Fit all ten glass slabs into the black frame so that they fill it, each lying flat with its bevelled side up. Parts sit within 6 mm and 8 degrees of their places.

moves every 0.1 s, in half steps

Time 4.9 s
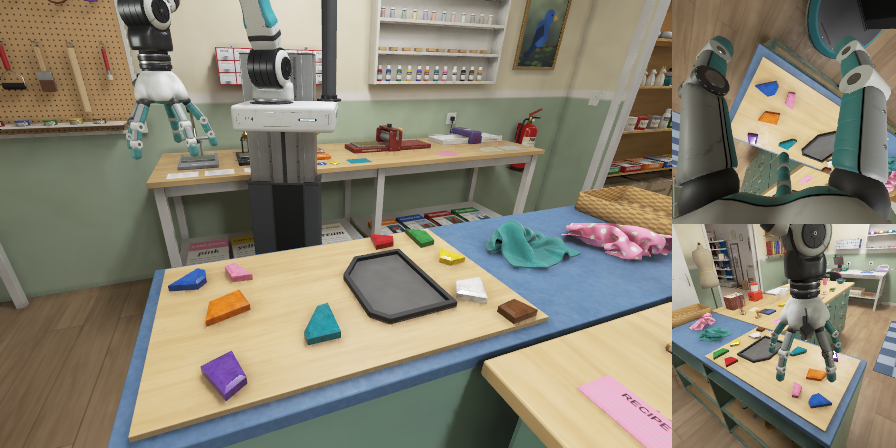C524 R413535436500600500600500498158t500410647i585472647m553573647r447573647l415472647e438413515

R498498502
Ri502499499l498499499
Ri510497495l490497495
Ri519494489l481494489
Ri518494489l482494489
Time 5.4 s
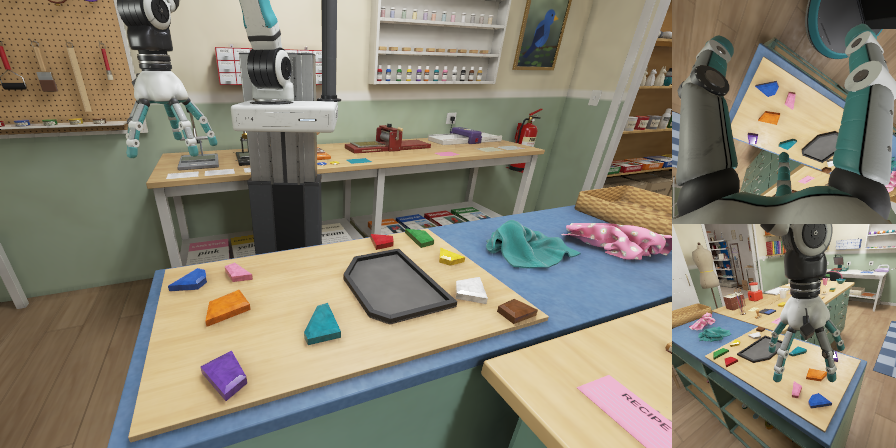C524 R413535436500600500600500498158t500410647i598468640m553573647r447573647l402468640e438413515

Ri516495489l484495489
Ri512496491l488496491
hold
hold
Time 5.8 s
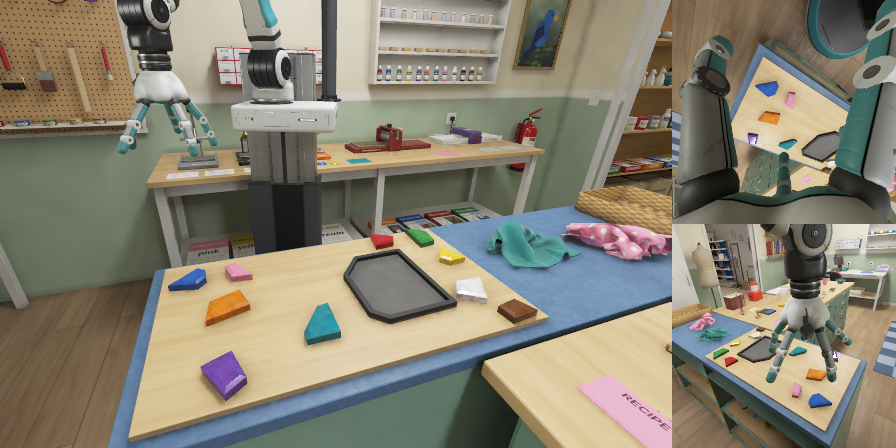C524 R413535436500600500600500498158t500410647i612463629m553573647r447573647l388463629e438413515

hold
B502504500
B507515500
B513529500
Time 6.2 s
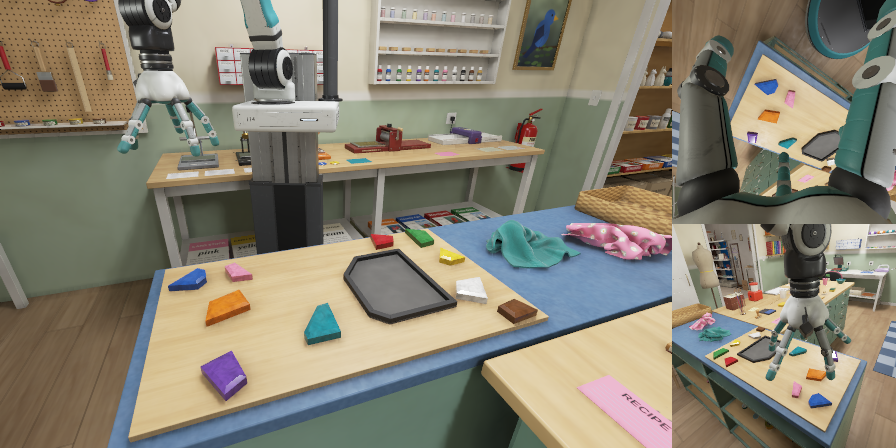C524 R416535435501600500600499498158t500410647i613463629m553573647r447573647l387463629e441413514

B519542501
B522549501
B523550501
B521545501
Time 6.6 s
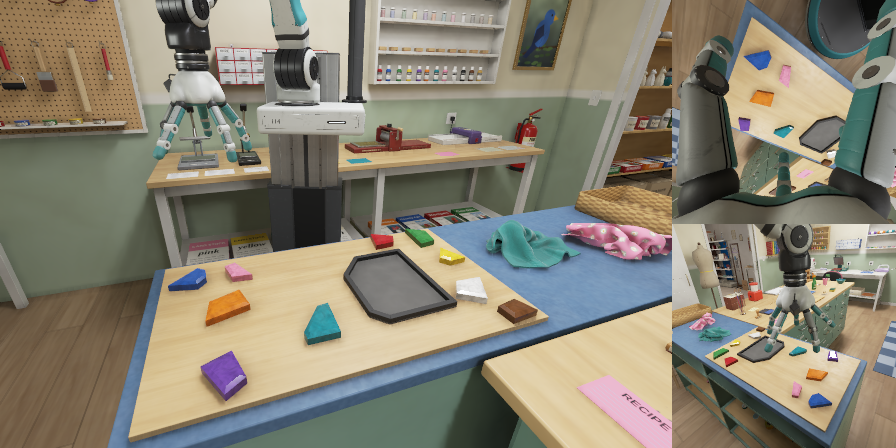C524 R439535424500600500600500498158t500410647i613463629m553573647r447573647l387463629e461413504

B516536501
B510523500
B504509500
R493498505
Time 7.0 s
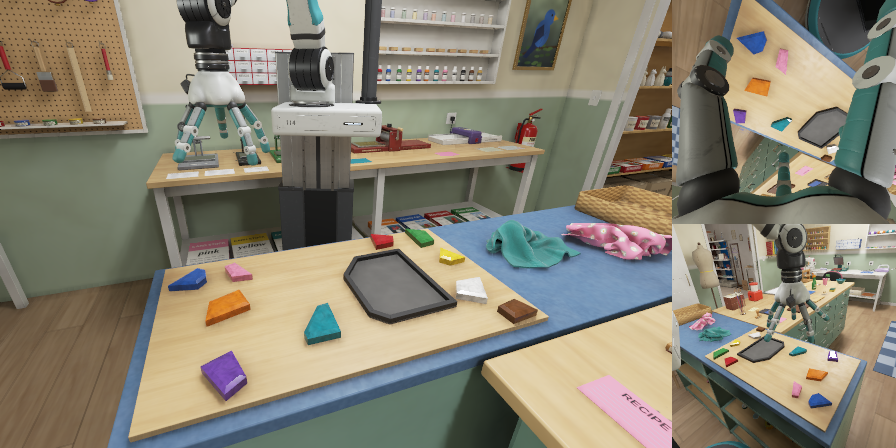C524 R447535420500600500600500498158t500410647i613463629m553573647r447573647l387463629e472413499

hold
hold
hold
hold
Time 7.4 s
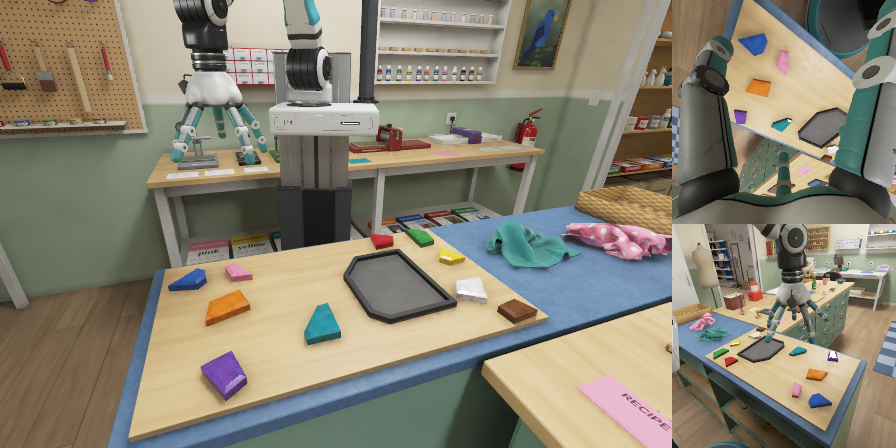C524 R446535420500600500600500498158t500410647i613463629m553573647r447573647l387463629e472413499

hold
hold
hold
R498502502
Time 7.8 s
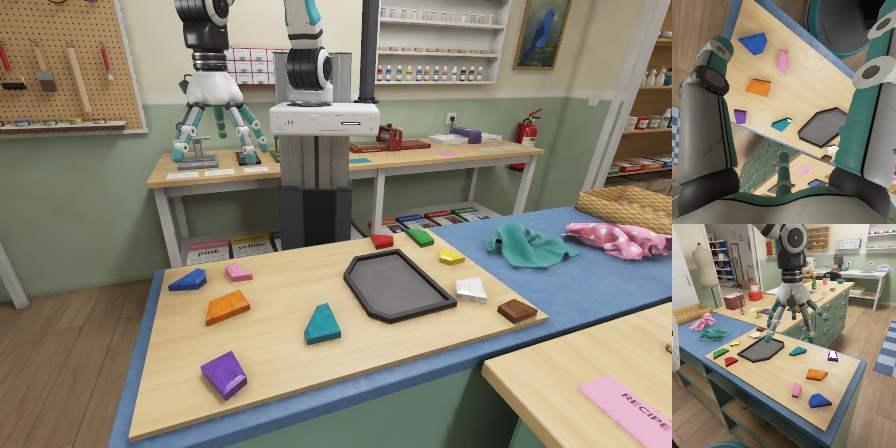C524 R447535420500600500600500498158t500410647i613463629m553573647r447573647l387463629e472413499

R498512502e500514500
R500526502e500530502
R500538502e500540500
R498548502e499542494
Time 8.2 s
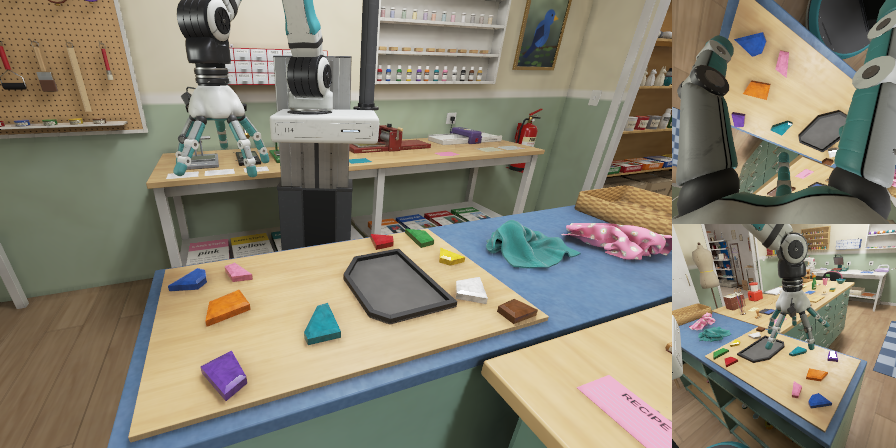C524 R447542420500600500600500498158t500410647i613463629m553573647r447573647l387463629e472418499

R498548502e499542494
R499542504e500540500
R500536502e500540502
R498538502e500540500
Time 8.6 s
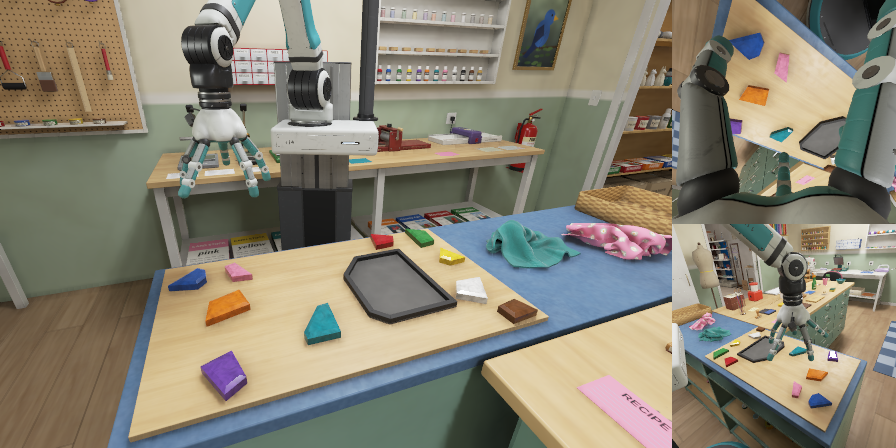C524 R447552420500600500600500498158t500410647i613463629m553573647r447573647l387463629e472427498

R498538502e500540500
R498538502e500540500
R500536502e500540502
R500538502e500540502
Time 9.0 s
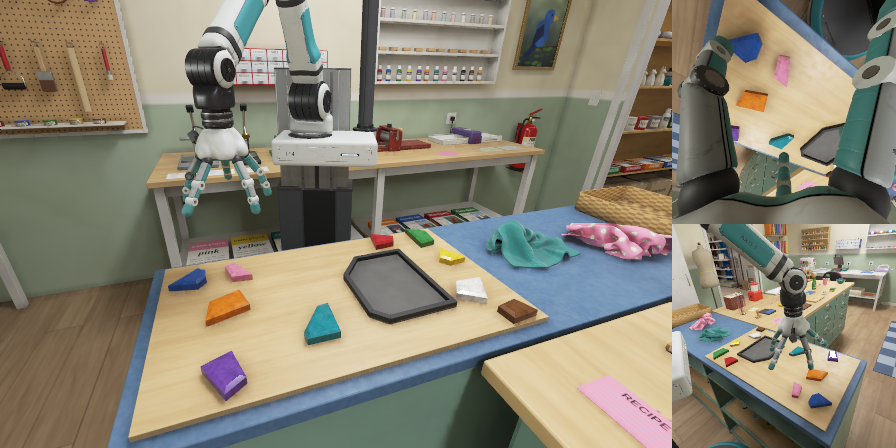C524 R447561420500600500600500498158t500410647i613463629m553573647r447573647l387463629e471436498

R498532502e501540504
R498520502e503532508
hold
hold
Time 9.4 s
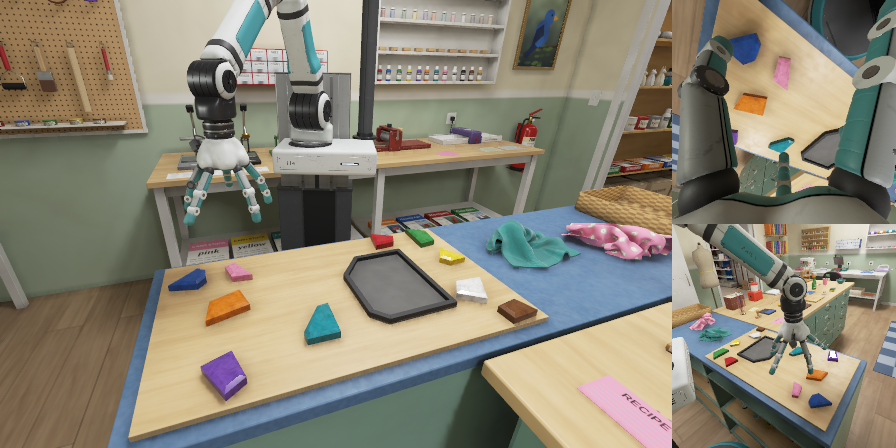C524 R447565420500600500600500498158t500410647i613463629m553573647r447573647l387463629e472443499

hold
hold
hold
R492512499500508500500t500503500m499498500r501498500
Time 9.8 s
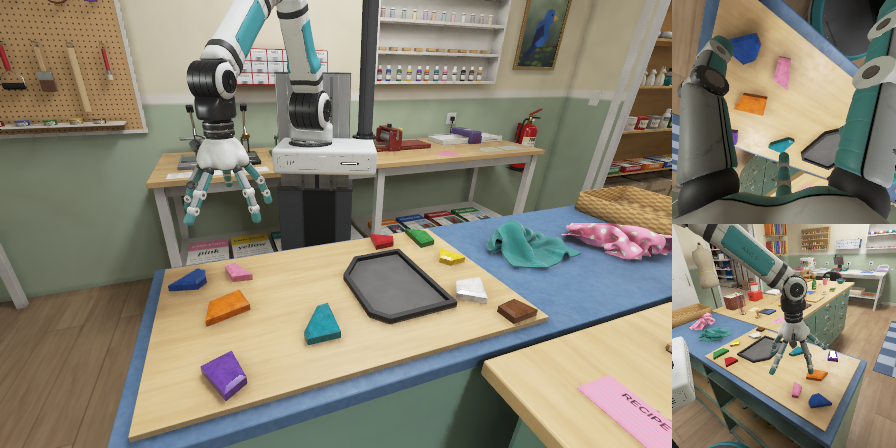C524 R446565420500600500600500497158t500410647i613463629m553573647r447573647l387463629e472443499

R479528495500520500500t500506500m497495500r503495500
R462550490500536500500t500509500m495493500r505493500
R449570484500548500500t500510500m494492500r506492500
R442580479498556500500t500509500m494492500r506492500
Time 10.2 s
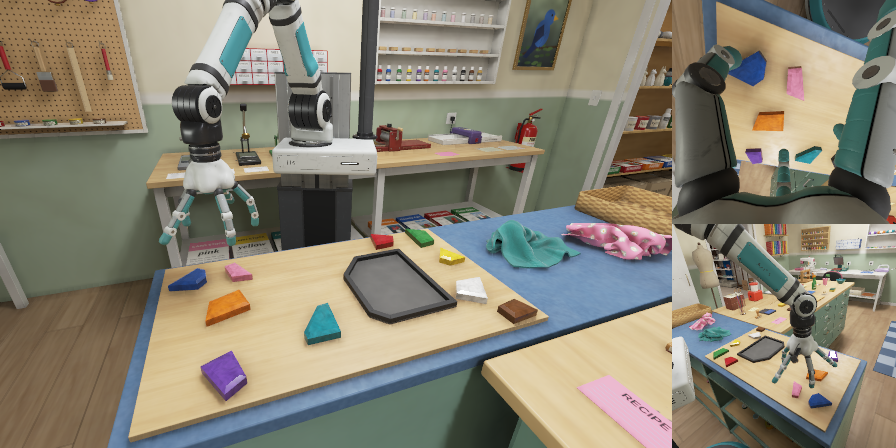C524 R438578417500600501595500468142t500421647i613463629m547564647r453564647l387463629e467447490

R440582477498558500500t500507500m494492500r506492500
R442580479498558500500t500505500m494491500r506491500
R447574482498554500500t500505500m494491500r507491500
R460556488498540502500t500506500m493491500r507491500
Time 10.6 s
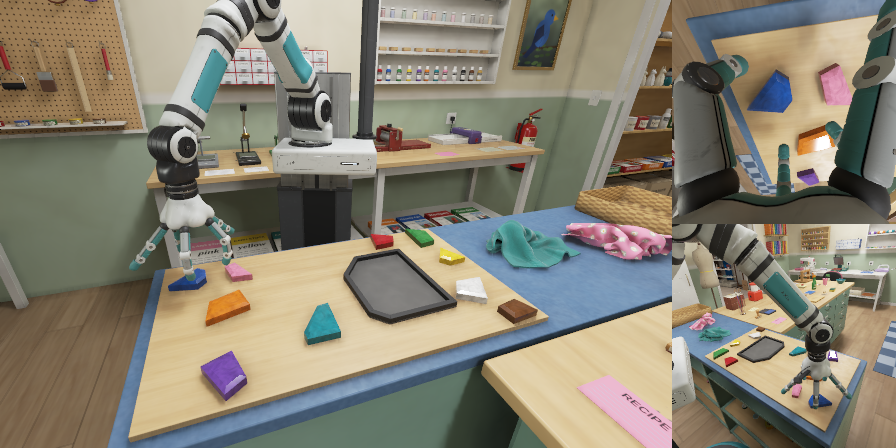C524 R425595412501600500573500432120t500429647i613463629m539553647r461553647l387463629e457458477

R474534492500524502500t500507500m493491500r507491500
R488514498500512500500t500508500m493491500r506491500
Rt500508500m493491500r507491500
Rt500508500m494492500r506492500
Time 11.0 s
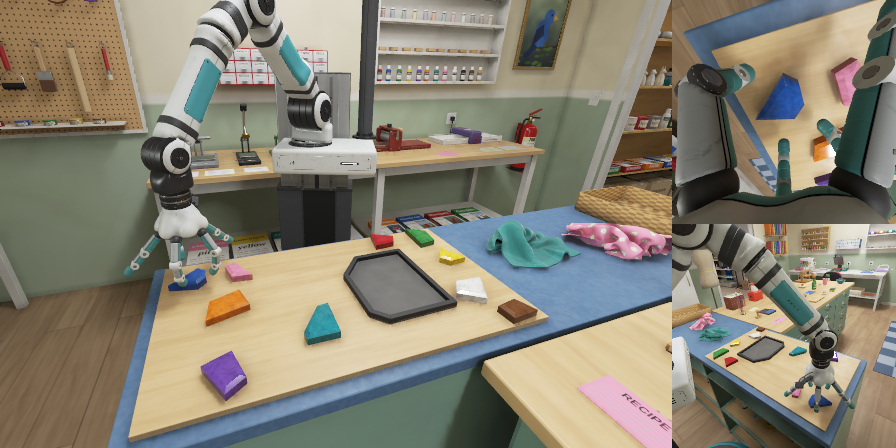C524 R423598411500600500567500426096t500439647i613463629m531543647r469543647l387463629e454462474

Rt500508500m497496500r503496500
Rt500508500m498497500r502497500
Rt500509500
Rt500505500
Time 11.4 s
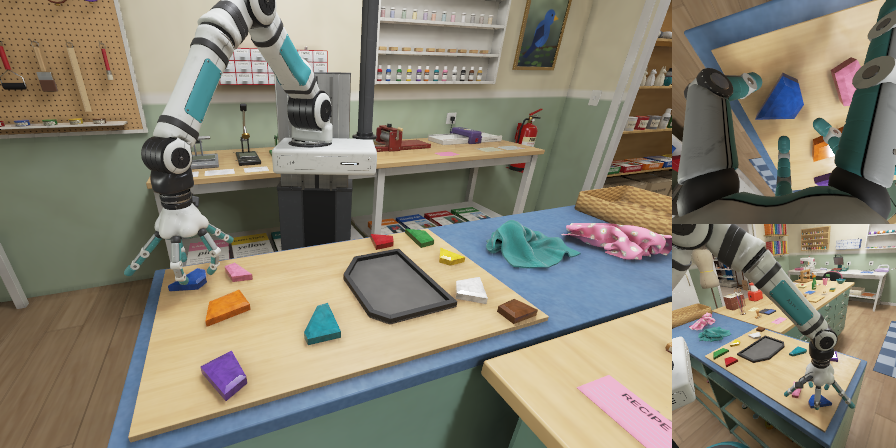C524 R423598411500600500568500426083t500449647i613463629m529539647r471539647l387463629e454462474

R500496502t500501499
Rt500502500
hold
hold
Rt500501500
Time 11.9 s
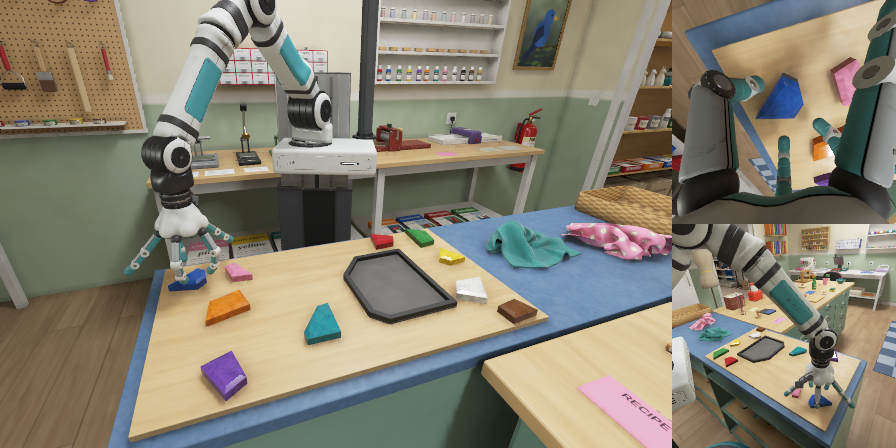C524 R423598411500600500568500426081t500451647i613463629m528539647r472539647l387463629e454462475

R500506502t500503500m497496500r503496500
R500520500t500507500m495494500r505494500
R500530498498500502500t500510500m494491500r506491500
R500528500t500511500m493491500r507491500
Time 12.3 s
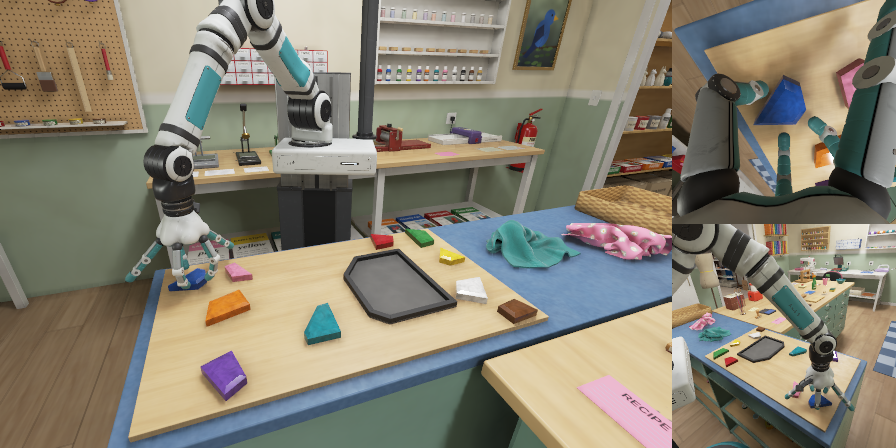C524 R423603411499600500568500426065t500460647i613463629m524532647r477532647l387463629e453464473

R500520502t500511500m493490500r507490500
R501514504t500511500m493490500r507490500
R500508502t500506499m496495499r504495499
Rt500503498m498497498r502498498
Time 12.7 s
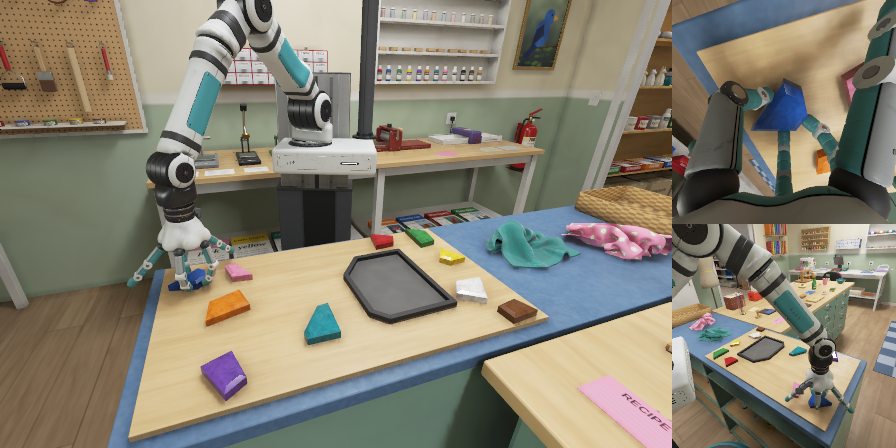C524 R423606411499600500568500426049t500467648i613463629m519526648r482525648l387463629e453466471

Rt500507497i498501502m496494497r503495497l502501502
Rt500511495i495502505m494491496r506492496l505502505
Rt500512495i493502506m493491496l507502506
Ri493502506l507502506
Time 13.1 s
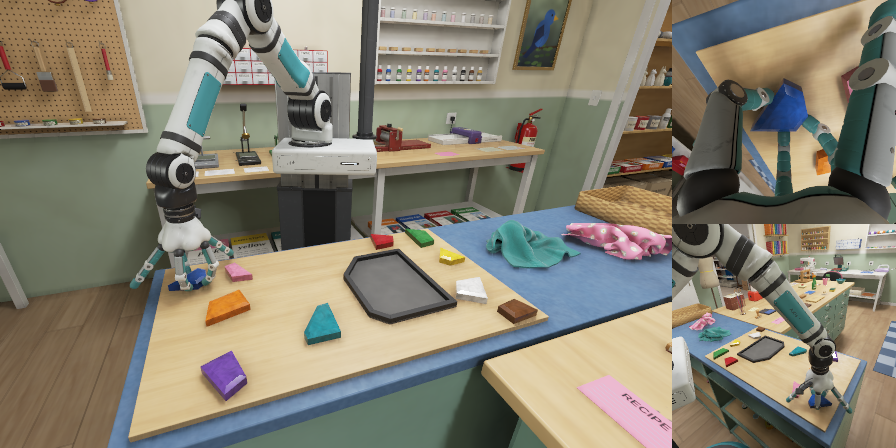C524 R423606411499600500568500426047t500468646i608465634m519526647r482525647l392465634e453466471

Ri494502505l506502505
R500488502i494502505l506502505
R500470502
R508458501500504500500
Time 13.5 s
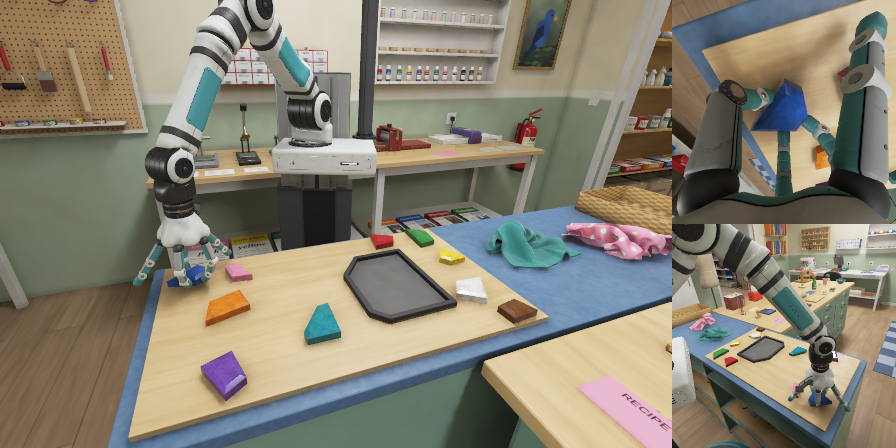C524 R423602411499600500567500426047t500468646i601467639m518526647r482525647l399467639e453464472

R524456498500516498500
R551462492500534500500i499501501m494490496l501501501
R583474489500552500500
R605486486500566500500
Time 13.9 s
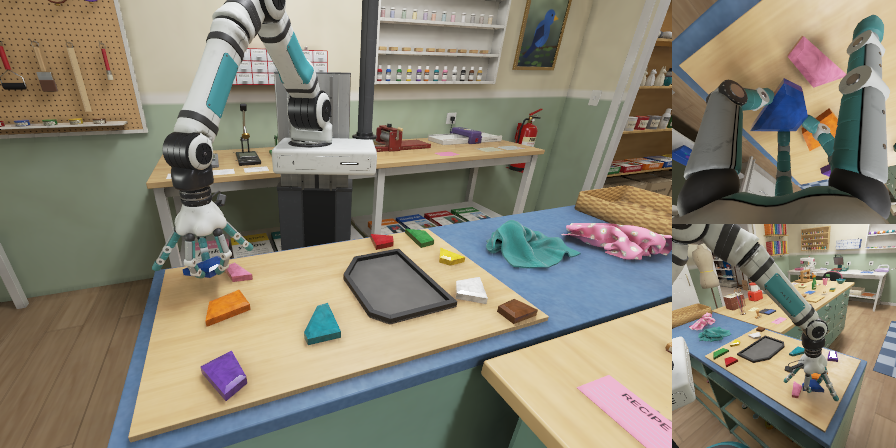C524 R437595408499600500542500409047t500468646i600468640m518526647r482525647l400468640e460459475

R611492483500572498500
R613496482500574498500
R613496484500574498500
R613496484500574498500
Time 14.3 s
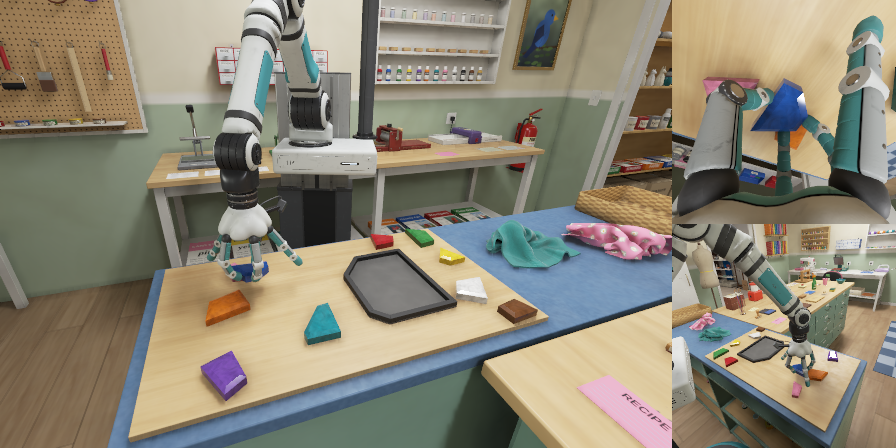C524 R462595404499600500487500401047t500468646i600468640m518526647r482525647l400468640e472458473

R613498484500576498500
R613498482500576498500
R611498483500574498500
R611498483500574498500
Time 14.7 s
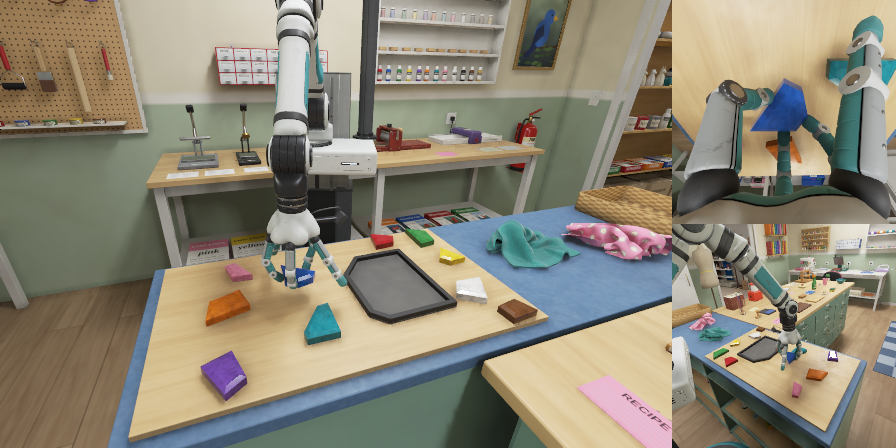C524 R487595400499600500436500423047t500468646i600468640m518526647r482525647l400468640e483459471

R611498485500574500500
R611496483500574500500
R611498483500576498500
R609502485498574498500
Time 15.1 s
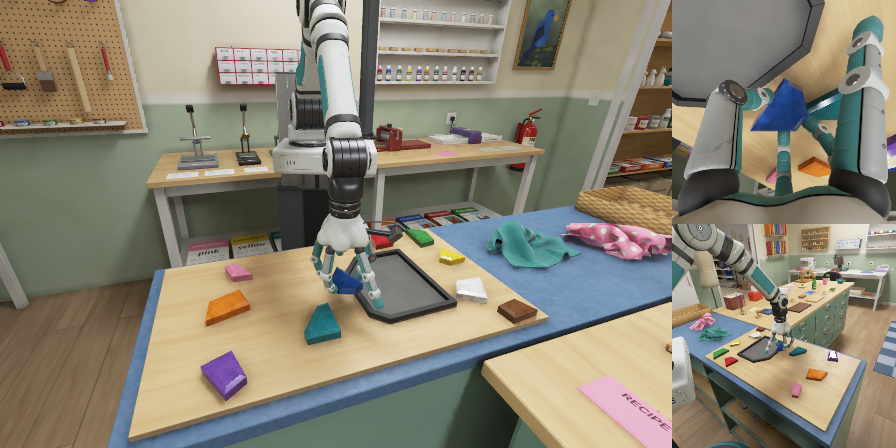C524 R512595395499600501405499470047t500468646i600468640m518526647r482525647l400468640e494462469

R607508485498570498500
R589510486500560498500
R559512491500542498500
R532508497500524498500
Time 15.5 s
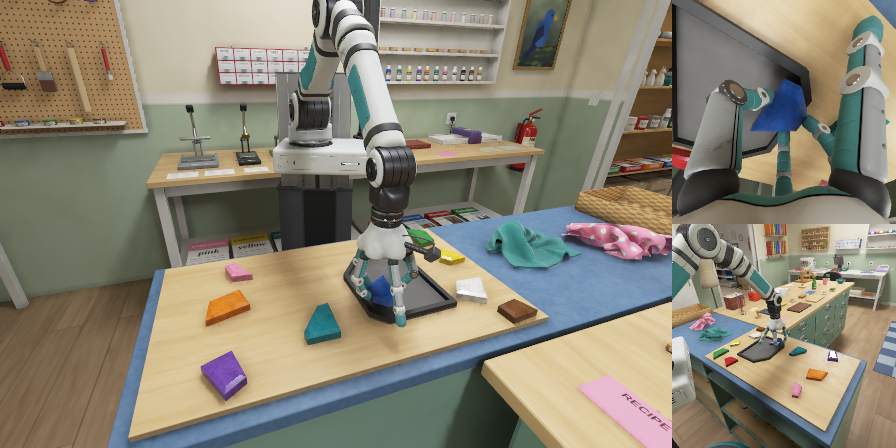C524 R530598393499600501400499509047t500468646i600468640m519526647r482525647l400468640e504468466

R510502500
hold
Rr507493497l501500500
Rm495489496
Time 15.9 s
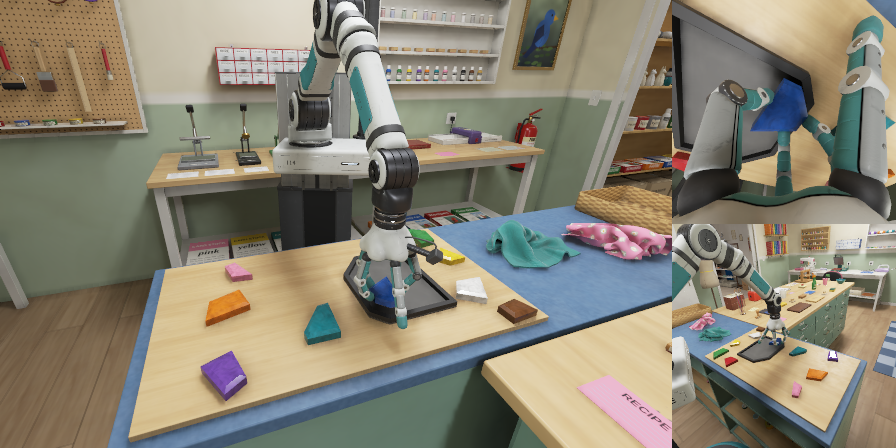C524 R530599393500600501401500511047t500468646i600468640m519526647r482525647l401468641e505469465

hold
Rl504501502
R496496503m493490495r505493497l505501503
Rl506502503
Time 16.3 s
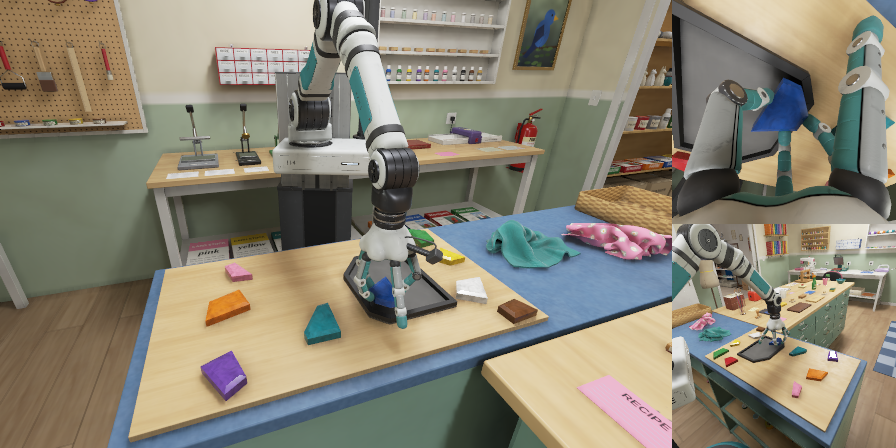C524 R530598393500600501401500511047t500468646i600468640m520525647r483525647l405469642e504469465

hold
hold
R498504502500502500500l504501502
R498510502498504500500
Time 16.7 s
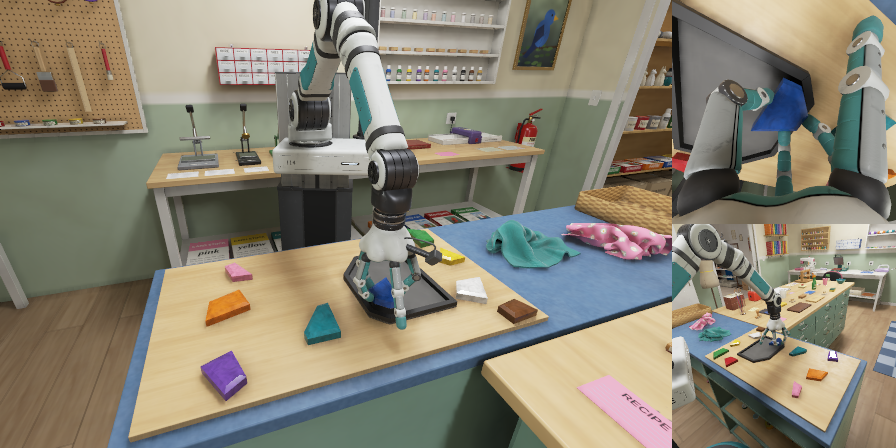C524 R530600393500600501401500512047t500468646i600468640m519525647r483525647l409471644e504469465

R498514502
R498514502
R496510501
R496506499
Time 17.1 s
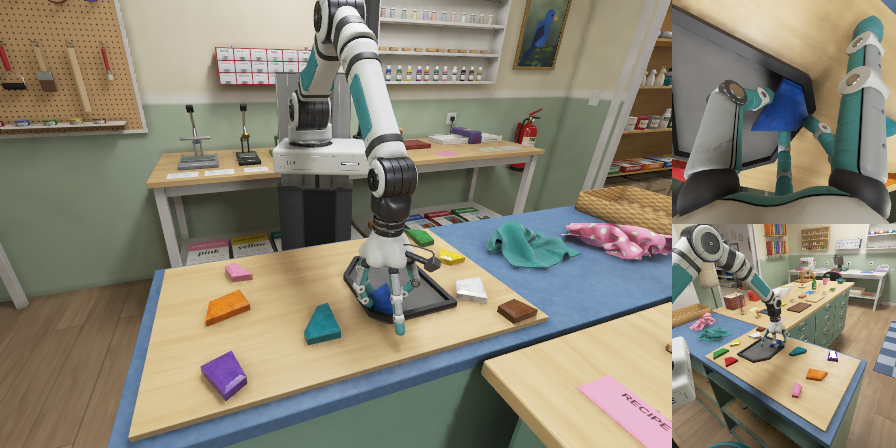C524 R530603392500600500401500512047t500468646i600468640m519525647r483525647l411471645e505471464

hold
hold
Rt500509497m495493497r504495498
Rt500503499m498497499r501498499
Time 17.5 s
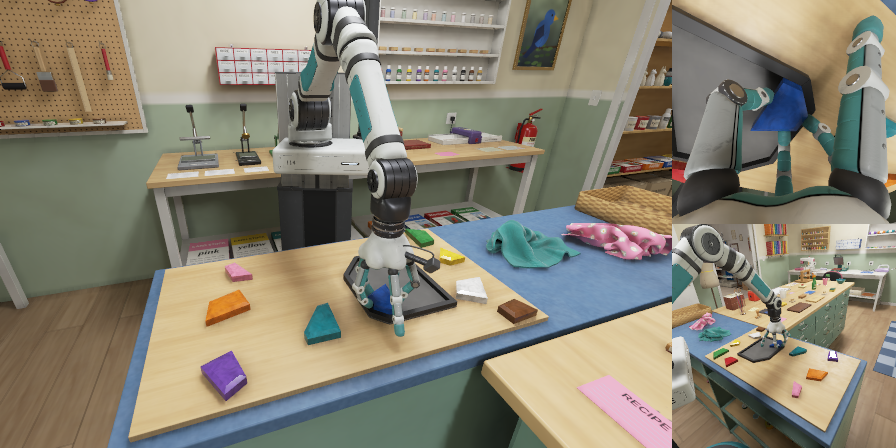C524 R530603392500600500401500512047t500468647i600468640m519525647r482525647l411471645e505471464

Rt500499500m500501500r500501500
Rr500501500
Rm501501500r500501500
Rt500500499m501501500r499501500
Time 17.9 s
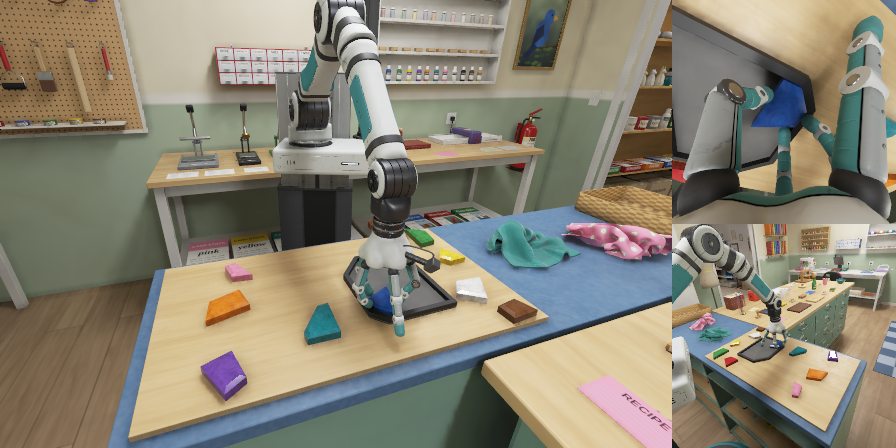C524 R530603392500600500401500512050t500466647i600468640m519526646r482526647l411471645e505471464

Rt500497500m503503500r498502500
Rt500497500
R498494502m502502500
R498484502t500496500i504498497m503504500r496505500l492497496
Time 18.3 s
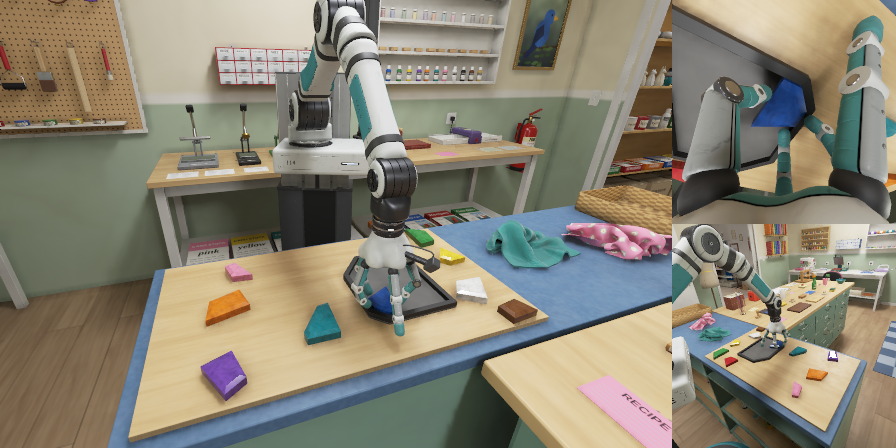C524 R530602392500600500401500512056t500463647i600468640m522529646r480528647l411471645e505471464

R492472503t500495500i508497493m503505500r496506500l487496492
R477464508500494500500t500496500i508497493l482494488
R450466516500488500500i507498494l485495489
R419474527500480500500i506498495l490497492
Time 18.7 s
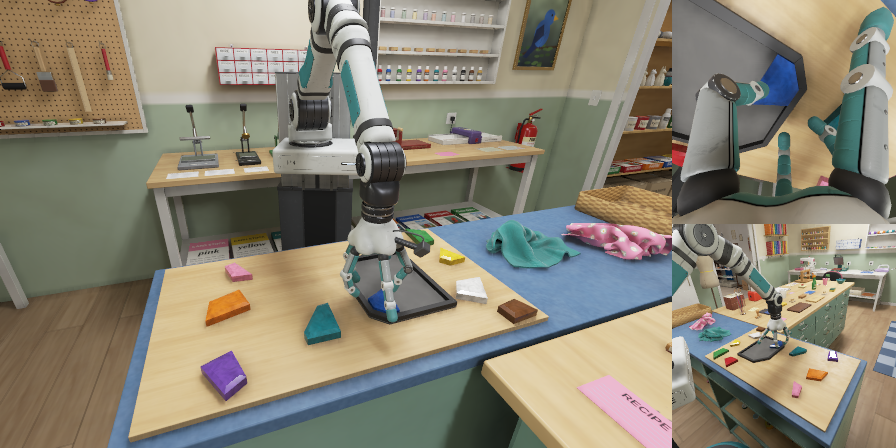C524 R522596394500600500400500506067t500459647i605466636m524533647r476533647l393465634e502466467

R394484535502474500500i505498496l493498495
R385492538502472500500
R381498539500470500500i504499497
R381498539500470500500i504499496
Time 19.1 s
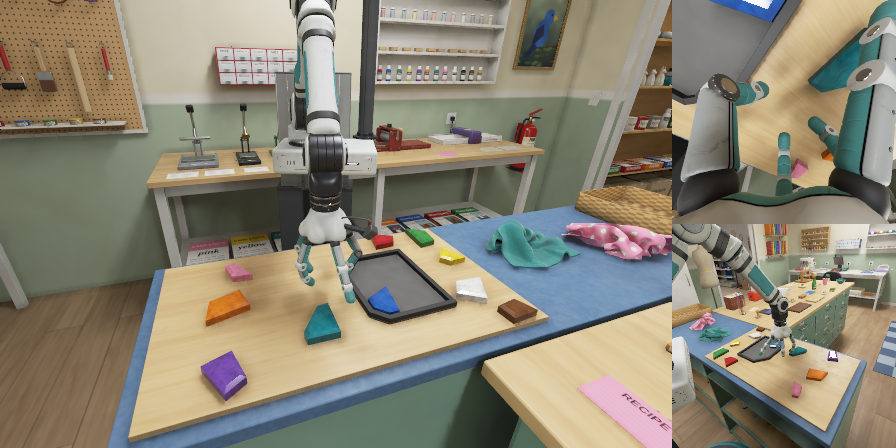C524 R497595403501600500401501484067t500459647i609465633m525533647r476534647l388464630e490458472

R381498539500470502500
R381498539500470502500i504499496
R381500539500470502500i502499498
R381498539500470502500
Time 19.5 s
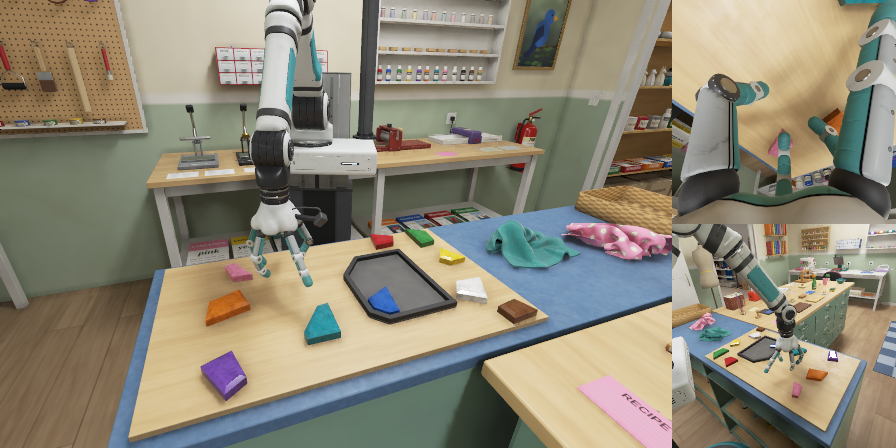C524 R471595411500600500408500462067t500459647i609465633m525533647r476534647l388464630e478454477

R383500539500470500500
R386504536500472500500i504499496
R400512532500476502500
R429516523500482502500
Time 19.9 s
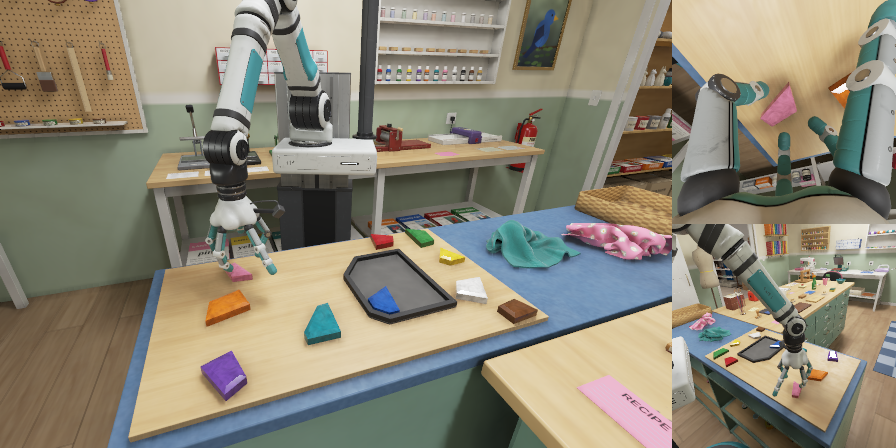C524 R448596419501600500417500444067t500459647i610465632m525533647r476534647l388464630e467454479

R458514515500488502500
R483506507
R496500503
hold
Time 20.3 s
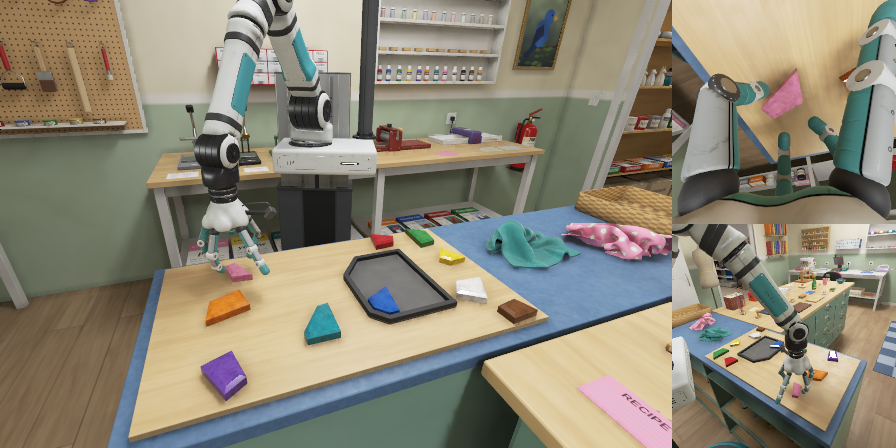C524 R444598420500600500419500441067t500459647i610465632m525533647r476534647l388464630e464455479

hold
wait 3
R502500502
hold
hold
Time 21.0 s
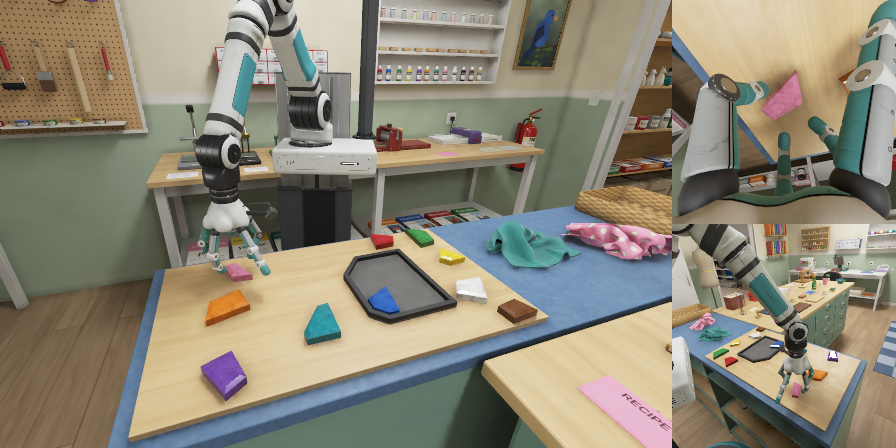C524 R445598420500600500419500441067t500459647i610465632m525533647r476534647l388464630e465455479

R498498502
Rt500501500m499499500r501498499
R498510502t500504500m497497500r503495499
R498524502t500508500m495494500r505493500
R498530502t500510500m494492500r506491500
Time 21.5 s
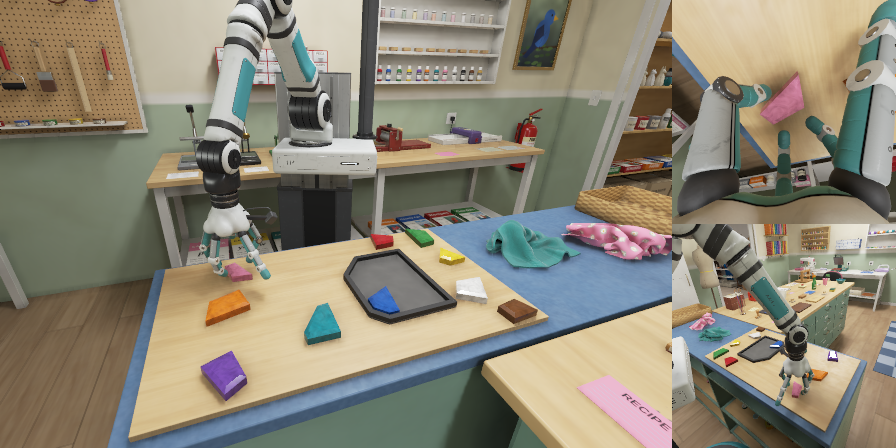C524 R445602420500600500419500441056t500464647i610465632m521530647r479529647l388464630e464456477

R498524500t500511500m493491500r507491500
R498518502t500511500m493490500r507490500
R498510502t500511500m493490500r506491500
R498506502t500502499i503499497m499498499r501498499
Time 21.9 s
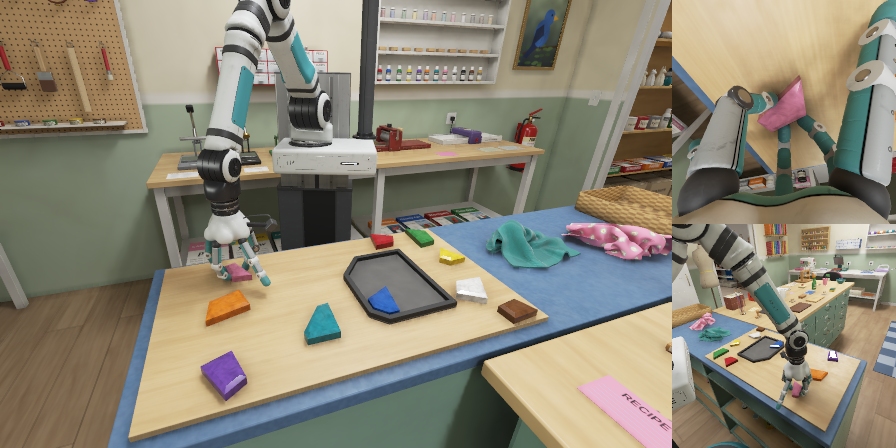C524 R444605420500600500419500441035t500474648i610465632m514521648r486520648l388464630e463459475

R500502502t500505496i501499499m499497497r502497497l503501503
Rt500509494i498501502m497494495r504494495l506502505
Rt500510495i495502504r504493496l506502505
Rt500510496i493502505m496493497l506502505
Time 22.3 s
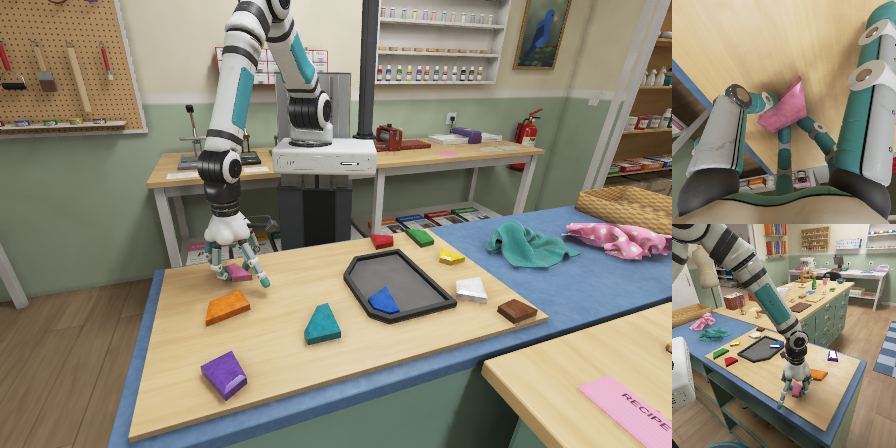C524 R445606420500600500419500441034t500475646i606466635m514521646r487520646l393465634e463459474

Ri494502505m497493497r503493497l506502505
Ri502499498l498499498
Ri502499498l498499498
Ri502499498l498499498
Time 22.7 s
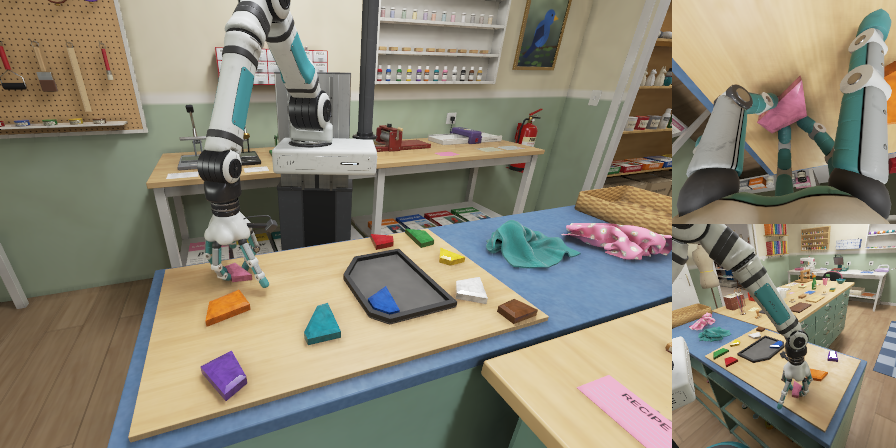C524 R445606420500600500419500441034t500475646i603467638m514521646r487520646l394465635e463459474

Rl498499498
Ri503499498
Rl498500498
Rl498500498
hold
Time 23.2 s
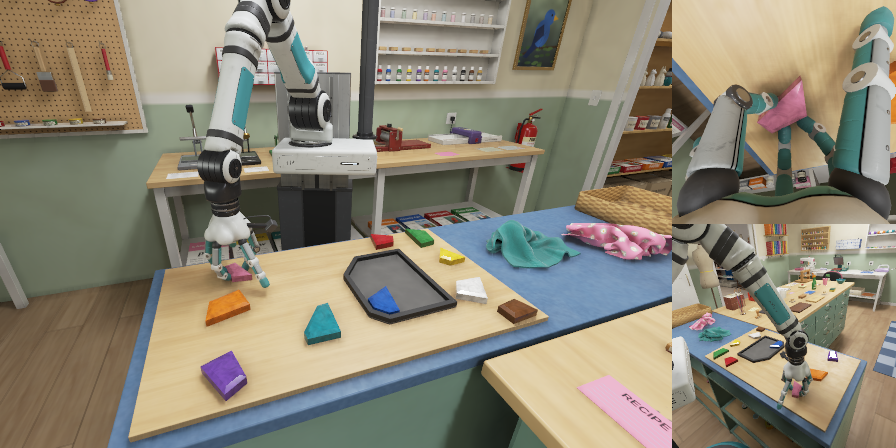C524 R445606420500600500419500441034t500475646i605466636m514521646r487520646l392465632e463459474

hold
hold
R498480502
R503462504
R517454505
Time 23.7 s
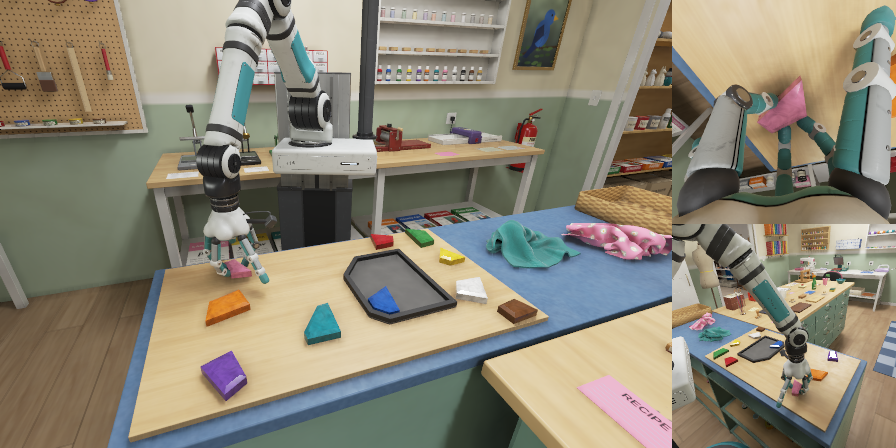C524 R445602420500600500419500441034t500475646i605466636m514521646r487520646l391465632e464457477

R537456506500504500500
R571468511500508500500
R600480517500512500500
R614490519500514498500
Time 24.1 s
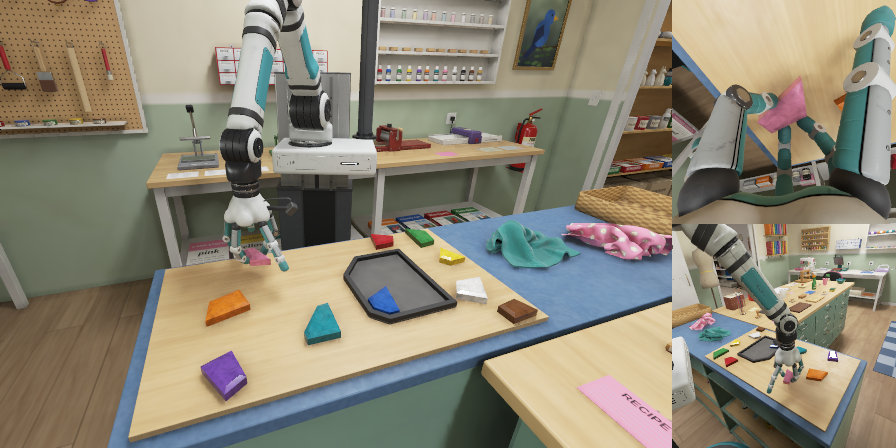C524 R459595422499600500416499446034t500475646i605466636m514521646r487520646l391465632e472451482

R616496518500514498500
R617498520500514498500
R619498520500514498500
R619498520500514498500
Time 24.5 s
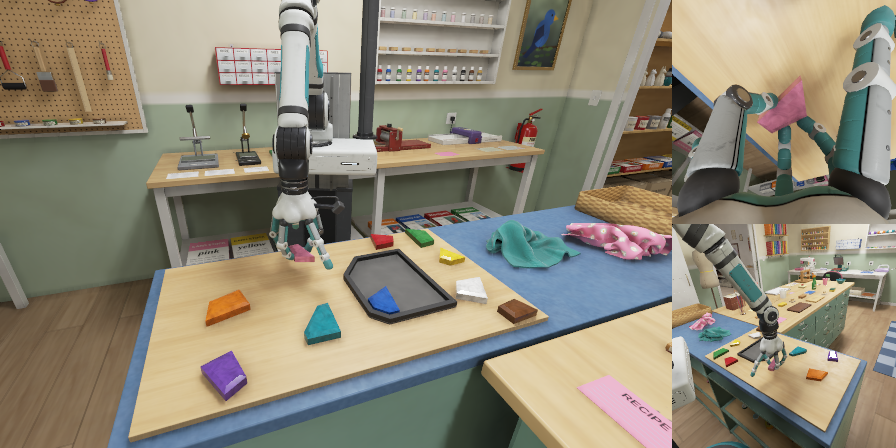C524 R486595426500600500410500456034t500475646i605466636m514521646r487520646l391465632e483449485

R617498520502514498500
R617500520502514498500
R617500520500514498500
R614504519500514498500
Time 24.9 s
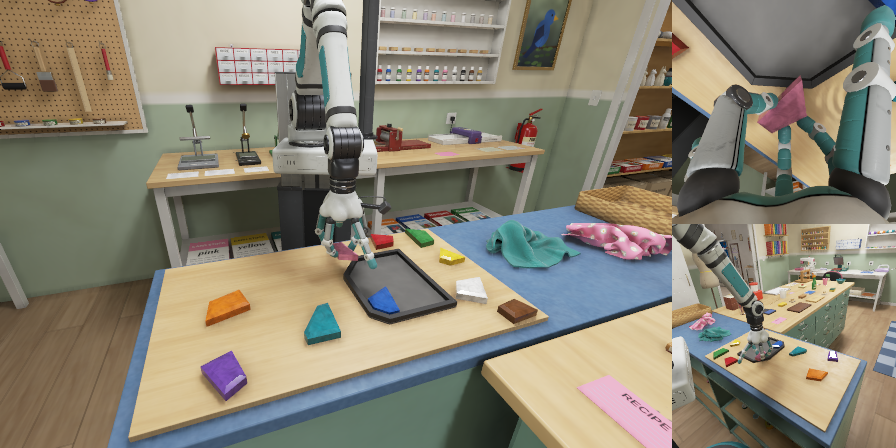C524 R512595430499600500406500466034t500475646i605466636m514521646r487520646l391465632e495449486

R606508518500514498500
R579512514500510498500
R550514508500506498500
R523510503
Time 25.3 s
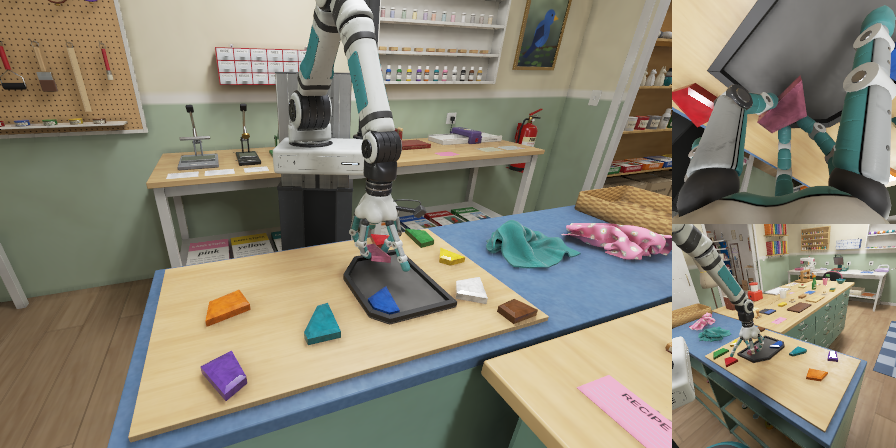C524 R530598432499600500404499473034t500475646i605466636m514521646r487520646l391465632e504452485

hold
hold
hold
hold
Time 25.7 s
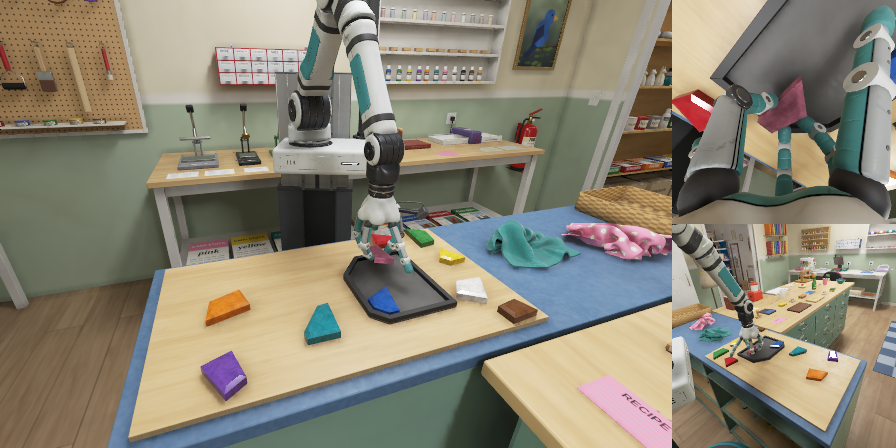C524 R531598432500600500404500473034t500475646i605466636m514521646r487520646l391465632e504452485

hold
R498504502
R496510503500502498500
R496518501
R498522502
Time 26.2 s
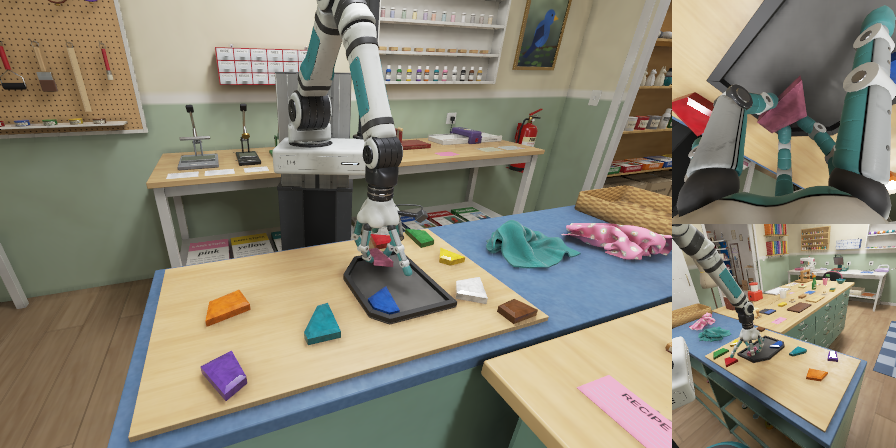C524 R531601432501600500403501474034t500475646i605466636m514521646r487520646l391465632e505454483

R498518502
R498510502
R496504503
R499502504
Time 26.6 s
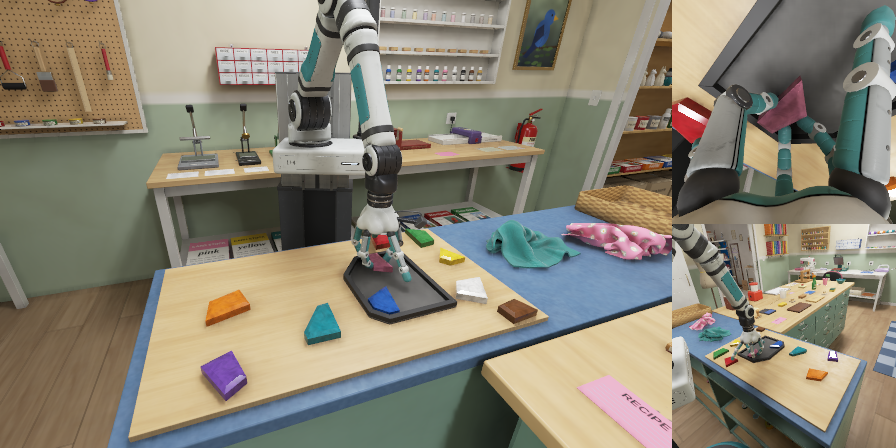C524 R531604432501600500403501474034t500475646i605466636m514521646r487520646l391465632e506455481

R498502502
R498500502
hold
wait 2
R498498502500498500500t500507497i502499499m498495498r502495498l498499498
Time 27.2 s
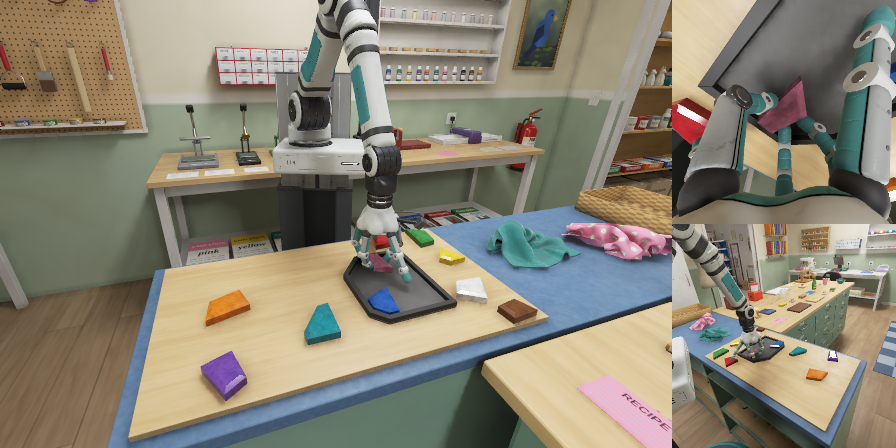C524 R531605432501600500403501474034t500475646i605466636m514521646r487520646l391465632e506455481

R498496502t500502499i501500500m499498499r501498499l499500499
Rt500499500m500501500r500501500l501500500
Ri499500500l501500501
Rm501501500r499501500
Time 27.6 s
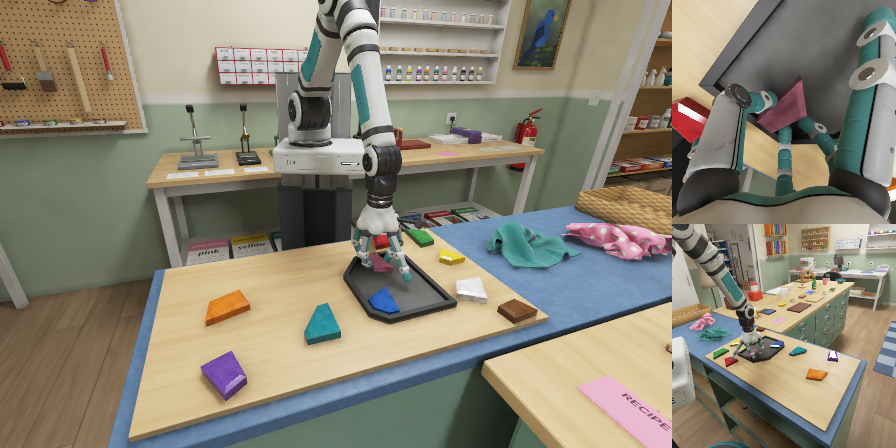C524 R531605432501600500404501473037t500473646i604466636m515522646r486522646l391464631e506455481

R498498500t500499500
R498496500
R498480502t500495500i501500500m503503500r497503500
R499464504500498500500t500492500i505499497m506507501r494507501l498500499
R501458518500486500500t500489500i506498496m508509501r492510501l497499498
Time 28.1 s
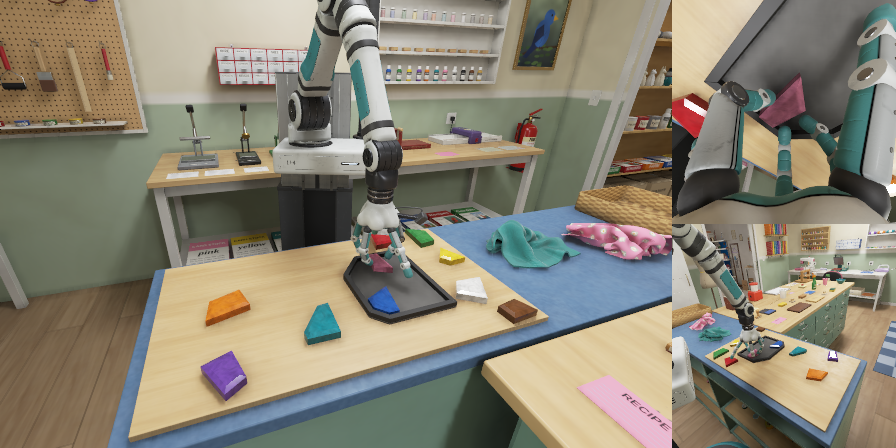C524 R531601432501600500404501473045t500468646i607465635m517525646r483524646l390464631e505453483

R506462538500468500500t500489500i505499496m508510500r492511500
R511476569500440500500t500489500i504499496m508510500r492510500
R517492595500418500500t500490500m507509500r493509500
R520498604500408500500t500493500r495506500
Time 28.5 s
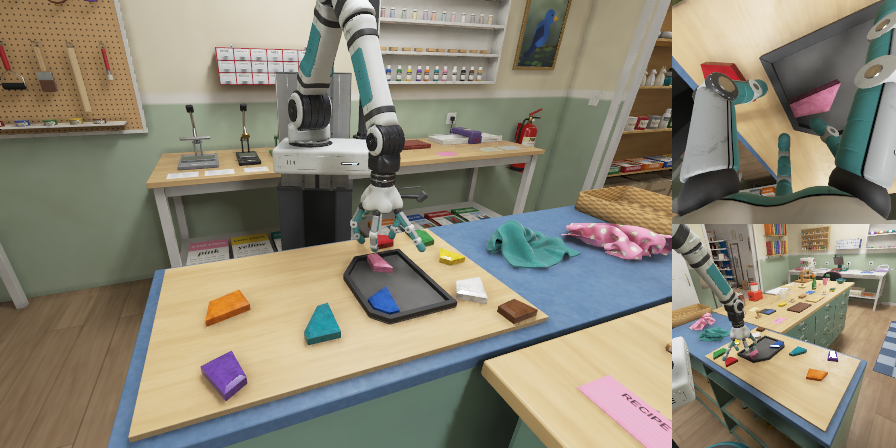C524 R534596446500600500424500436074t500455647i612464630m527537646r474536647l388464630e504447494

R520500600500410500500m502503500
R512508577500432500500l499500499
R508514549502456500500
R504510524502478500500
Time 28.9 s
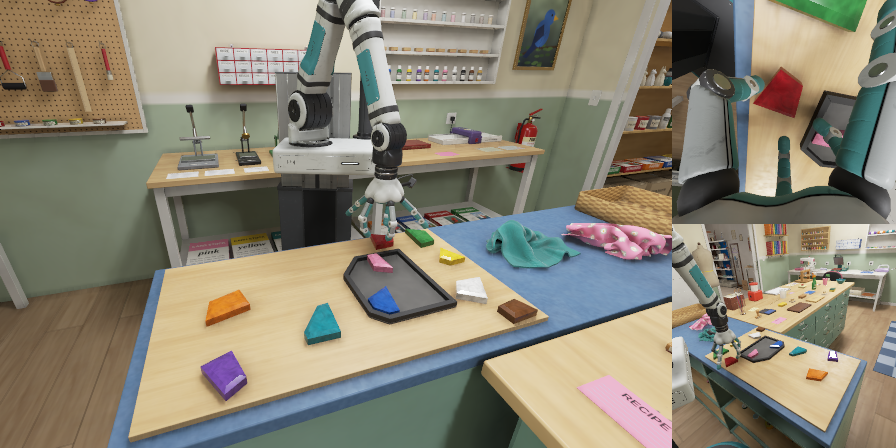C524 R537597463500600500467500406082t500451647i612464629m529539647r472539646l387464629e506445500

hold
hold
R498498500
R498502500t500502500m499499500r501499500
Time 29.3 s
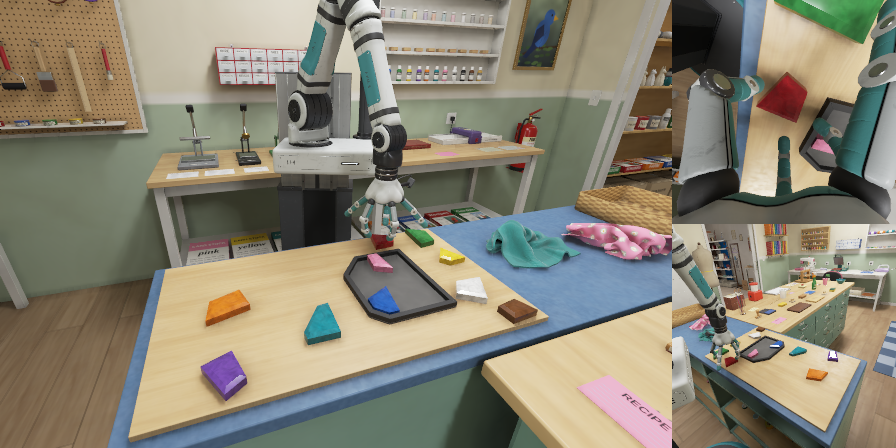C524 R537598464500600500470500405082t500451647i612464629m529539647r471540646l387463629e506445500

R498514500500502500500t500505500m497496500r503496500
R498526500t500508500m495493500r505493500
R498528500498502500500t500510500m494491500r506491500
R498524500t500511500m493491500r507491500
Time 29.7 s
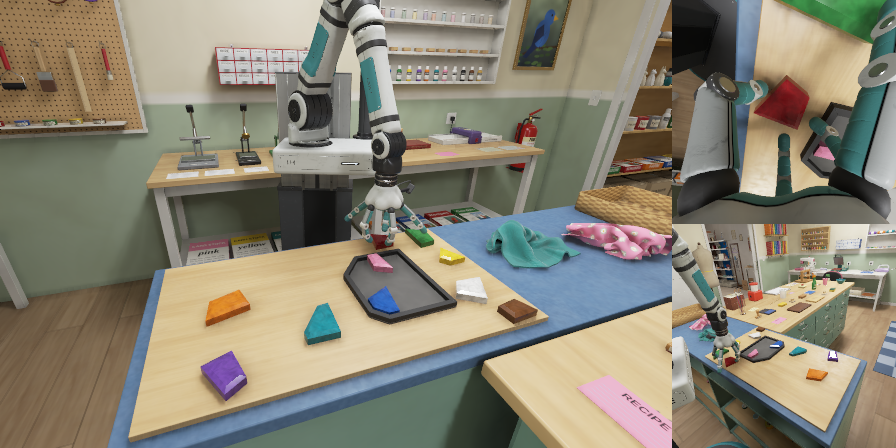C524 R537603463500600500468500405067t500459647i612464629m524533647r476534647l387463629e510448497

R498518502t500511500m493490500r507490500
R498510502t500506500m497496500r503496500
R498504502t500503499i499500501m499498499r501498499l502500502
Rt500506496i495501504m496496497r503496497l506502505
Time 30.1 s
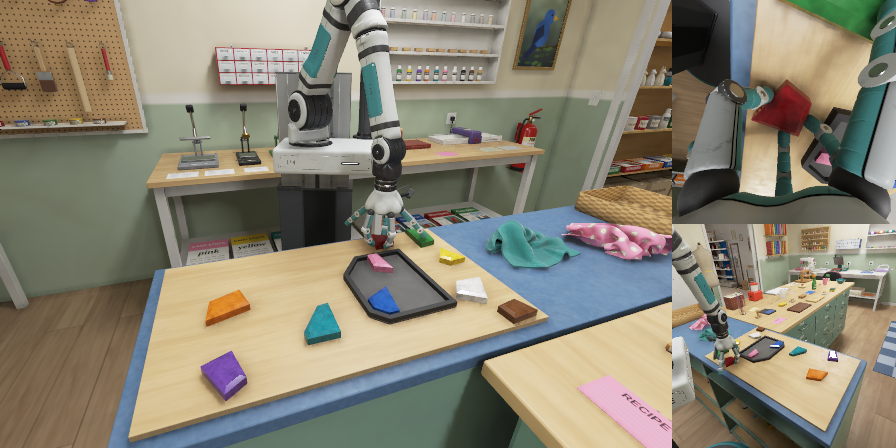C524 R537606464500600500468500405052t500466647i612464629m520528647r480527647l387463629e511449495

Rt500510495i494502505m494493496r505494496
Rt500509496i494502505r505494497l506502505
Rt500510497i494502505m494492497r506494498l506502505
Rt500509497i494502505l506502505
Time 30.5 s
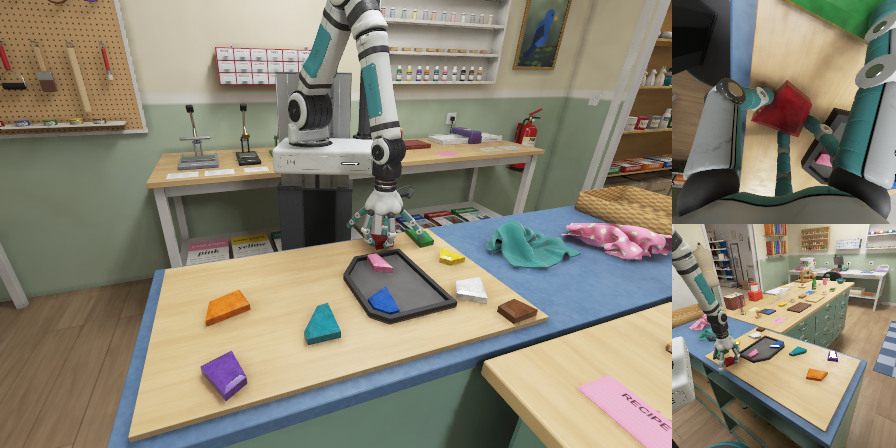C524 R537606464500600500468500405051t500467646i608465633m520527646r480527646l394466635e511449495

Ri494502505l506502504
Rl506502504
Ri504499497l498499498
Ri505498496l498499498
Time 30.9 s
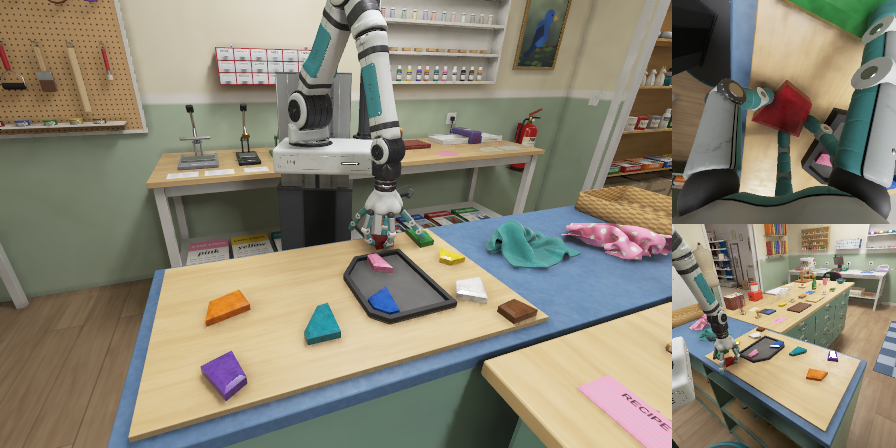C524 R537606464500600500468500405050t500468646i610464632m520527646r481527646l399467639e511449495

Ri503499497
Ri502499498l497499497
Ri502499498l496499497
Ri502499498l495498496
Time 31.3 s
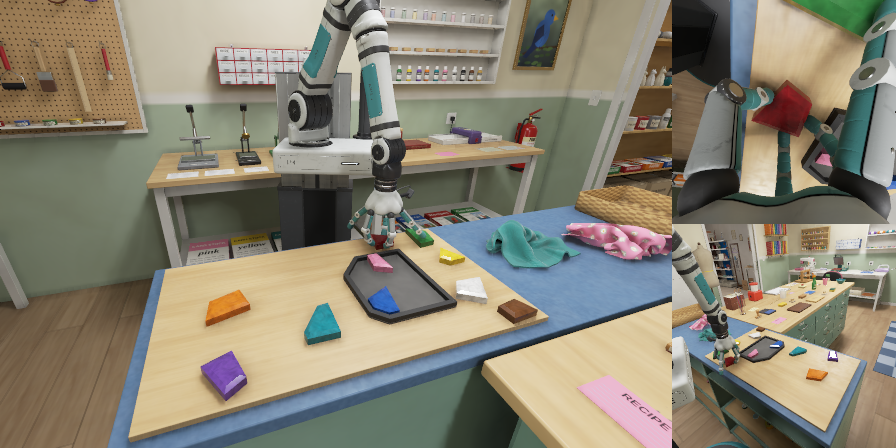C524 R537606464500600500468500405050t500468646i612463630m520527646r481527646l396466635e511449495

Ri502500498l495498496
hold
hold
hold
R498480500
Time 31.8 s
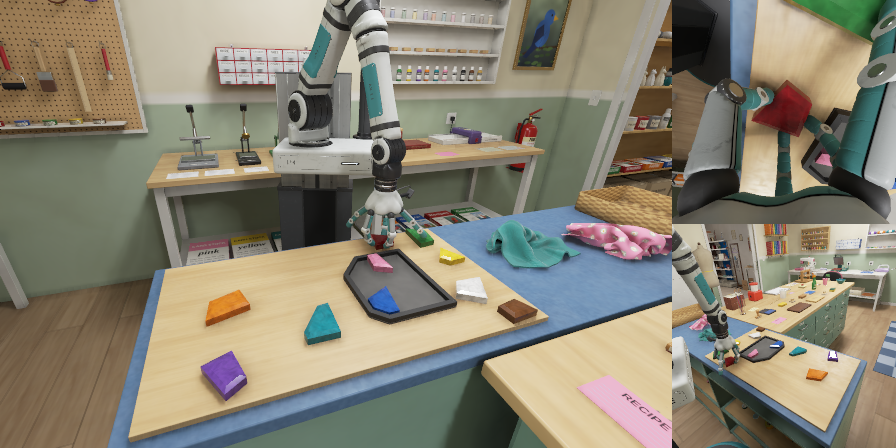C524 R537606464500600500468500405050t500468646i613464629m520527646r481527646l392464632e511449495

R498462498500498500500
R497456494500486500500
R500460486500470500500
R503470469500446500500
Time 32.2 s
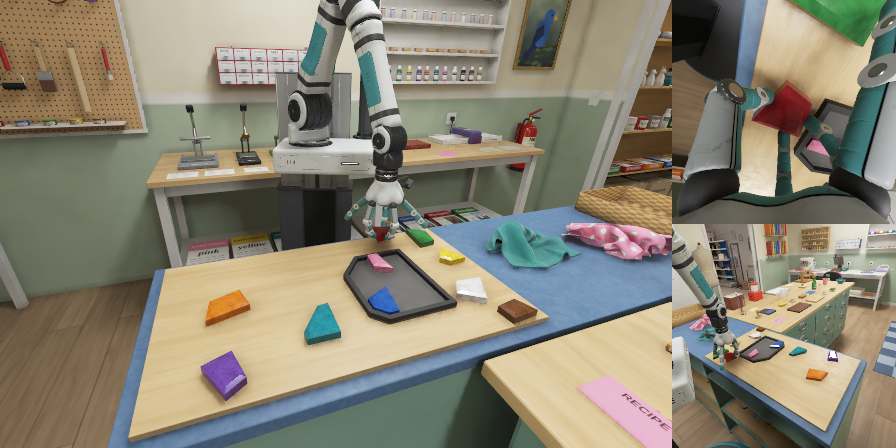C524 R537598462500600500479500402051t500468646i613464629m520527646r481527646l392464632e506445500

R503482455500424500500
R504490447500412500500
R504494447500406500500
R502496447500404500500
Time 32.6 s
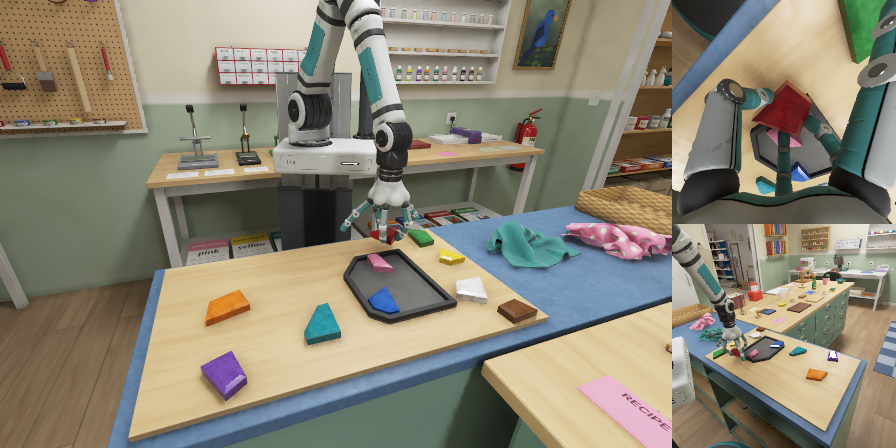C524 R539595451500600500542500409051t500468646i613464629m520527646r481527646l392464632e506447496

R502496449500406502500
R504498449500406502500
R504498447500406500500
R502498447500406500500
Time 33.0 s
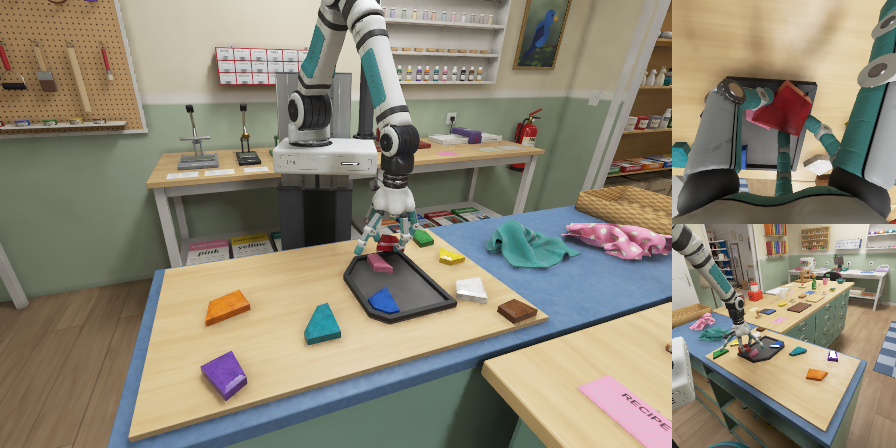C524 R539595439499600501591501459051t500468646i613464629m520527646r481527646l392464632e507450490

R504496449498406500500
R504496449498404498500
R504498449500404500500
R502498447500406500500
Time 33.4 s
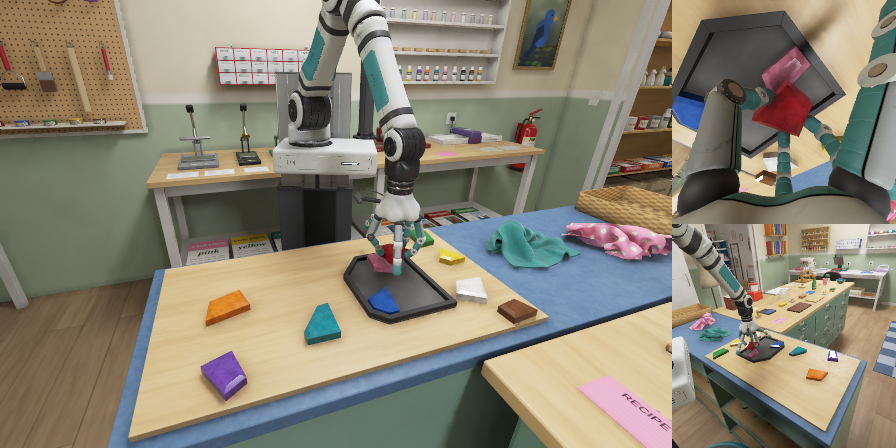C524 R541595427499600500595501530051t500468646i613464629m520527646r481527646l392464632e508454484

R502498449500406500500
R504498449498406500500
R504500449498406498500
R502504449500408500500
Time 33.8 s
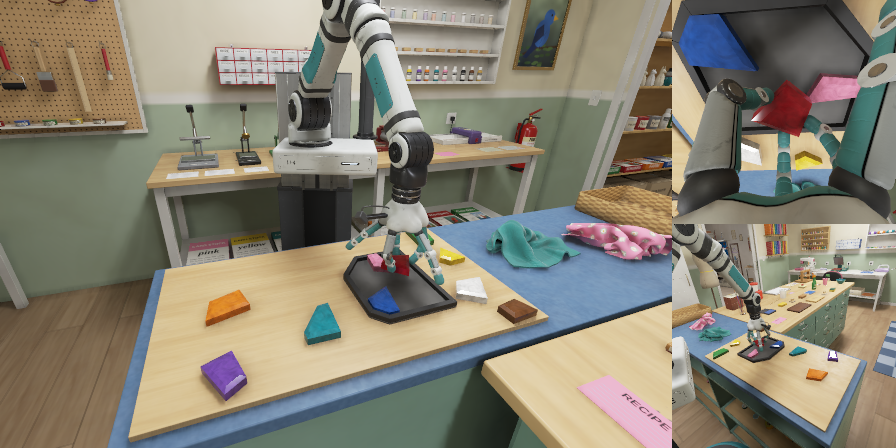C524 R542596415500600500552500585051t500468646i613464629m520527646r481527646l392464632e509459478

R503508453500414500500
R503510465500436500500
R499508480500460500500
R499504492498480498500
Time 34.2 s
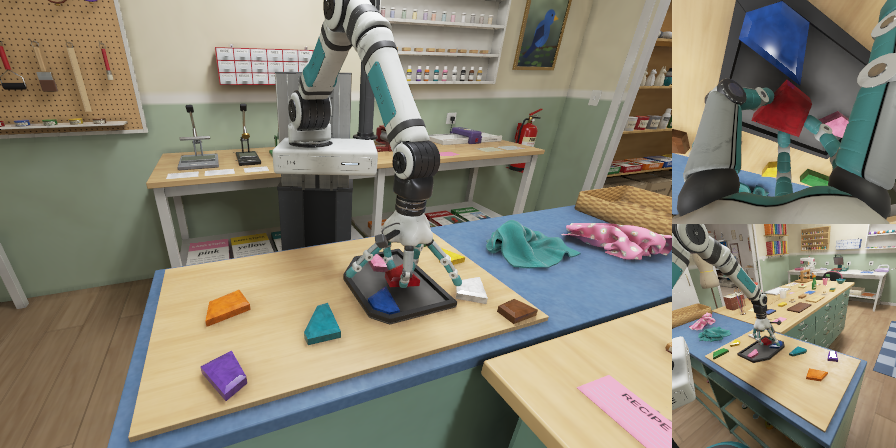C524 R542598407499600501505499600051t500468646i613464629m520527646r481527646l392464632e510464472

hold
hold
hold
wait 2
R496496503
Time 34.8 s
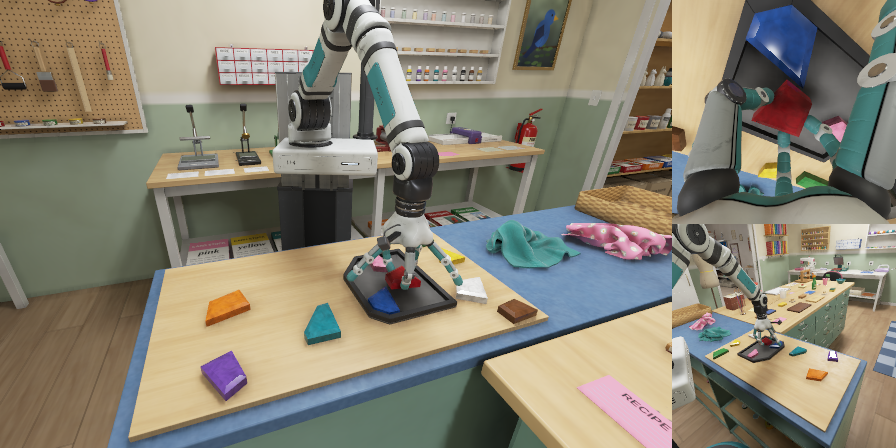C524 R542599406500600500502500600051t500468646i613464629m520527646r481527646l392464632e510464472

hold
hold
hold
R498502502
R501508504
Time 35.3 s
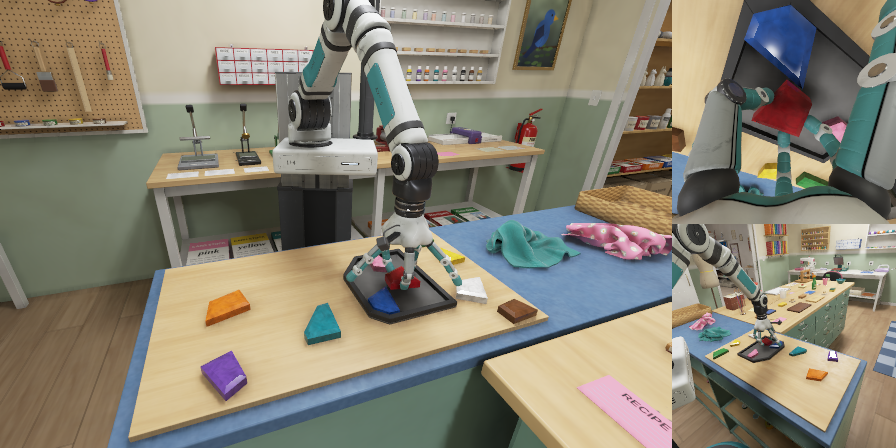C524 R542599406500600500502500600051t500468646i613464629m520527646r481527646l392464632e510464472

R501516504
R498520502
R496518501
R496510501
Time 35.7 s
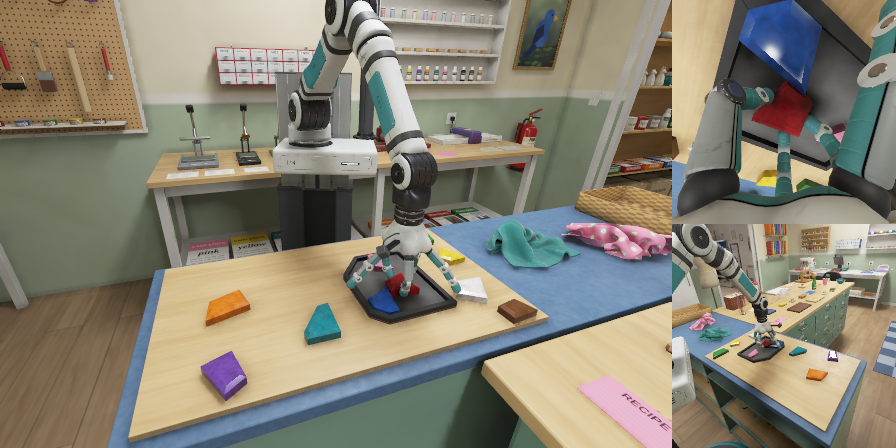C524 R542604406500600500502500600051t500468646i613464629m520527646r481527646l392464632e511467470

R496506503
R496502503
hold
hold
Rt500507498i498500501m495494498r504495498l498499498
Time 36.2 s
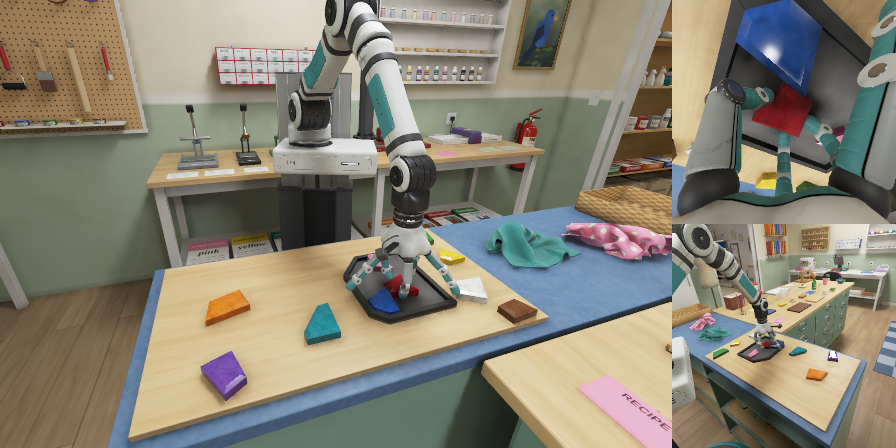C524 R542605406500600500502500600051t500468646i613464629m520527646r481527646l392464632e511467470

Rt500502499i499500500m498498499r501498499l499500499
Rt500499500i501500500m500501500r500501500l501500500
Rr500501500l501500501
Rm501501500r500501500
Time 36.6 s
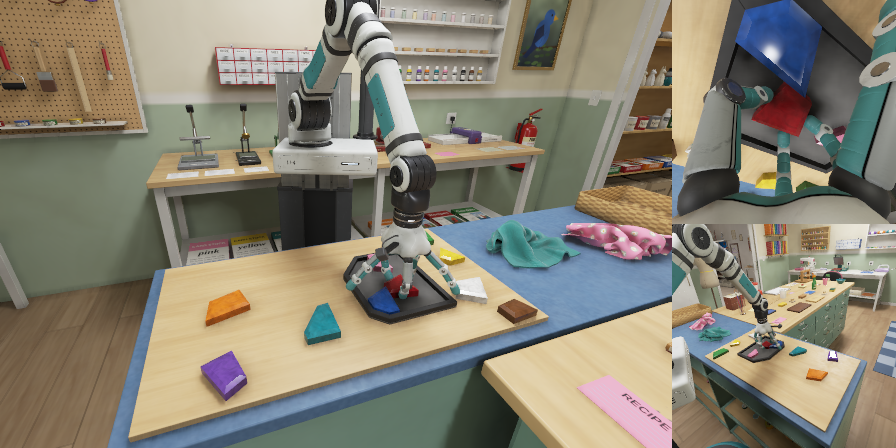C524 R542604406500600500502500600054t500466646i614464628m521529647r480528646l391464632e511467470

Rt500499500r500501500
R498494502
R498480502t500496500m502503500r497504500
R501466504t500492500m504506500r495507500l498500499
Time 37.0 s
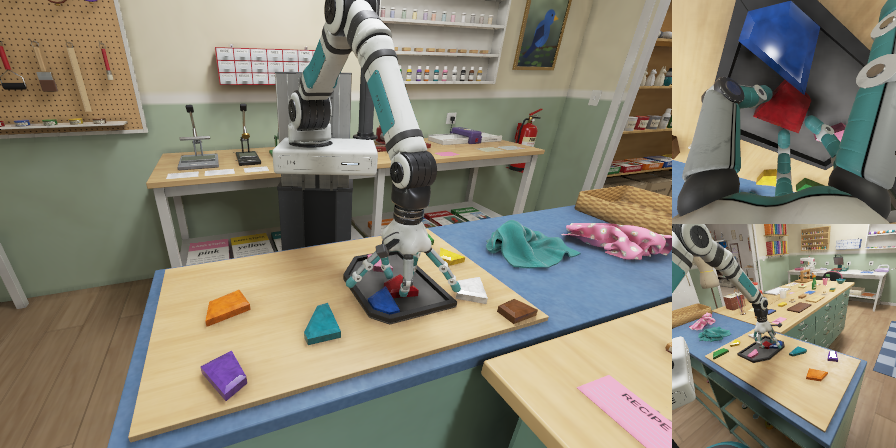C524 R542602406500600500502500600059t500463646i613464629m522530647r478530646l391464632e511466470

R508458513502506500500t500489500m506509500r493509500l497500498
R522460525502514500500t500490500m506508500r494508500
R541472544500526500500l498500499
R560486561500536500500l498499499
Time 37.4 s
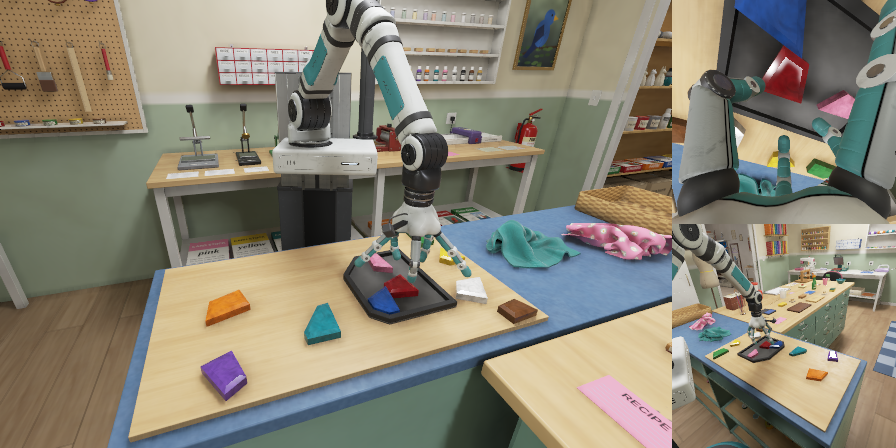C524 R547595412500600500513500599079t500452646i613464629m528538647r472538647l388464630e512461476

R570494570500540500500
R570498574500542500500
R570498574502542500500l499500499
R570498574502542498500
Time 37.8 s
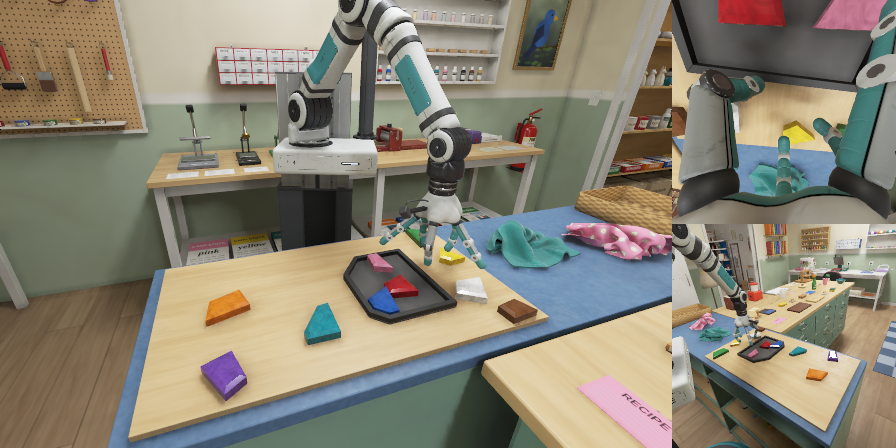C524 R566595429500600500547500588081t500452646i613464629m529539647r471539647l389464630e519459483

R570500572500542498500
R565504567500540500500
R549510551502530500500
R529516532502518498500
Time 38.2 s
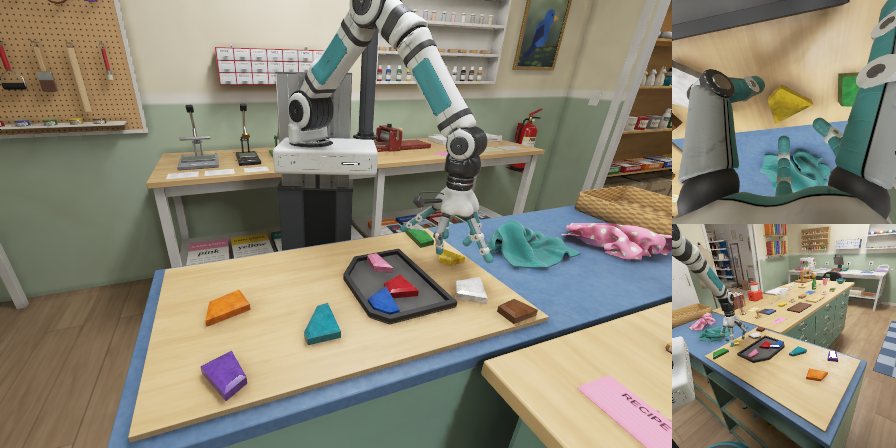C524 R578597442500600500568500573081t500452646i613464629m529539647r471539647l388464630e526460489

R510510515500508498500
R501502506
hold
hold
R496514501500502500500t500503500m498497500r502497500l499499499
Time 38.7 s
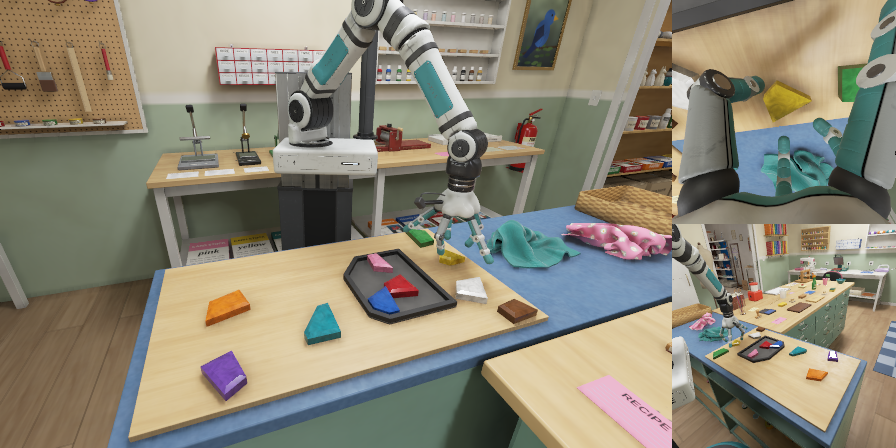C524 R579598443500600500570500572081t500452646i613464629m529539647r471539647l388464630e527461489

R496528501t500506500m496494500r504494500
R498530500t500509500m494492500r506492500
R498524500t500511500m493491500r507491500l499500499
R498516502t500511500m493491500r507491500
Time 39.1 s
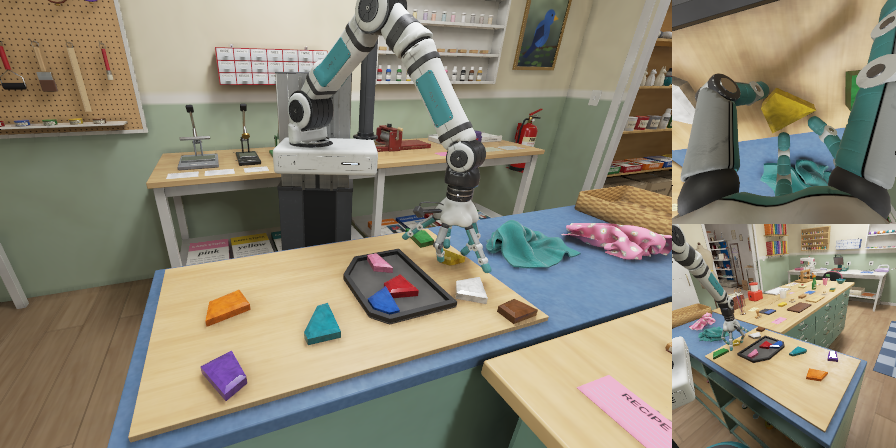C524 R579604442500600500570500571063t500461646i613464629m524532647r477532647l388463630e529464487

R498508502t500511500m493490500r507490500
Rt500501499i499500501m498498499r501498499
Rt500504498i496501503m498496498r502497498l501500500
Rt500509495i494501505m496493496r504494496l503501503
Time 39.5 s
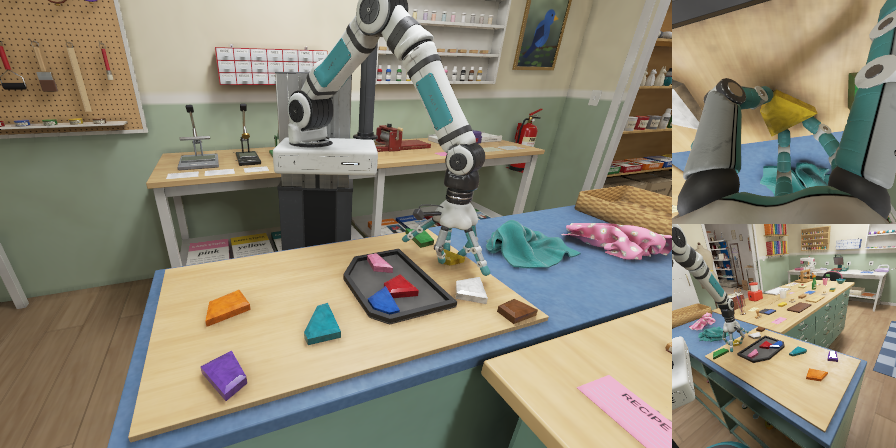C524 R579606442500600500570500571051t500466646i612464630m519527647r481527646l390464632e530465487

Rt500511496i494502505r504493497l506502505
R498498502i494502505m496492497l506502505
Ri494502505l506502504
R498494502i494502505l505502504
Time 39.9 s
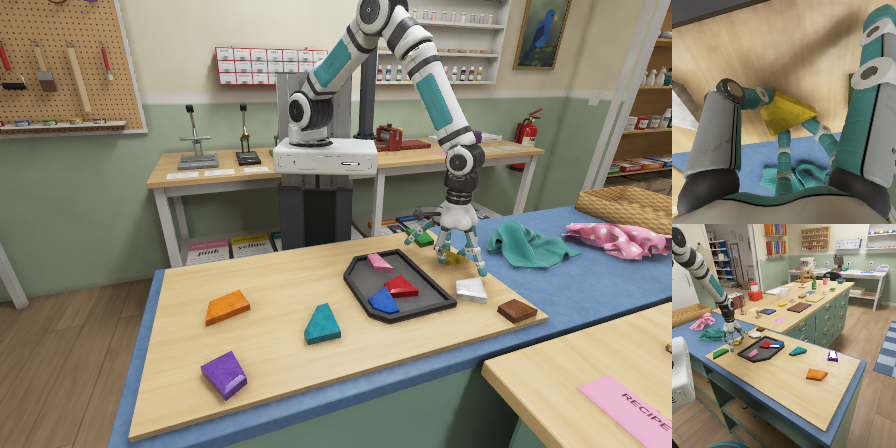C524 R579606442500600500570500571049t500467646i605466636m519527646r482526646l397466638e530465487

R498480502i494502504l504501503
R496464501500502500500i494502504r503493498l505502503
R491458497500514500500i494502504l501500501
R485460494500530500500i494502504m497492497
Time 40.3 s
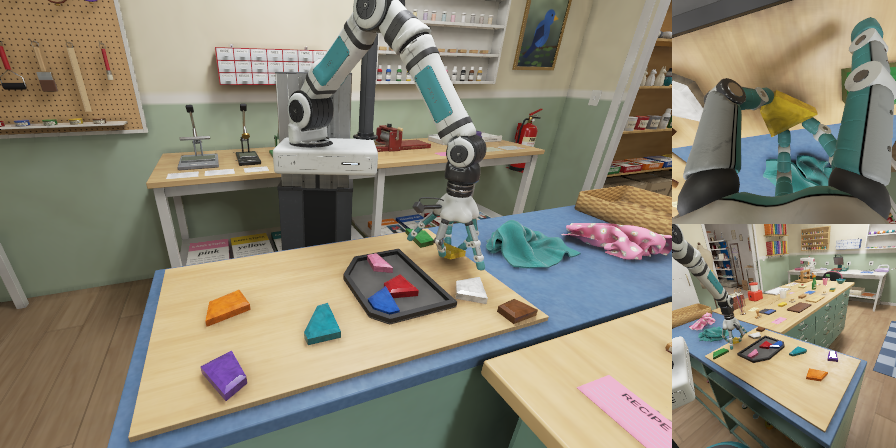C524 R579600442500600500573500568049t500467646i598468641m519527646r482526646l402468641e527462488

R476470490500554500500l502501501
R469482485500574500500i497501501l501501501
R463488482500586500500
R460492480500590500500i499500500l501500501
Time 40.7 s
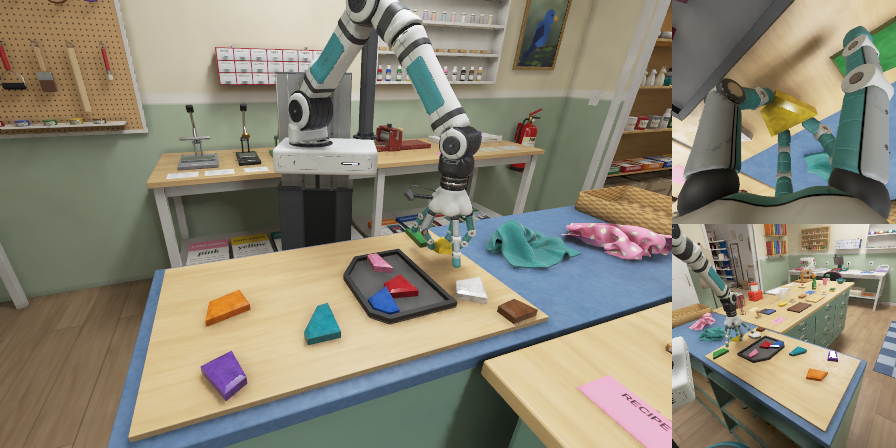C524 R572596439500600500597500523049t500467646i593470644m519526646r482526646l401468641e523458489

R460494480500590500500i497501501l499499499
R460496480500590500500
R460498480500590500500
R460498480500592500500
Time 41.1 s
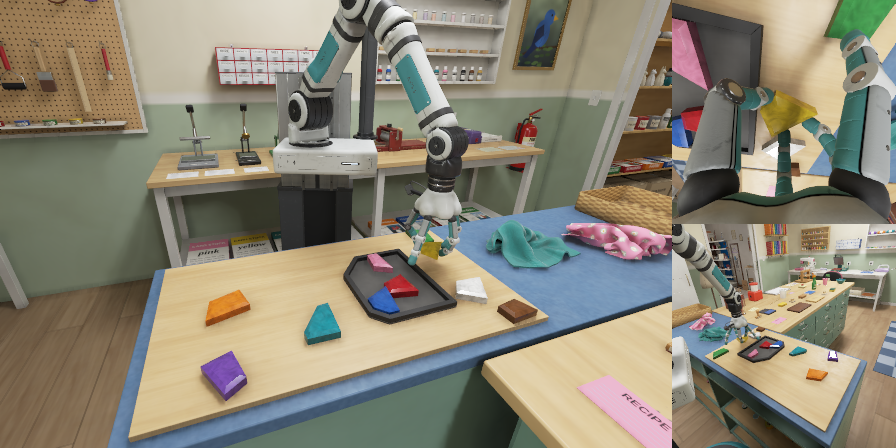C524 R564595434500600500589500455049t500467646i590471644m519526646r482526646l403468642e519457487

R460496480500592500500
R460496480500590500500i499500501m498491497r502493497
R461498482500590502500
R461498482500592502500
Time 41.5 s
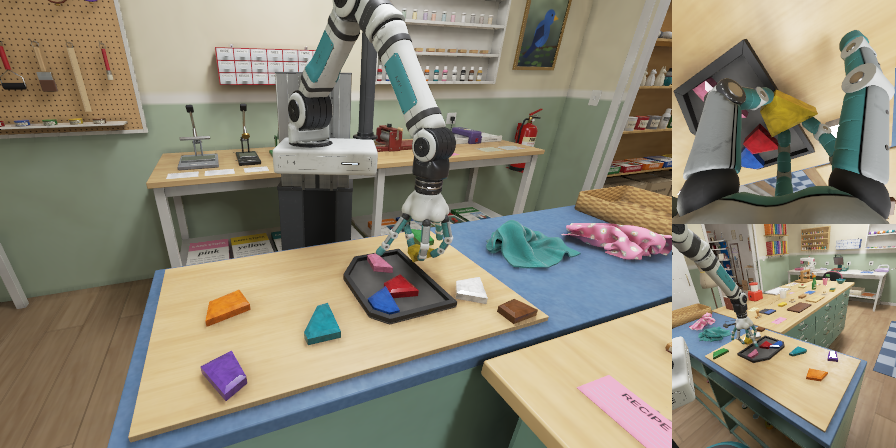C524 R556595429500600500540500408049t500467646i590471645m519526646r482526646l403468642e515457484

R460498480498592500500
R460498480498590500500
R461496482500590500500
R460496480500592500500
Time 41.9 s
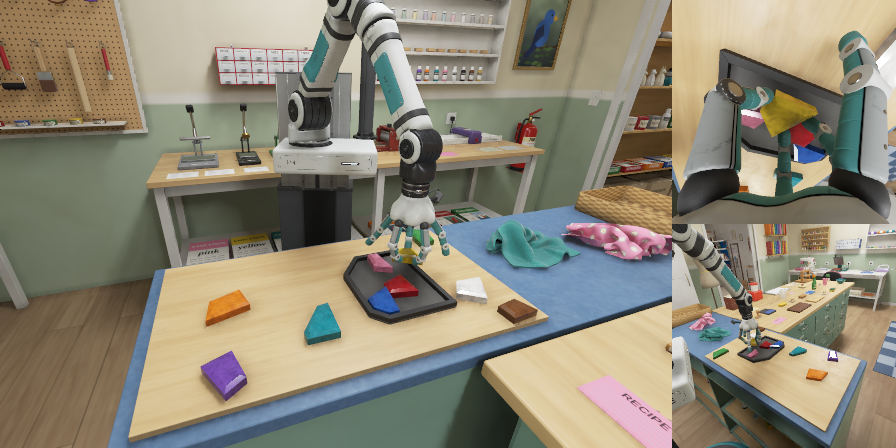C524 R547595425500600500472500404049t500467646i589471645m519526646r482526645l403468642e511456482

R460500480498592500500
R460502480498590500500
R461504482500588500500t500511496r501493498
R465508483500582500500
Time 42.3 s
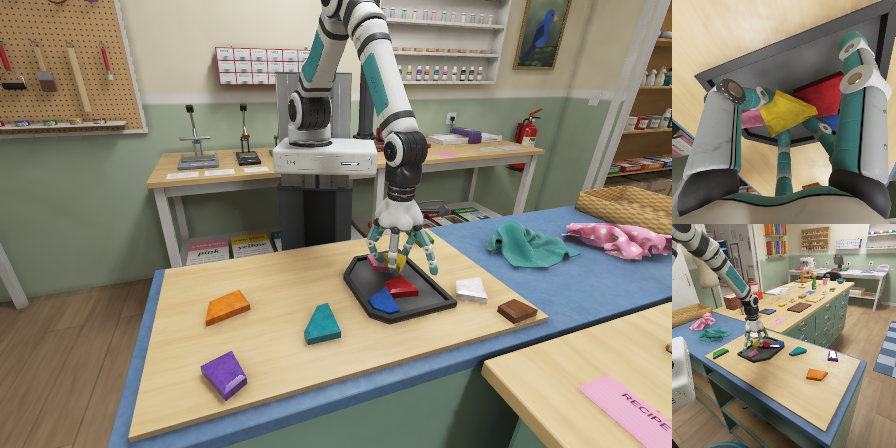C524 R539596420500600500417500444049t500467646i589471645m519526646r482526645l403468642e508457480

R474510488498562500500
R483508493498540500500
R491502497500520500500
R496498501
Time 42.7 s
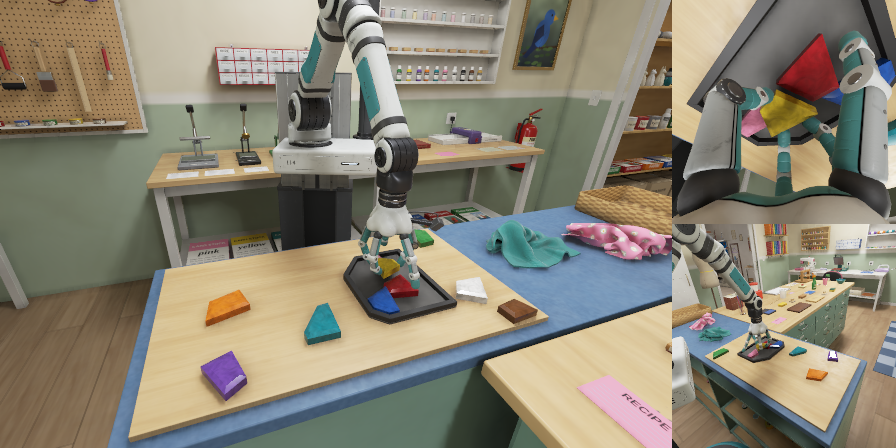C524 R535598418500600500403500476049t500467646i589471645m519526646r482526646l403468642e507458478

hold
hold
R498502502498498498500
R496510503
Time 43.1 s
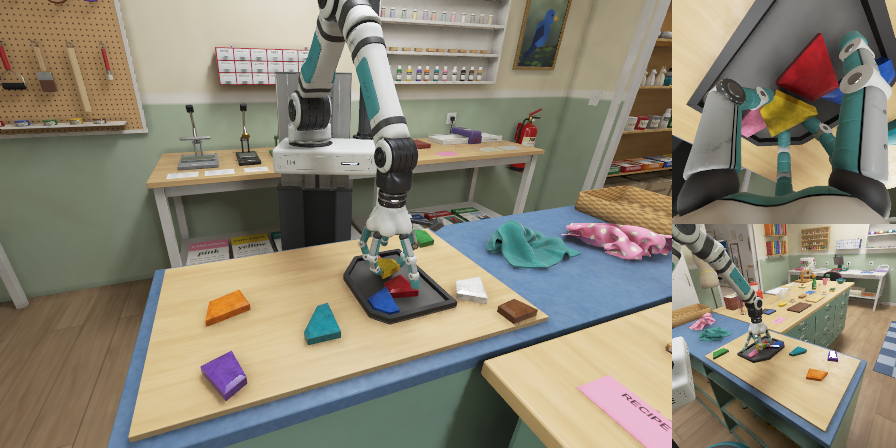C524 R535599418500600499403500475049t500467646i589471645m519526646r482526646l403468642e507458478

R496518503
R498522502500500498500
R500516502
R502510502
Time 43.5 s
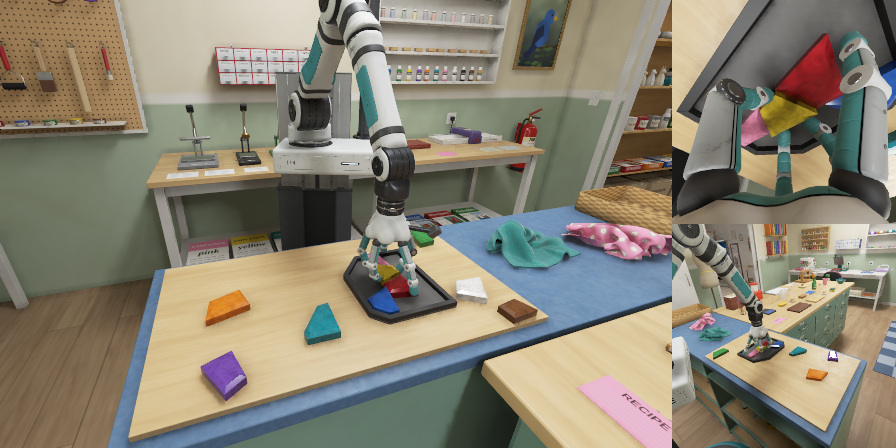C524 R535603418501600499403501475049t500467646i589471645m519526646r482526646l403468642e507460475

R503506504
R503504504m499491497r500493498
hold
hold
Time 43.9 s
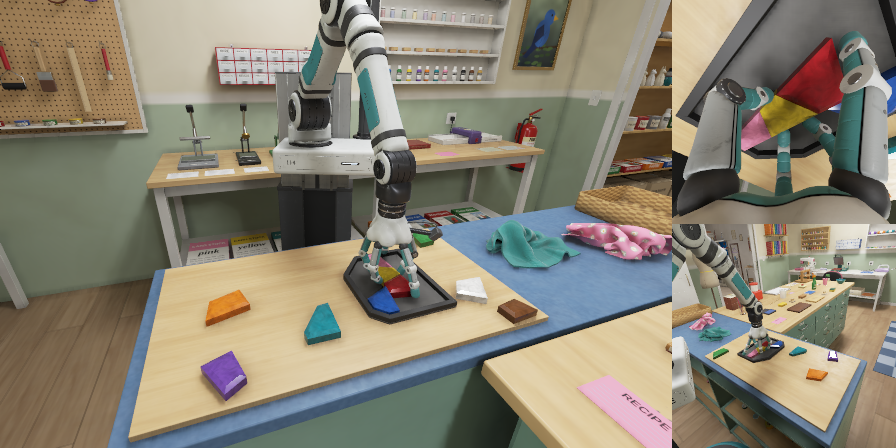C524 R536605418501600500403501475049t500467646i589471645m519526646r481525646l403469642e508461475

hold
Rt500506498m499496499r500497499l498499499
R498496502498502500500t500501500m500500501r501500500l499500500
Rt500499500m500501500r500501500
Rm501500500r499500500l501500501
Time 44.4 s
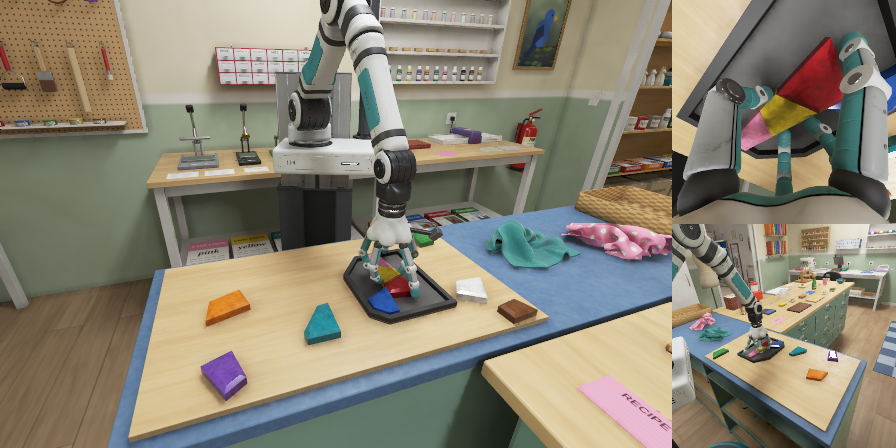C524 R536604418501600499403500476052t500465647i589471645m520527647r481527646l403469642e508461475

Rt500499499m501500499r499500499
Rt500499500i502500499m502501500r498501500l499500499
R500496502l499500500
R500482502t500496500m503503500r497504500l501500501
R496466501500498500500t500493500i511496493m505507500r495507501l493497495
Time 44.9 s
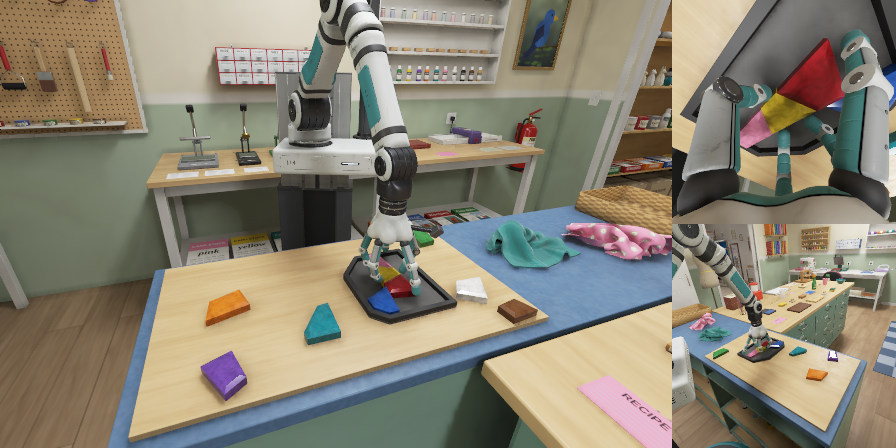C524 R536602418501600499403500475058t500462646i591471644m522529646r479529646l402468641e508460476

R486458490500488500500t500489500i513495492m506509500r493509501l490497492
R474460476500474500500t500488500i513495492m507510500r493511500l492497494
R454472453500454500500t500488500i511496492m507510500r493511500
R437486433500436500500t500489500i509497492m507510500r493511500l496499497
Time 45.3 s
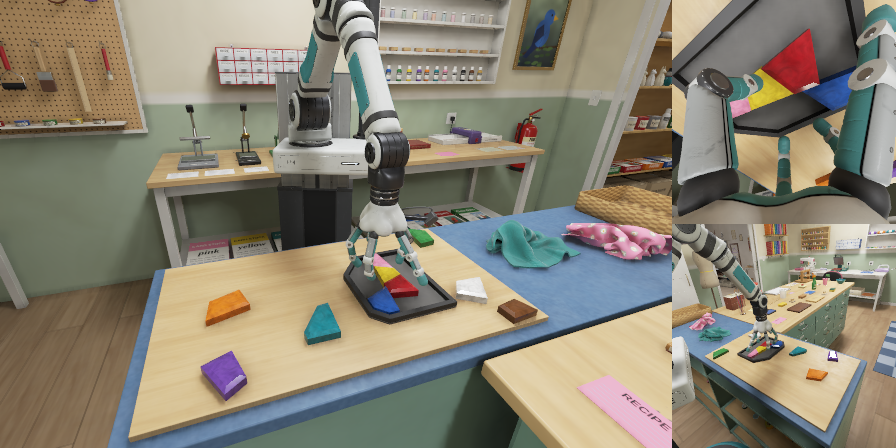C524 R529595410501600499413500451087t500448646i607465635m530541646r470541646l394465636e503458477

R427494424500426502500t500489500i507498494m507510500r492510500l496499496
R425498421500422502500t500489500m507510500r492510500l496499496
R423498421500420502500t500490500m506509500r494508500l496499497
R423498423500420502500t500494500
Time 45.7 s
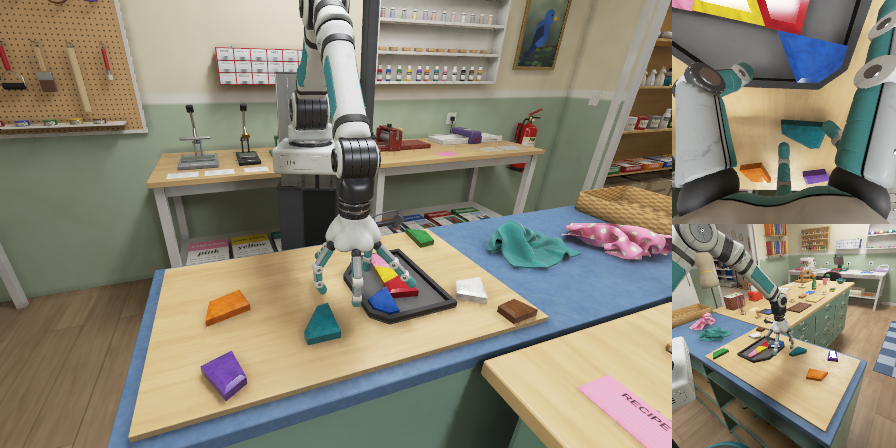C524 R512595392500600500456501410114t500435646i613463629m538552647r462552647l392465634e496463468

R427500424498422500500r498503500
R432504428498428500500l496499496
R447512448500446500500l497499497
R467518469500466500500
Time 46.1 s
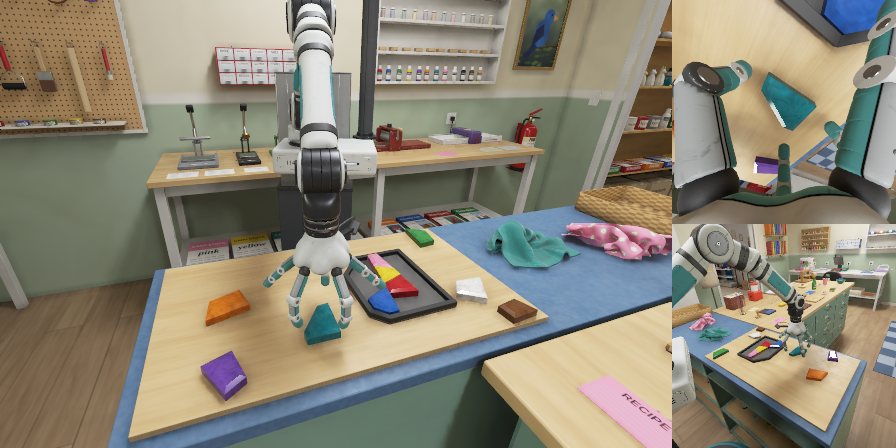C524 R499597379501600501501501400117t500433646i612463630m539554647r461554647l388464630e490472460

R484512486498482500500
hold
hold
hold
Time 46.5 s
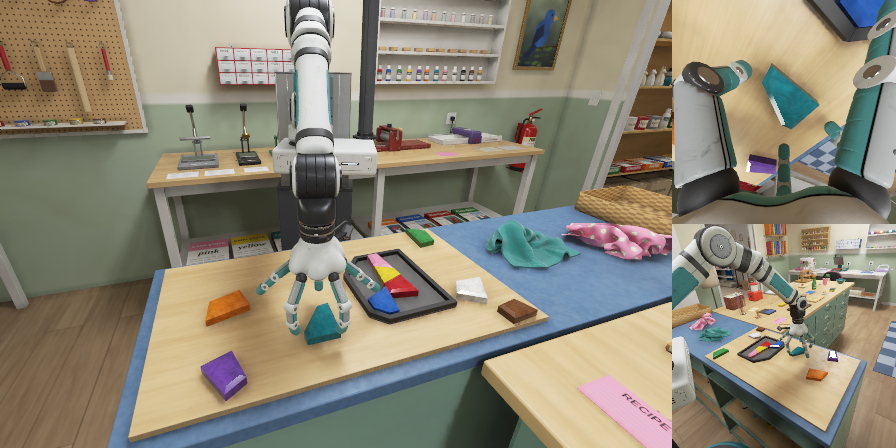C524 R498598377500600500506500400117t500433646i612463630m539554647r461554647l387464629e489474458

R500512502500502502500t500502500m499499500r501499500
R500526502t500506500m497496500r503496500
R500530502t500509500m495493500r505493500
R498524502t500510500m494491500r506491500
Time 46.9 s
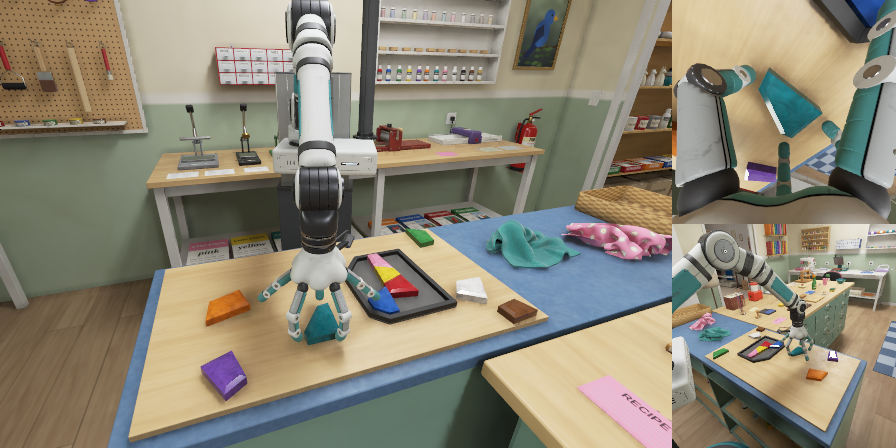C524 R498604377499600501505501400105t500440646i612463630m536549647r464549647l387464629e490476456

R498516502t500508500m493490500r507490500
R498508500t500505500m493490500r507490500
R498504502t500506500m494492500r506491500
Rm497496500r500501500
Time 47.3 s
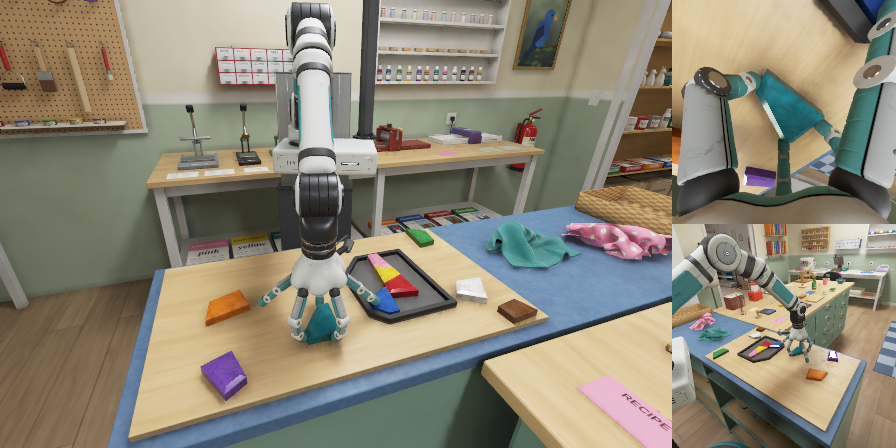C524 R498606377500600500505501400087t500446647i613463629m529540647r470540647l387464629e490478455

Rt500503500m499499500r501499500l501500500
Rt500507499i498501502m497495499r504496499l504501504
Rt500511498i494502505m494492498r507491498l506502505
R498498502498500500500t500511498m494491498l506502505
Rt500512498i494502505m493490498r507491498l506502505
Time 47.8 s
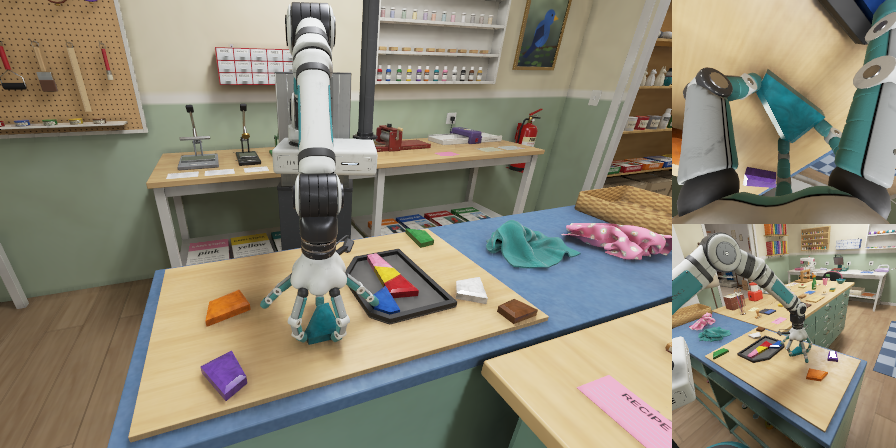C524 R498606377500600500505500400085t500448646i610464632m529540647r471540646l393465634e490478456

Ri494502505l506502505
R498496500i494502505l506502504
R498480500i494502505l506502504
R499464504i494502505l506502504
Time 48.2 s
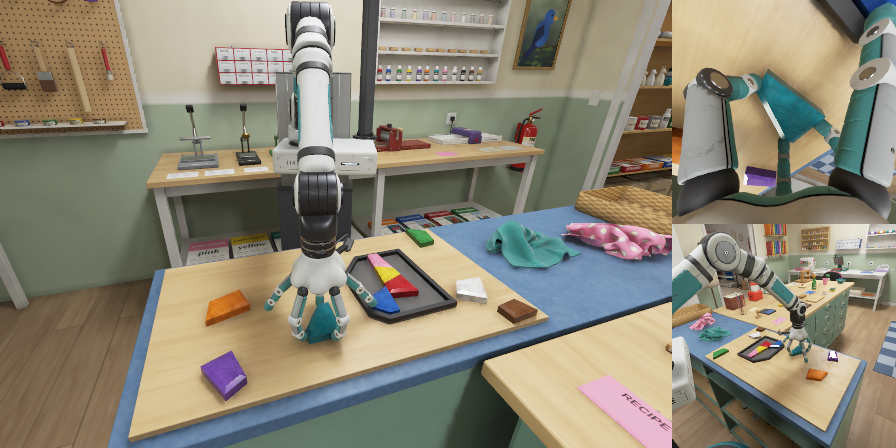C524 R498604377500600500505500400085t500448646i605466636m530540647r471540646l400468639e490477456

R504452515i494502504r507492498l507502504
R511450533500502500500i494502504l507502504
R523466557
R535484580500504500500i494502503l505501502
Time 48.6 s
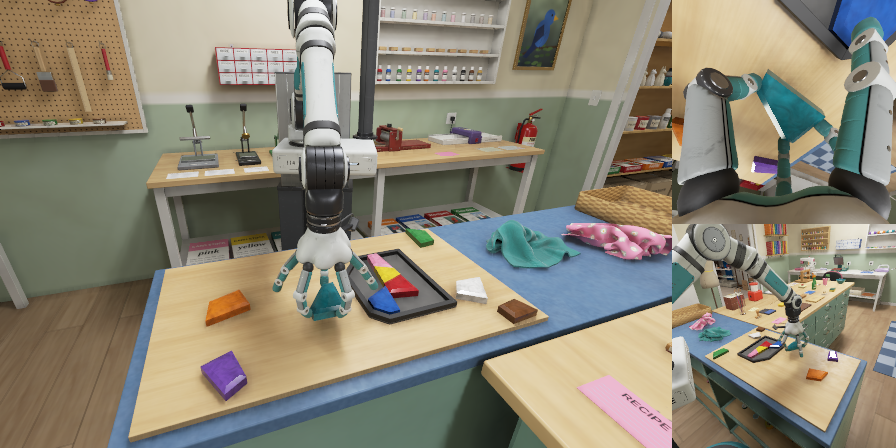C524 R500596382500600500505500400085t500448646i599468640m530540647r471540646l406470643e491468463

R541494593500504500500
R540496597500504500500i495501503l503501501
R540496597502504500500i495501502
R541496595502504500500
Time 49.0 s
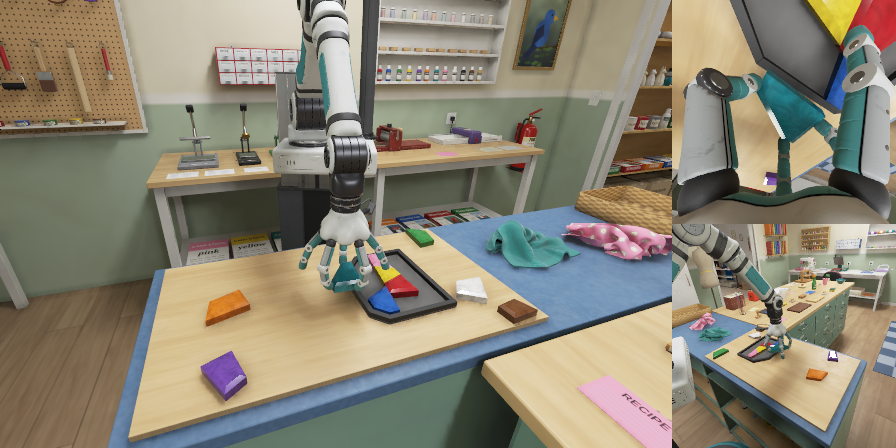C524 R511595405499600500501500400085t500448646i593470644m530540647r471540646l411471645e495458473

R541500593500504500500
R536504587500504498500
R526510565502504498500
R514514540
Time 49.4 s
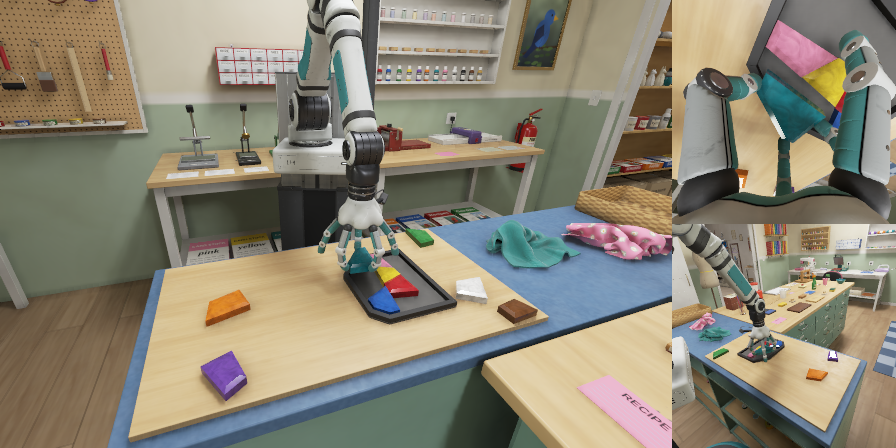C524 R519597423500600500498500400085t500448646i589471645m530540647r471540646l411471645e499453481

R507510519
R501502508
hold
hold
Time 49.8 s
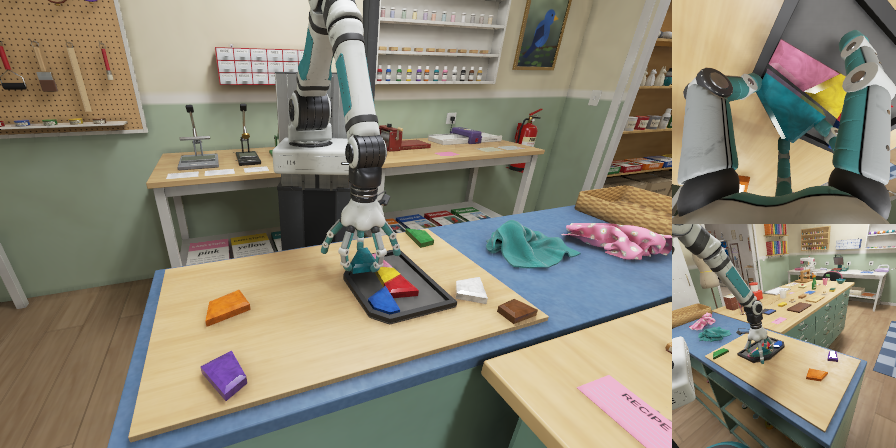C524 R520598425500600500498500400085t500448646i589471645m530540647r471540646l411471645e500453481

R498502502
R496508503500500498500r507493499
R496514503
R498516502
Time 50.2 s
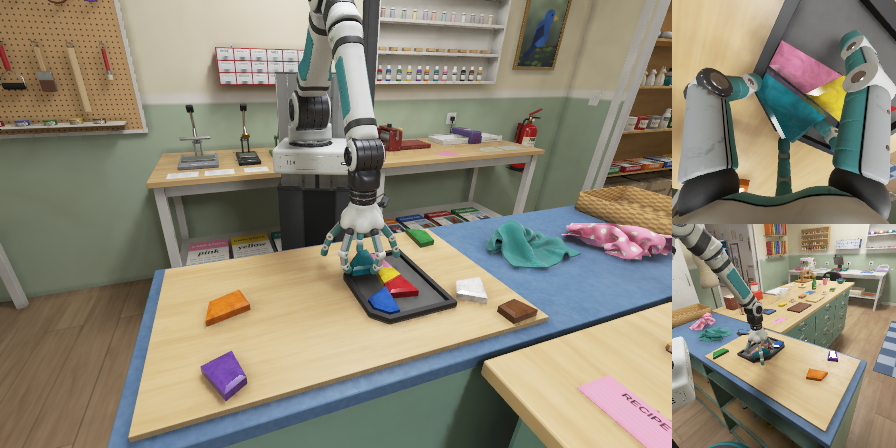C524 R520601425500600500498500400085t500448646i589471645m530540647r471540647l411471645e500454480

R499512504498502500500
R499506506498504500500
hold
hold
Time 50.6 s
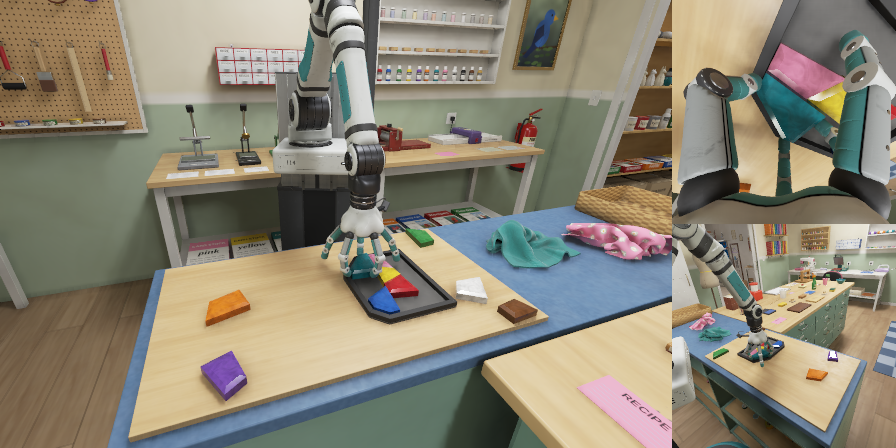C524 R520603426500600499496499400085t500448646i589471645m530540647r471540647l411471645e500455479

hold
R497498505t500509498m494492498r505494498
Rt500503500m498497500r502498500
Rt500499500m500501500r499500500
Rr500501500
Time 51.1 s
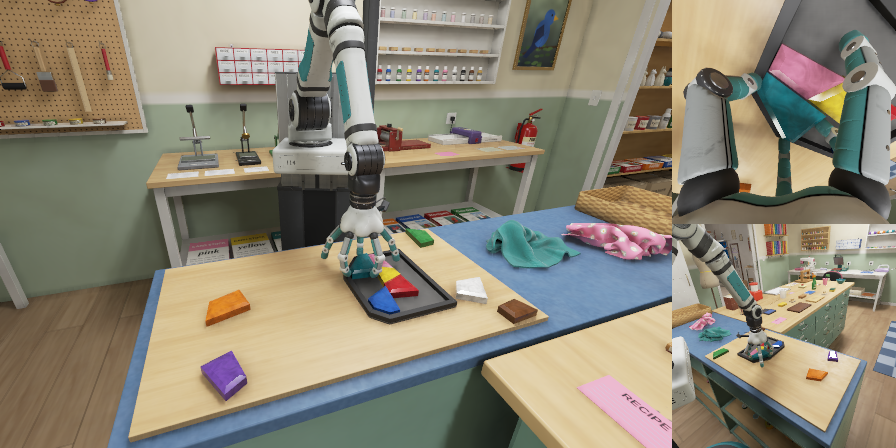C524 R520603426500600499496499400086t500448647i589471645m531541647r471540647l411471645e500455479

Rt500499500m500501500r499501500
Rt500498500m501501500r499502500
Rt500497500m502502500r498503500
Rt500498500
R498494502i505498497m502502500r498503500l494498497
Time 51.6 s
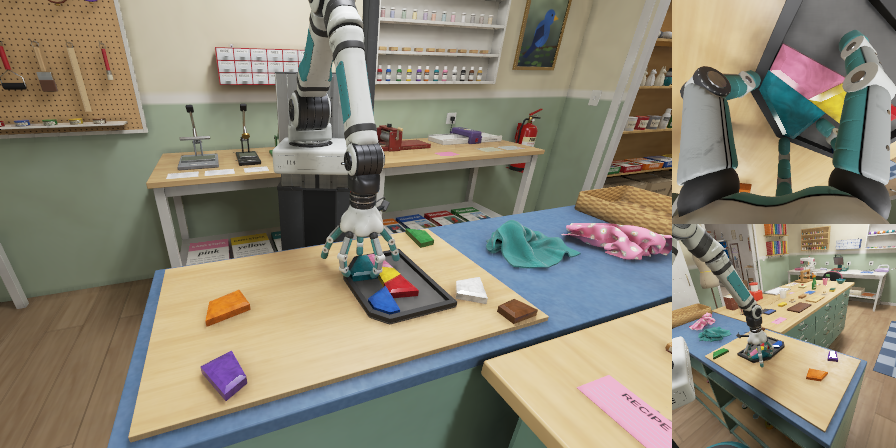C524 R520603426500600500496500400092t500445647i590471645m532543647r469543647l411471645e500455479

R498484502t500496500i511497494m503504500r496505500l489497494
R494474499500502500500t500495500i513496492m503505500r496505500l484495491
R480466491500506500500t500496500i515495490l485495490
R460466480500510500500i512496491l489496491
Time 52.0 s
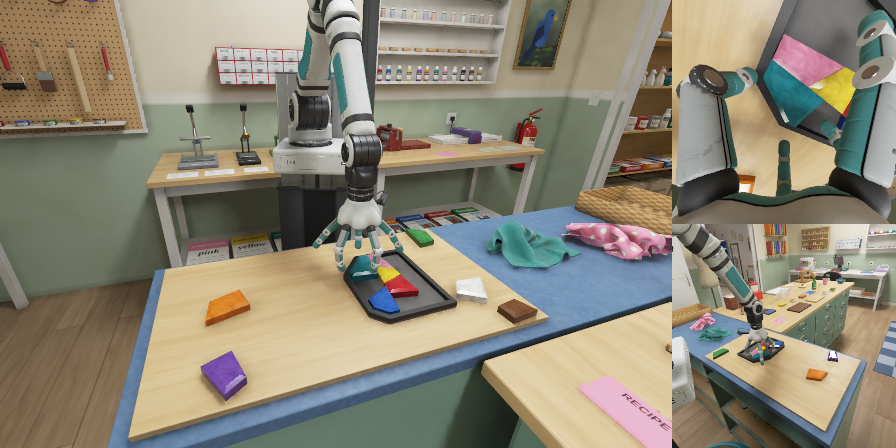C524 R517597424500600500493500400102t500441647i605466635m535548647r466548647l394466635e498453482

R434474466500516498500i509497493l492498493
R414486457500520500500l495498495
R403494452500522500500i503499497
R401498451500522500500i502500498l498499499
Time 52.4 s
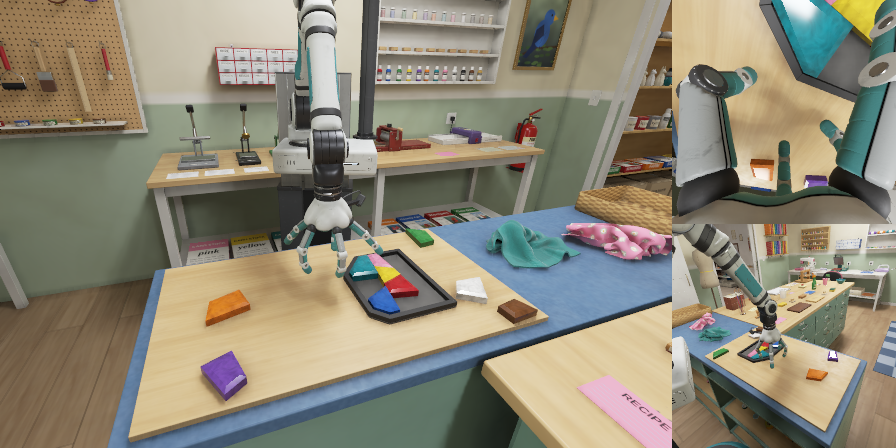C524 R499595415501600500478500403103t500440647i611464630m535548647r465548647l388463630e490453480

R403498450500522500500
R403498450500524502500i501500500
R403498450500524502500
R403498450500522500500
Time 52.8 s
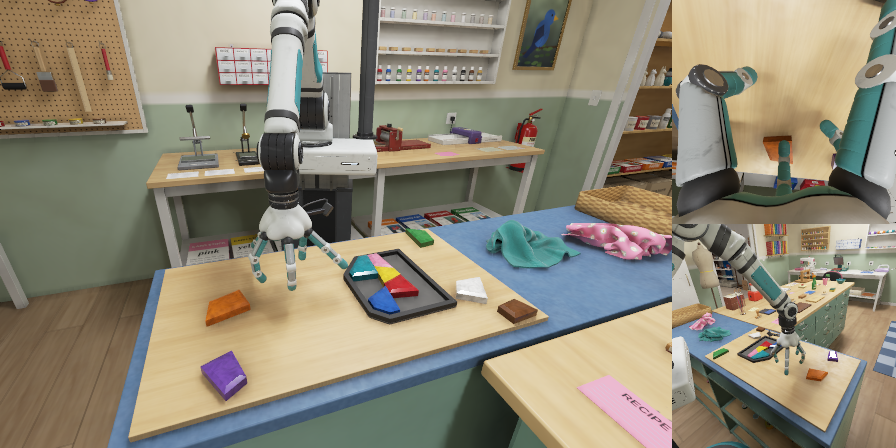C524 R477595403501600501461501408103t500440647i613463629m535548647r465548647l387463629e481457474

R401498451498522500500
R403500452498524502500
R408504454500522502500
R419510458500518500500
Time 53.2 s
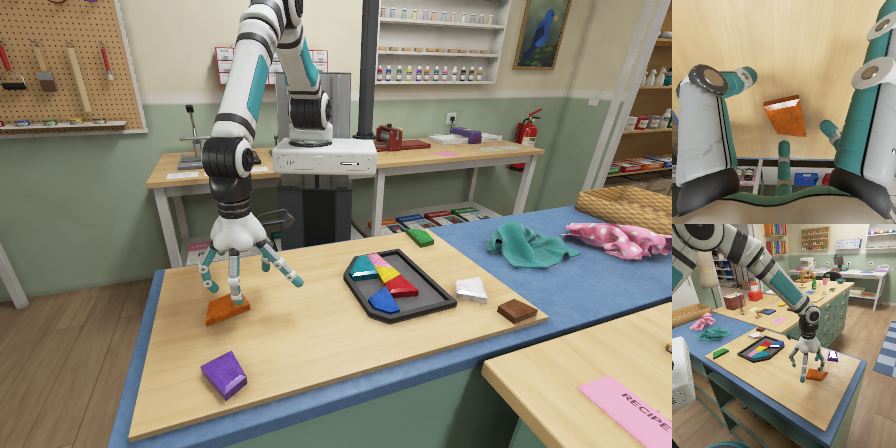C524 R457595393501600501446501416103t500440647i613464629m535548647r465548647l387463629e471463468

R441516471498514500500
R465514483498508502500
R485506494
hold
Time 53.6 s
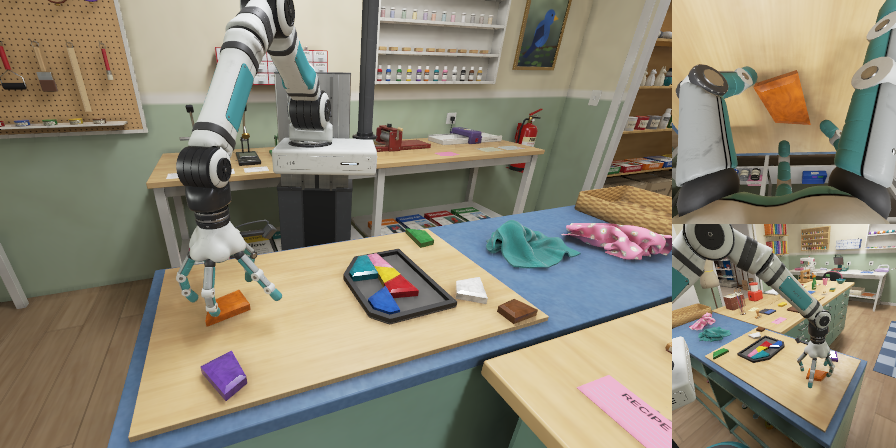C524 R450598389501600500442500419103t500440647i613464629m535548647r465548647l387463629e467468464

hold
R500498502500502500500
hold
R500498502
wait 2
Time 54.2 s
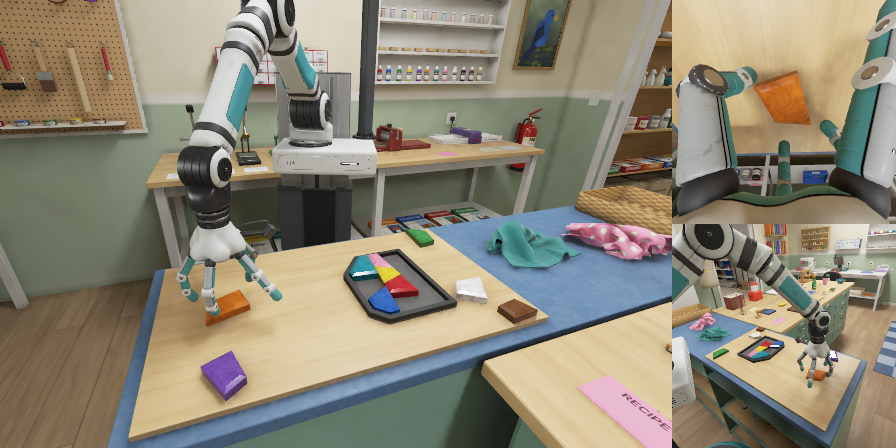C524 R450598389500600500441500419103t500440647i613464629m535548647r465548647l387463629e467468464

R500498502
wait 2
R500512502500498500500t500501500m500499500r500499500
R500526502t500505500m498496500r502496500
R500530502t500508500m495494500r504494500
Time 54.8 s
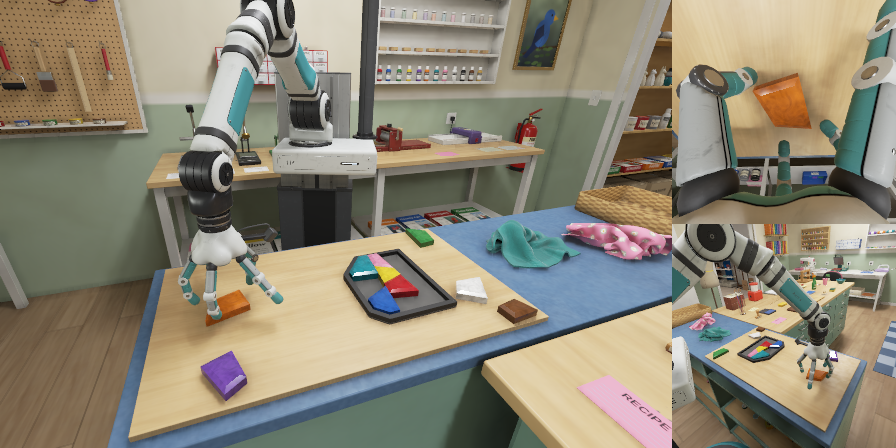C524 R450601389500600500442501419101t500442647i613464629m535547647r466547647l387463629e467469463

R500526500t500510500m494492500r506492500
R500516502t500511500m493491500r507491500
R498510502t500511500m493490500r507490500
R498504502t500511500m493490500r507490500
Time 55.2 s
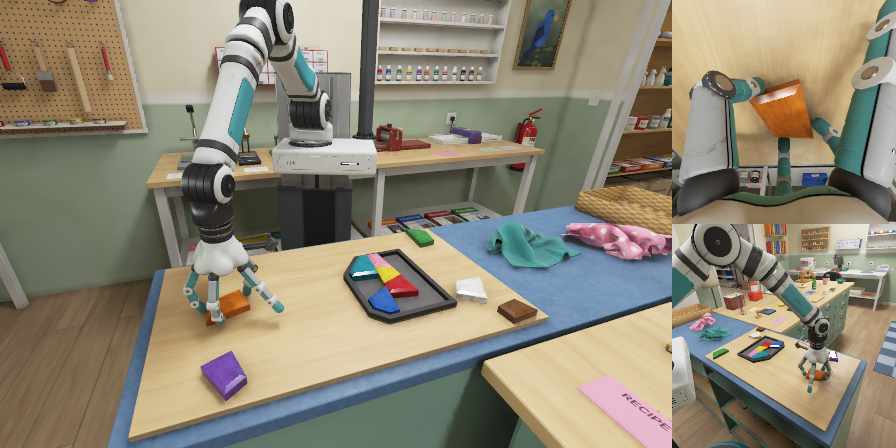C524 R450606389500600500442501419076t500455647i613464629m527537647r473537647l387463629e466472461

Rt500504499m498497499r502497499l501501501
Rt500507498i497501502m497496498r504495498l503501503
Rt500511496i494502505m494493497r506492497l506502505
Ri494502505l506502505
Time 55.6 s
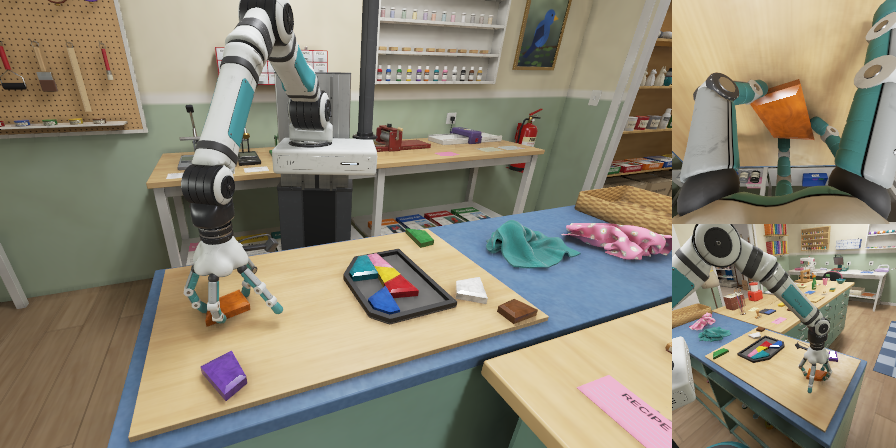C524 R450606389500600500442501419072t500457646i609465632m526535647r474536647l390464632e466472461

Rt500512497i494502505m493492498r507490497l506502505
R500494502i494502505l506502505
R500480502i494502505m493493498l506502505
R500462502498498500500i494502504l506502504
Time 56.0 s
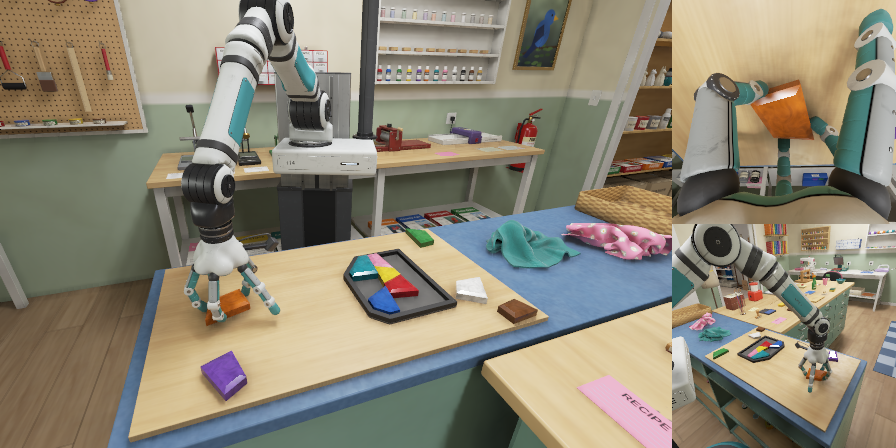C524 R450604389500600500442501419071t500458646i603467638m526534647r473536647l397466638e466471461

R514450510498492500500i494502504
R536450521500486500500
R566462536500474500500i496501503r508490497l504501503
R591476549498464502500i496501502l506502503
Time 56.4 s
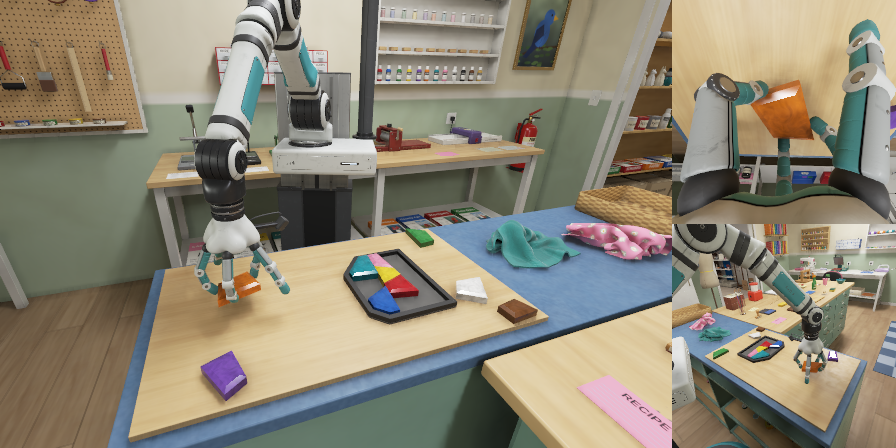C524 R458595393500600499452500412071t500458646i597469642m525534647r473536647l402468641e471463468

R606488556498458502500i498500501m493494498l504501502
R611496560498456500500i501499499l500501500
R609498560498454500500i499500500l502501501
R608496558498454502500
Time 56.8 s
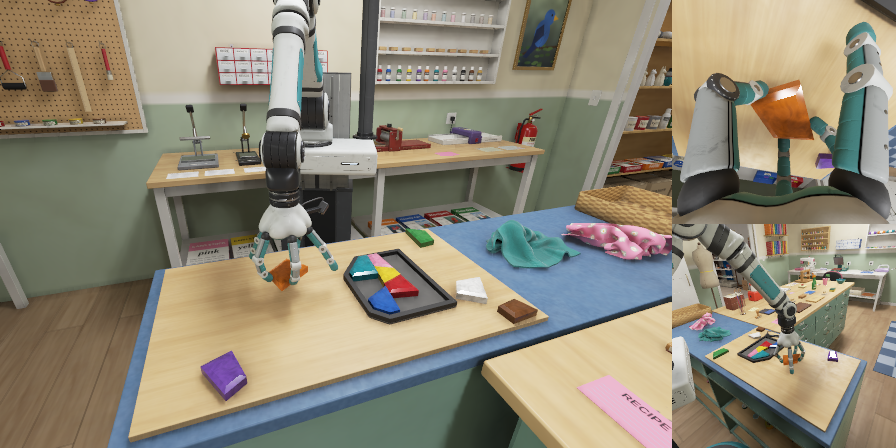C524 R483594405499600497483497401071t500458646i595469643m525534647r473536647l405469643e482455475

R608496558498456502500
R609498560500456502500i497501501m492494498l502500501
R607498560500456502500
R608498558500456500500i497501501l502500501
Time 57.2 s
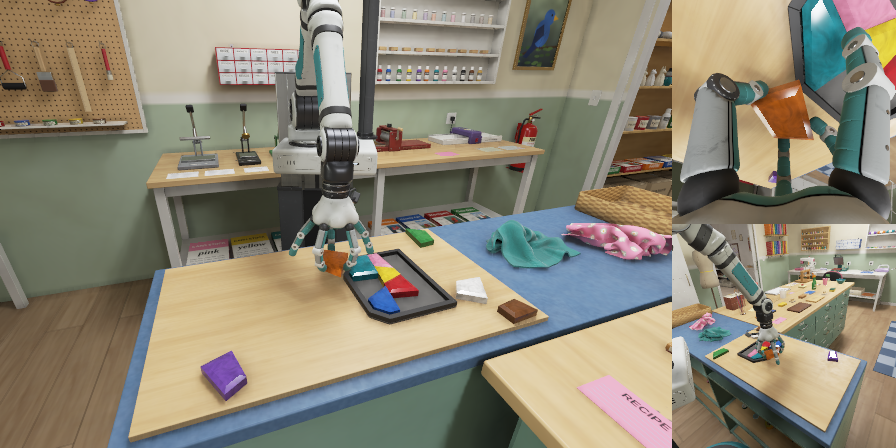C524 R507594418497600496517496402071t500458646i591470644m525535647r473536647l409470644e494451482

R609498560500454502500
R606498558498456502500
R604502557498458502500
R597508554500460502500
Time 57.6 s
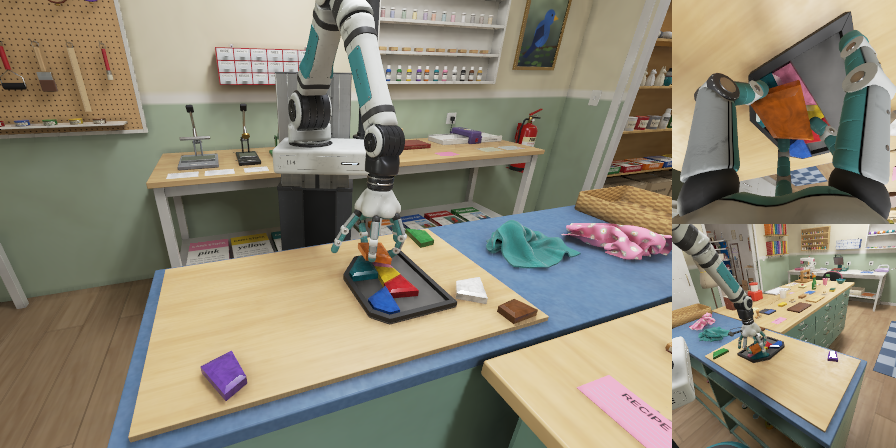C524 R531595430496600494549497413071t500458646i589471645m525535647r473536647l410470645e504450488

R573514541502470500500
R544514525500480500500
R520506511
hold
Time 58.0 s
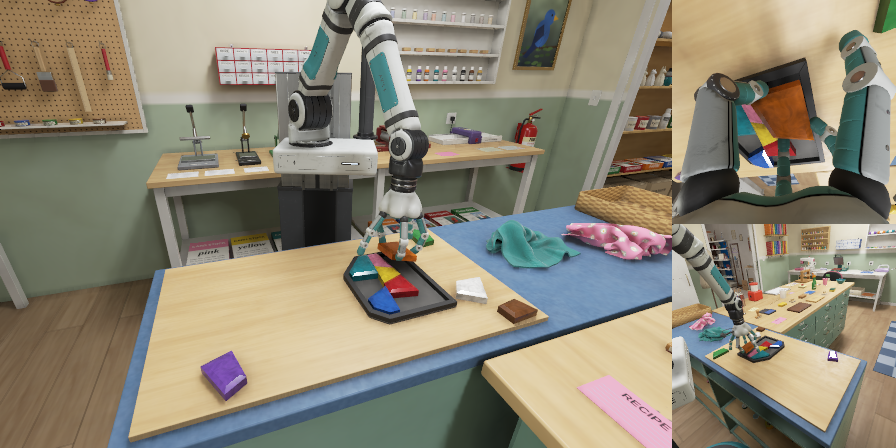C524 R543598436496600493563498423071t500458646i589471645m525535647r473536647l410470645e511452489

hold
hold
hold
Rm492495497
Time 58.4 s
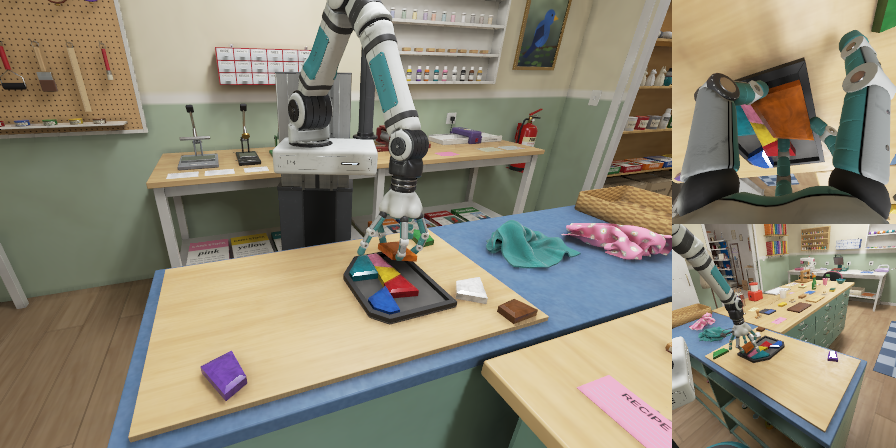C524 R543598436496600493563497422071t500458646i589471645m525535647r473536647l410470645e511452489

hold
R496498501
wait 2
R498496502
hold
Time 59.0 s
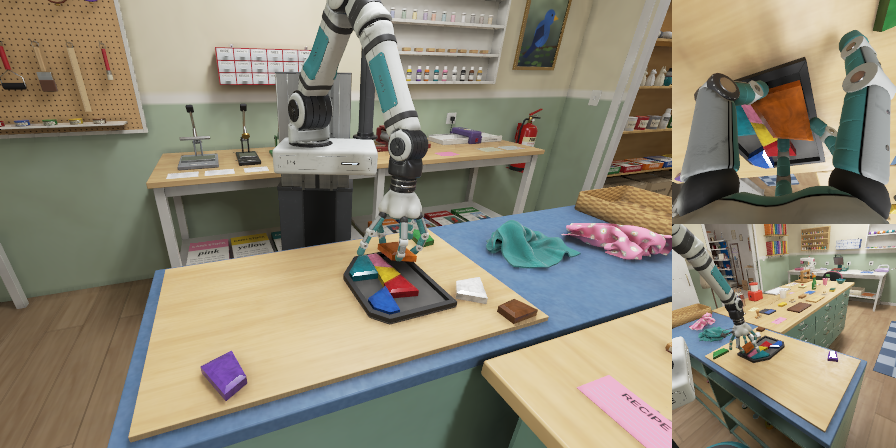C524 R543598436496600493563497422071t500458646i589471645m524535646r473536647l410470645e511452489

R499500504500498500500
R499506504500496500500
R497512505r510490497
R498518502
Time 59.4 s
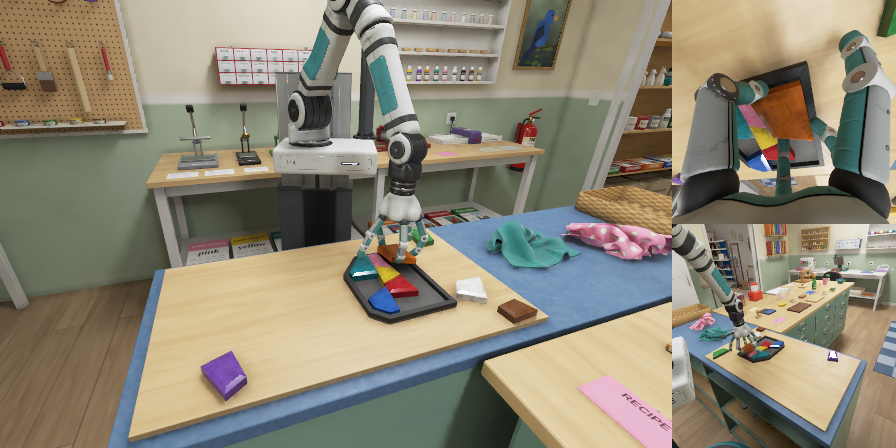C524 R543600436496600494564498423071t500458646i589471645m525535646r473536647l410470645e511453488

R498516502
R498510502
R498504502
hold
R498498502
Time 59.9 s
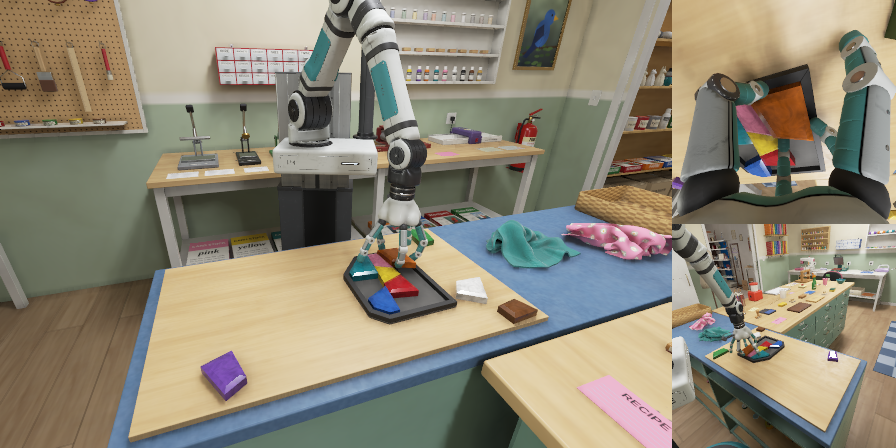C524 R543603436496600494564498423071t500458646i589471645m525535646r473536647l410470645e513455486

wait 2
Rt500505498m496497499r505494498
Rt500501500m500500501r500499500
Rt500499500m500501500r500501500
R498496502m501501500r500501500
Rt500499500m501501500r500501500
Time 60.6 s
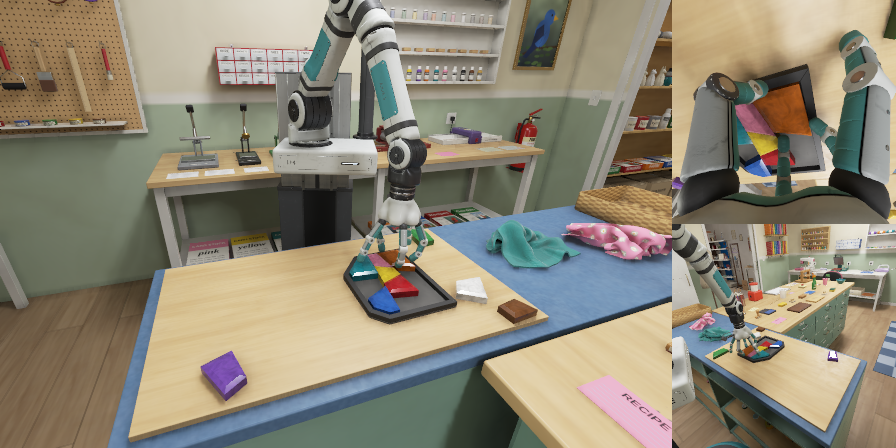C524 R543602437496600494564497423073t500457646i589471645m525536646r472538647l410470645e513454486

R498498502t500496500i507498497m502503500r499502500l494498496
Rt500495500i515495492m502503500l487496492
Ri516495490m502502500r500501499l487496492
R498494502i514496489m502501500l486496490
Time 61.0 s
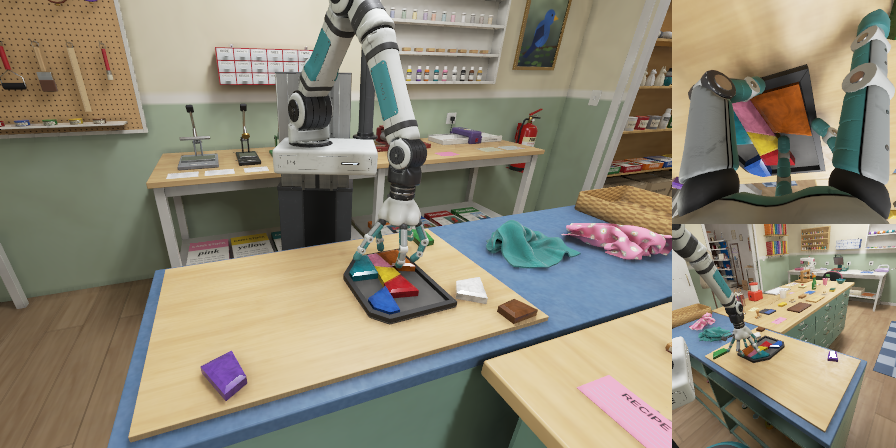C524 R543602437496600494564498423080t500452647i604466637m527538646r472539647l398467638e513454486

R498486502t500498500i508498493m502502500r499501500l489497491
R503476506500496500500t500498500i509497492m502502500l491497493
R511466519502486500500
R522466537504470501500
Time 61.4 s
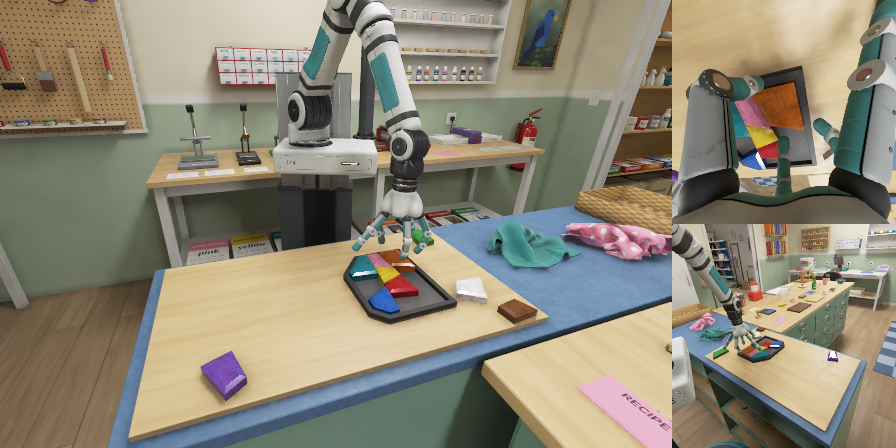C524 R545597439497600494570498429083t500450647i611464631m529540646r471540647l388463630e511452490

R540478561504450501500
R555492578506434501500
R562498587506426501500
R560500588506426499500
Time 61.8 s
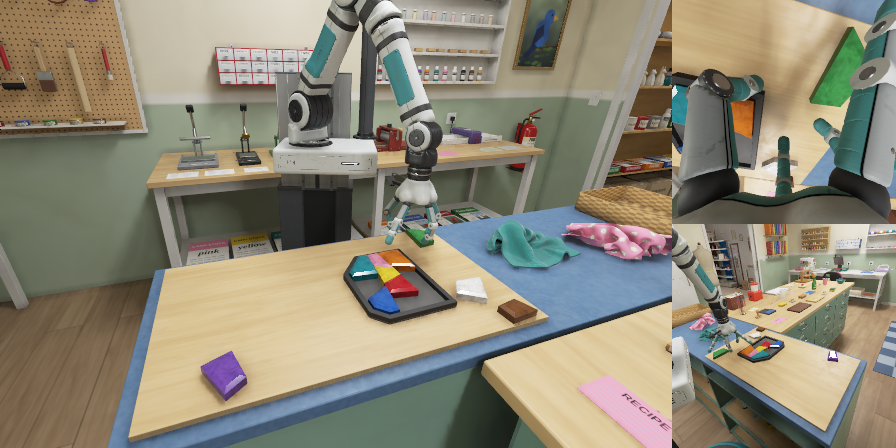C524 R557595456497600497596502472083t500450647i612463630m529540646r471540647l388463629e515450498

R558500586506428497500
R552502575506436497500
R537510555506454499500
R521516531504472499500
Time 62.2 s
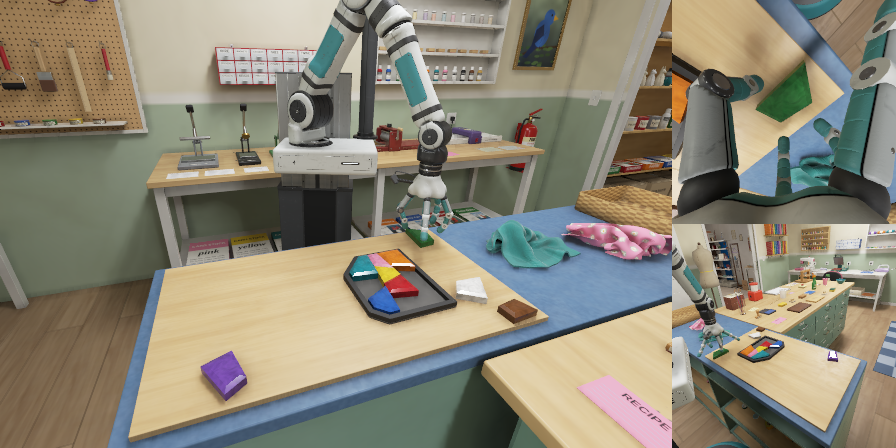C524 R568597470499600500599501513083t500450647i612463630m529540646r471540647l388463629e520450503

R508510513502488498500
hold
hold
hold
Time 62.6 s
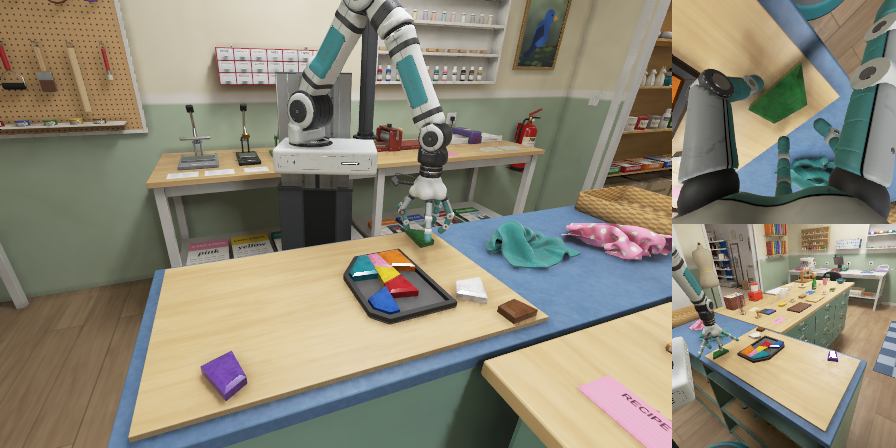C524 R568598471500600500599500516083t500450647i612463630m529540646r471540647l388463629e521450503

R498512500t500503500i501500499m499498500r502498500
R498526498500502500500t500506500m496495500r504495500
R498530498t500509500m494492500r506492500
R498526500t500511500m493491500r507491500
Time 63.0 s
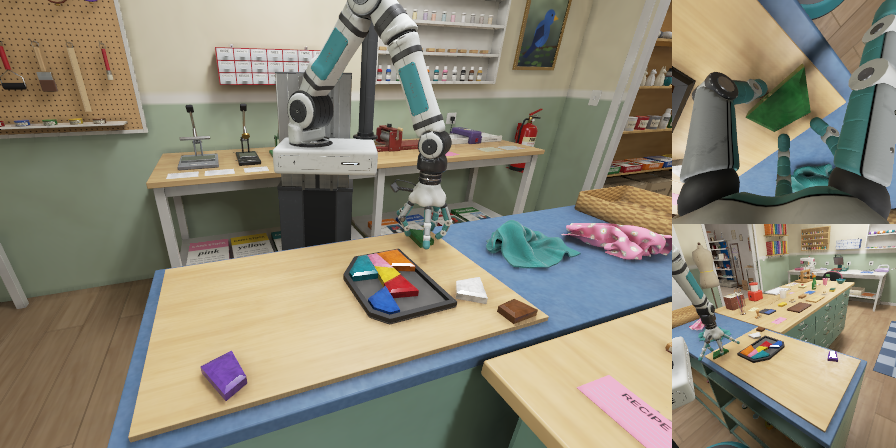C524 R568604471500600500599500516069t500457647i611464631m525535646r475534647l388463629e524453501

R498516500t500511500m493491500r507490500
R498510502t500511500m493491500r507490500
Rt500502500m499499500r502498499
Rt500505498i500500499m499497499r503496498l502501502
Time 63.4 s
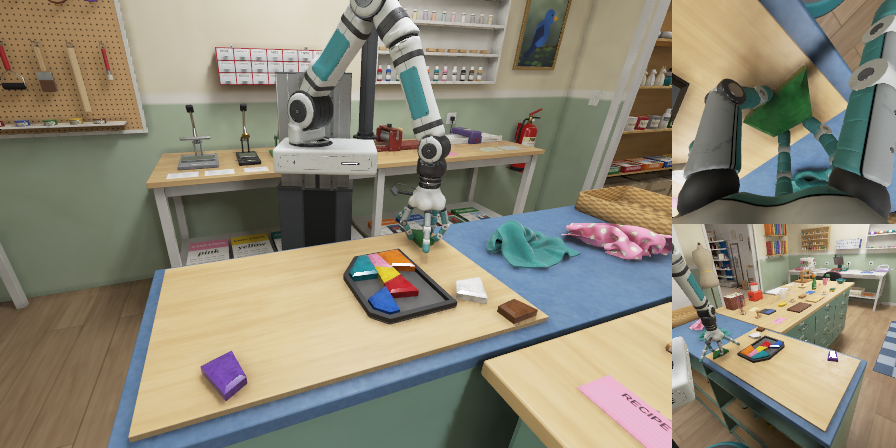C524 R568606471500600500599500516054t500465647i611464631m520528647r480528647l388463629e526455500

Rt500509496i497501503m497495497r504493496l505502504
Rt500511495i494502505m496493497r505491496l506502505
Rt500512496i494502505m495492497r505490496l506502505
Rt500511496i494502504m496492497l506502505
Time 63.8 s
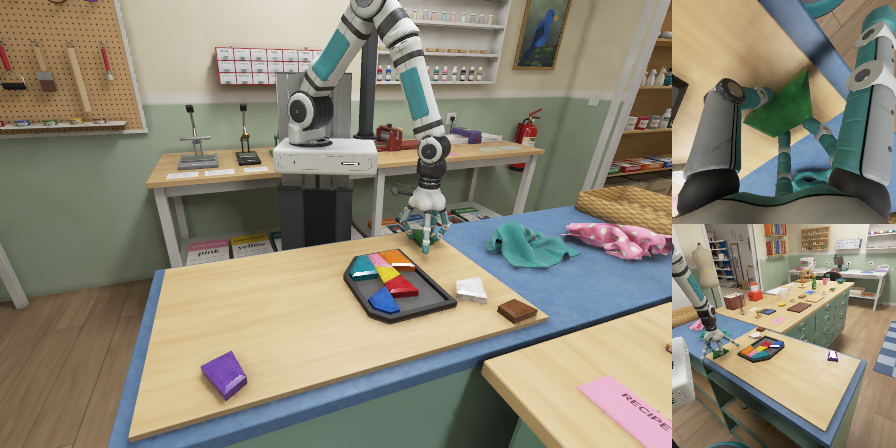C524 R568606471500600500599500516051t500466646i605466636m519528646r481528646l394466635e526455500

R498494500i494502504l506502505
R498480500i495502503l506502504
R496462499i494502504l506502504
R492448485500498500500i493502504r504490497l506502504
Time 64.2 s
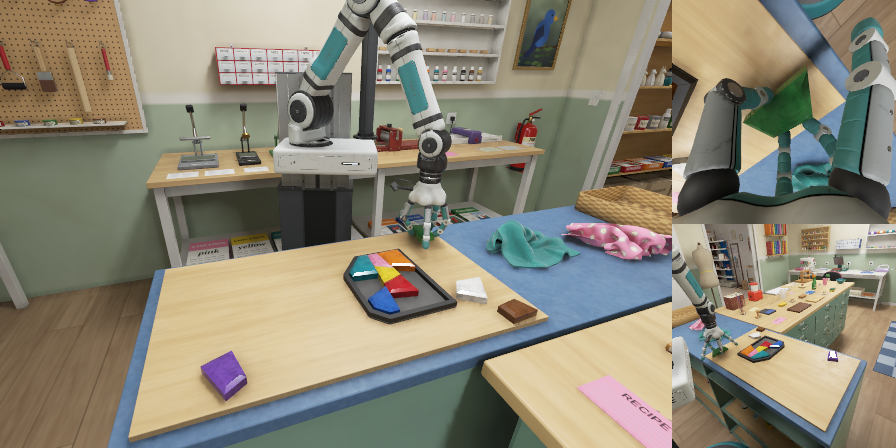C524 R568601470500600500599500516051t500466646i598468641m519528646r481528646l401468640e524452501

R489446467498496502500l506502504
R482462438497494505500
R474484411497492505500i496501502m497492498l502501501
R470496397497490505500
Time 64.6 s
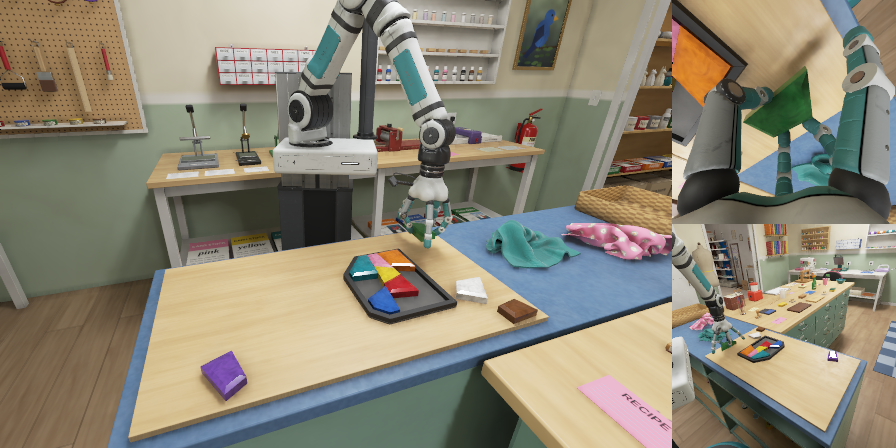C524 R563594455497600498598503521051t500466646i592470644m519527646r481527647l406470643e518451499

R467498394497488507500
R467496394497488507500i498501501l502500501
R467498396495490507500
R468500400495490507500
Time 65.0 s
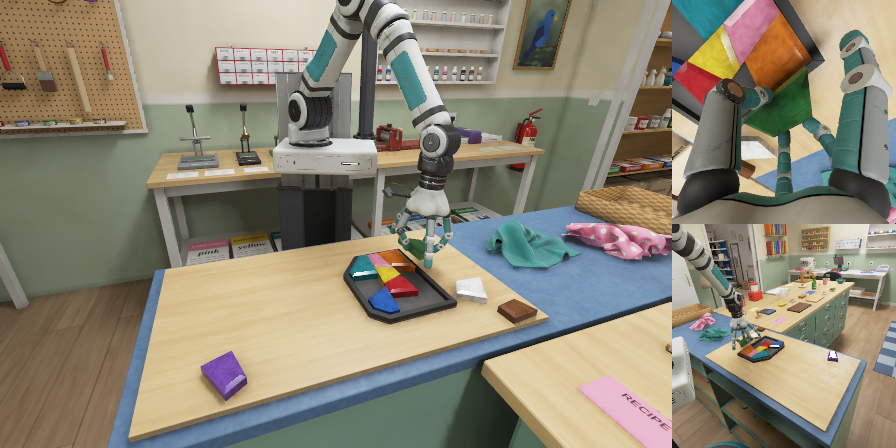C524 R556595431492600496595508529051t500466646i590471645m519527646r481527647l407470644e517456488

R471502405495490507500
R477510429497492505500
R485516456497496505500i499500500m498491497r503490497
R493510481498498502500
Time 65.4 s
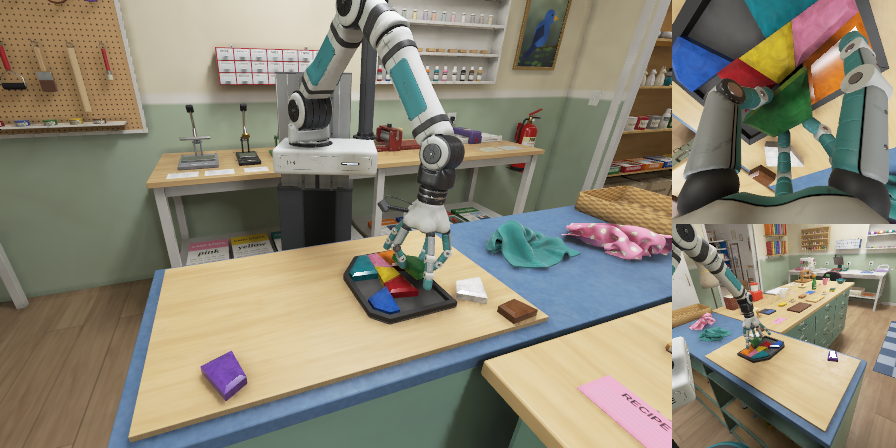C524 R552598417489599494593512533051t500466646i589471645m519527646r480527647l408470644e517462479

hold
R499496504498500500500
hold
R498498502
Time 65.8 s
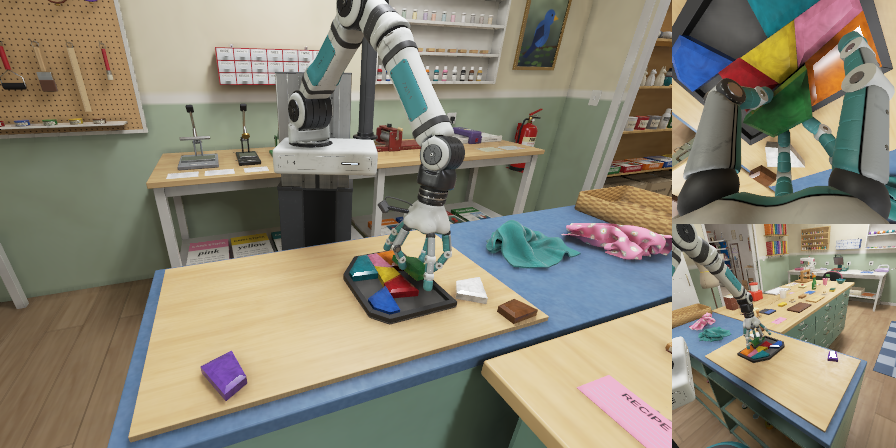C524 R552598417489599494593513534051t500466646i589471645m519527646r481527647l408470644e518462479

hold
R498502502500500498500
R498508502
R499512504
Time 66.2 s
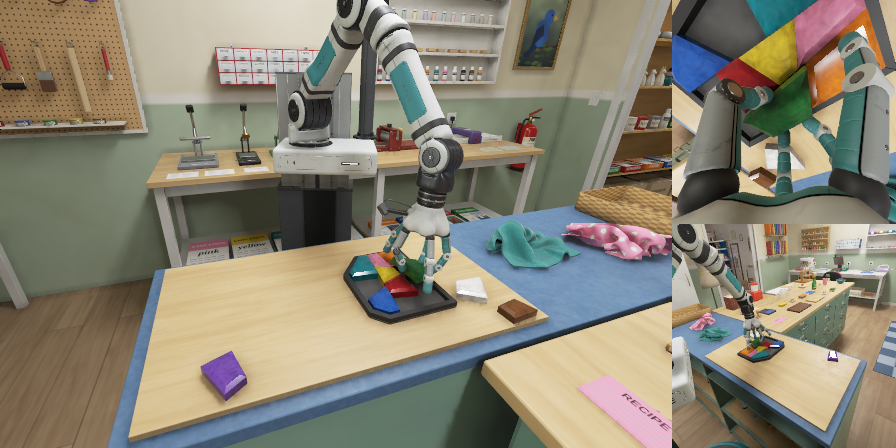C524 R552599417490599494593512534051t500466646i589471645m519527646r481527647l408470644e518463479

R500514502
R500510502
R498504502
Rr502489497
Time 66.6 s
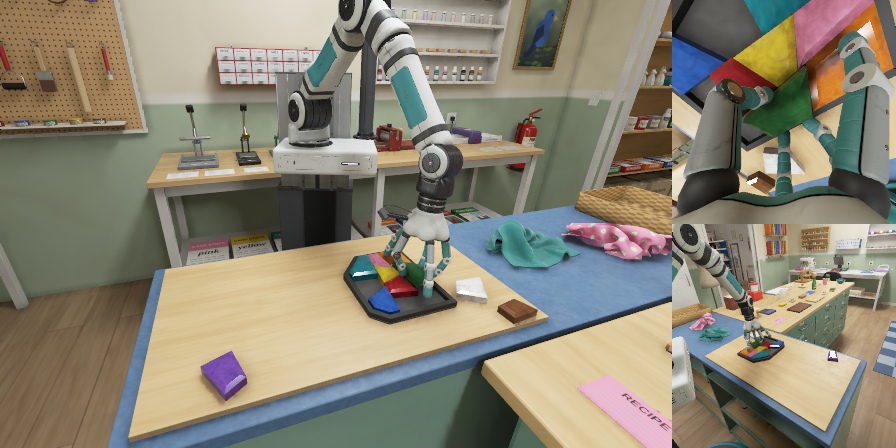C524 R552602417490599494593512534051t500466646i589471645m519527646r481527647l408470644e519464477

R498498502
hold
hold
Rt500509497m499494498r502492497
R499496504t500503499m500498499r501497499
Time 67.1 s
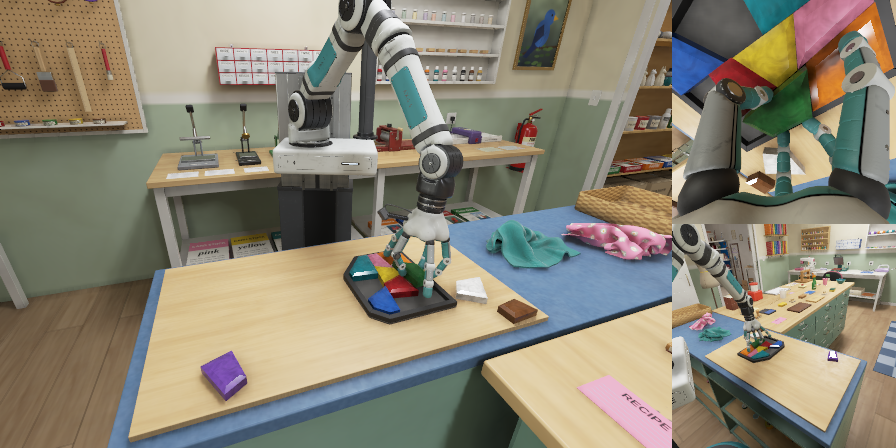C524 R552602417490599494593512534051t500466646i589471645m519527646r480527647l408470644e519464477

R499496504500498500500t500499500m500501500r500501500
Rr499501500
Rm501501500
Rt500499500i504499498m502502500r498502500l496499498
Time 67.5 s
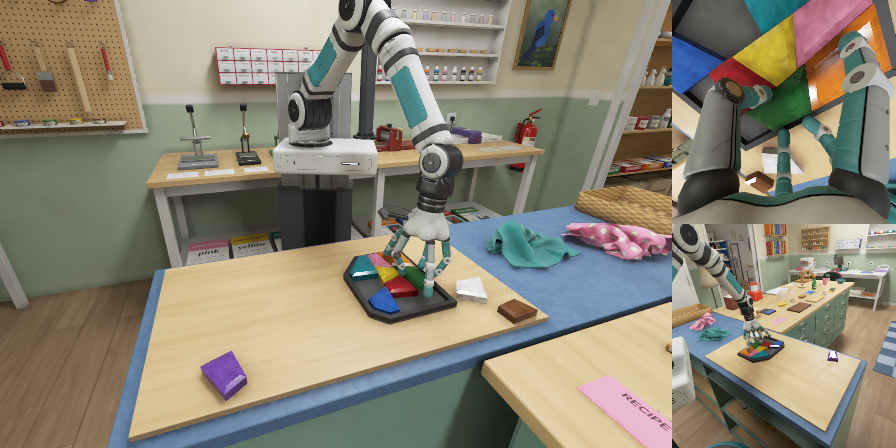C524 R552602417489599494593512534054t500464647i589471645m519528646r479528647l408470644e519464478

Rt500497500i512496493m503503500r497504500l488496493
Ri513496492r498503500l485495489
Ri513496492l487496490
R498494502t500498500i510497493m502502500r499502500l491497493
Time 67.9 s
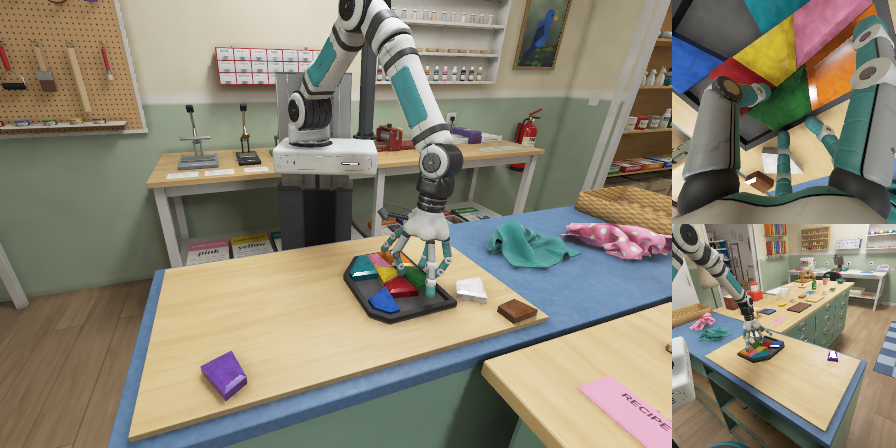C524 R552602417489599494593512534061t500462647i601467638m522531646r477531647l395466635e519464478

R498490502t500495500i508497494m504504500r497504500l493498494
R506478497500508498500t500492500i508498494m505506500r496506499
R519466489499520496500i506498495
R539466476499538494500r498504500
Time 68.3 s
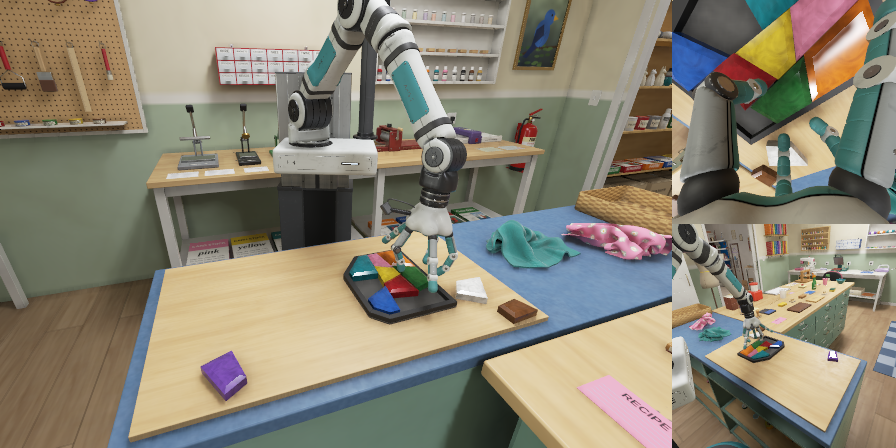C524 R554597416490599494596511528074t500455647i612464630m526536646r474536646l391464632e518463479

R565480461497560492500m501502500
R581492451497576492500i502499498l498499498
R589496446496582490500i503499497
R591498445498586490500
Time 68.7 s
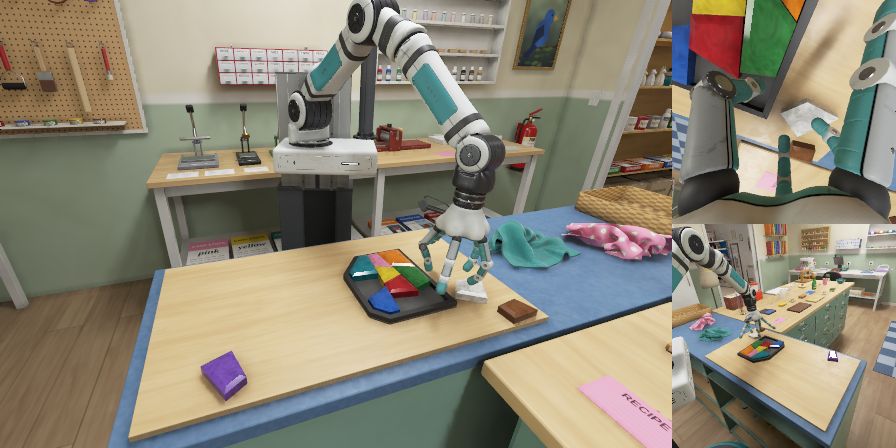C524 R571595405493600497597505475077t500453647i612463630m527537646r473538647l391464633e525472474

R589498448498586490500i501500499l496499496
R585498448499582492500i501500499
R581500451499578492500
R570506459501566492500l498499498
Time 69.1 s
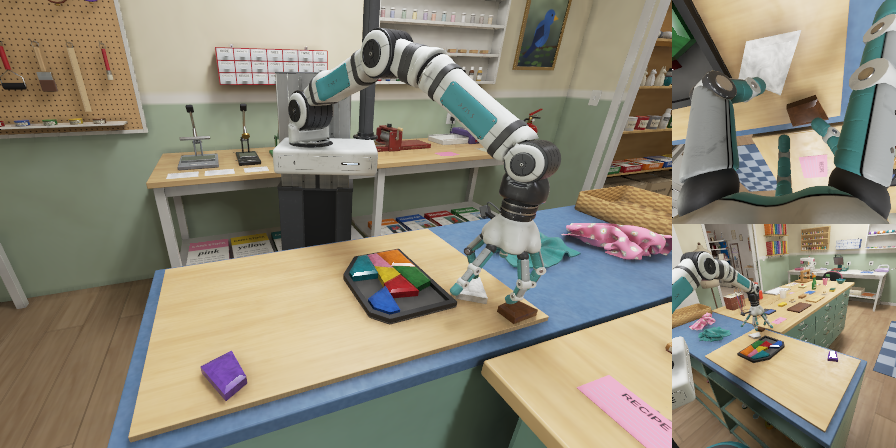C524 R591595394497600499563501422077t500453647i611464631m527538646r473538647l391465633e533491467

R550512470499548494500
R529512481499530496500
R513506492500514498500l496499496
hold
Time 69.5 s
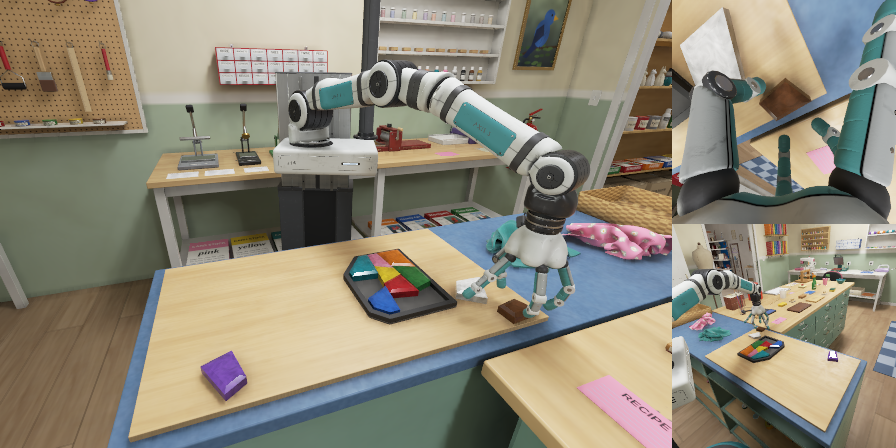C524 R599598389500600500541501409077t500453647i611464631m527538646r473538647l392464633e537504464

hold
hold
hold
R496512503t500501500m500499500r501499500l496499496
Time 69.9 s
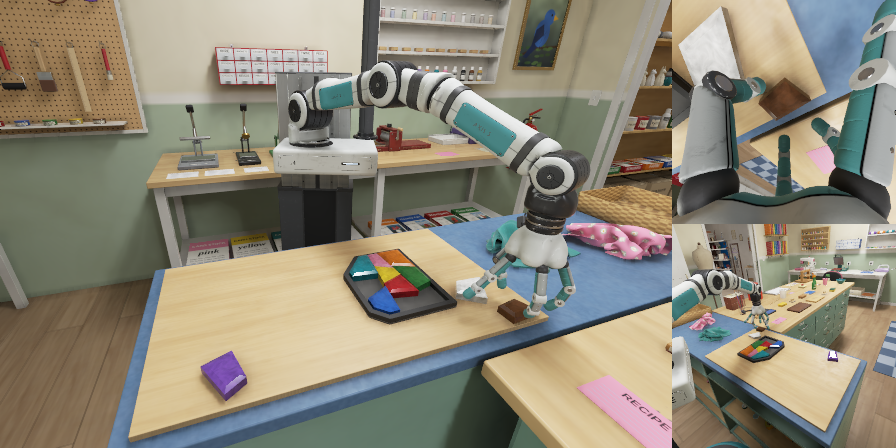C524 R599598389500600500541500409077t500453647i611464631m527538646r473538647l391465633e537504464

R496526503500498498500t500505500m498497500r503496500
R496528503t500508500m495494500r505493500
R496522503t500510500m494492500r506491500
R496516503t500511500m493491500r506490500
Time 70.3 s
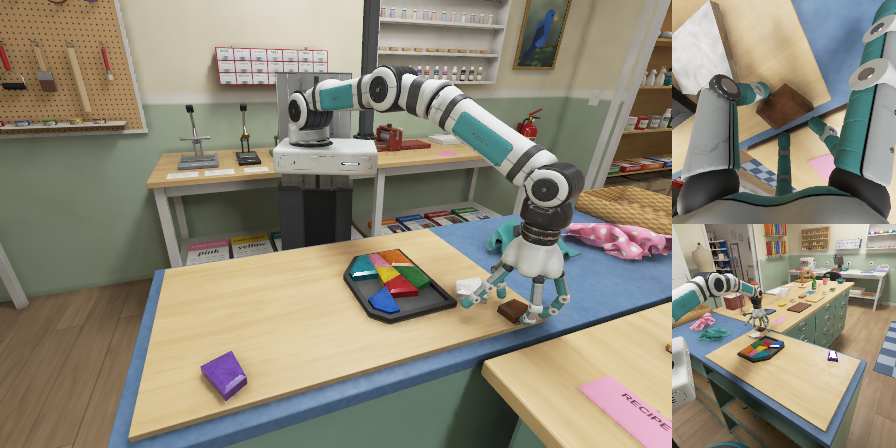C524 R599604389501600500542500409063t500461647i611464631m524533646r477532647l391465633e537506463

R498508502t500511500m493490500r507490500
R498502502t500511500m493490500r507491500
Rt500503500m497496500r504495500
Rt500503498i501500499m499498499r501497498
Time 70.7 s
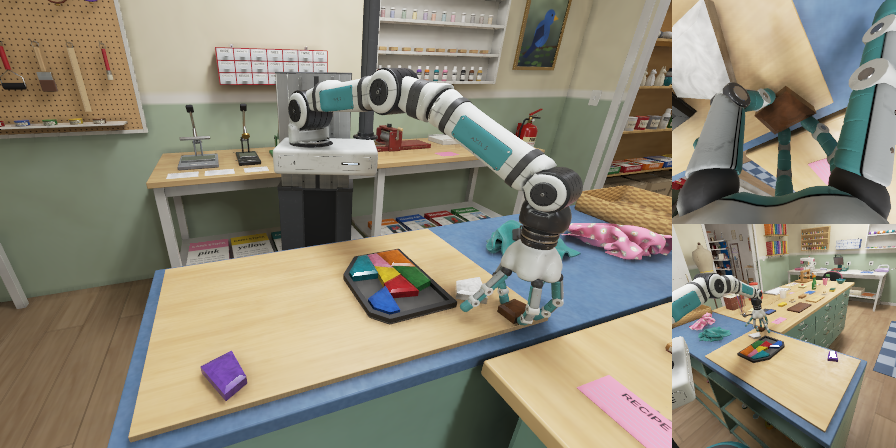C524 R599605389501600500542500409046t500469648i611464631m518525648r483525648l391465633e537507463

Rt500508496i499500501m497495497r503494496l498499498
Rt500512495i496501503m495492496r505491495l502500501
Rt500512495i494502505m495492496l505501504
Ri493502505m496492496r505491496l505502504
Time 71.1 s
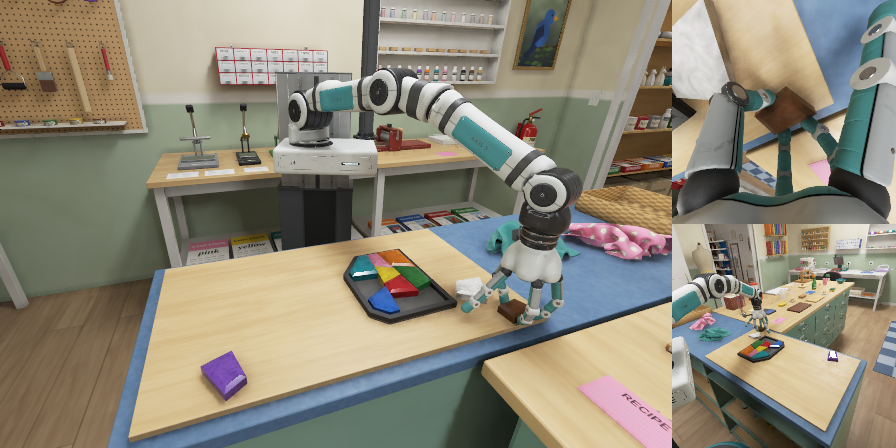C524 R599606389501600500542500409044t500470647i607465634m517525647r483525647l395466636e537508463

Ri494502505l503501503
Ri494502504r504490496l502501501
R497496505i494502504
Rl502501501
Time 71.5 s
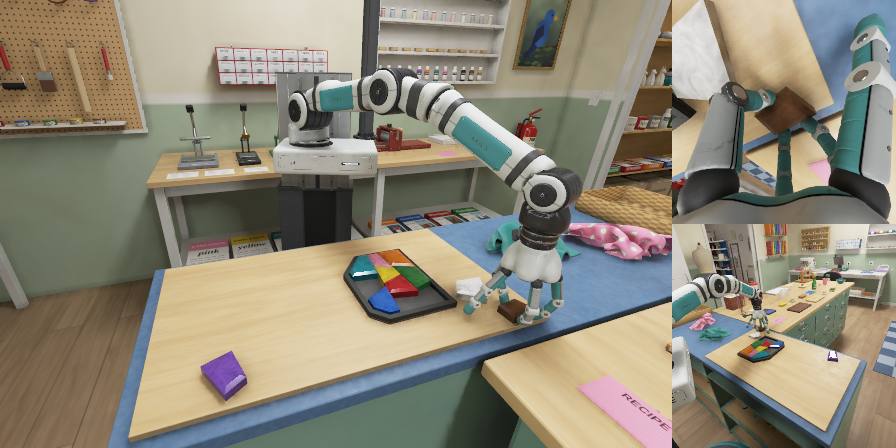C524 R599606389500600500542500409044t500470647i600468640m517525646r483524647l400467640e537507463

R498496502i494502503l505502503
Ri494502503m497491497l506502504
hold
R498486502i494502503l504501502
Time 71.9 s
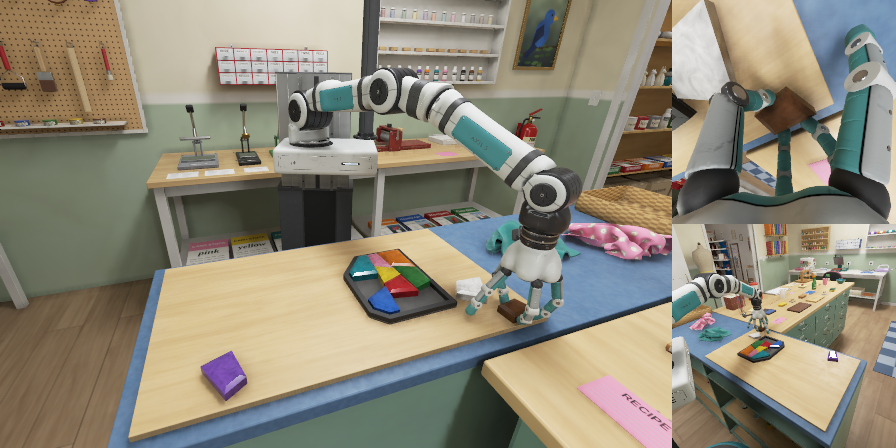C524 R599606389500600500542500409044t500470647i593470643m517525646r483524647l405469643e537507463

R496468503
R491452506500494500500
R479444507500482500500l502501501
R461452512502460500500
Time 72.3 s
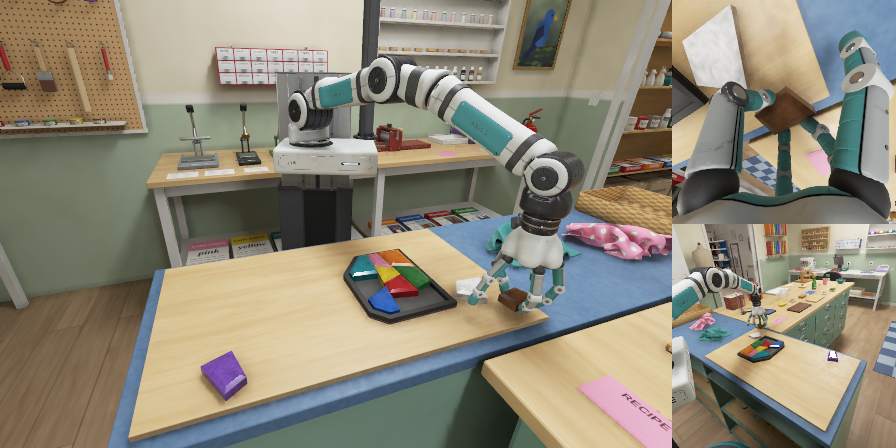C524 R597597389501600500548500412044t500470647i589471645m517525646r483524647l408470644e535500464

R440472518504436497500
R426490522505422495500
R421496525505416495500
R419496525505412495500
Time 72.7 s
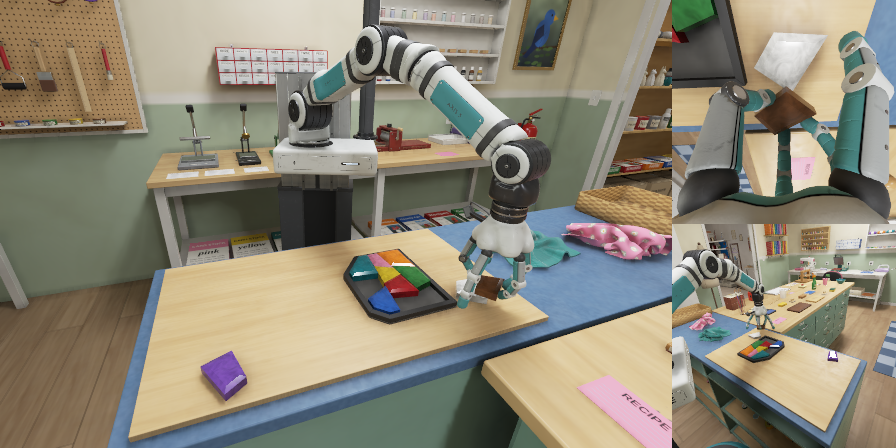C524 R582594394503600504587500450044t500470647i589471645m517525646r483524647l409471645e528485466

R417496525505412493500
R419498525505414493500
R423500522505416493500m498491497r503490496l501500500
R436504520505430493500
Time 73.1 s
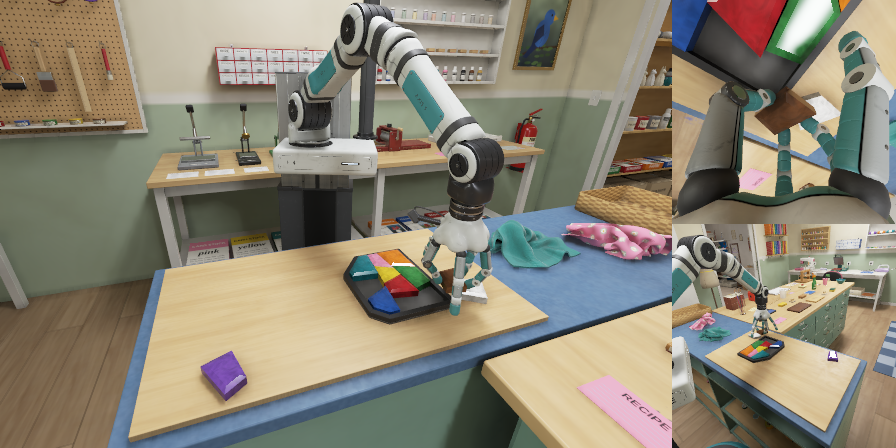C524 R565594399504599510599495514044t500470647i589471645m517525646r483524647l410471645e519476467

R456510515503450493500
R473512508501472496500
R488504504500490500500
R496498503
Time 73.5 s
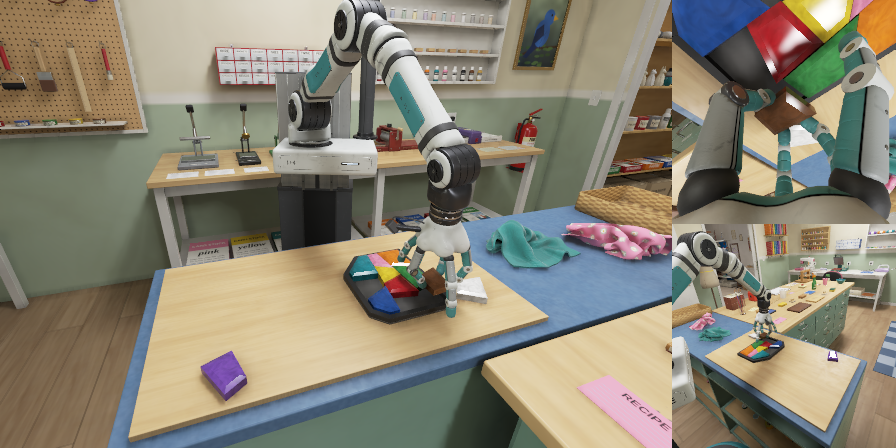C524 R559597401504599512592492537044t500470647i589471645m518525646r483524647l410471645e516474466

hold
hold
R498504502
R498512502
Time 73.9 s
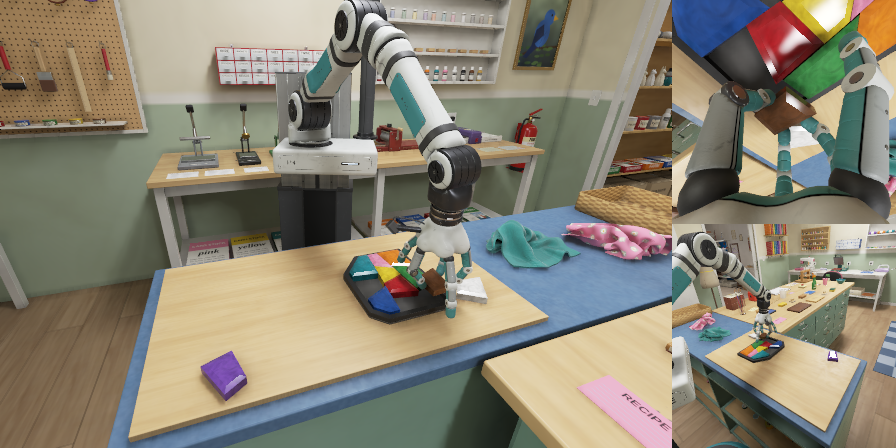C524 R559598401504599512593492537044t500470647i589471645m518525646r483524647l410471645e517475466

R498518502
R498518502r502489496l501500500
R498514500
R498508500
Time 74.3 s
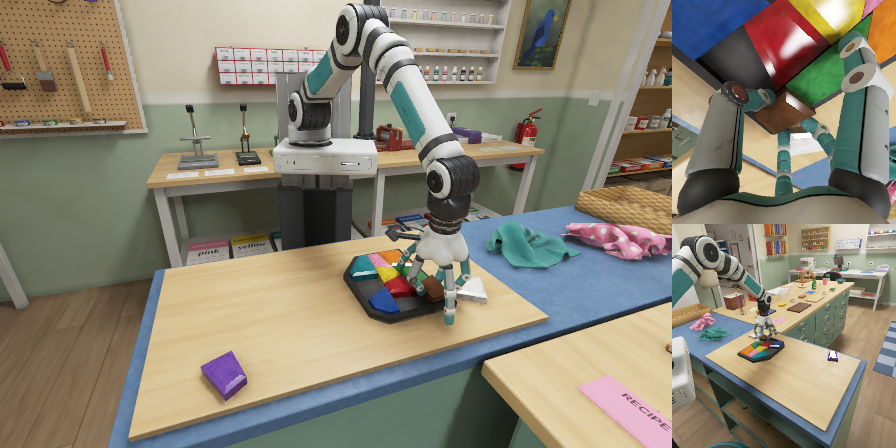C524 R559602401504599512593492537044t500470647i589471645m517525646r482524647l411471645e517477465

R498506500
hold
R498500502
hold
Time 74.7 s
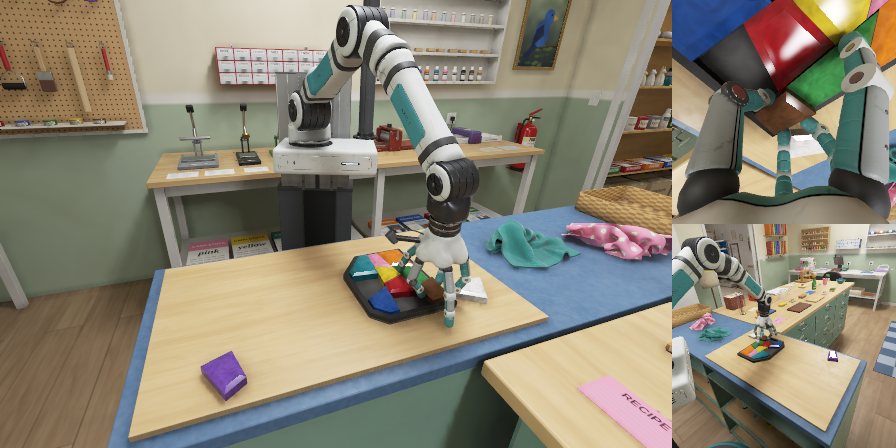C524 R559603401504599512593492537044t500470647i589471645m517525646r482524646l411471645e518478464

hold
R496498503500498500500t500509497m499493498r502493498
Rt500503499m500498499r501498499
R498496502t500500499m500501500r500501500
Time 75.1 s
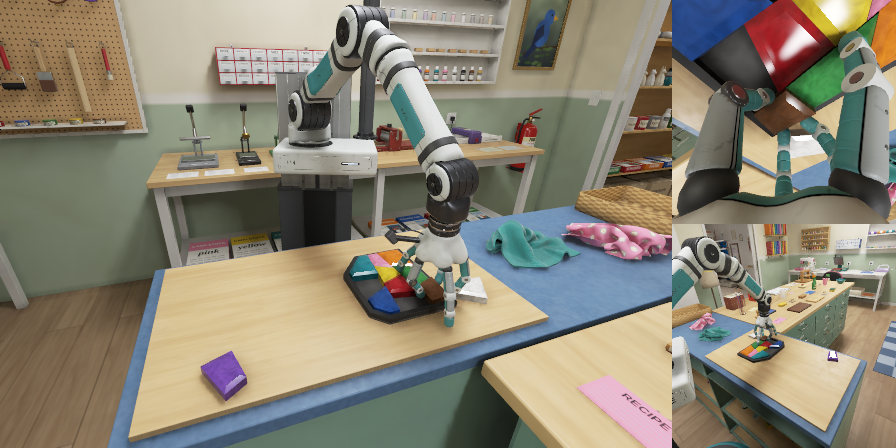C524 R559603401504599512592492538045t500468647i589471645m518525646r482524646l411471645e518478464

Rt500500499
Rt500500499m501501500r499501500
Rt500499500
Rt500497500i502500499m502502500r497503500l498500499
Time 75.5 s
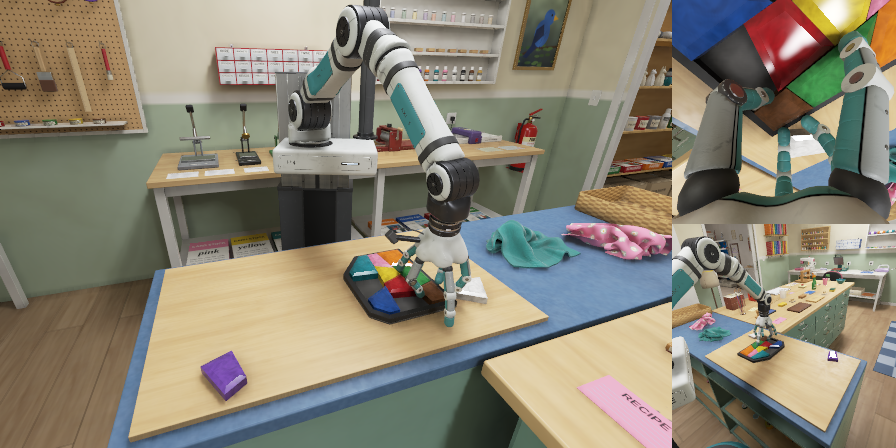C524 R559603401504599512592492538048t500467646i589471645m518526646r482525647l411471645e518478464

R498494502
R498484502t500495500i512496493m504505500r496505500l489496494
R513474506496510501500t500493500i516495490m506507500r495507500l487496492
R553468518491538506500t500490500i515495490m507509500r494509500l484495490
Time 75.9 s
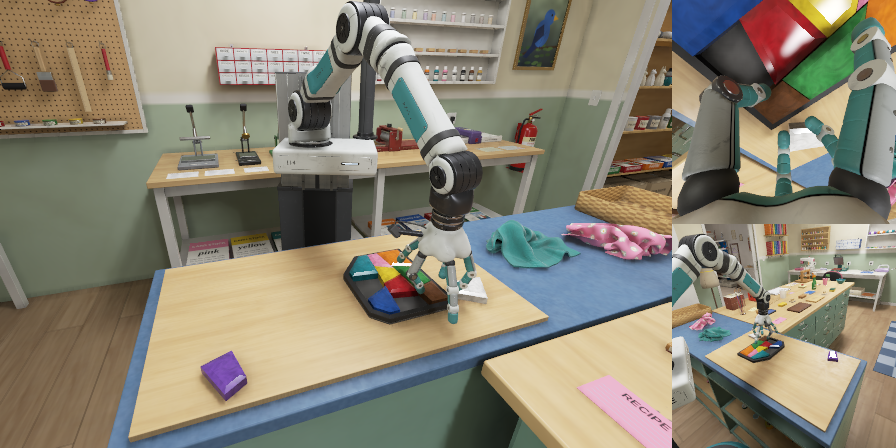C524 R561599401504599510595494531062t500460647i601467638m523532646r477531647l401468639e518476466

R587470527489560510500t500489500i512496491m507510500r493510500
R600490531487568508500t500489500m507510500r493510500l492497494
R589506526487562506500t500490500i506498495m506509500r494509500l494498495
R549508517492536503500l495498496
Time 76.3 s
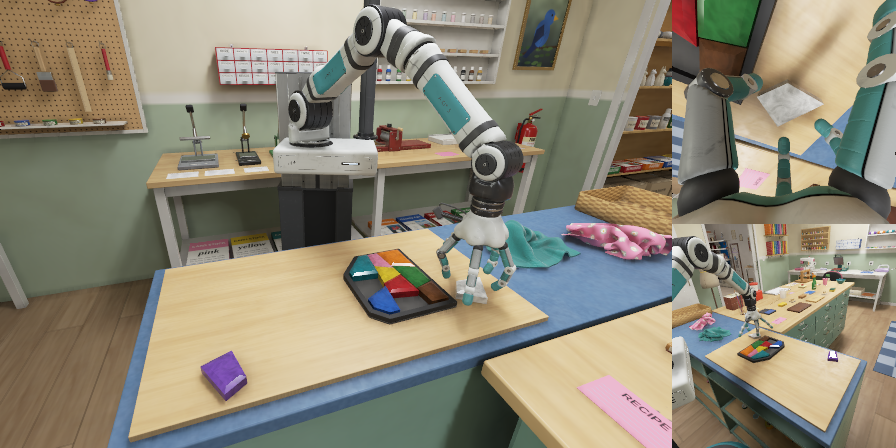C524 R581598407499600500599501486089t500447647i611464631m531543646r469542647l390464631e528477472

R513500506498512500500
R496496501500502498500m501501500
hold
R498502502t500502500m499498500r501498500
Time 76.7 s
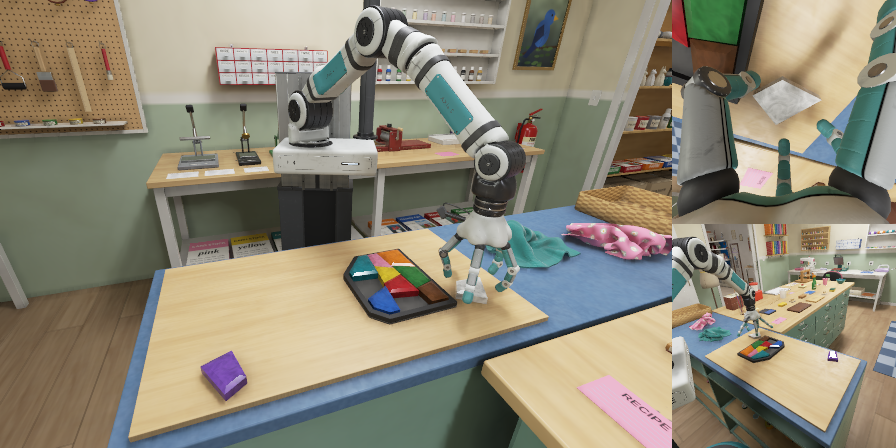C524 R582598407500600500599500484093t500445647i612464630m532544646r468544647l387463629e529477472

R498514502t500506500m497495500r503495500
R496526501t500509500m495493500r505493500
R496528501t500511500m494491500r507491500
R498522500t500511500m493491500r507490500
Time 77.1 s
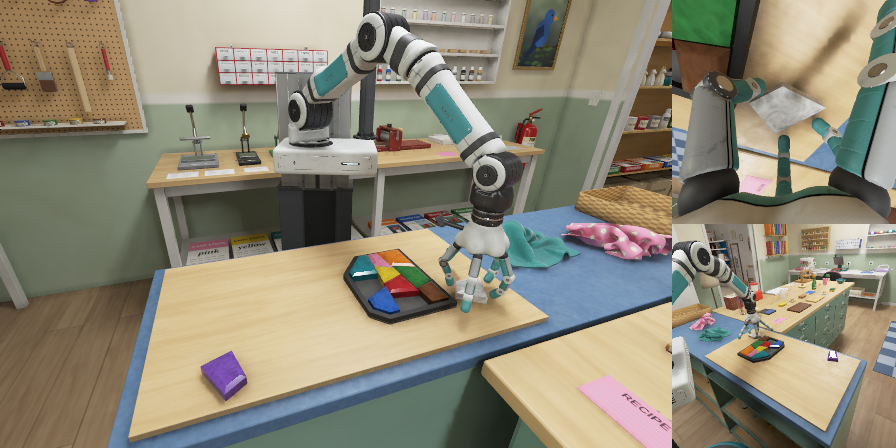C524 R582604406500600500599500484074t500456647i612464630m527537646r474536647l387463629e530480471

R498514502t500511500m493490500r507490500
R498510502t500502500m497497500r502497500
Rt500503499i499500501m499498499r501498499
Rt500508497i495501504m498496498r503495498l503501503
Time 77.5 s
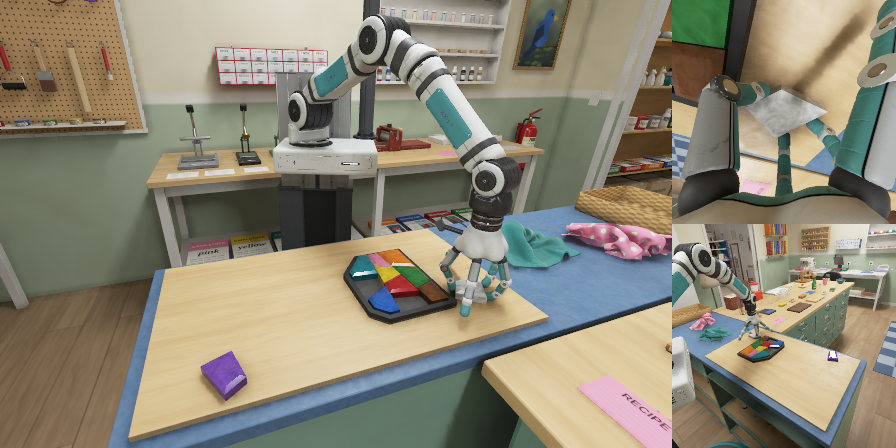C524 R582606406500600500599500484063t500460647i612464630m523532646r477532647l388463629e530481470

Rt500512496i494502505m497494498r504493497l507502506
Ri494502505m497494498l507503506
Rt500512496i494502505m496492498r504491497l507502506
Ri494502505l506502505
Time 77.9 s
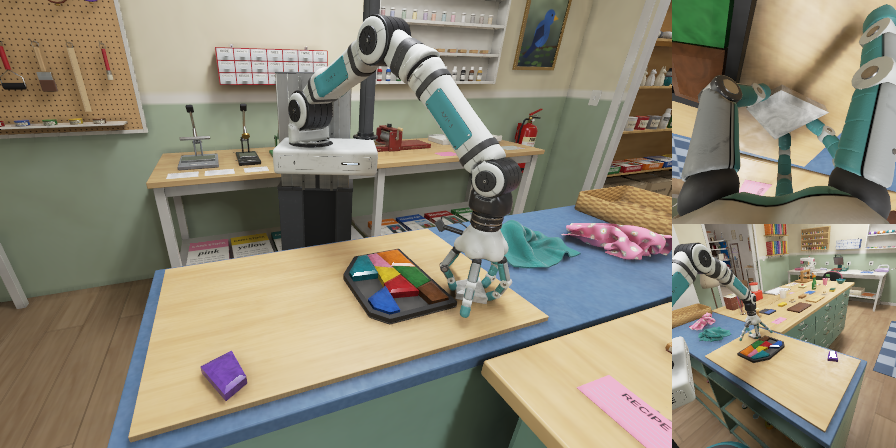C524 R582606406500600500599500484061t500462646i605466636m522532646r478532646l395466636e530481470

R498492502i494502504m497492498l506502505
R498476502i494502504
R496460503500504498500i494502504r503491498
R486450502500516498500i493502504
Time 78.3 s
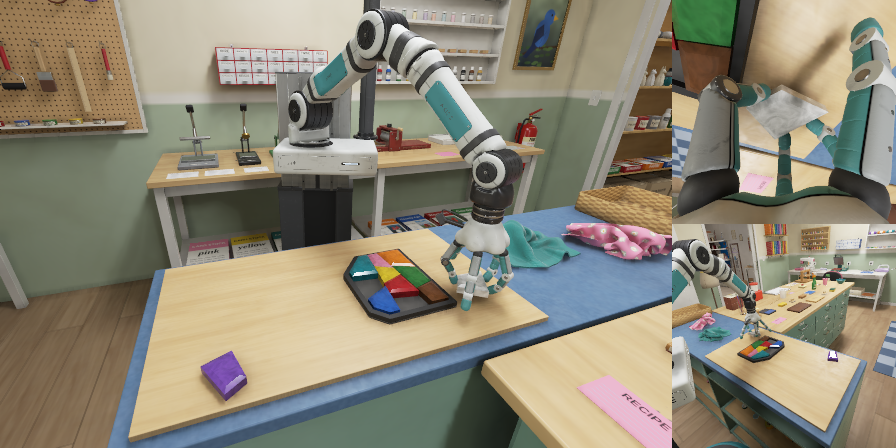C524 R581600406501600500598499481061t500461646i598468641m522532646r478532646l400468640e529479471

R472450502500532498500i493502504
R456464501502554498500
R439480501504574497500i495502502r503490497
R431490501504586497500
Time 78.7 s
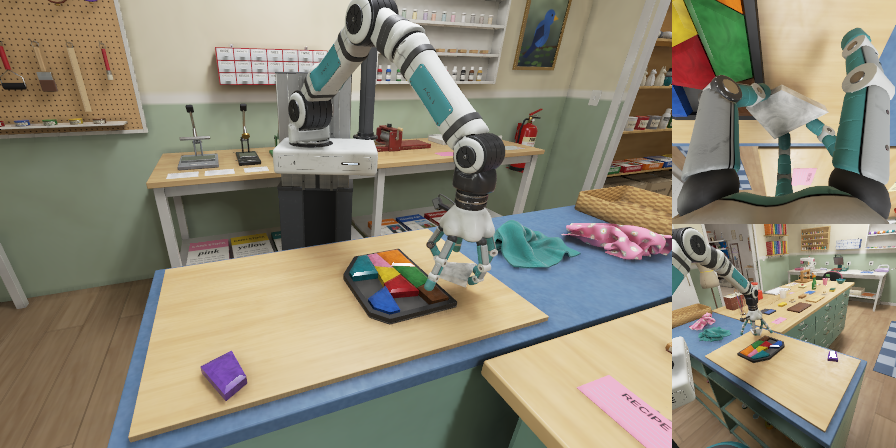C524 R571594406502600500580498440061t500461646i590471644m522532646r478532646l400468640e523471473

R430494503504590497500
R428496503506590497500
R427496501506590499500
R429496501508590499500m498492498r502490497
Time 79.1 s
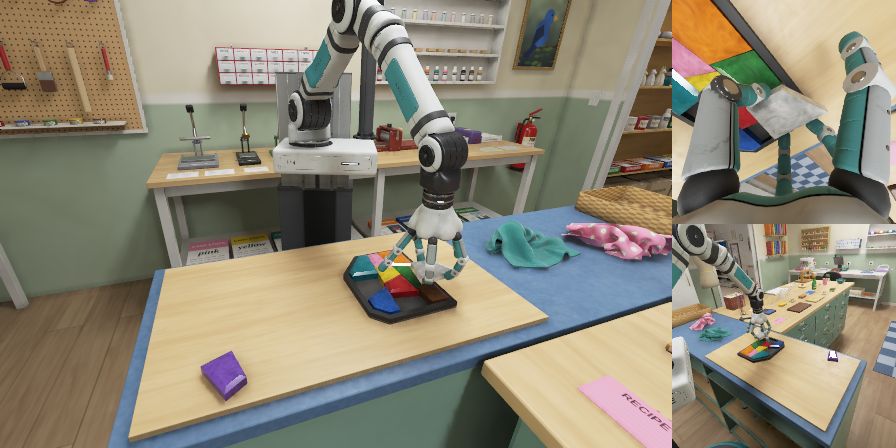C524 R555594407505600502523501403061t500461646i589471645m522532646r478531646l400468640e515465473

R430498503508590499500
R430498503506590499500
R430496503508590501500
R429496501508588501500
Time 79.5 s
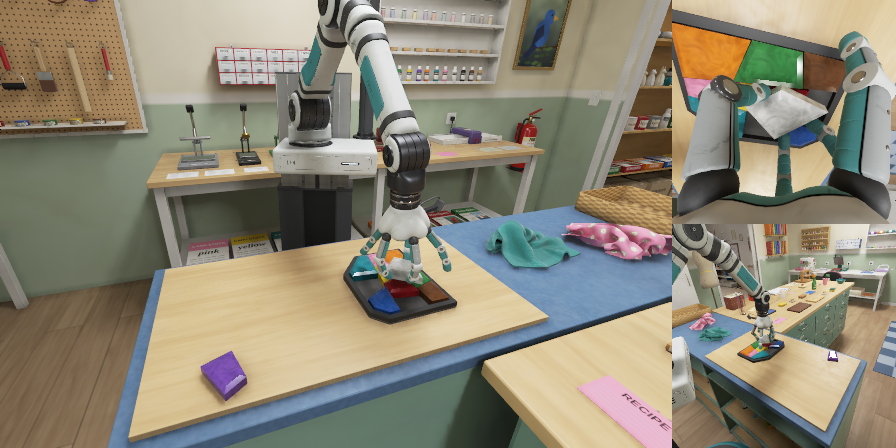C524 R540594407507600504455507411061t500461646i589471645m522532646r477531646l400468640e507462473

R429498501510588500500
R432502503510586500500m499491498
R436508502508580501500
R452512503506560501500
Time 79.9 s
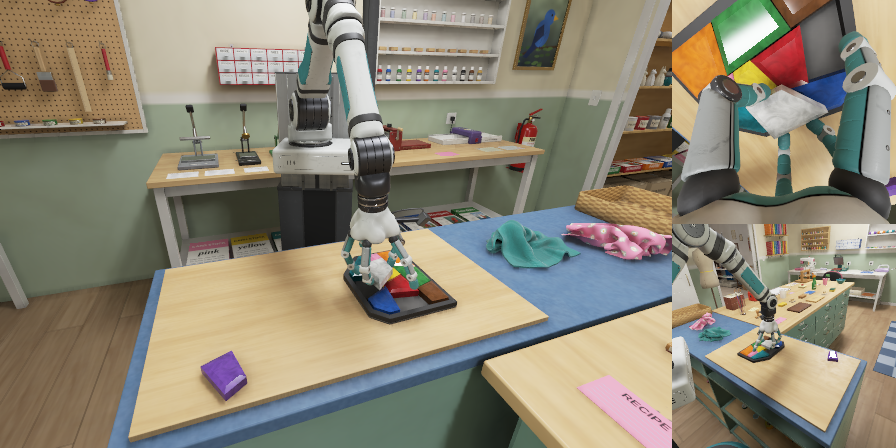C524 R526596407510599505412512454061t500461646i589471645m522531646r478531646l400468640e500460472

R470512503504536501500
R486506502502516502500
hold
R498496502500500500500
hold
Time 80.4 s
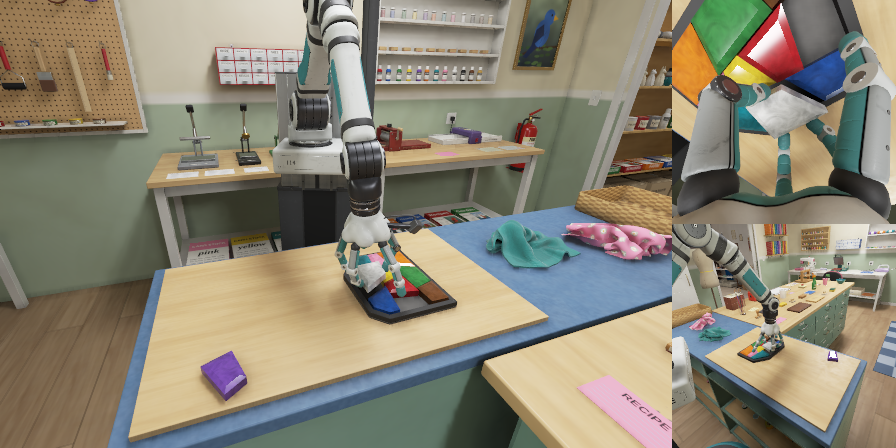C524 R524597407510599506407512465061t500461646i589471645m522531646r478531646l400468640e498461471

R498500502m499491498r501490498
R498504500500500498500
R498510500499500496500
R498514500
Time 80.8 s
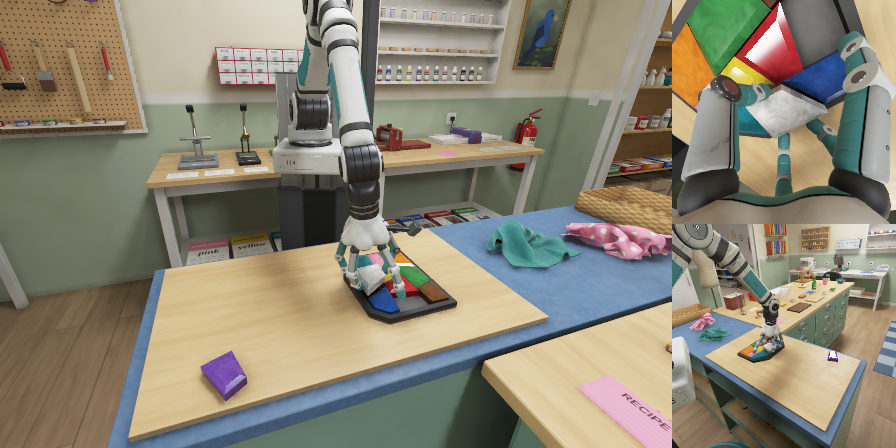C524 R524599407512599506407513465061t500461646i589471645m522531646r477531647l400468640e498462470

R498514502
R498510502
R496506503
hold
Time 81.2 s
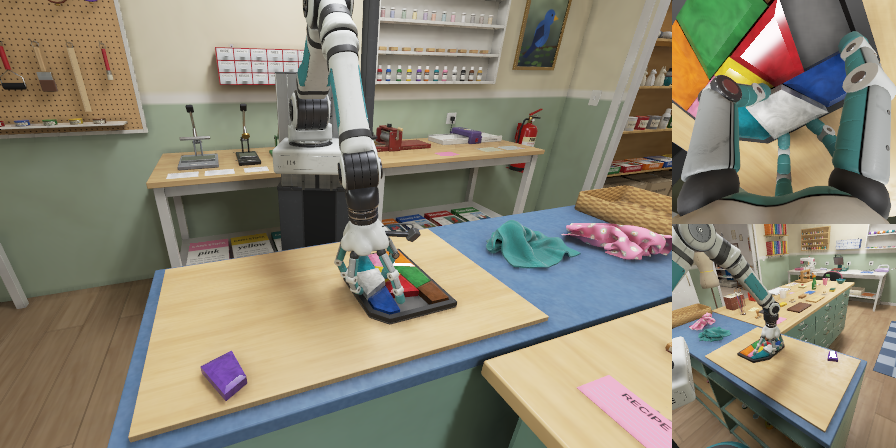C524 R524602407512599506407513465061t500461646i589471645m522531646r477531647l400468640e498463469

hold
Rt500511497m499493498r502491497
R498498500t500505499m500496499r500495499
Rt500500499m500500501r500500501
Rt500500499m501501500r500501500
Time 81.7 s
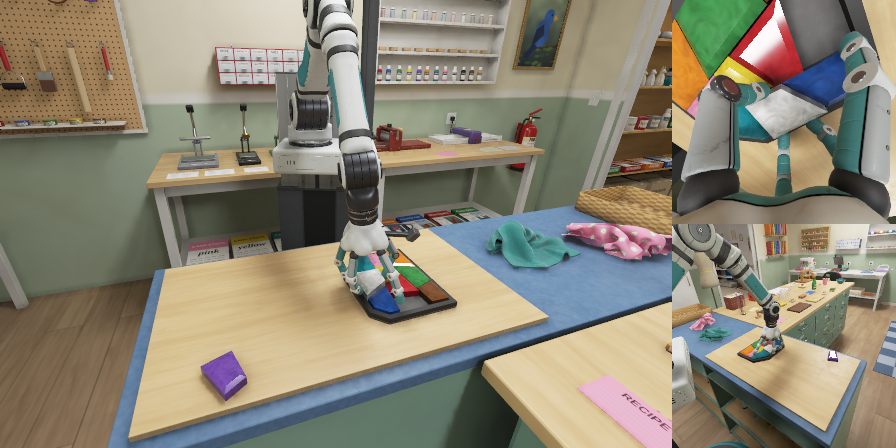C524 R524602407512599506407513465062t500459647i589471645m522531646r477531647l400468640e498463469

Rt500500499r499501500
R498498502m501501500r499502500
Rt500499500i503499499m502502500r498503500l498499499
Rt500497500m502503500r497504500
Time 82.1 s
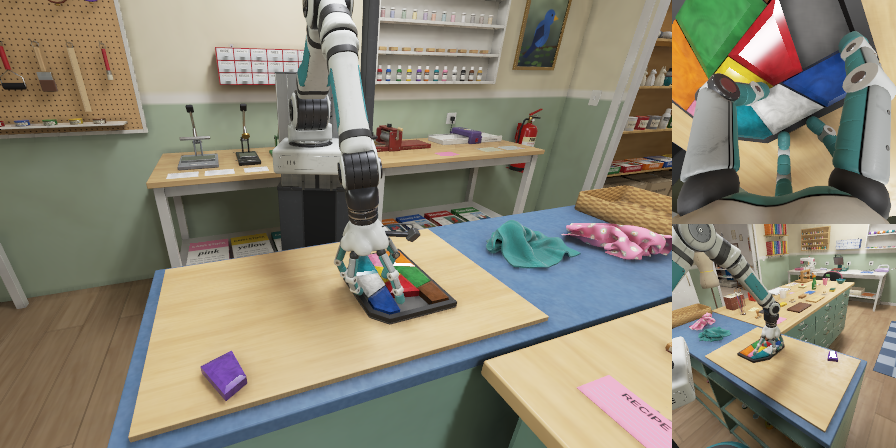C524 R524602407512599506407513465065t500459646i590471645m523532646r476532647l400467640e498463469

R498494502t500498500
R498488502t500495500i508497496m503505500r496506500l495499496
R493480497500498500500t500495500i513496492m504505500l492498494
R482470487498496500500i513496492l493498494
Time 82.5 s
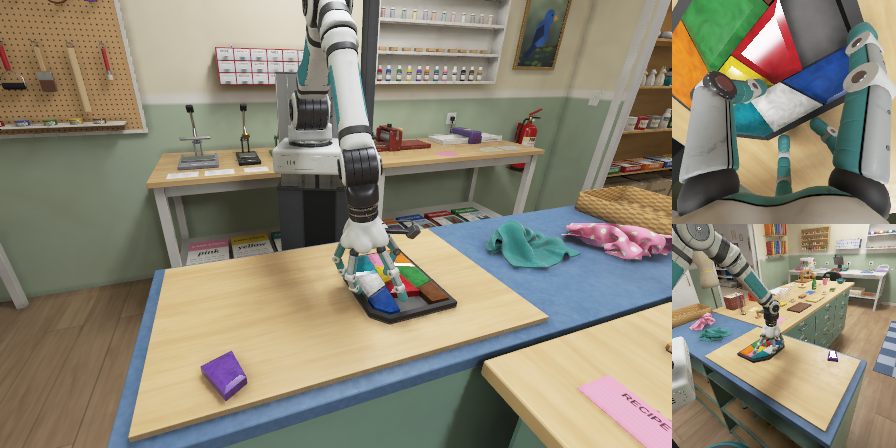C524 R523600407512599506408513464076t500454646i598468641m526537646r473538647l398467639e498462470

R464468467498492500500i511496492
R441474445498486502500t500499501i509497492l495498495
R424484427497484505500l493498494
R417494420495482505500l494498495
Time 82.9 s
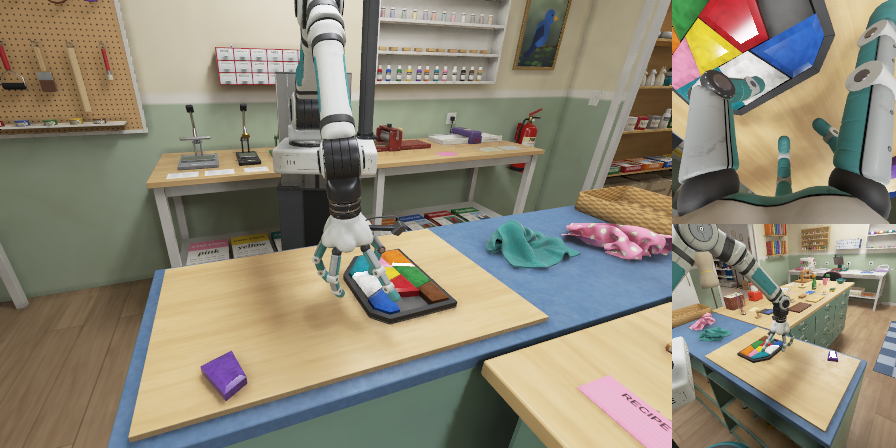C524 R512594395510599505411511456081t500452647i608465633m528539646r472539647l391465632e493464467

R416498418494480503500i502499498
R414498418497480505500i502499498
R414498418497482505500
R414498418495482505500
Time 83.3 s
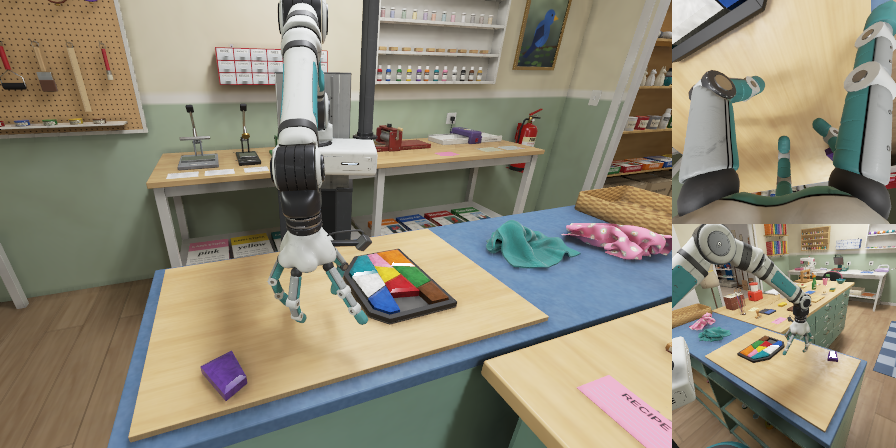C524 R493594377506600504418507443081t500452647i607465634m528539646r472539647l387463629e485473458

R414498418495482505500
R417498420495480505500
R419500422497482505500
R424504427497484505500
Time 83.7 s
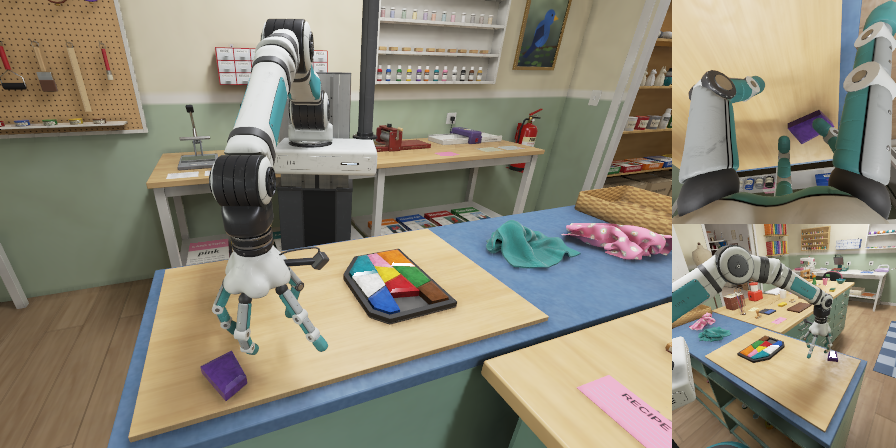C524 R474594358503600502427503431081t500452647i607465634m528539646r472539647l387464629e478488450

R431508434497484505500
R448512452496488503500
R465514469496492503500
R483508484
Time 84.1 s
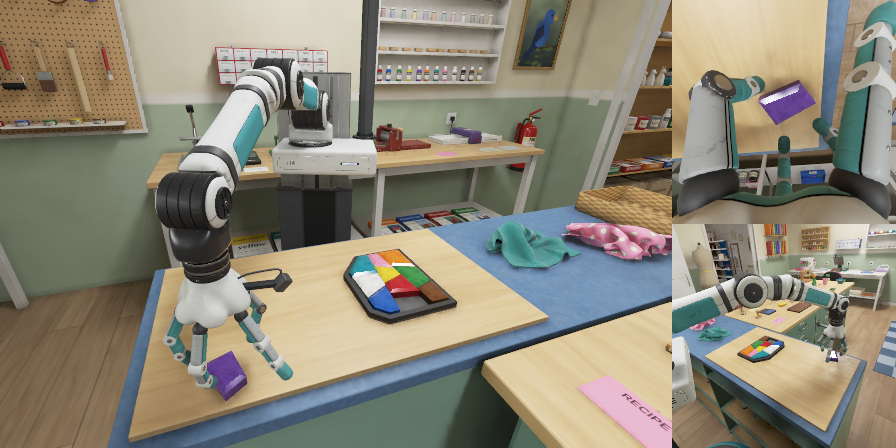C524 R463598347501600501434501425081t500452647i607465634m528539646r472539647l387464629e473505444

R495500497
hold
hold
hold
hold
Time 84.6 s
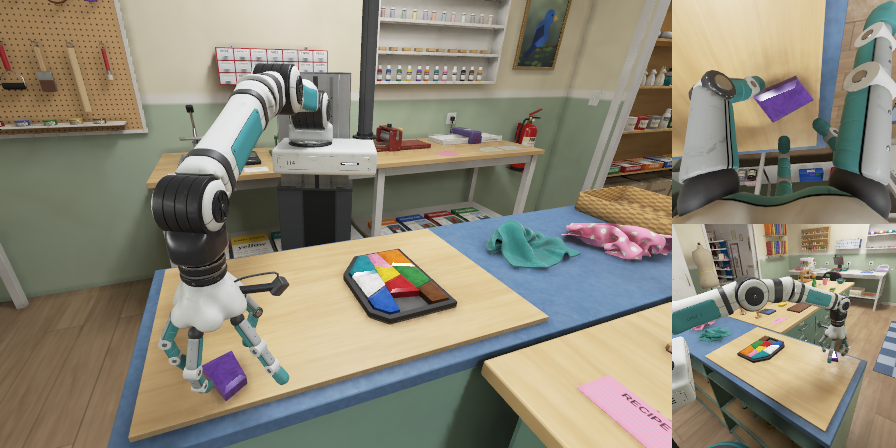C524 R462598346500600500434500425081t500452647i607465634m528539646r472539647l387464629e472506444

hold
R500498502
hold
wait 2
R499514504t500504500i506498495m498497500r502497500
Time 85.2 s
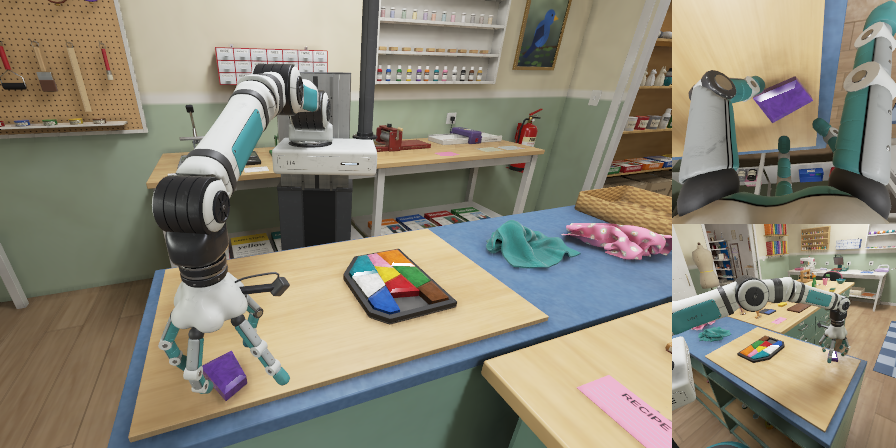C524 R462598346500600500434500425081t500452647i607465634m528539646r472539647l387464629e473506444

R499528506500502500500t500508500m496495500r504494500
R499530504t500510500m494492500r506492500
R498524502t500511500m494491500r507491500
R498518502t500511500m493491500r507490500
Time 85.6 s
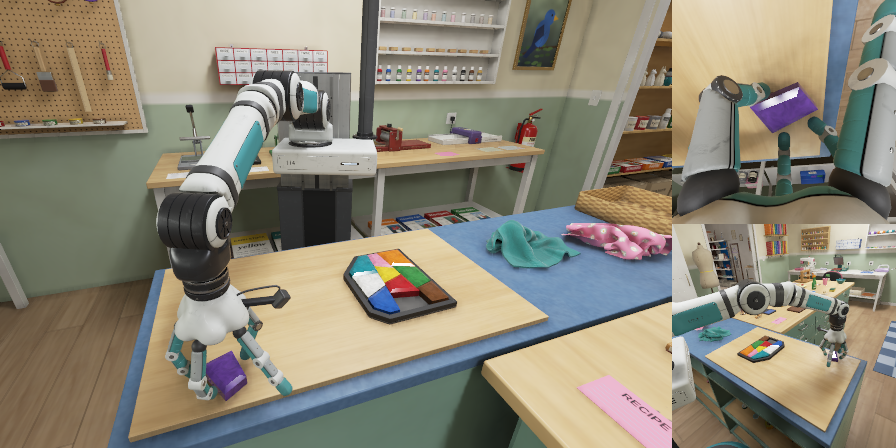C524 R462604347500600500434500425062t500462647i611464631m523532646r477532647l387464629e472510443

R498508502t500511500m493491500r507490500
R498502502t500506500m494492500r503495500
Rt500504498m500499499r501498499
Rt500508496i499500500m499496498r503495497l502501502
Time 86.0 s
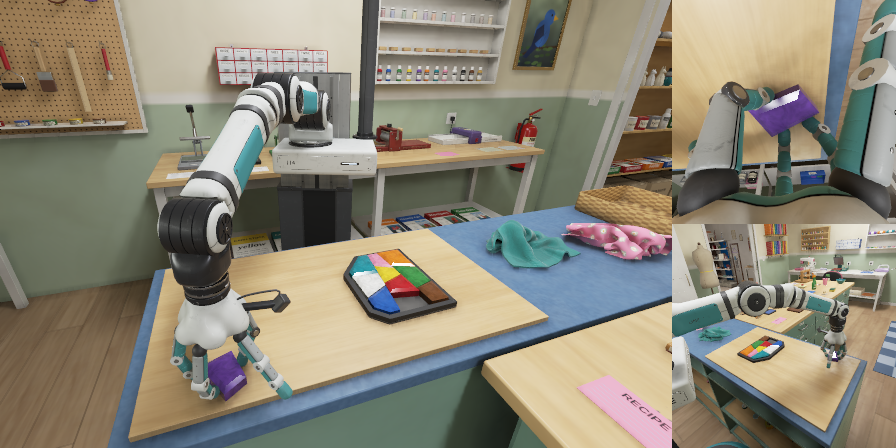C524 R462605346500600500434500425050t500468648i611464631m519527648r481527648l387464629e472511443

Rt500512494i496501503m497493496r505492495l506502505
Rt500512495i494502505m496492496r505491496
Ri495502504l506502505
R501496504i497501503l506502505
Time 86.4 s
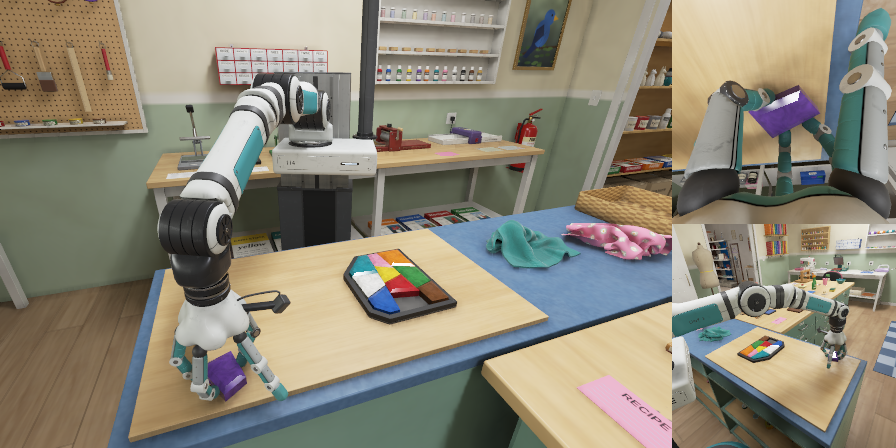C524 R462606346500600500434500425049t500469647i603466637m519527646r482527646l392465633e472511443

R501480504i498501501l506502505
R501462504l506502504
R512448510500494500500i498501501l506502504
R532448521500488500500i495502503r503490496l507502504
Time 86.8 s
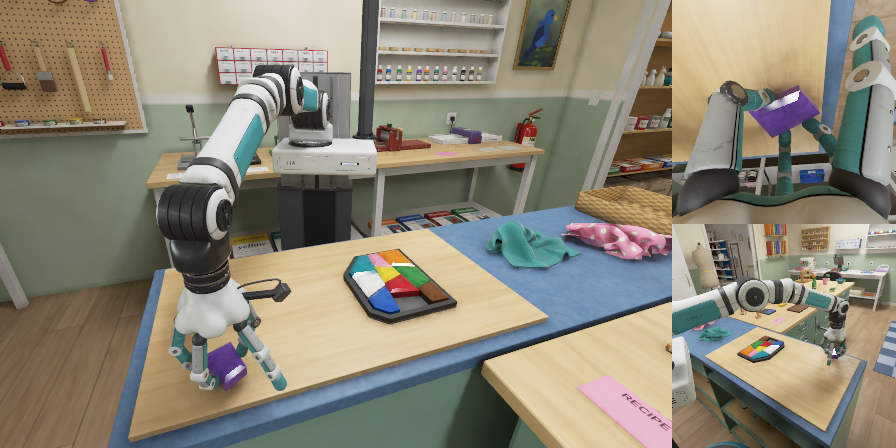C524 R463600347500600500435500424049t500469647i600468640m519527646r482527646l400468639e473505444

R560460535502478500500i494502504l507502504
R583476550504470499500
R594490556504464499500i496501502r503490497l505501503
R596494558504464499500i499500501m497492497l504501502
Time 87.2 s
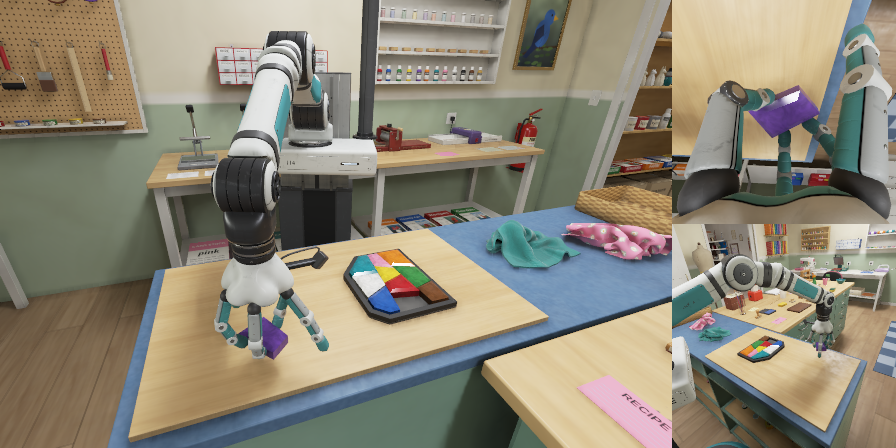C524 R480594357500600502453502412049t500469647i594470643m518527646r481527646l407470643e481490449

R598496557506464499500
R598496557506462499500
R596498558506462499500i502499498m498492497l502501501
R596498560506464497500i504499498
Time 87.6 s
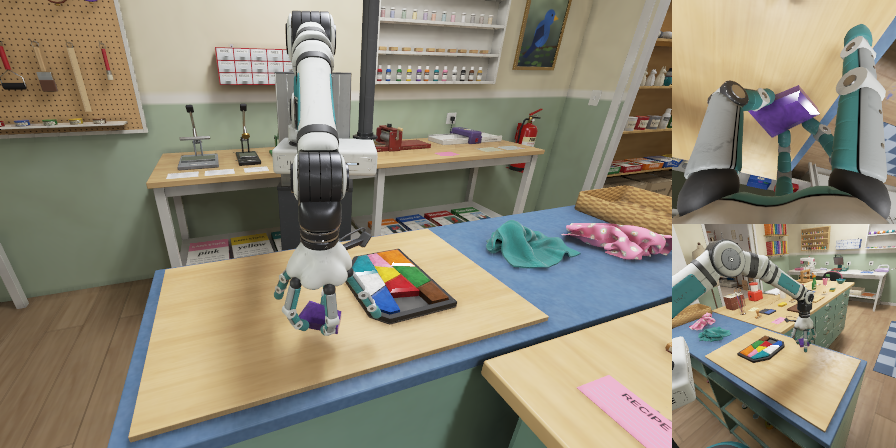C524 R502594369499600506479505402049t500469647i594469644m518527646r481527646l410471645e491481454

R596498558506464497500i503499498
R596496558506464497500i499501500
R596496558506464497500i499500500
R596498558506464497500i498501501
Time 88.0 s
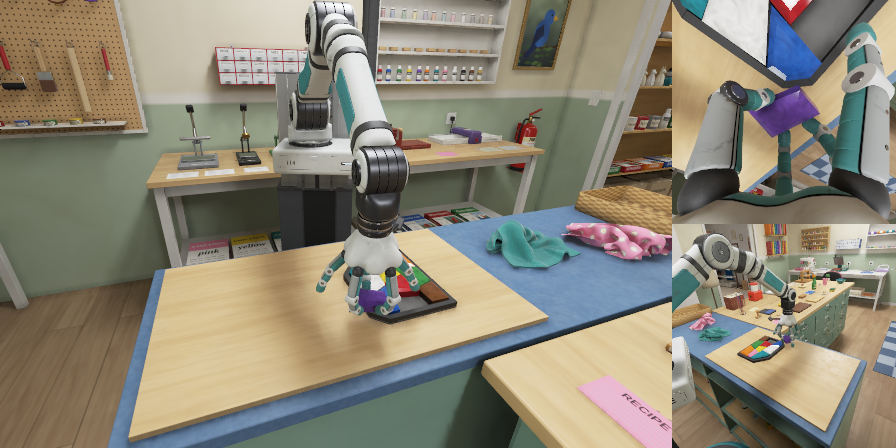C524 R524594381498600509507509401049t500469647i595469643m519527646r481527646l411471645e502476459

R594502556506464497500i497501502
R587508553505468495500
R565512540503476495500
R539514526504484497500
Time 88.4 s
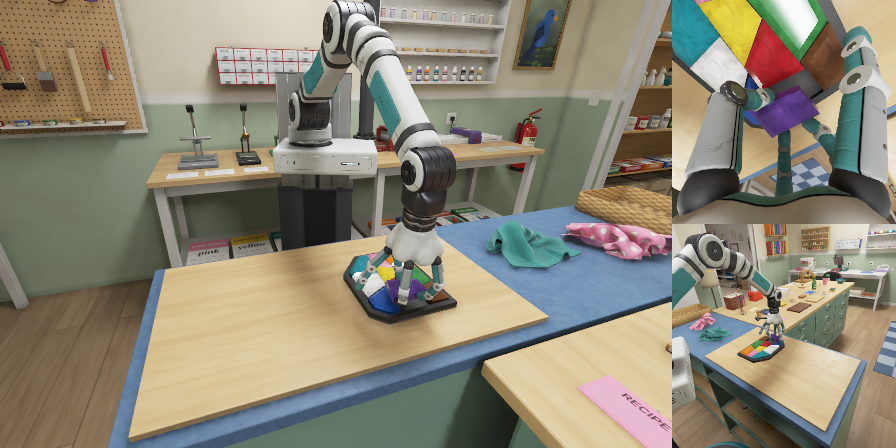C524 R543596392498599512531512406049t500469647i592470644m519527646r481527646l411471645e511476462

R516508512
hold
R498496502
hold
hold
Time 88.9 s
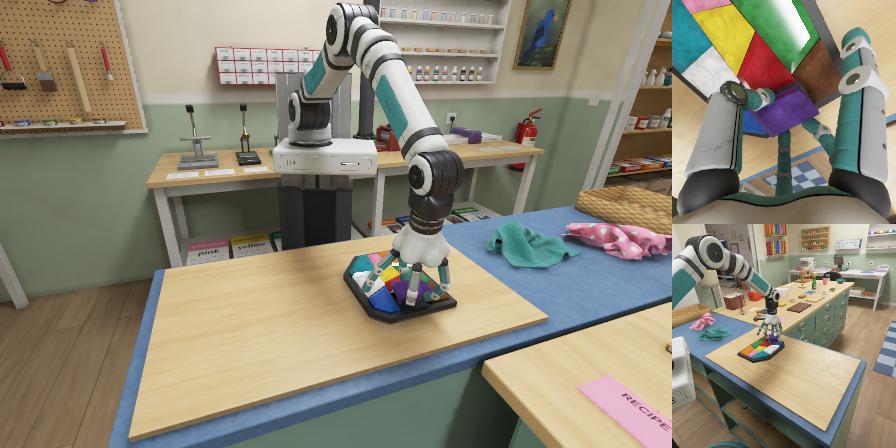C524 R545598393498599513534513407049t500469647i592470644m519527646r481527646l411471645e512477462

R498502502500498500500
R498508502500498502500i501500499r502489496
R498512500500498502500m499491497
R498512500
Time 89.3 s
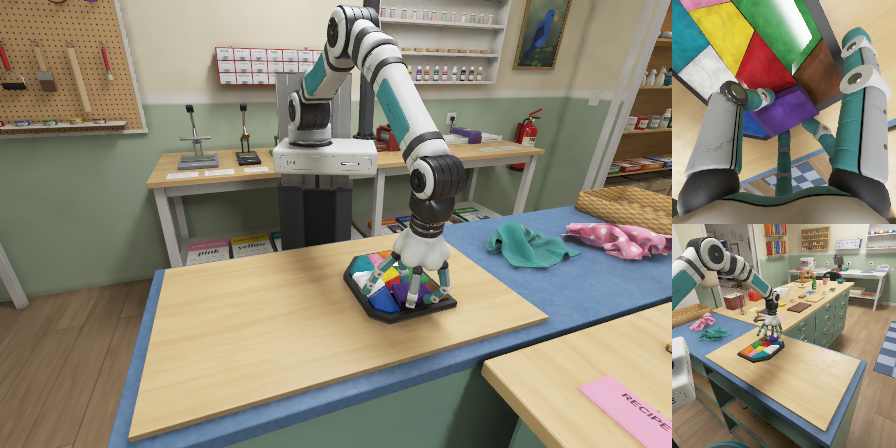C524 R545600393497599513535514407049t500469647i592470644m519527646r481526646l411471645e513479461

R498508500i498500500m499492498
R498504500
Ri497501501r502490497
hold
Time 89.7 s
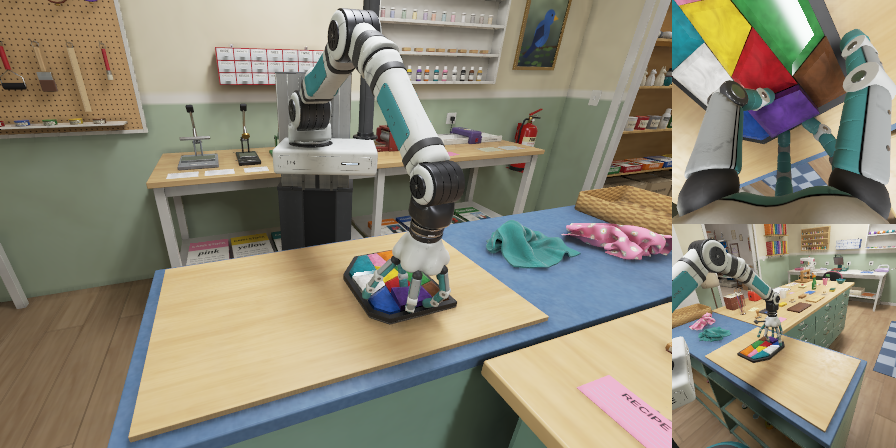C524 R545602393497599513535514407049t500468647i590471645m519527646r481526646l411471645e513480461

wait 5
Rt500506498m499496499r501495499
R498496500t500500501m500499500r500499500
Rt500499500m500501500r500501500
Rm501501500r499501500
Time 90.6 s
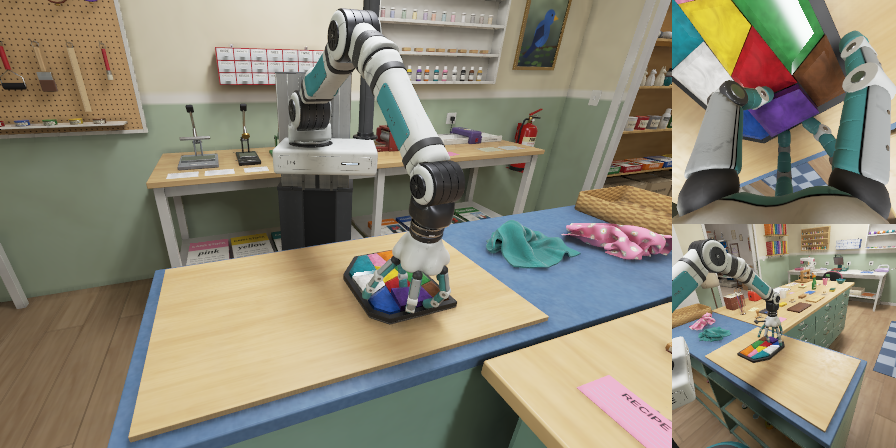C524 R545601393497599513535514407051t500466648i589471645m519527646r481528647l411471645e513480460

Rt500500499
Rt500497500i506498497m502502500r498502500l494498497
Rt500496500i512496493m502502500l487496492
Ri513496492l484495490
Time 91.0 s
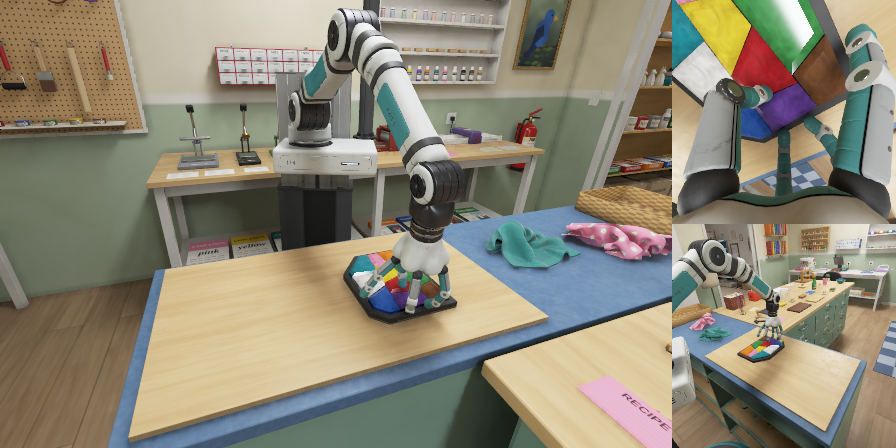C524 R545601393497599513535514407056t500464647i597469641m521529646r479529647l403469641e513480460

Ri513496492r499501500l485495490
R496488503t500498500i510497493m502502501r498502500l489496492
R496472503t500495500i508497493m504504501r496505500l493497494
R495460509498500500500t500492500i506498495m505507500r495507500l496499496
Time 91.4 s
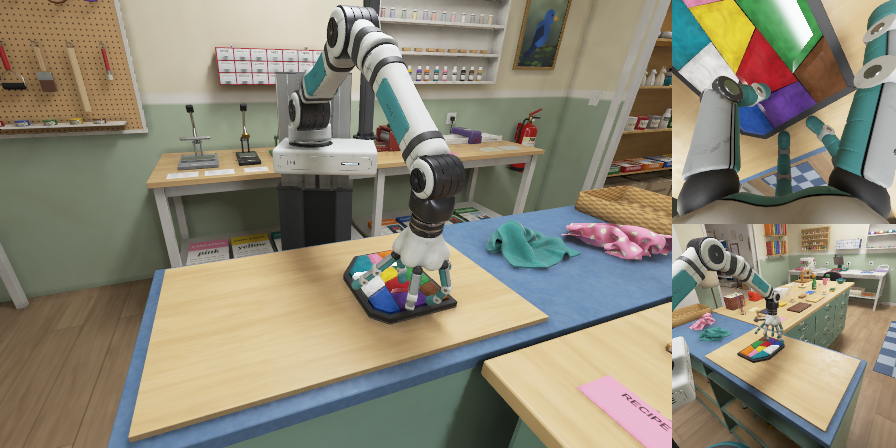C524 R545598393497599513535513407064t500460647i609465632m523532647r477532647l390464631e513478461

R491460518496500501500t500490500m506509500r494509500
R483450535494500499500t500489500i503499498m507510500r493509500l497499497
R474426555491500497500t500488500m507510500r493509500
R468408568487500496500t500488500m507510500r493509500
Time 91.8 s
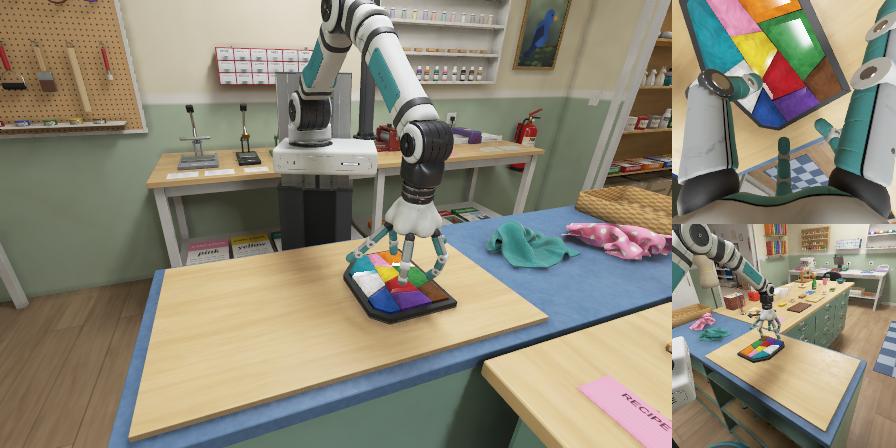C524 R541585402498600507535507407091t500446647i612464630m531543647r469543647l390464631e509465471

R465404572487500496500t500489500m507509500r493510500
R469418562491500497500t500489500m507509500r493510500l497499497
R480444542494500499500t500489500m507510500r493510500
R489470522t500489500m507510500r493510500
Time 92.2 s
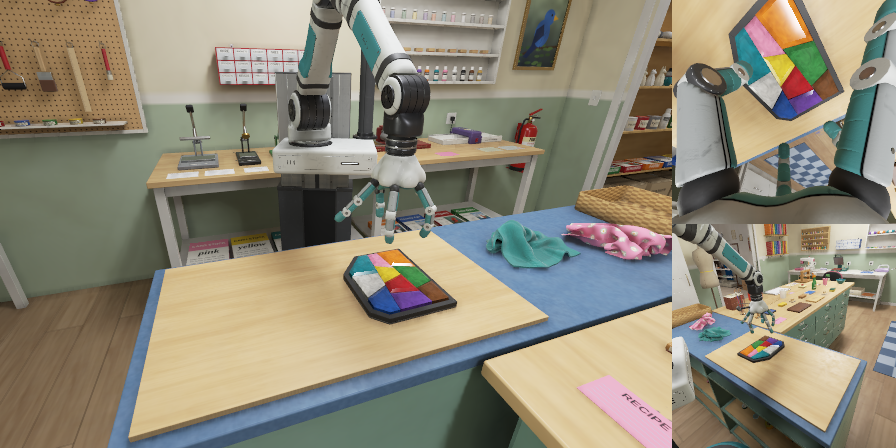C524 R536570413500600500535500406119t500432647i612464630m539554647r460554647l389464631e501449488

R495488509t500489499m507510499r493509499
R496496503t500488499m507509499r493509499
Rt500487500m507509500r493509500
Rt500490500m507509500r493510500
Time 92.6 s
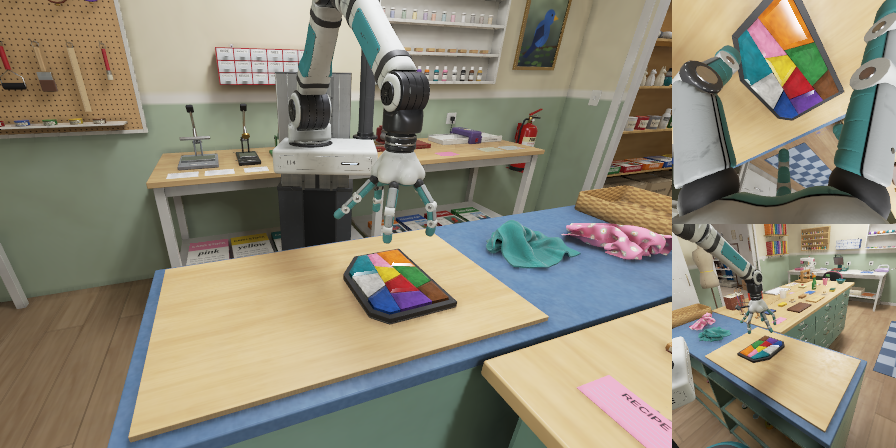C524 R536569413500600500535500406149t500416647i612464630m548566647r452566647l388464630e500448490

Rt500493501m506508500r494508500
Rt500495500
Rr499502500
hold
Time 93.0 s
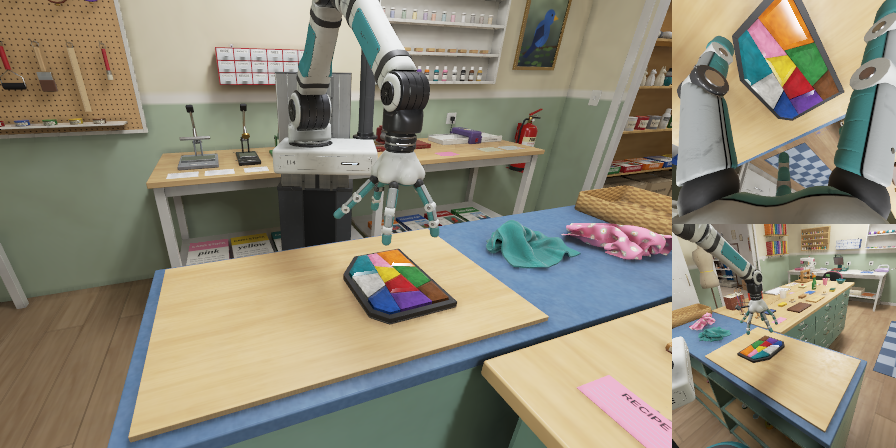C524 R536569413500600500535500406158t500410647i612464630m553573646r447573646l388464630e500448490

hold
hold
hold
hold
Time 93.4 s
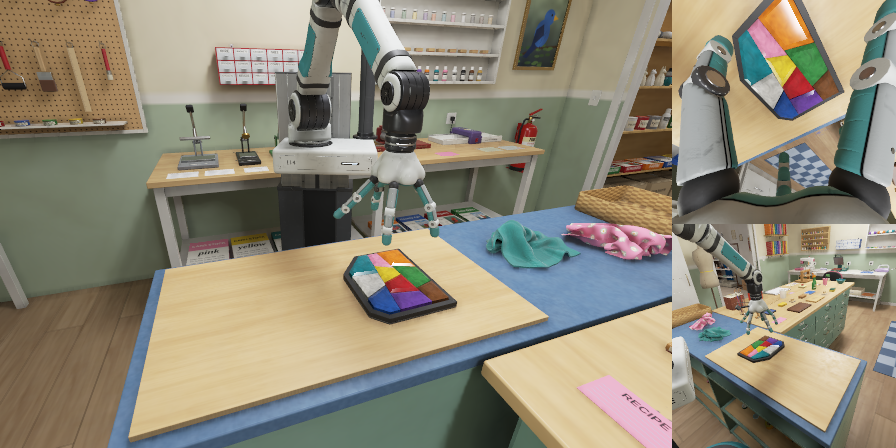C524 R536569413500600500535500406158t500410647i612464630m553573647r447573646l388464630e500448490

hold
hold
hold
hold
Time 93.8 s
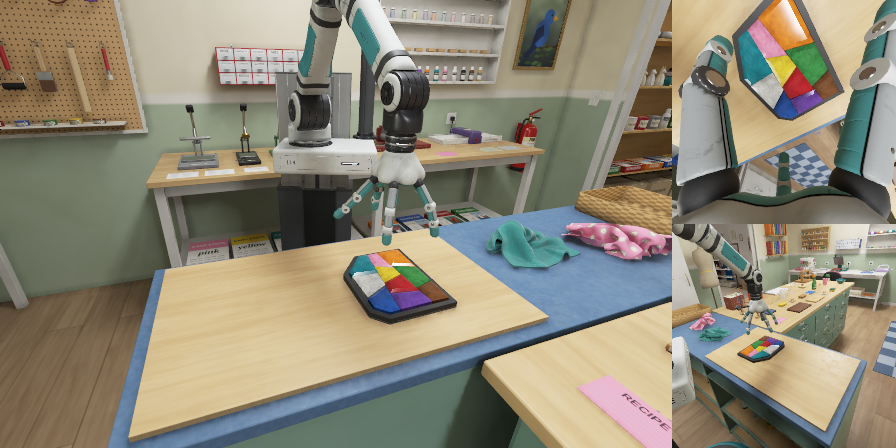C524 R536569413500600500535500406158t500410647i612464630m553573647r447573646l388464630e500448490

done
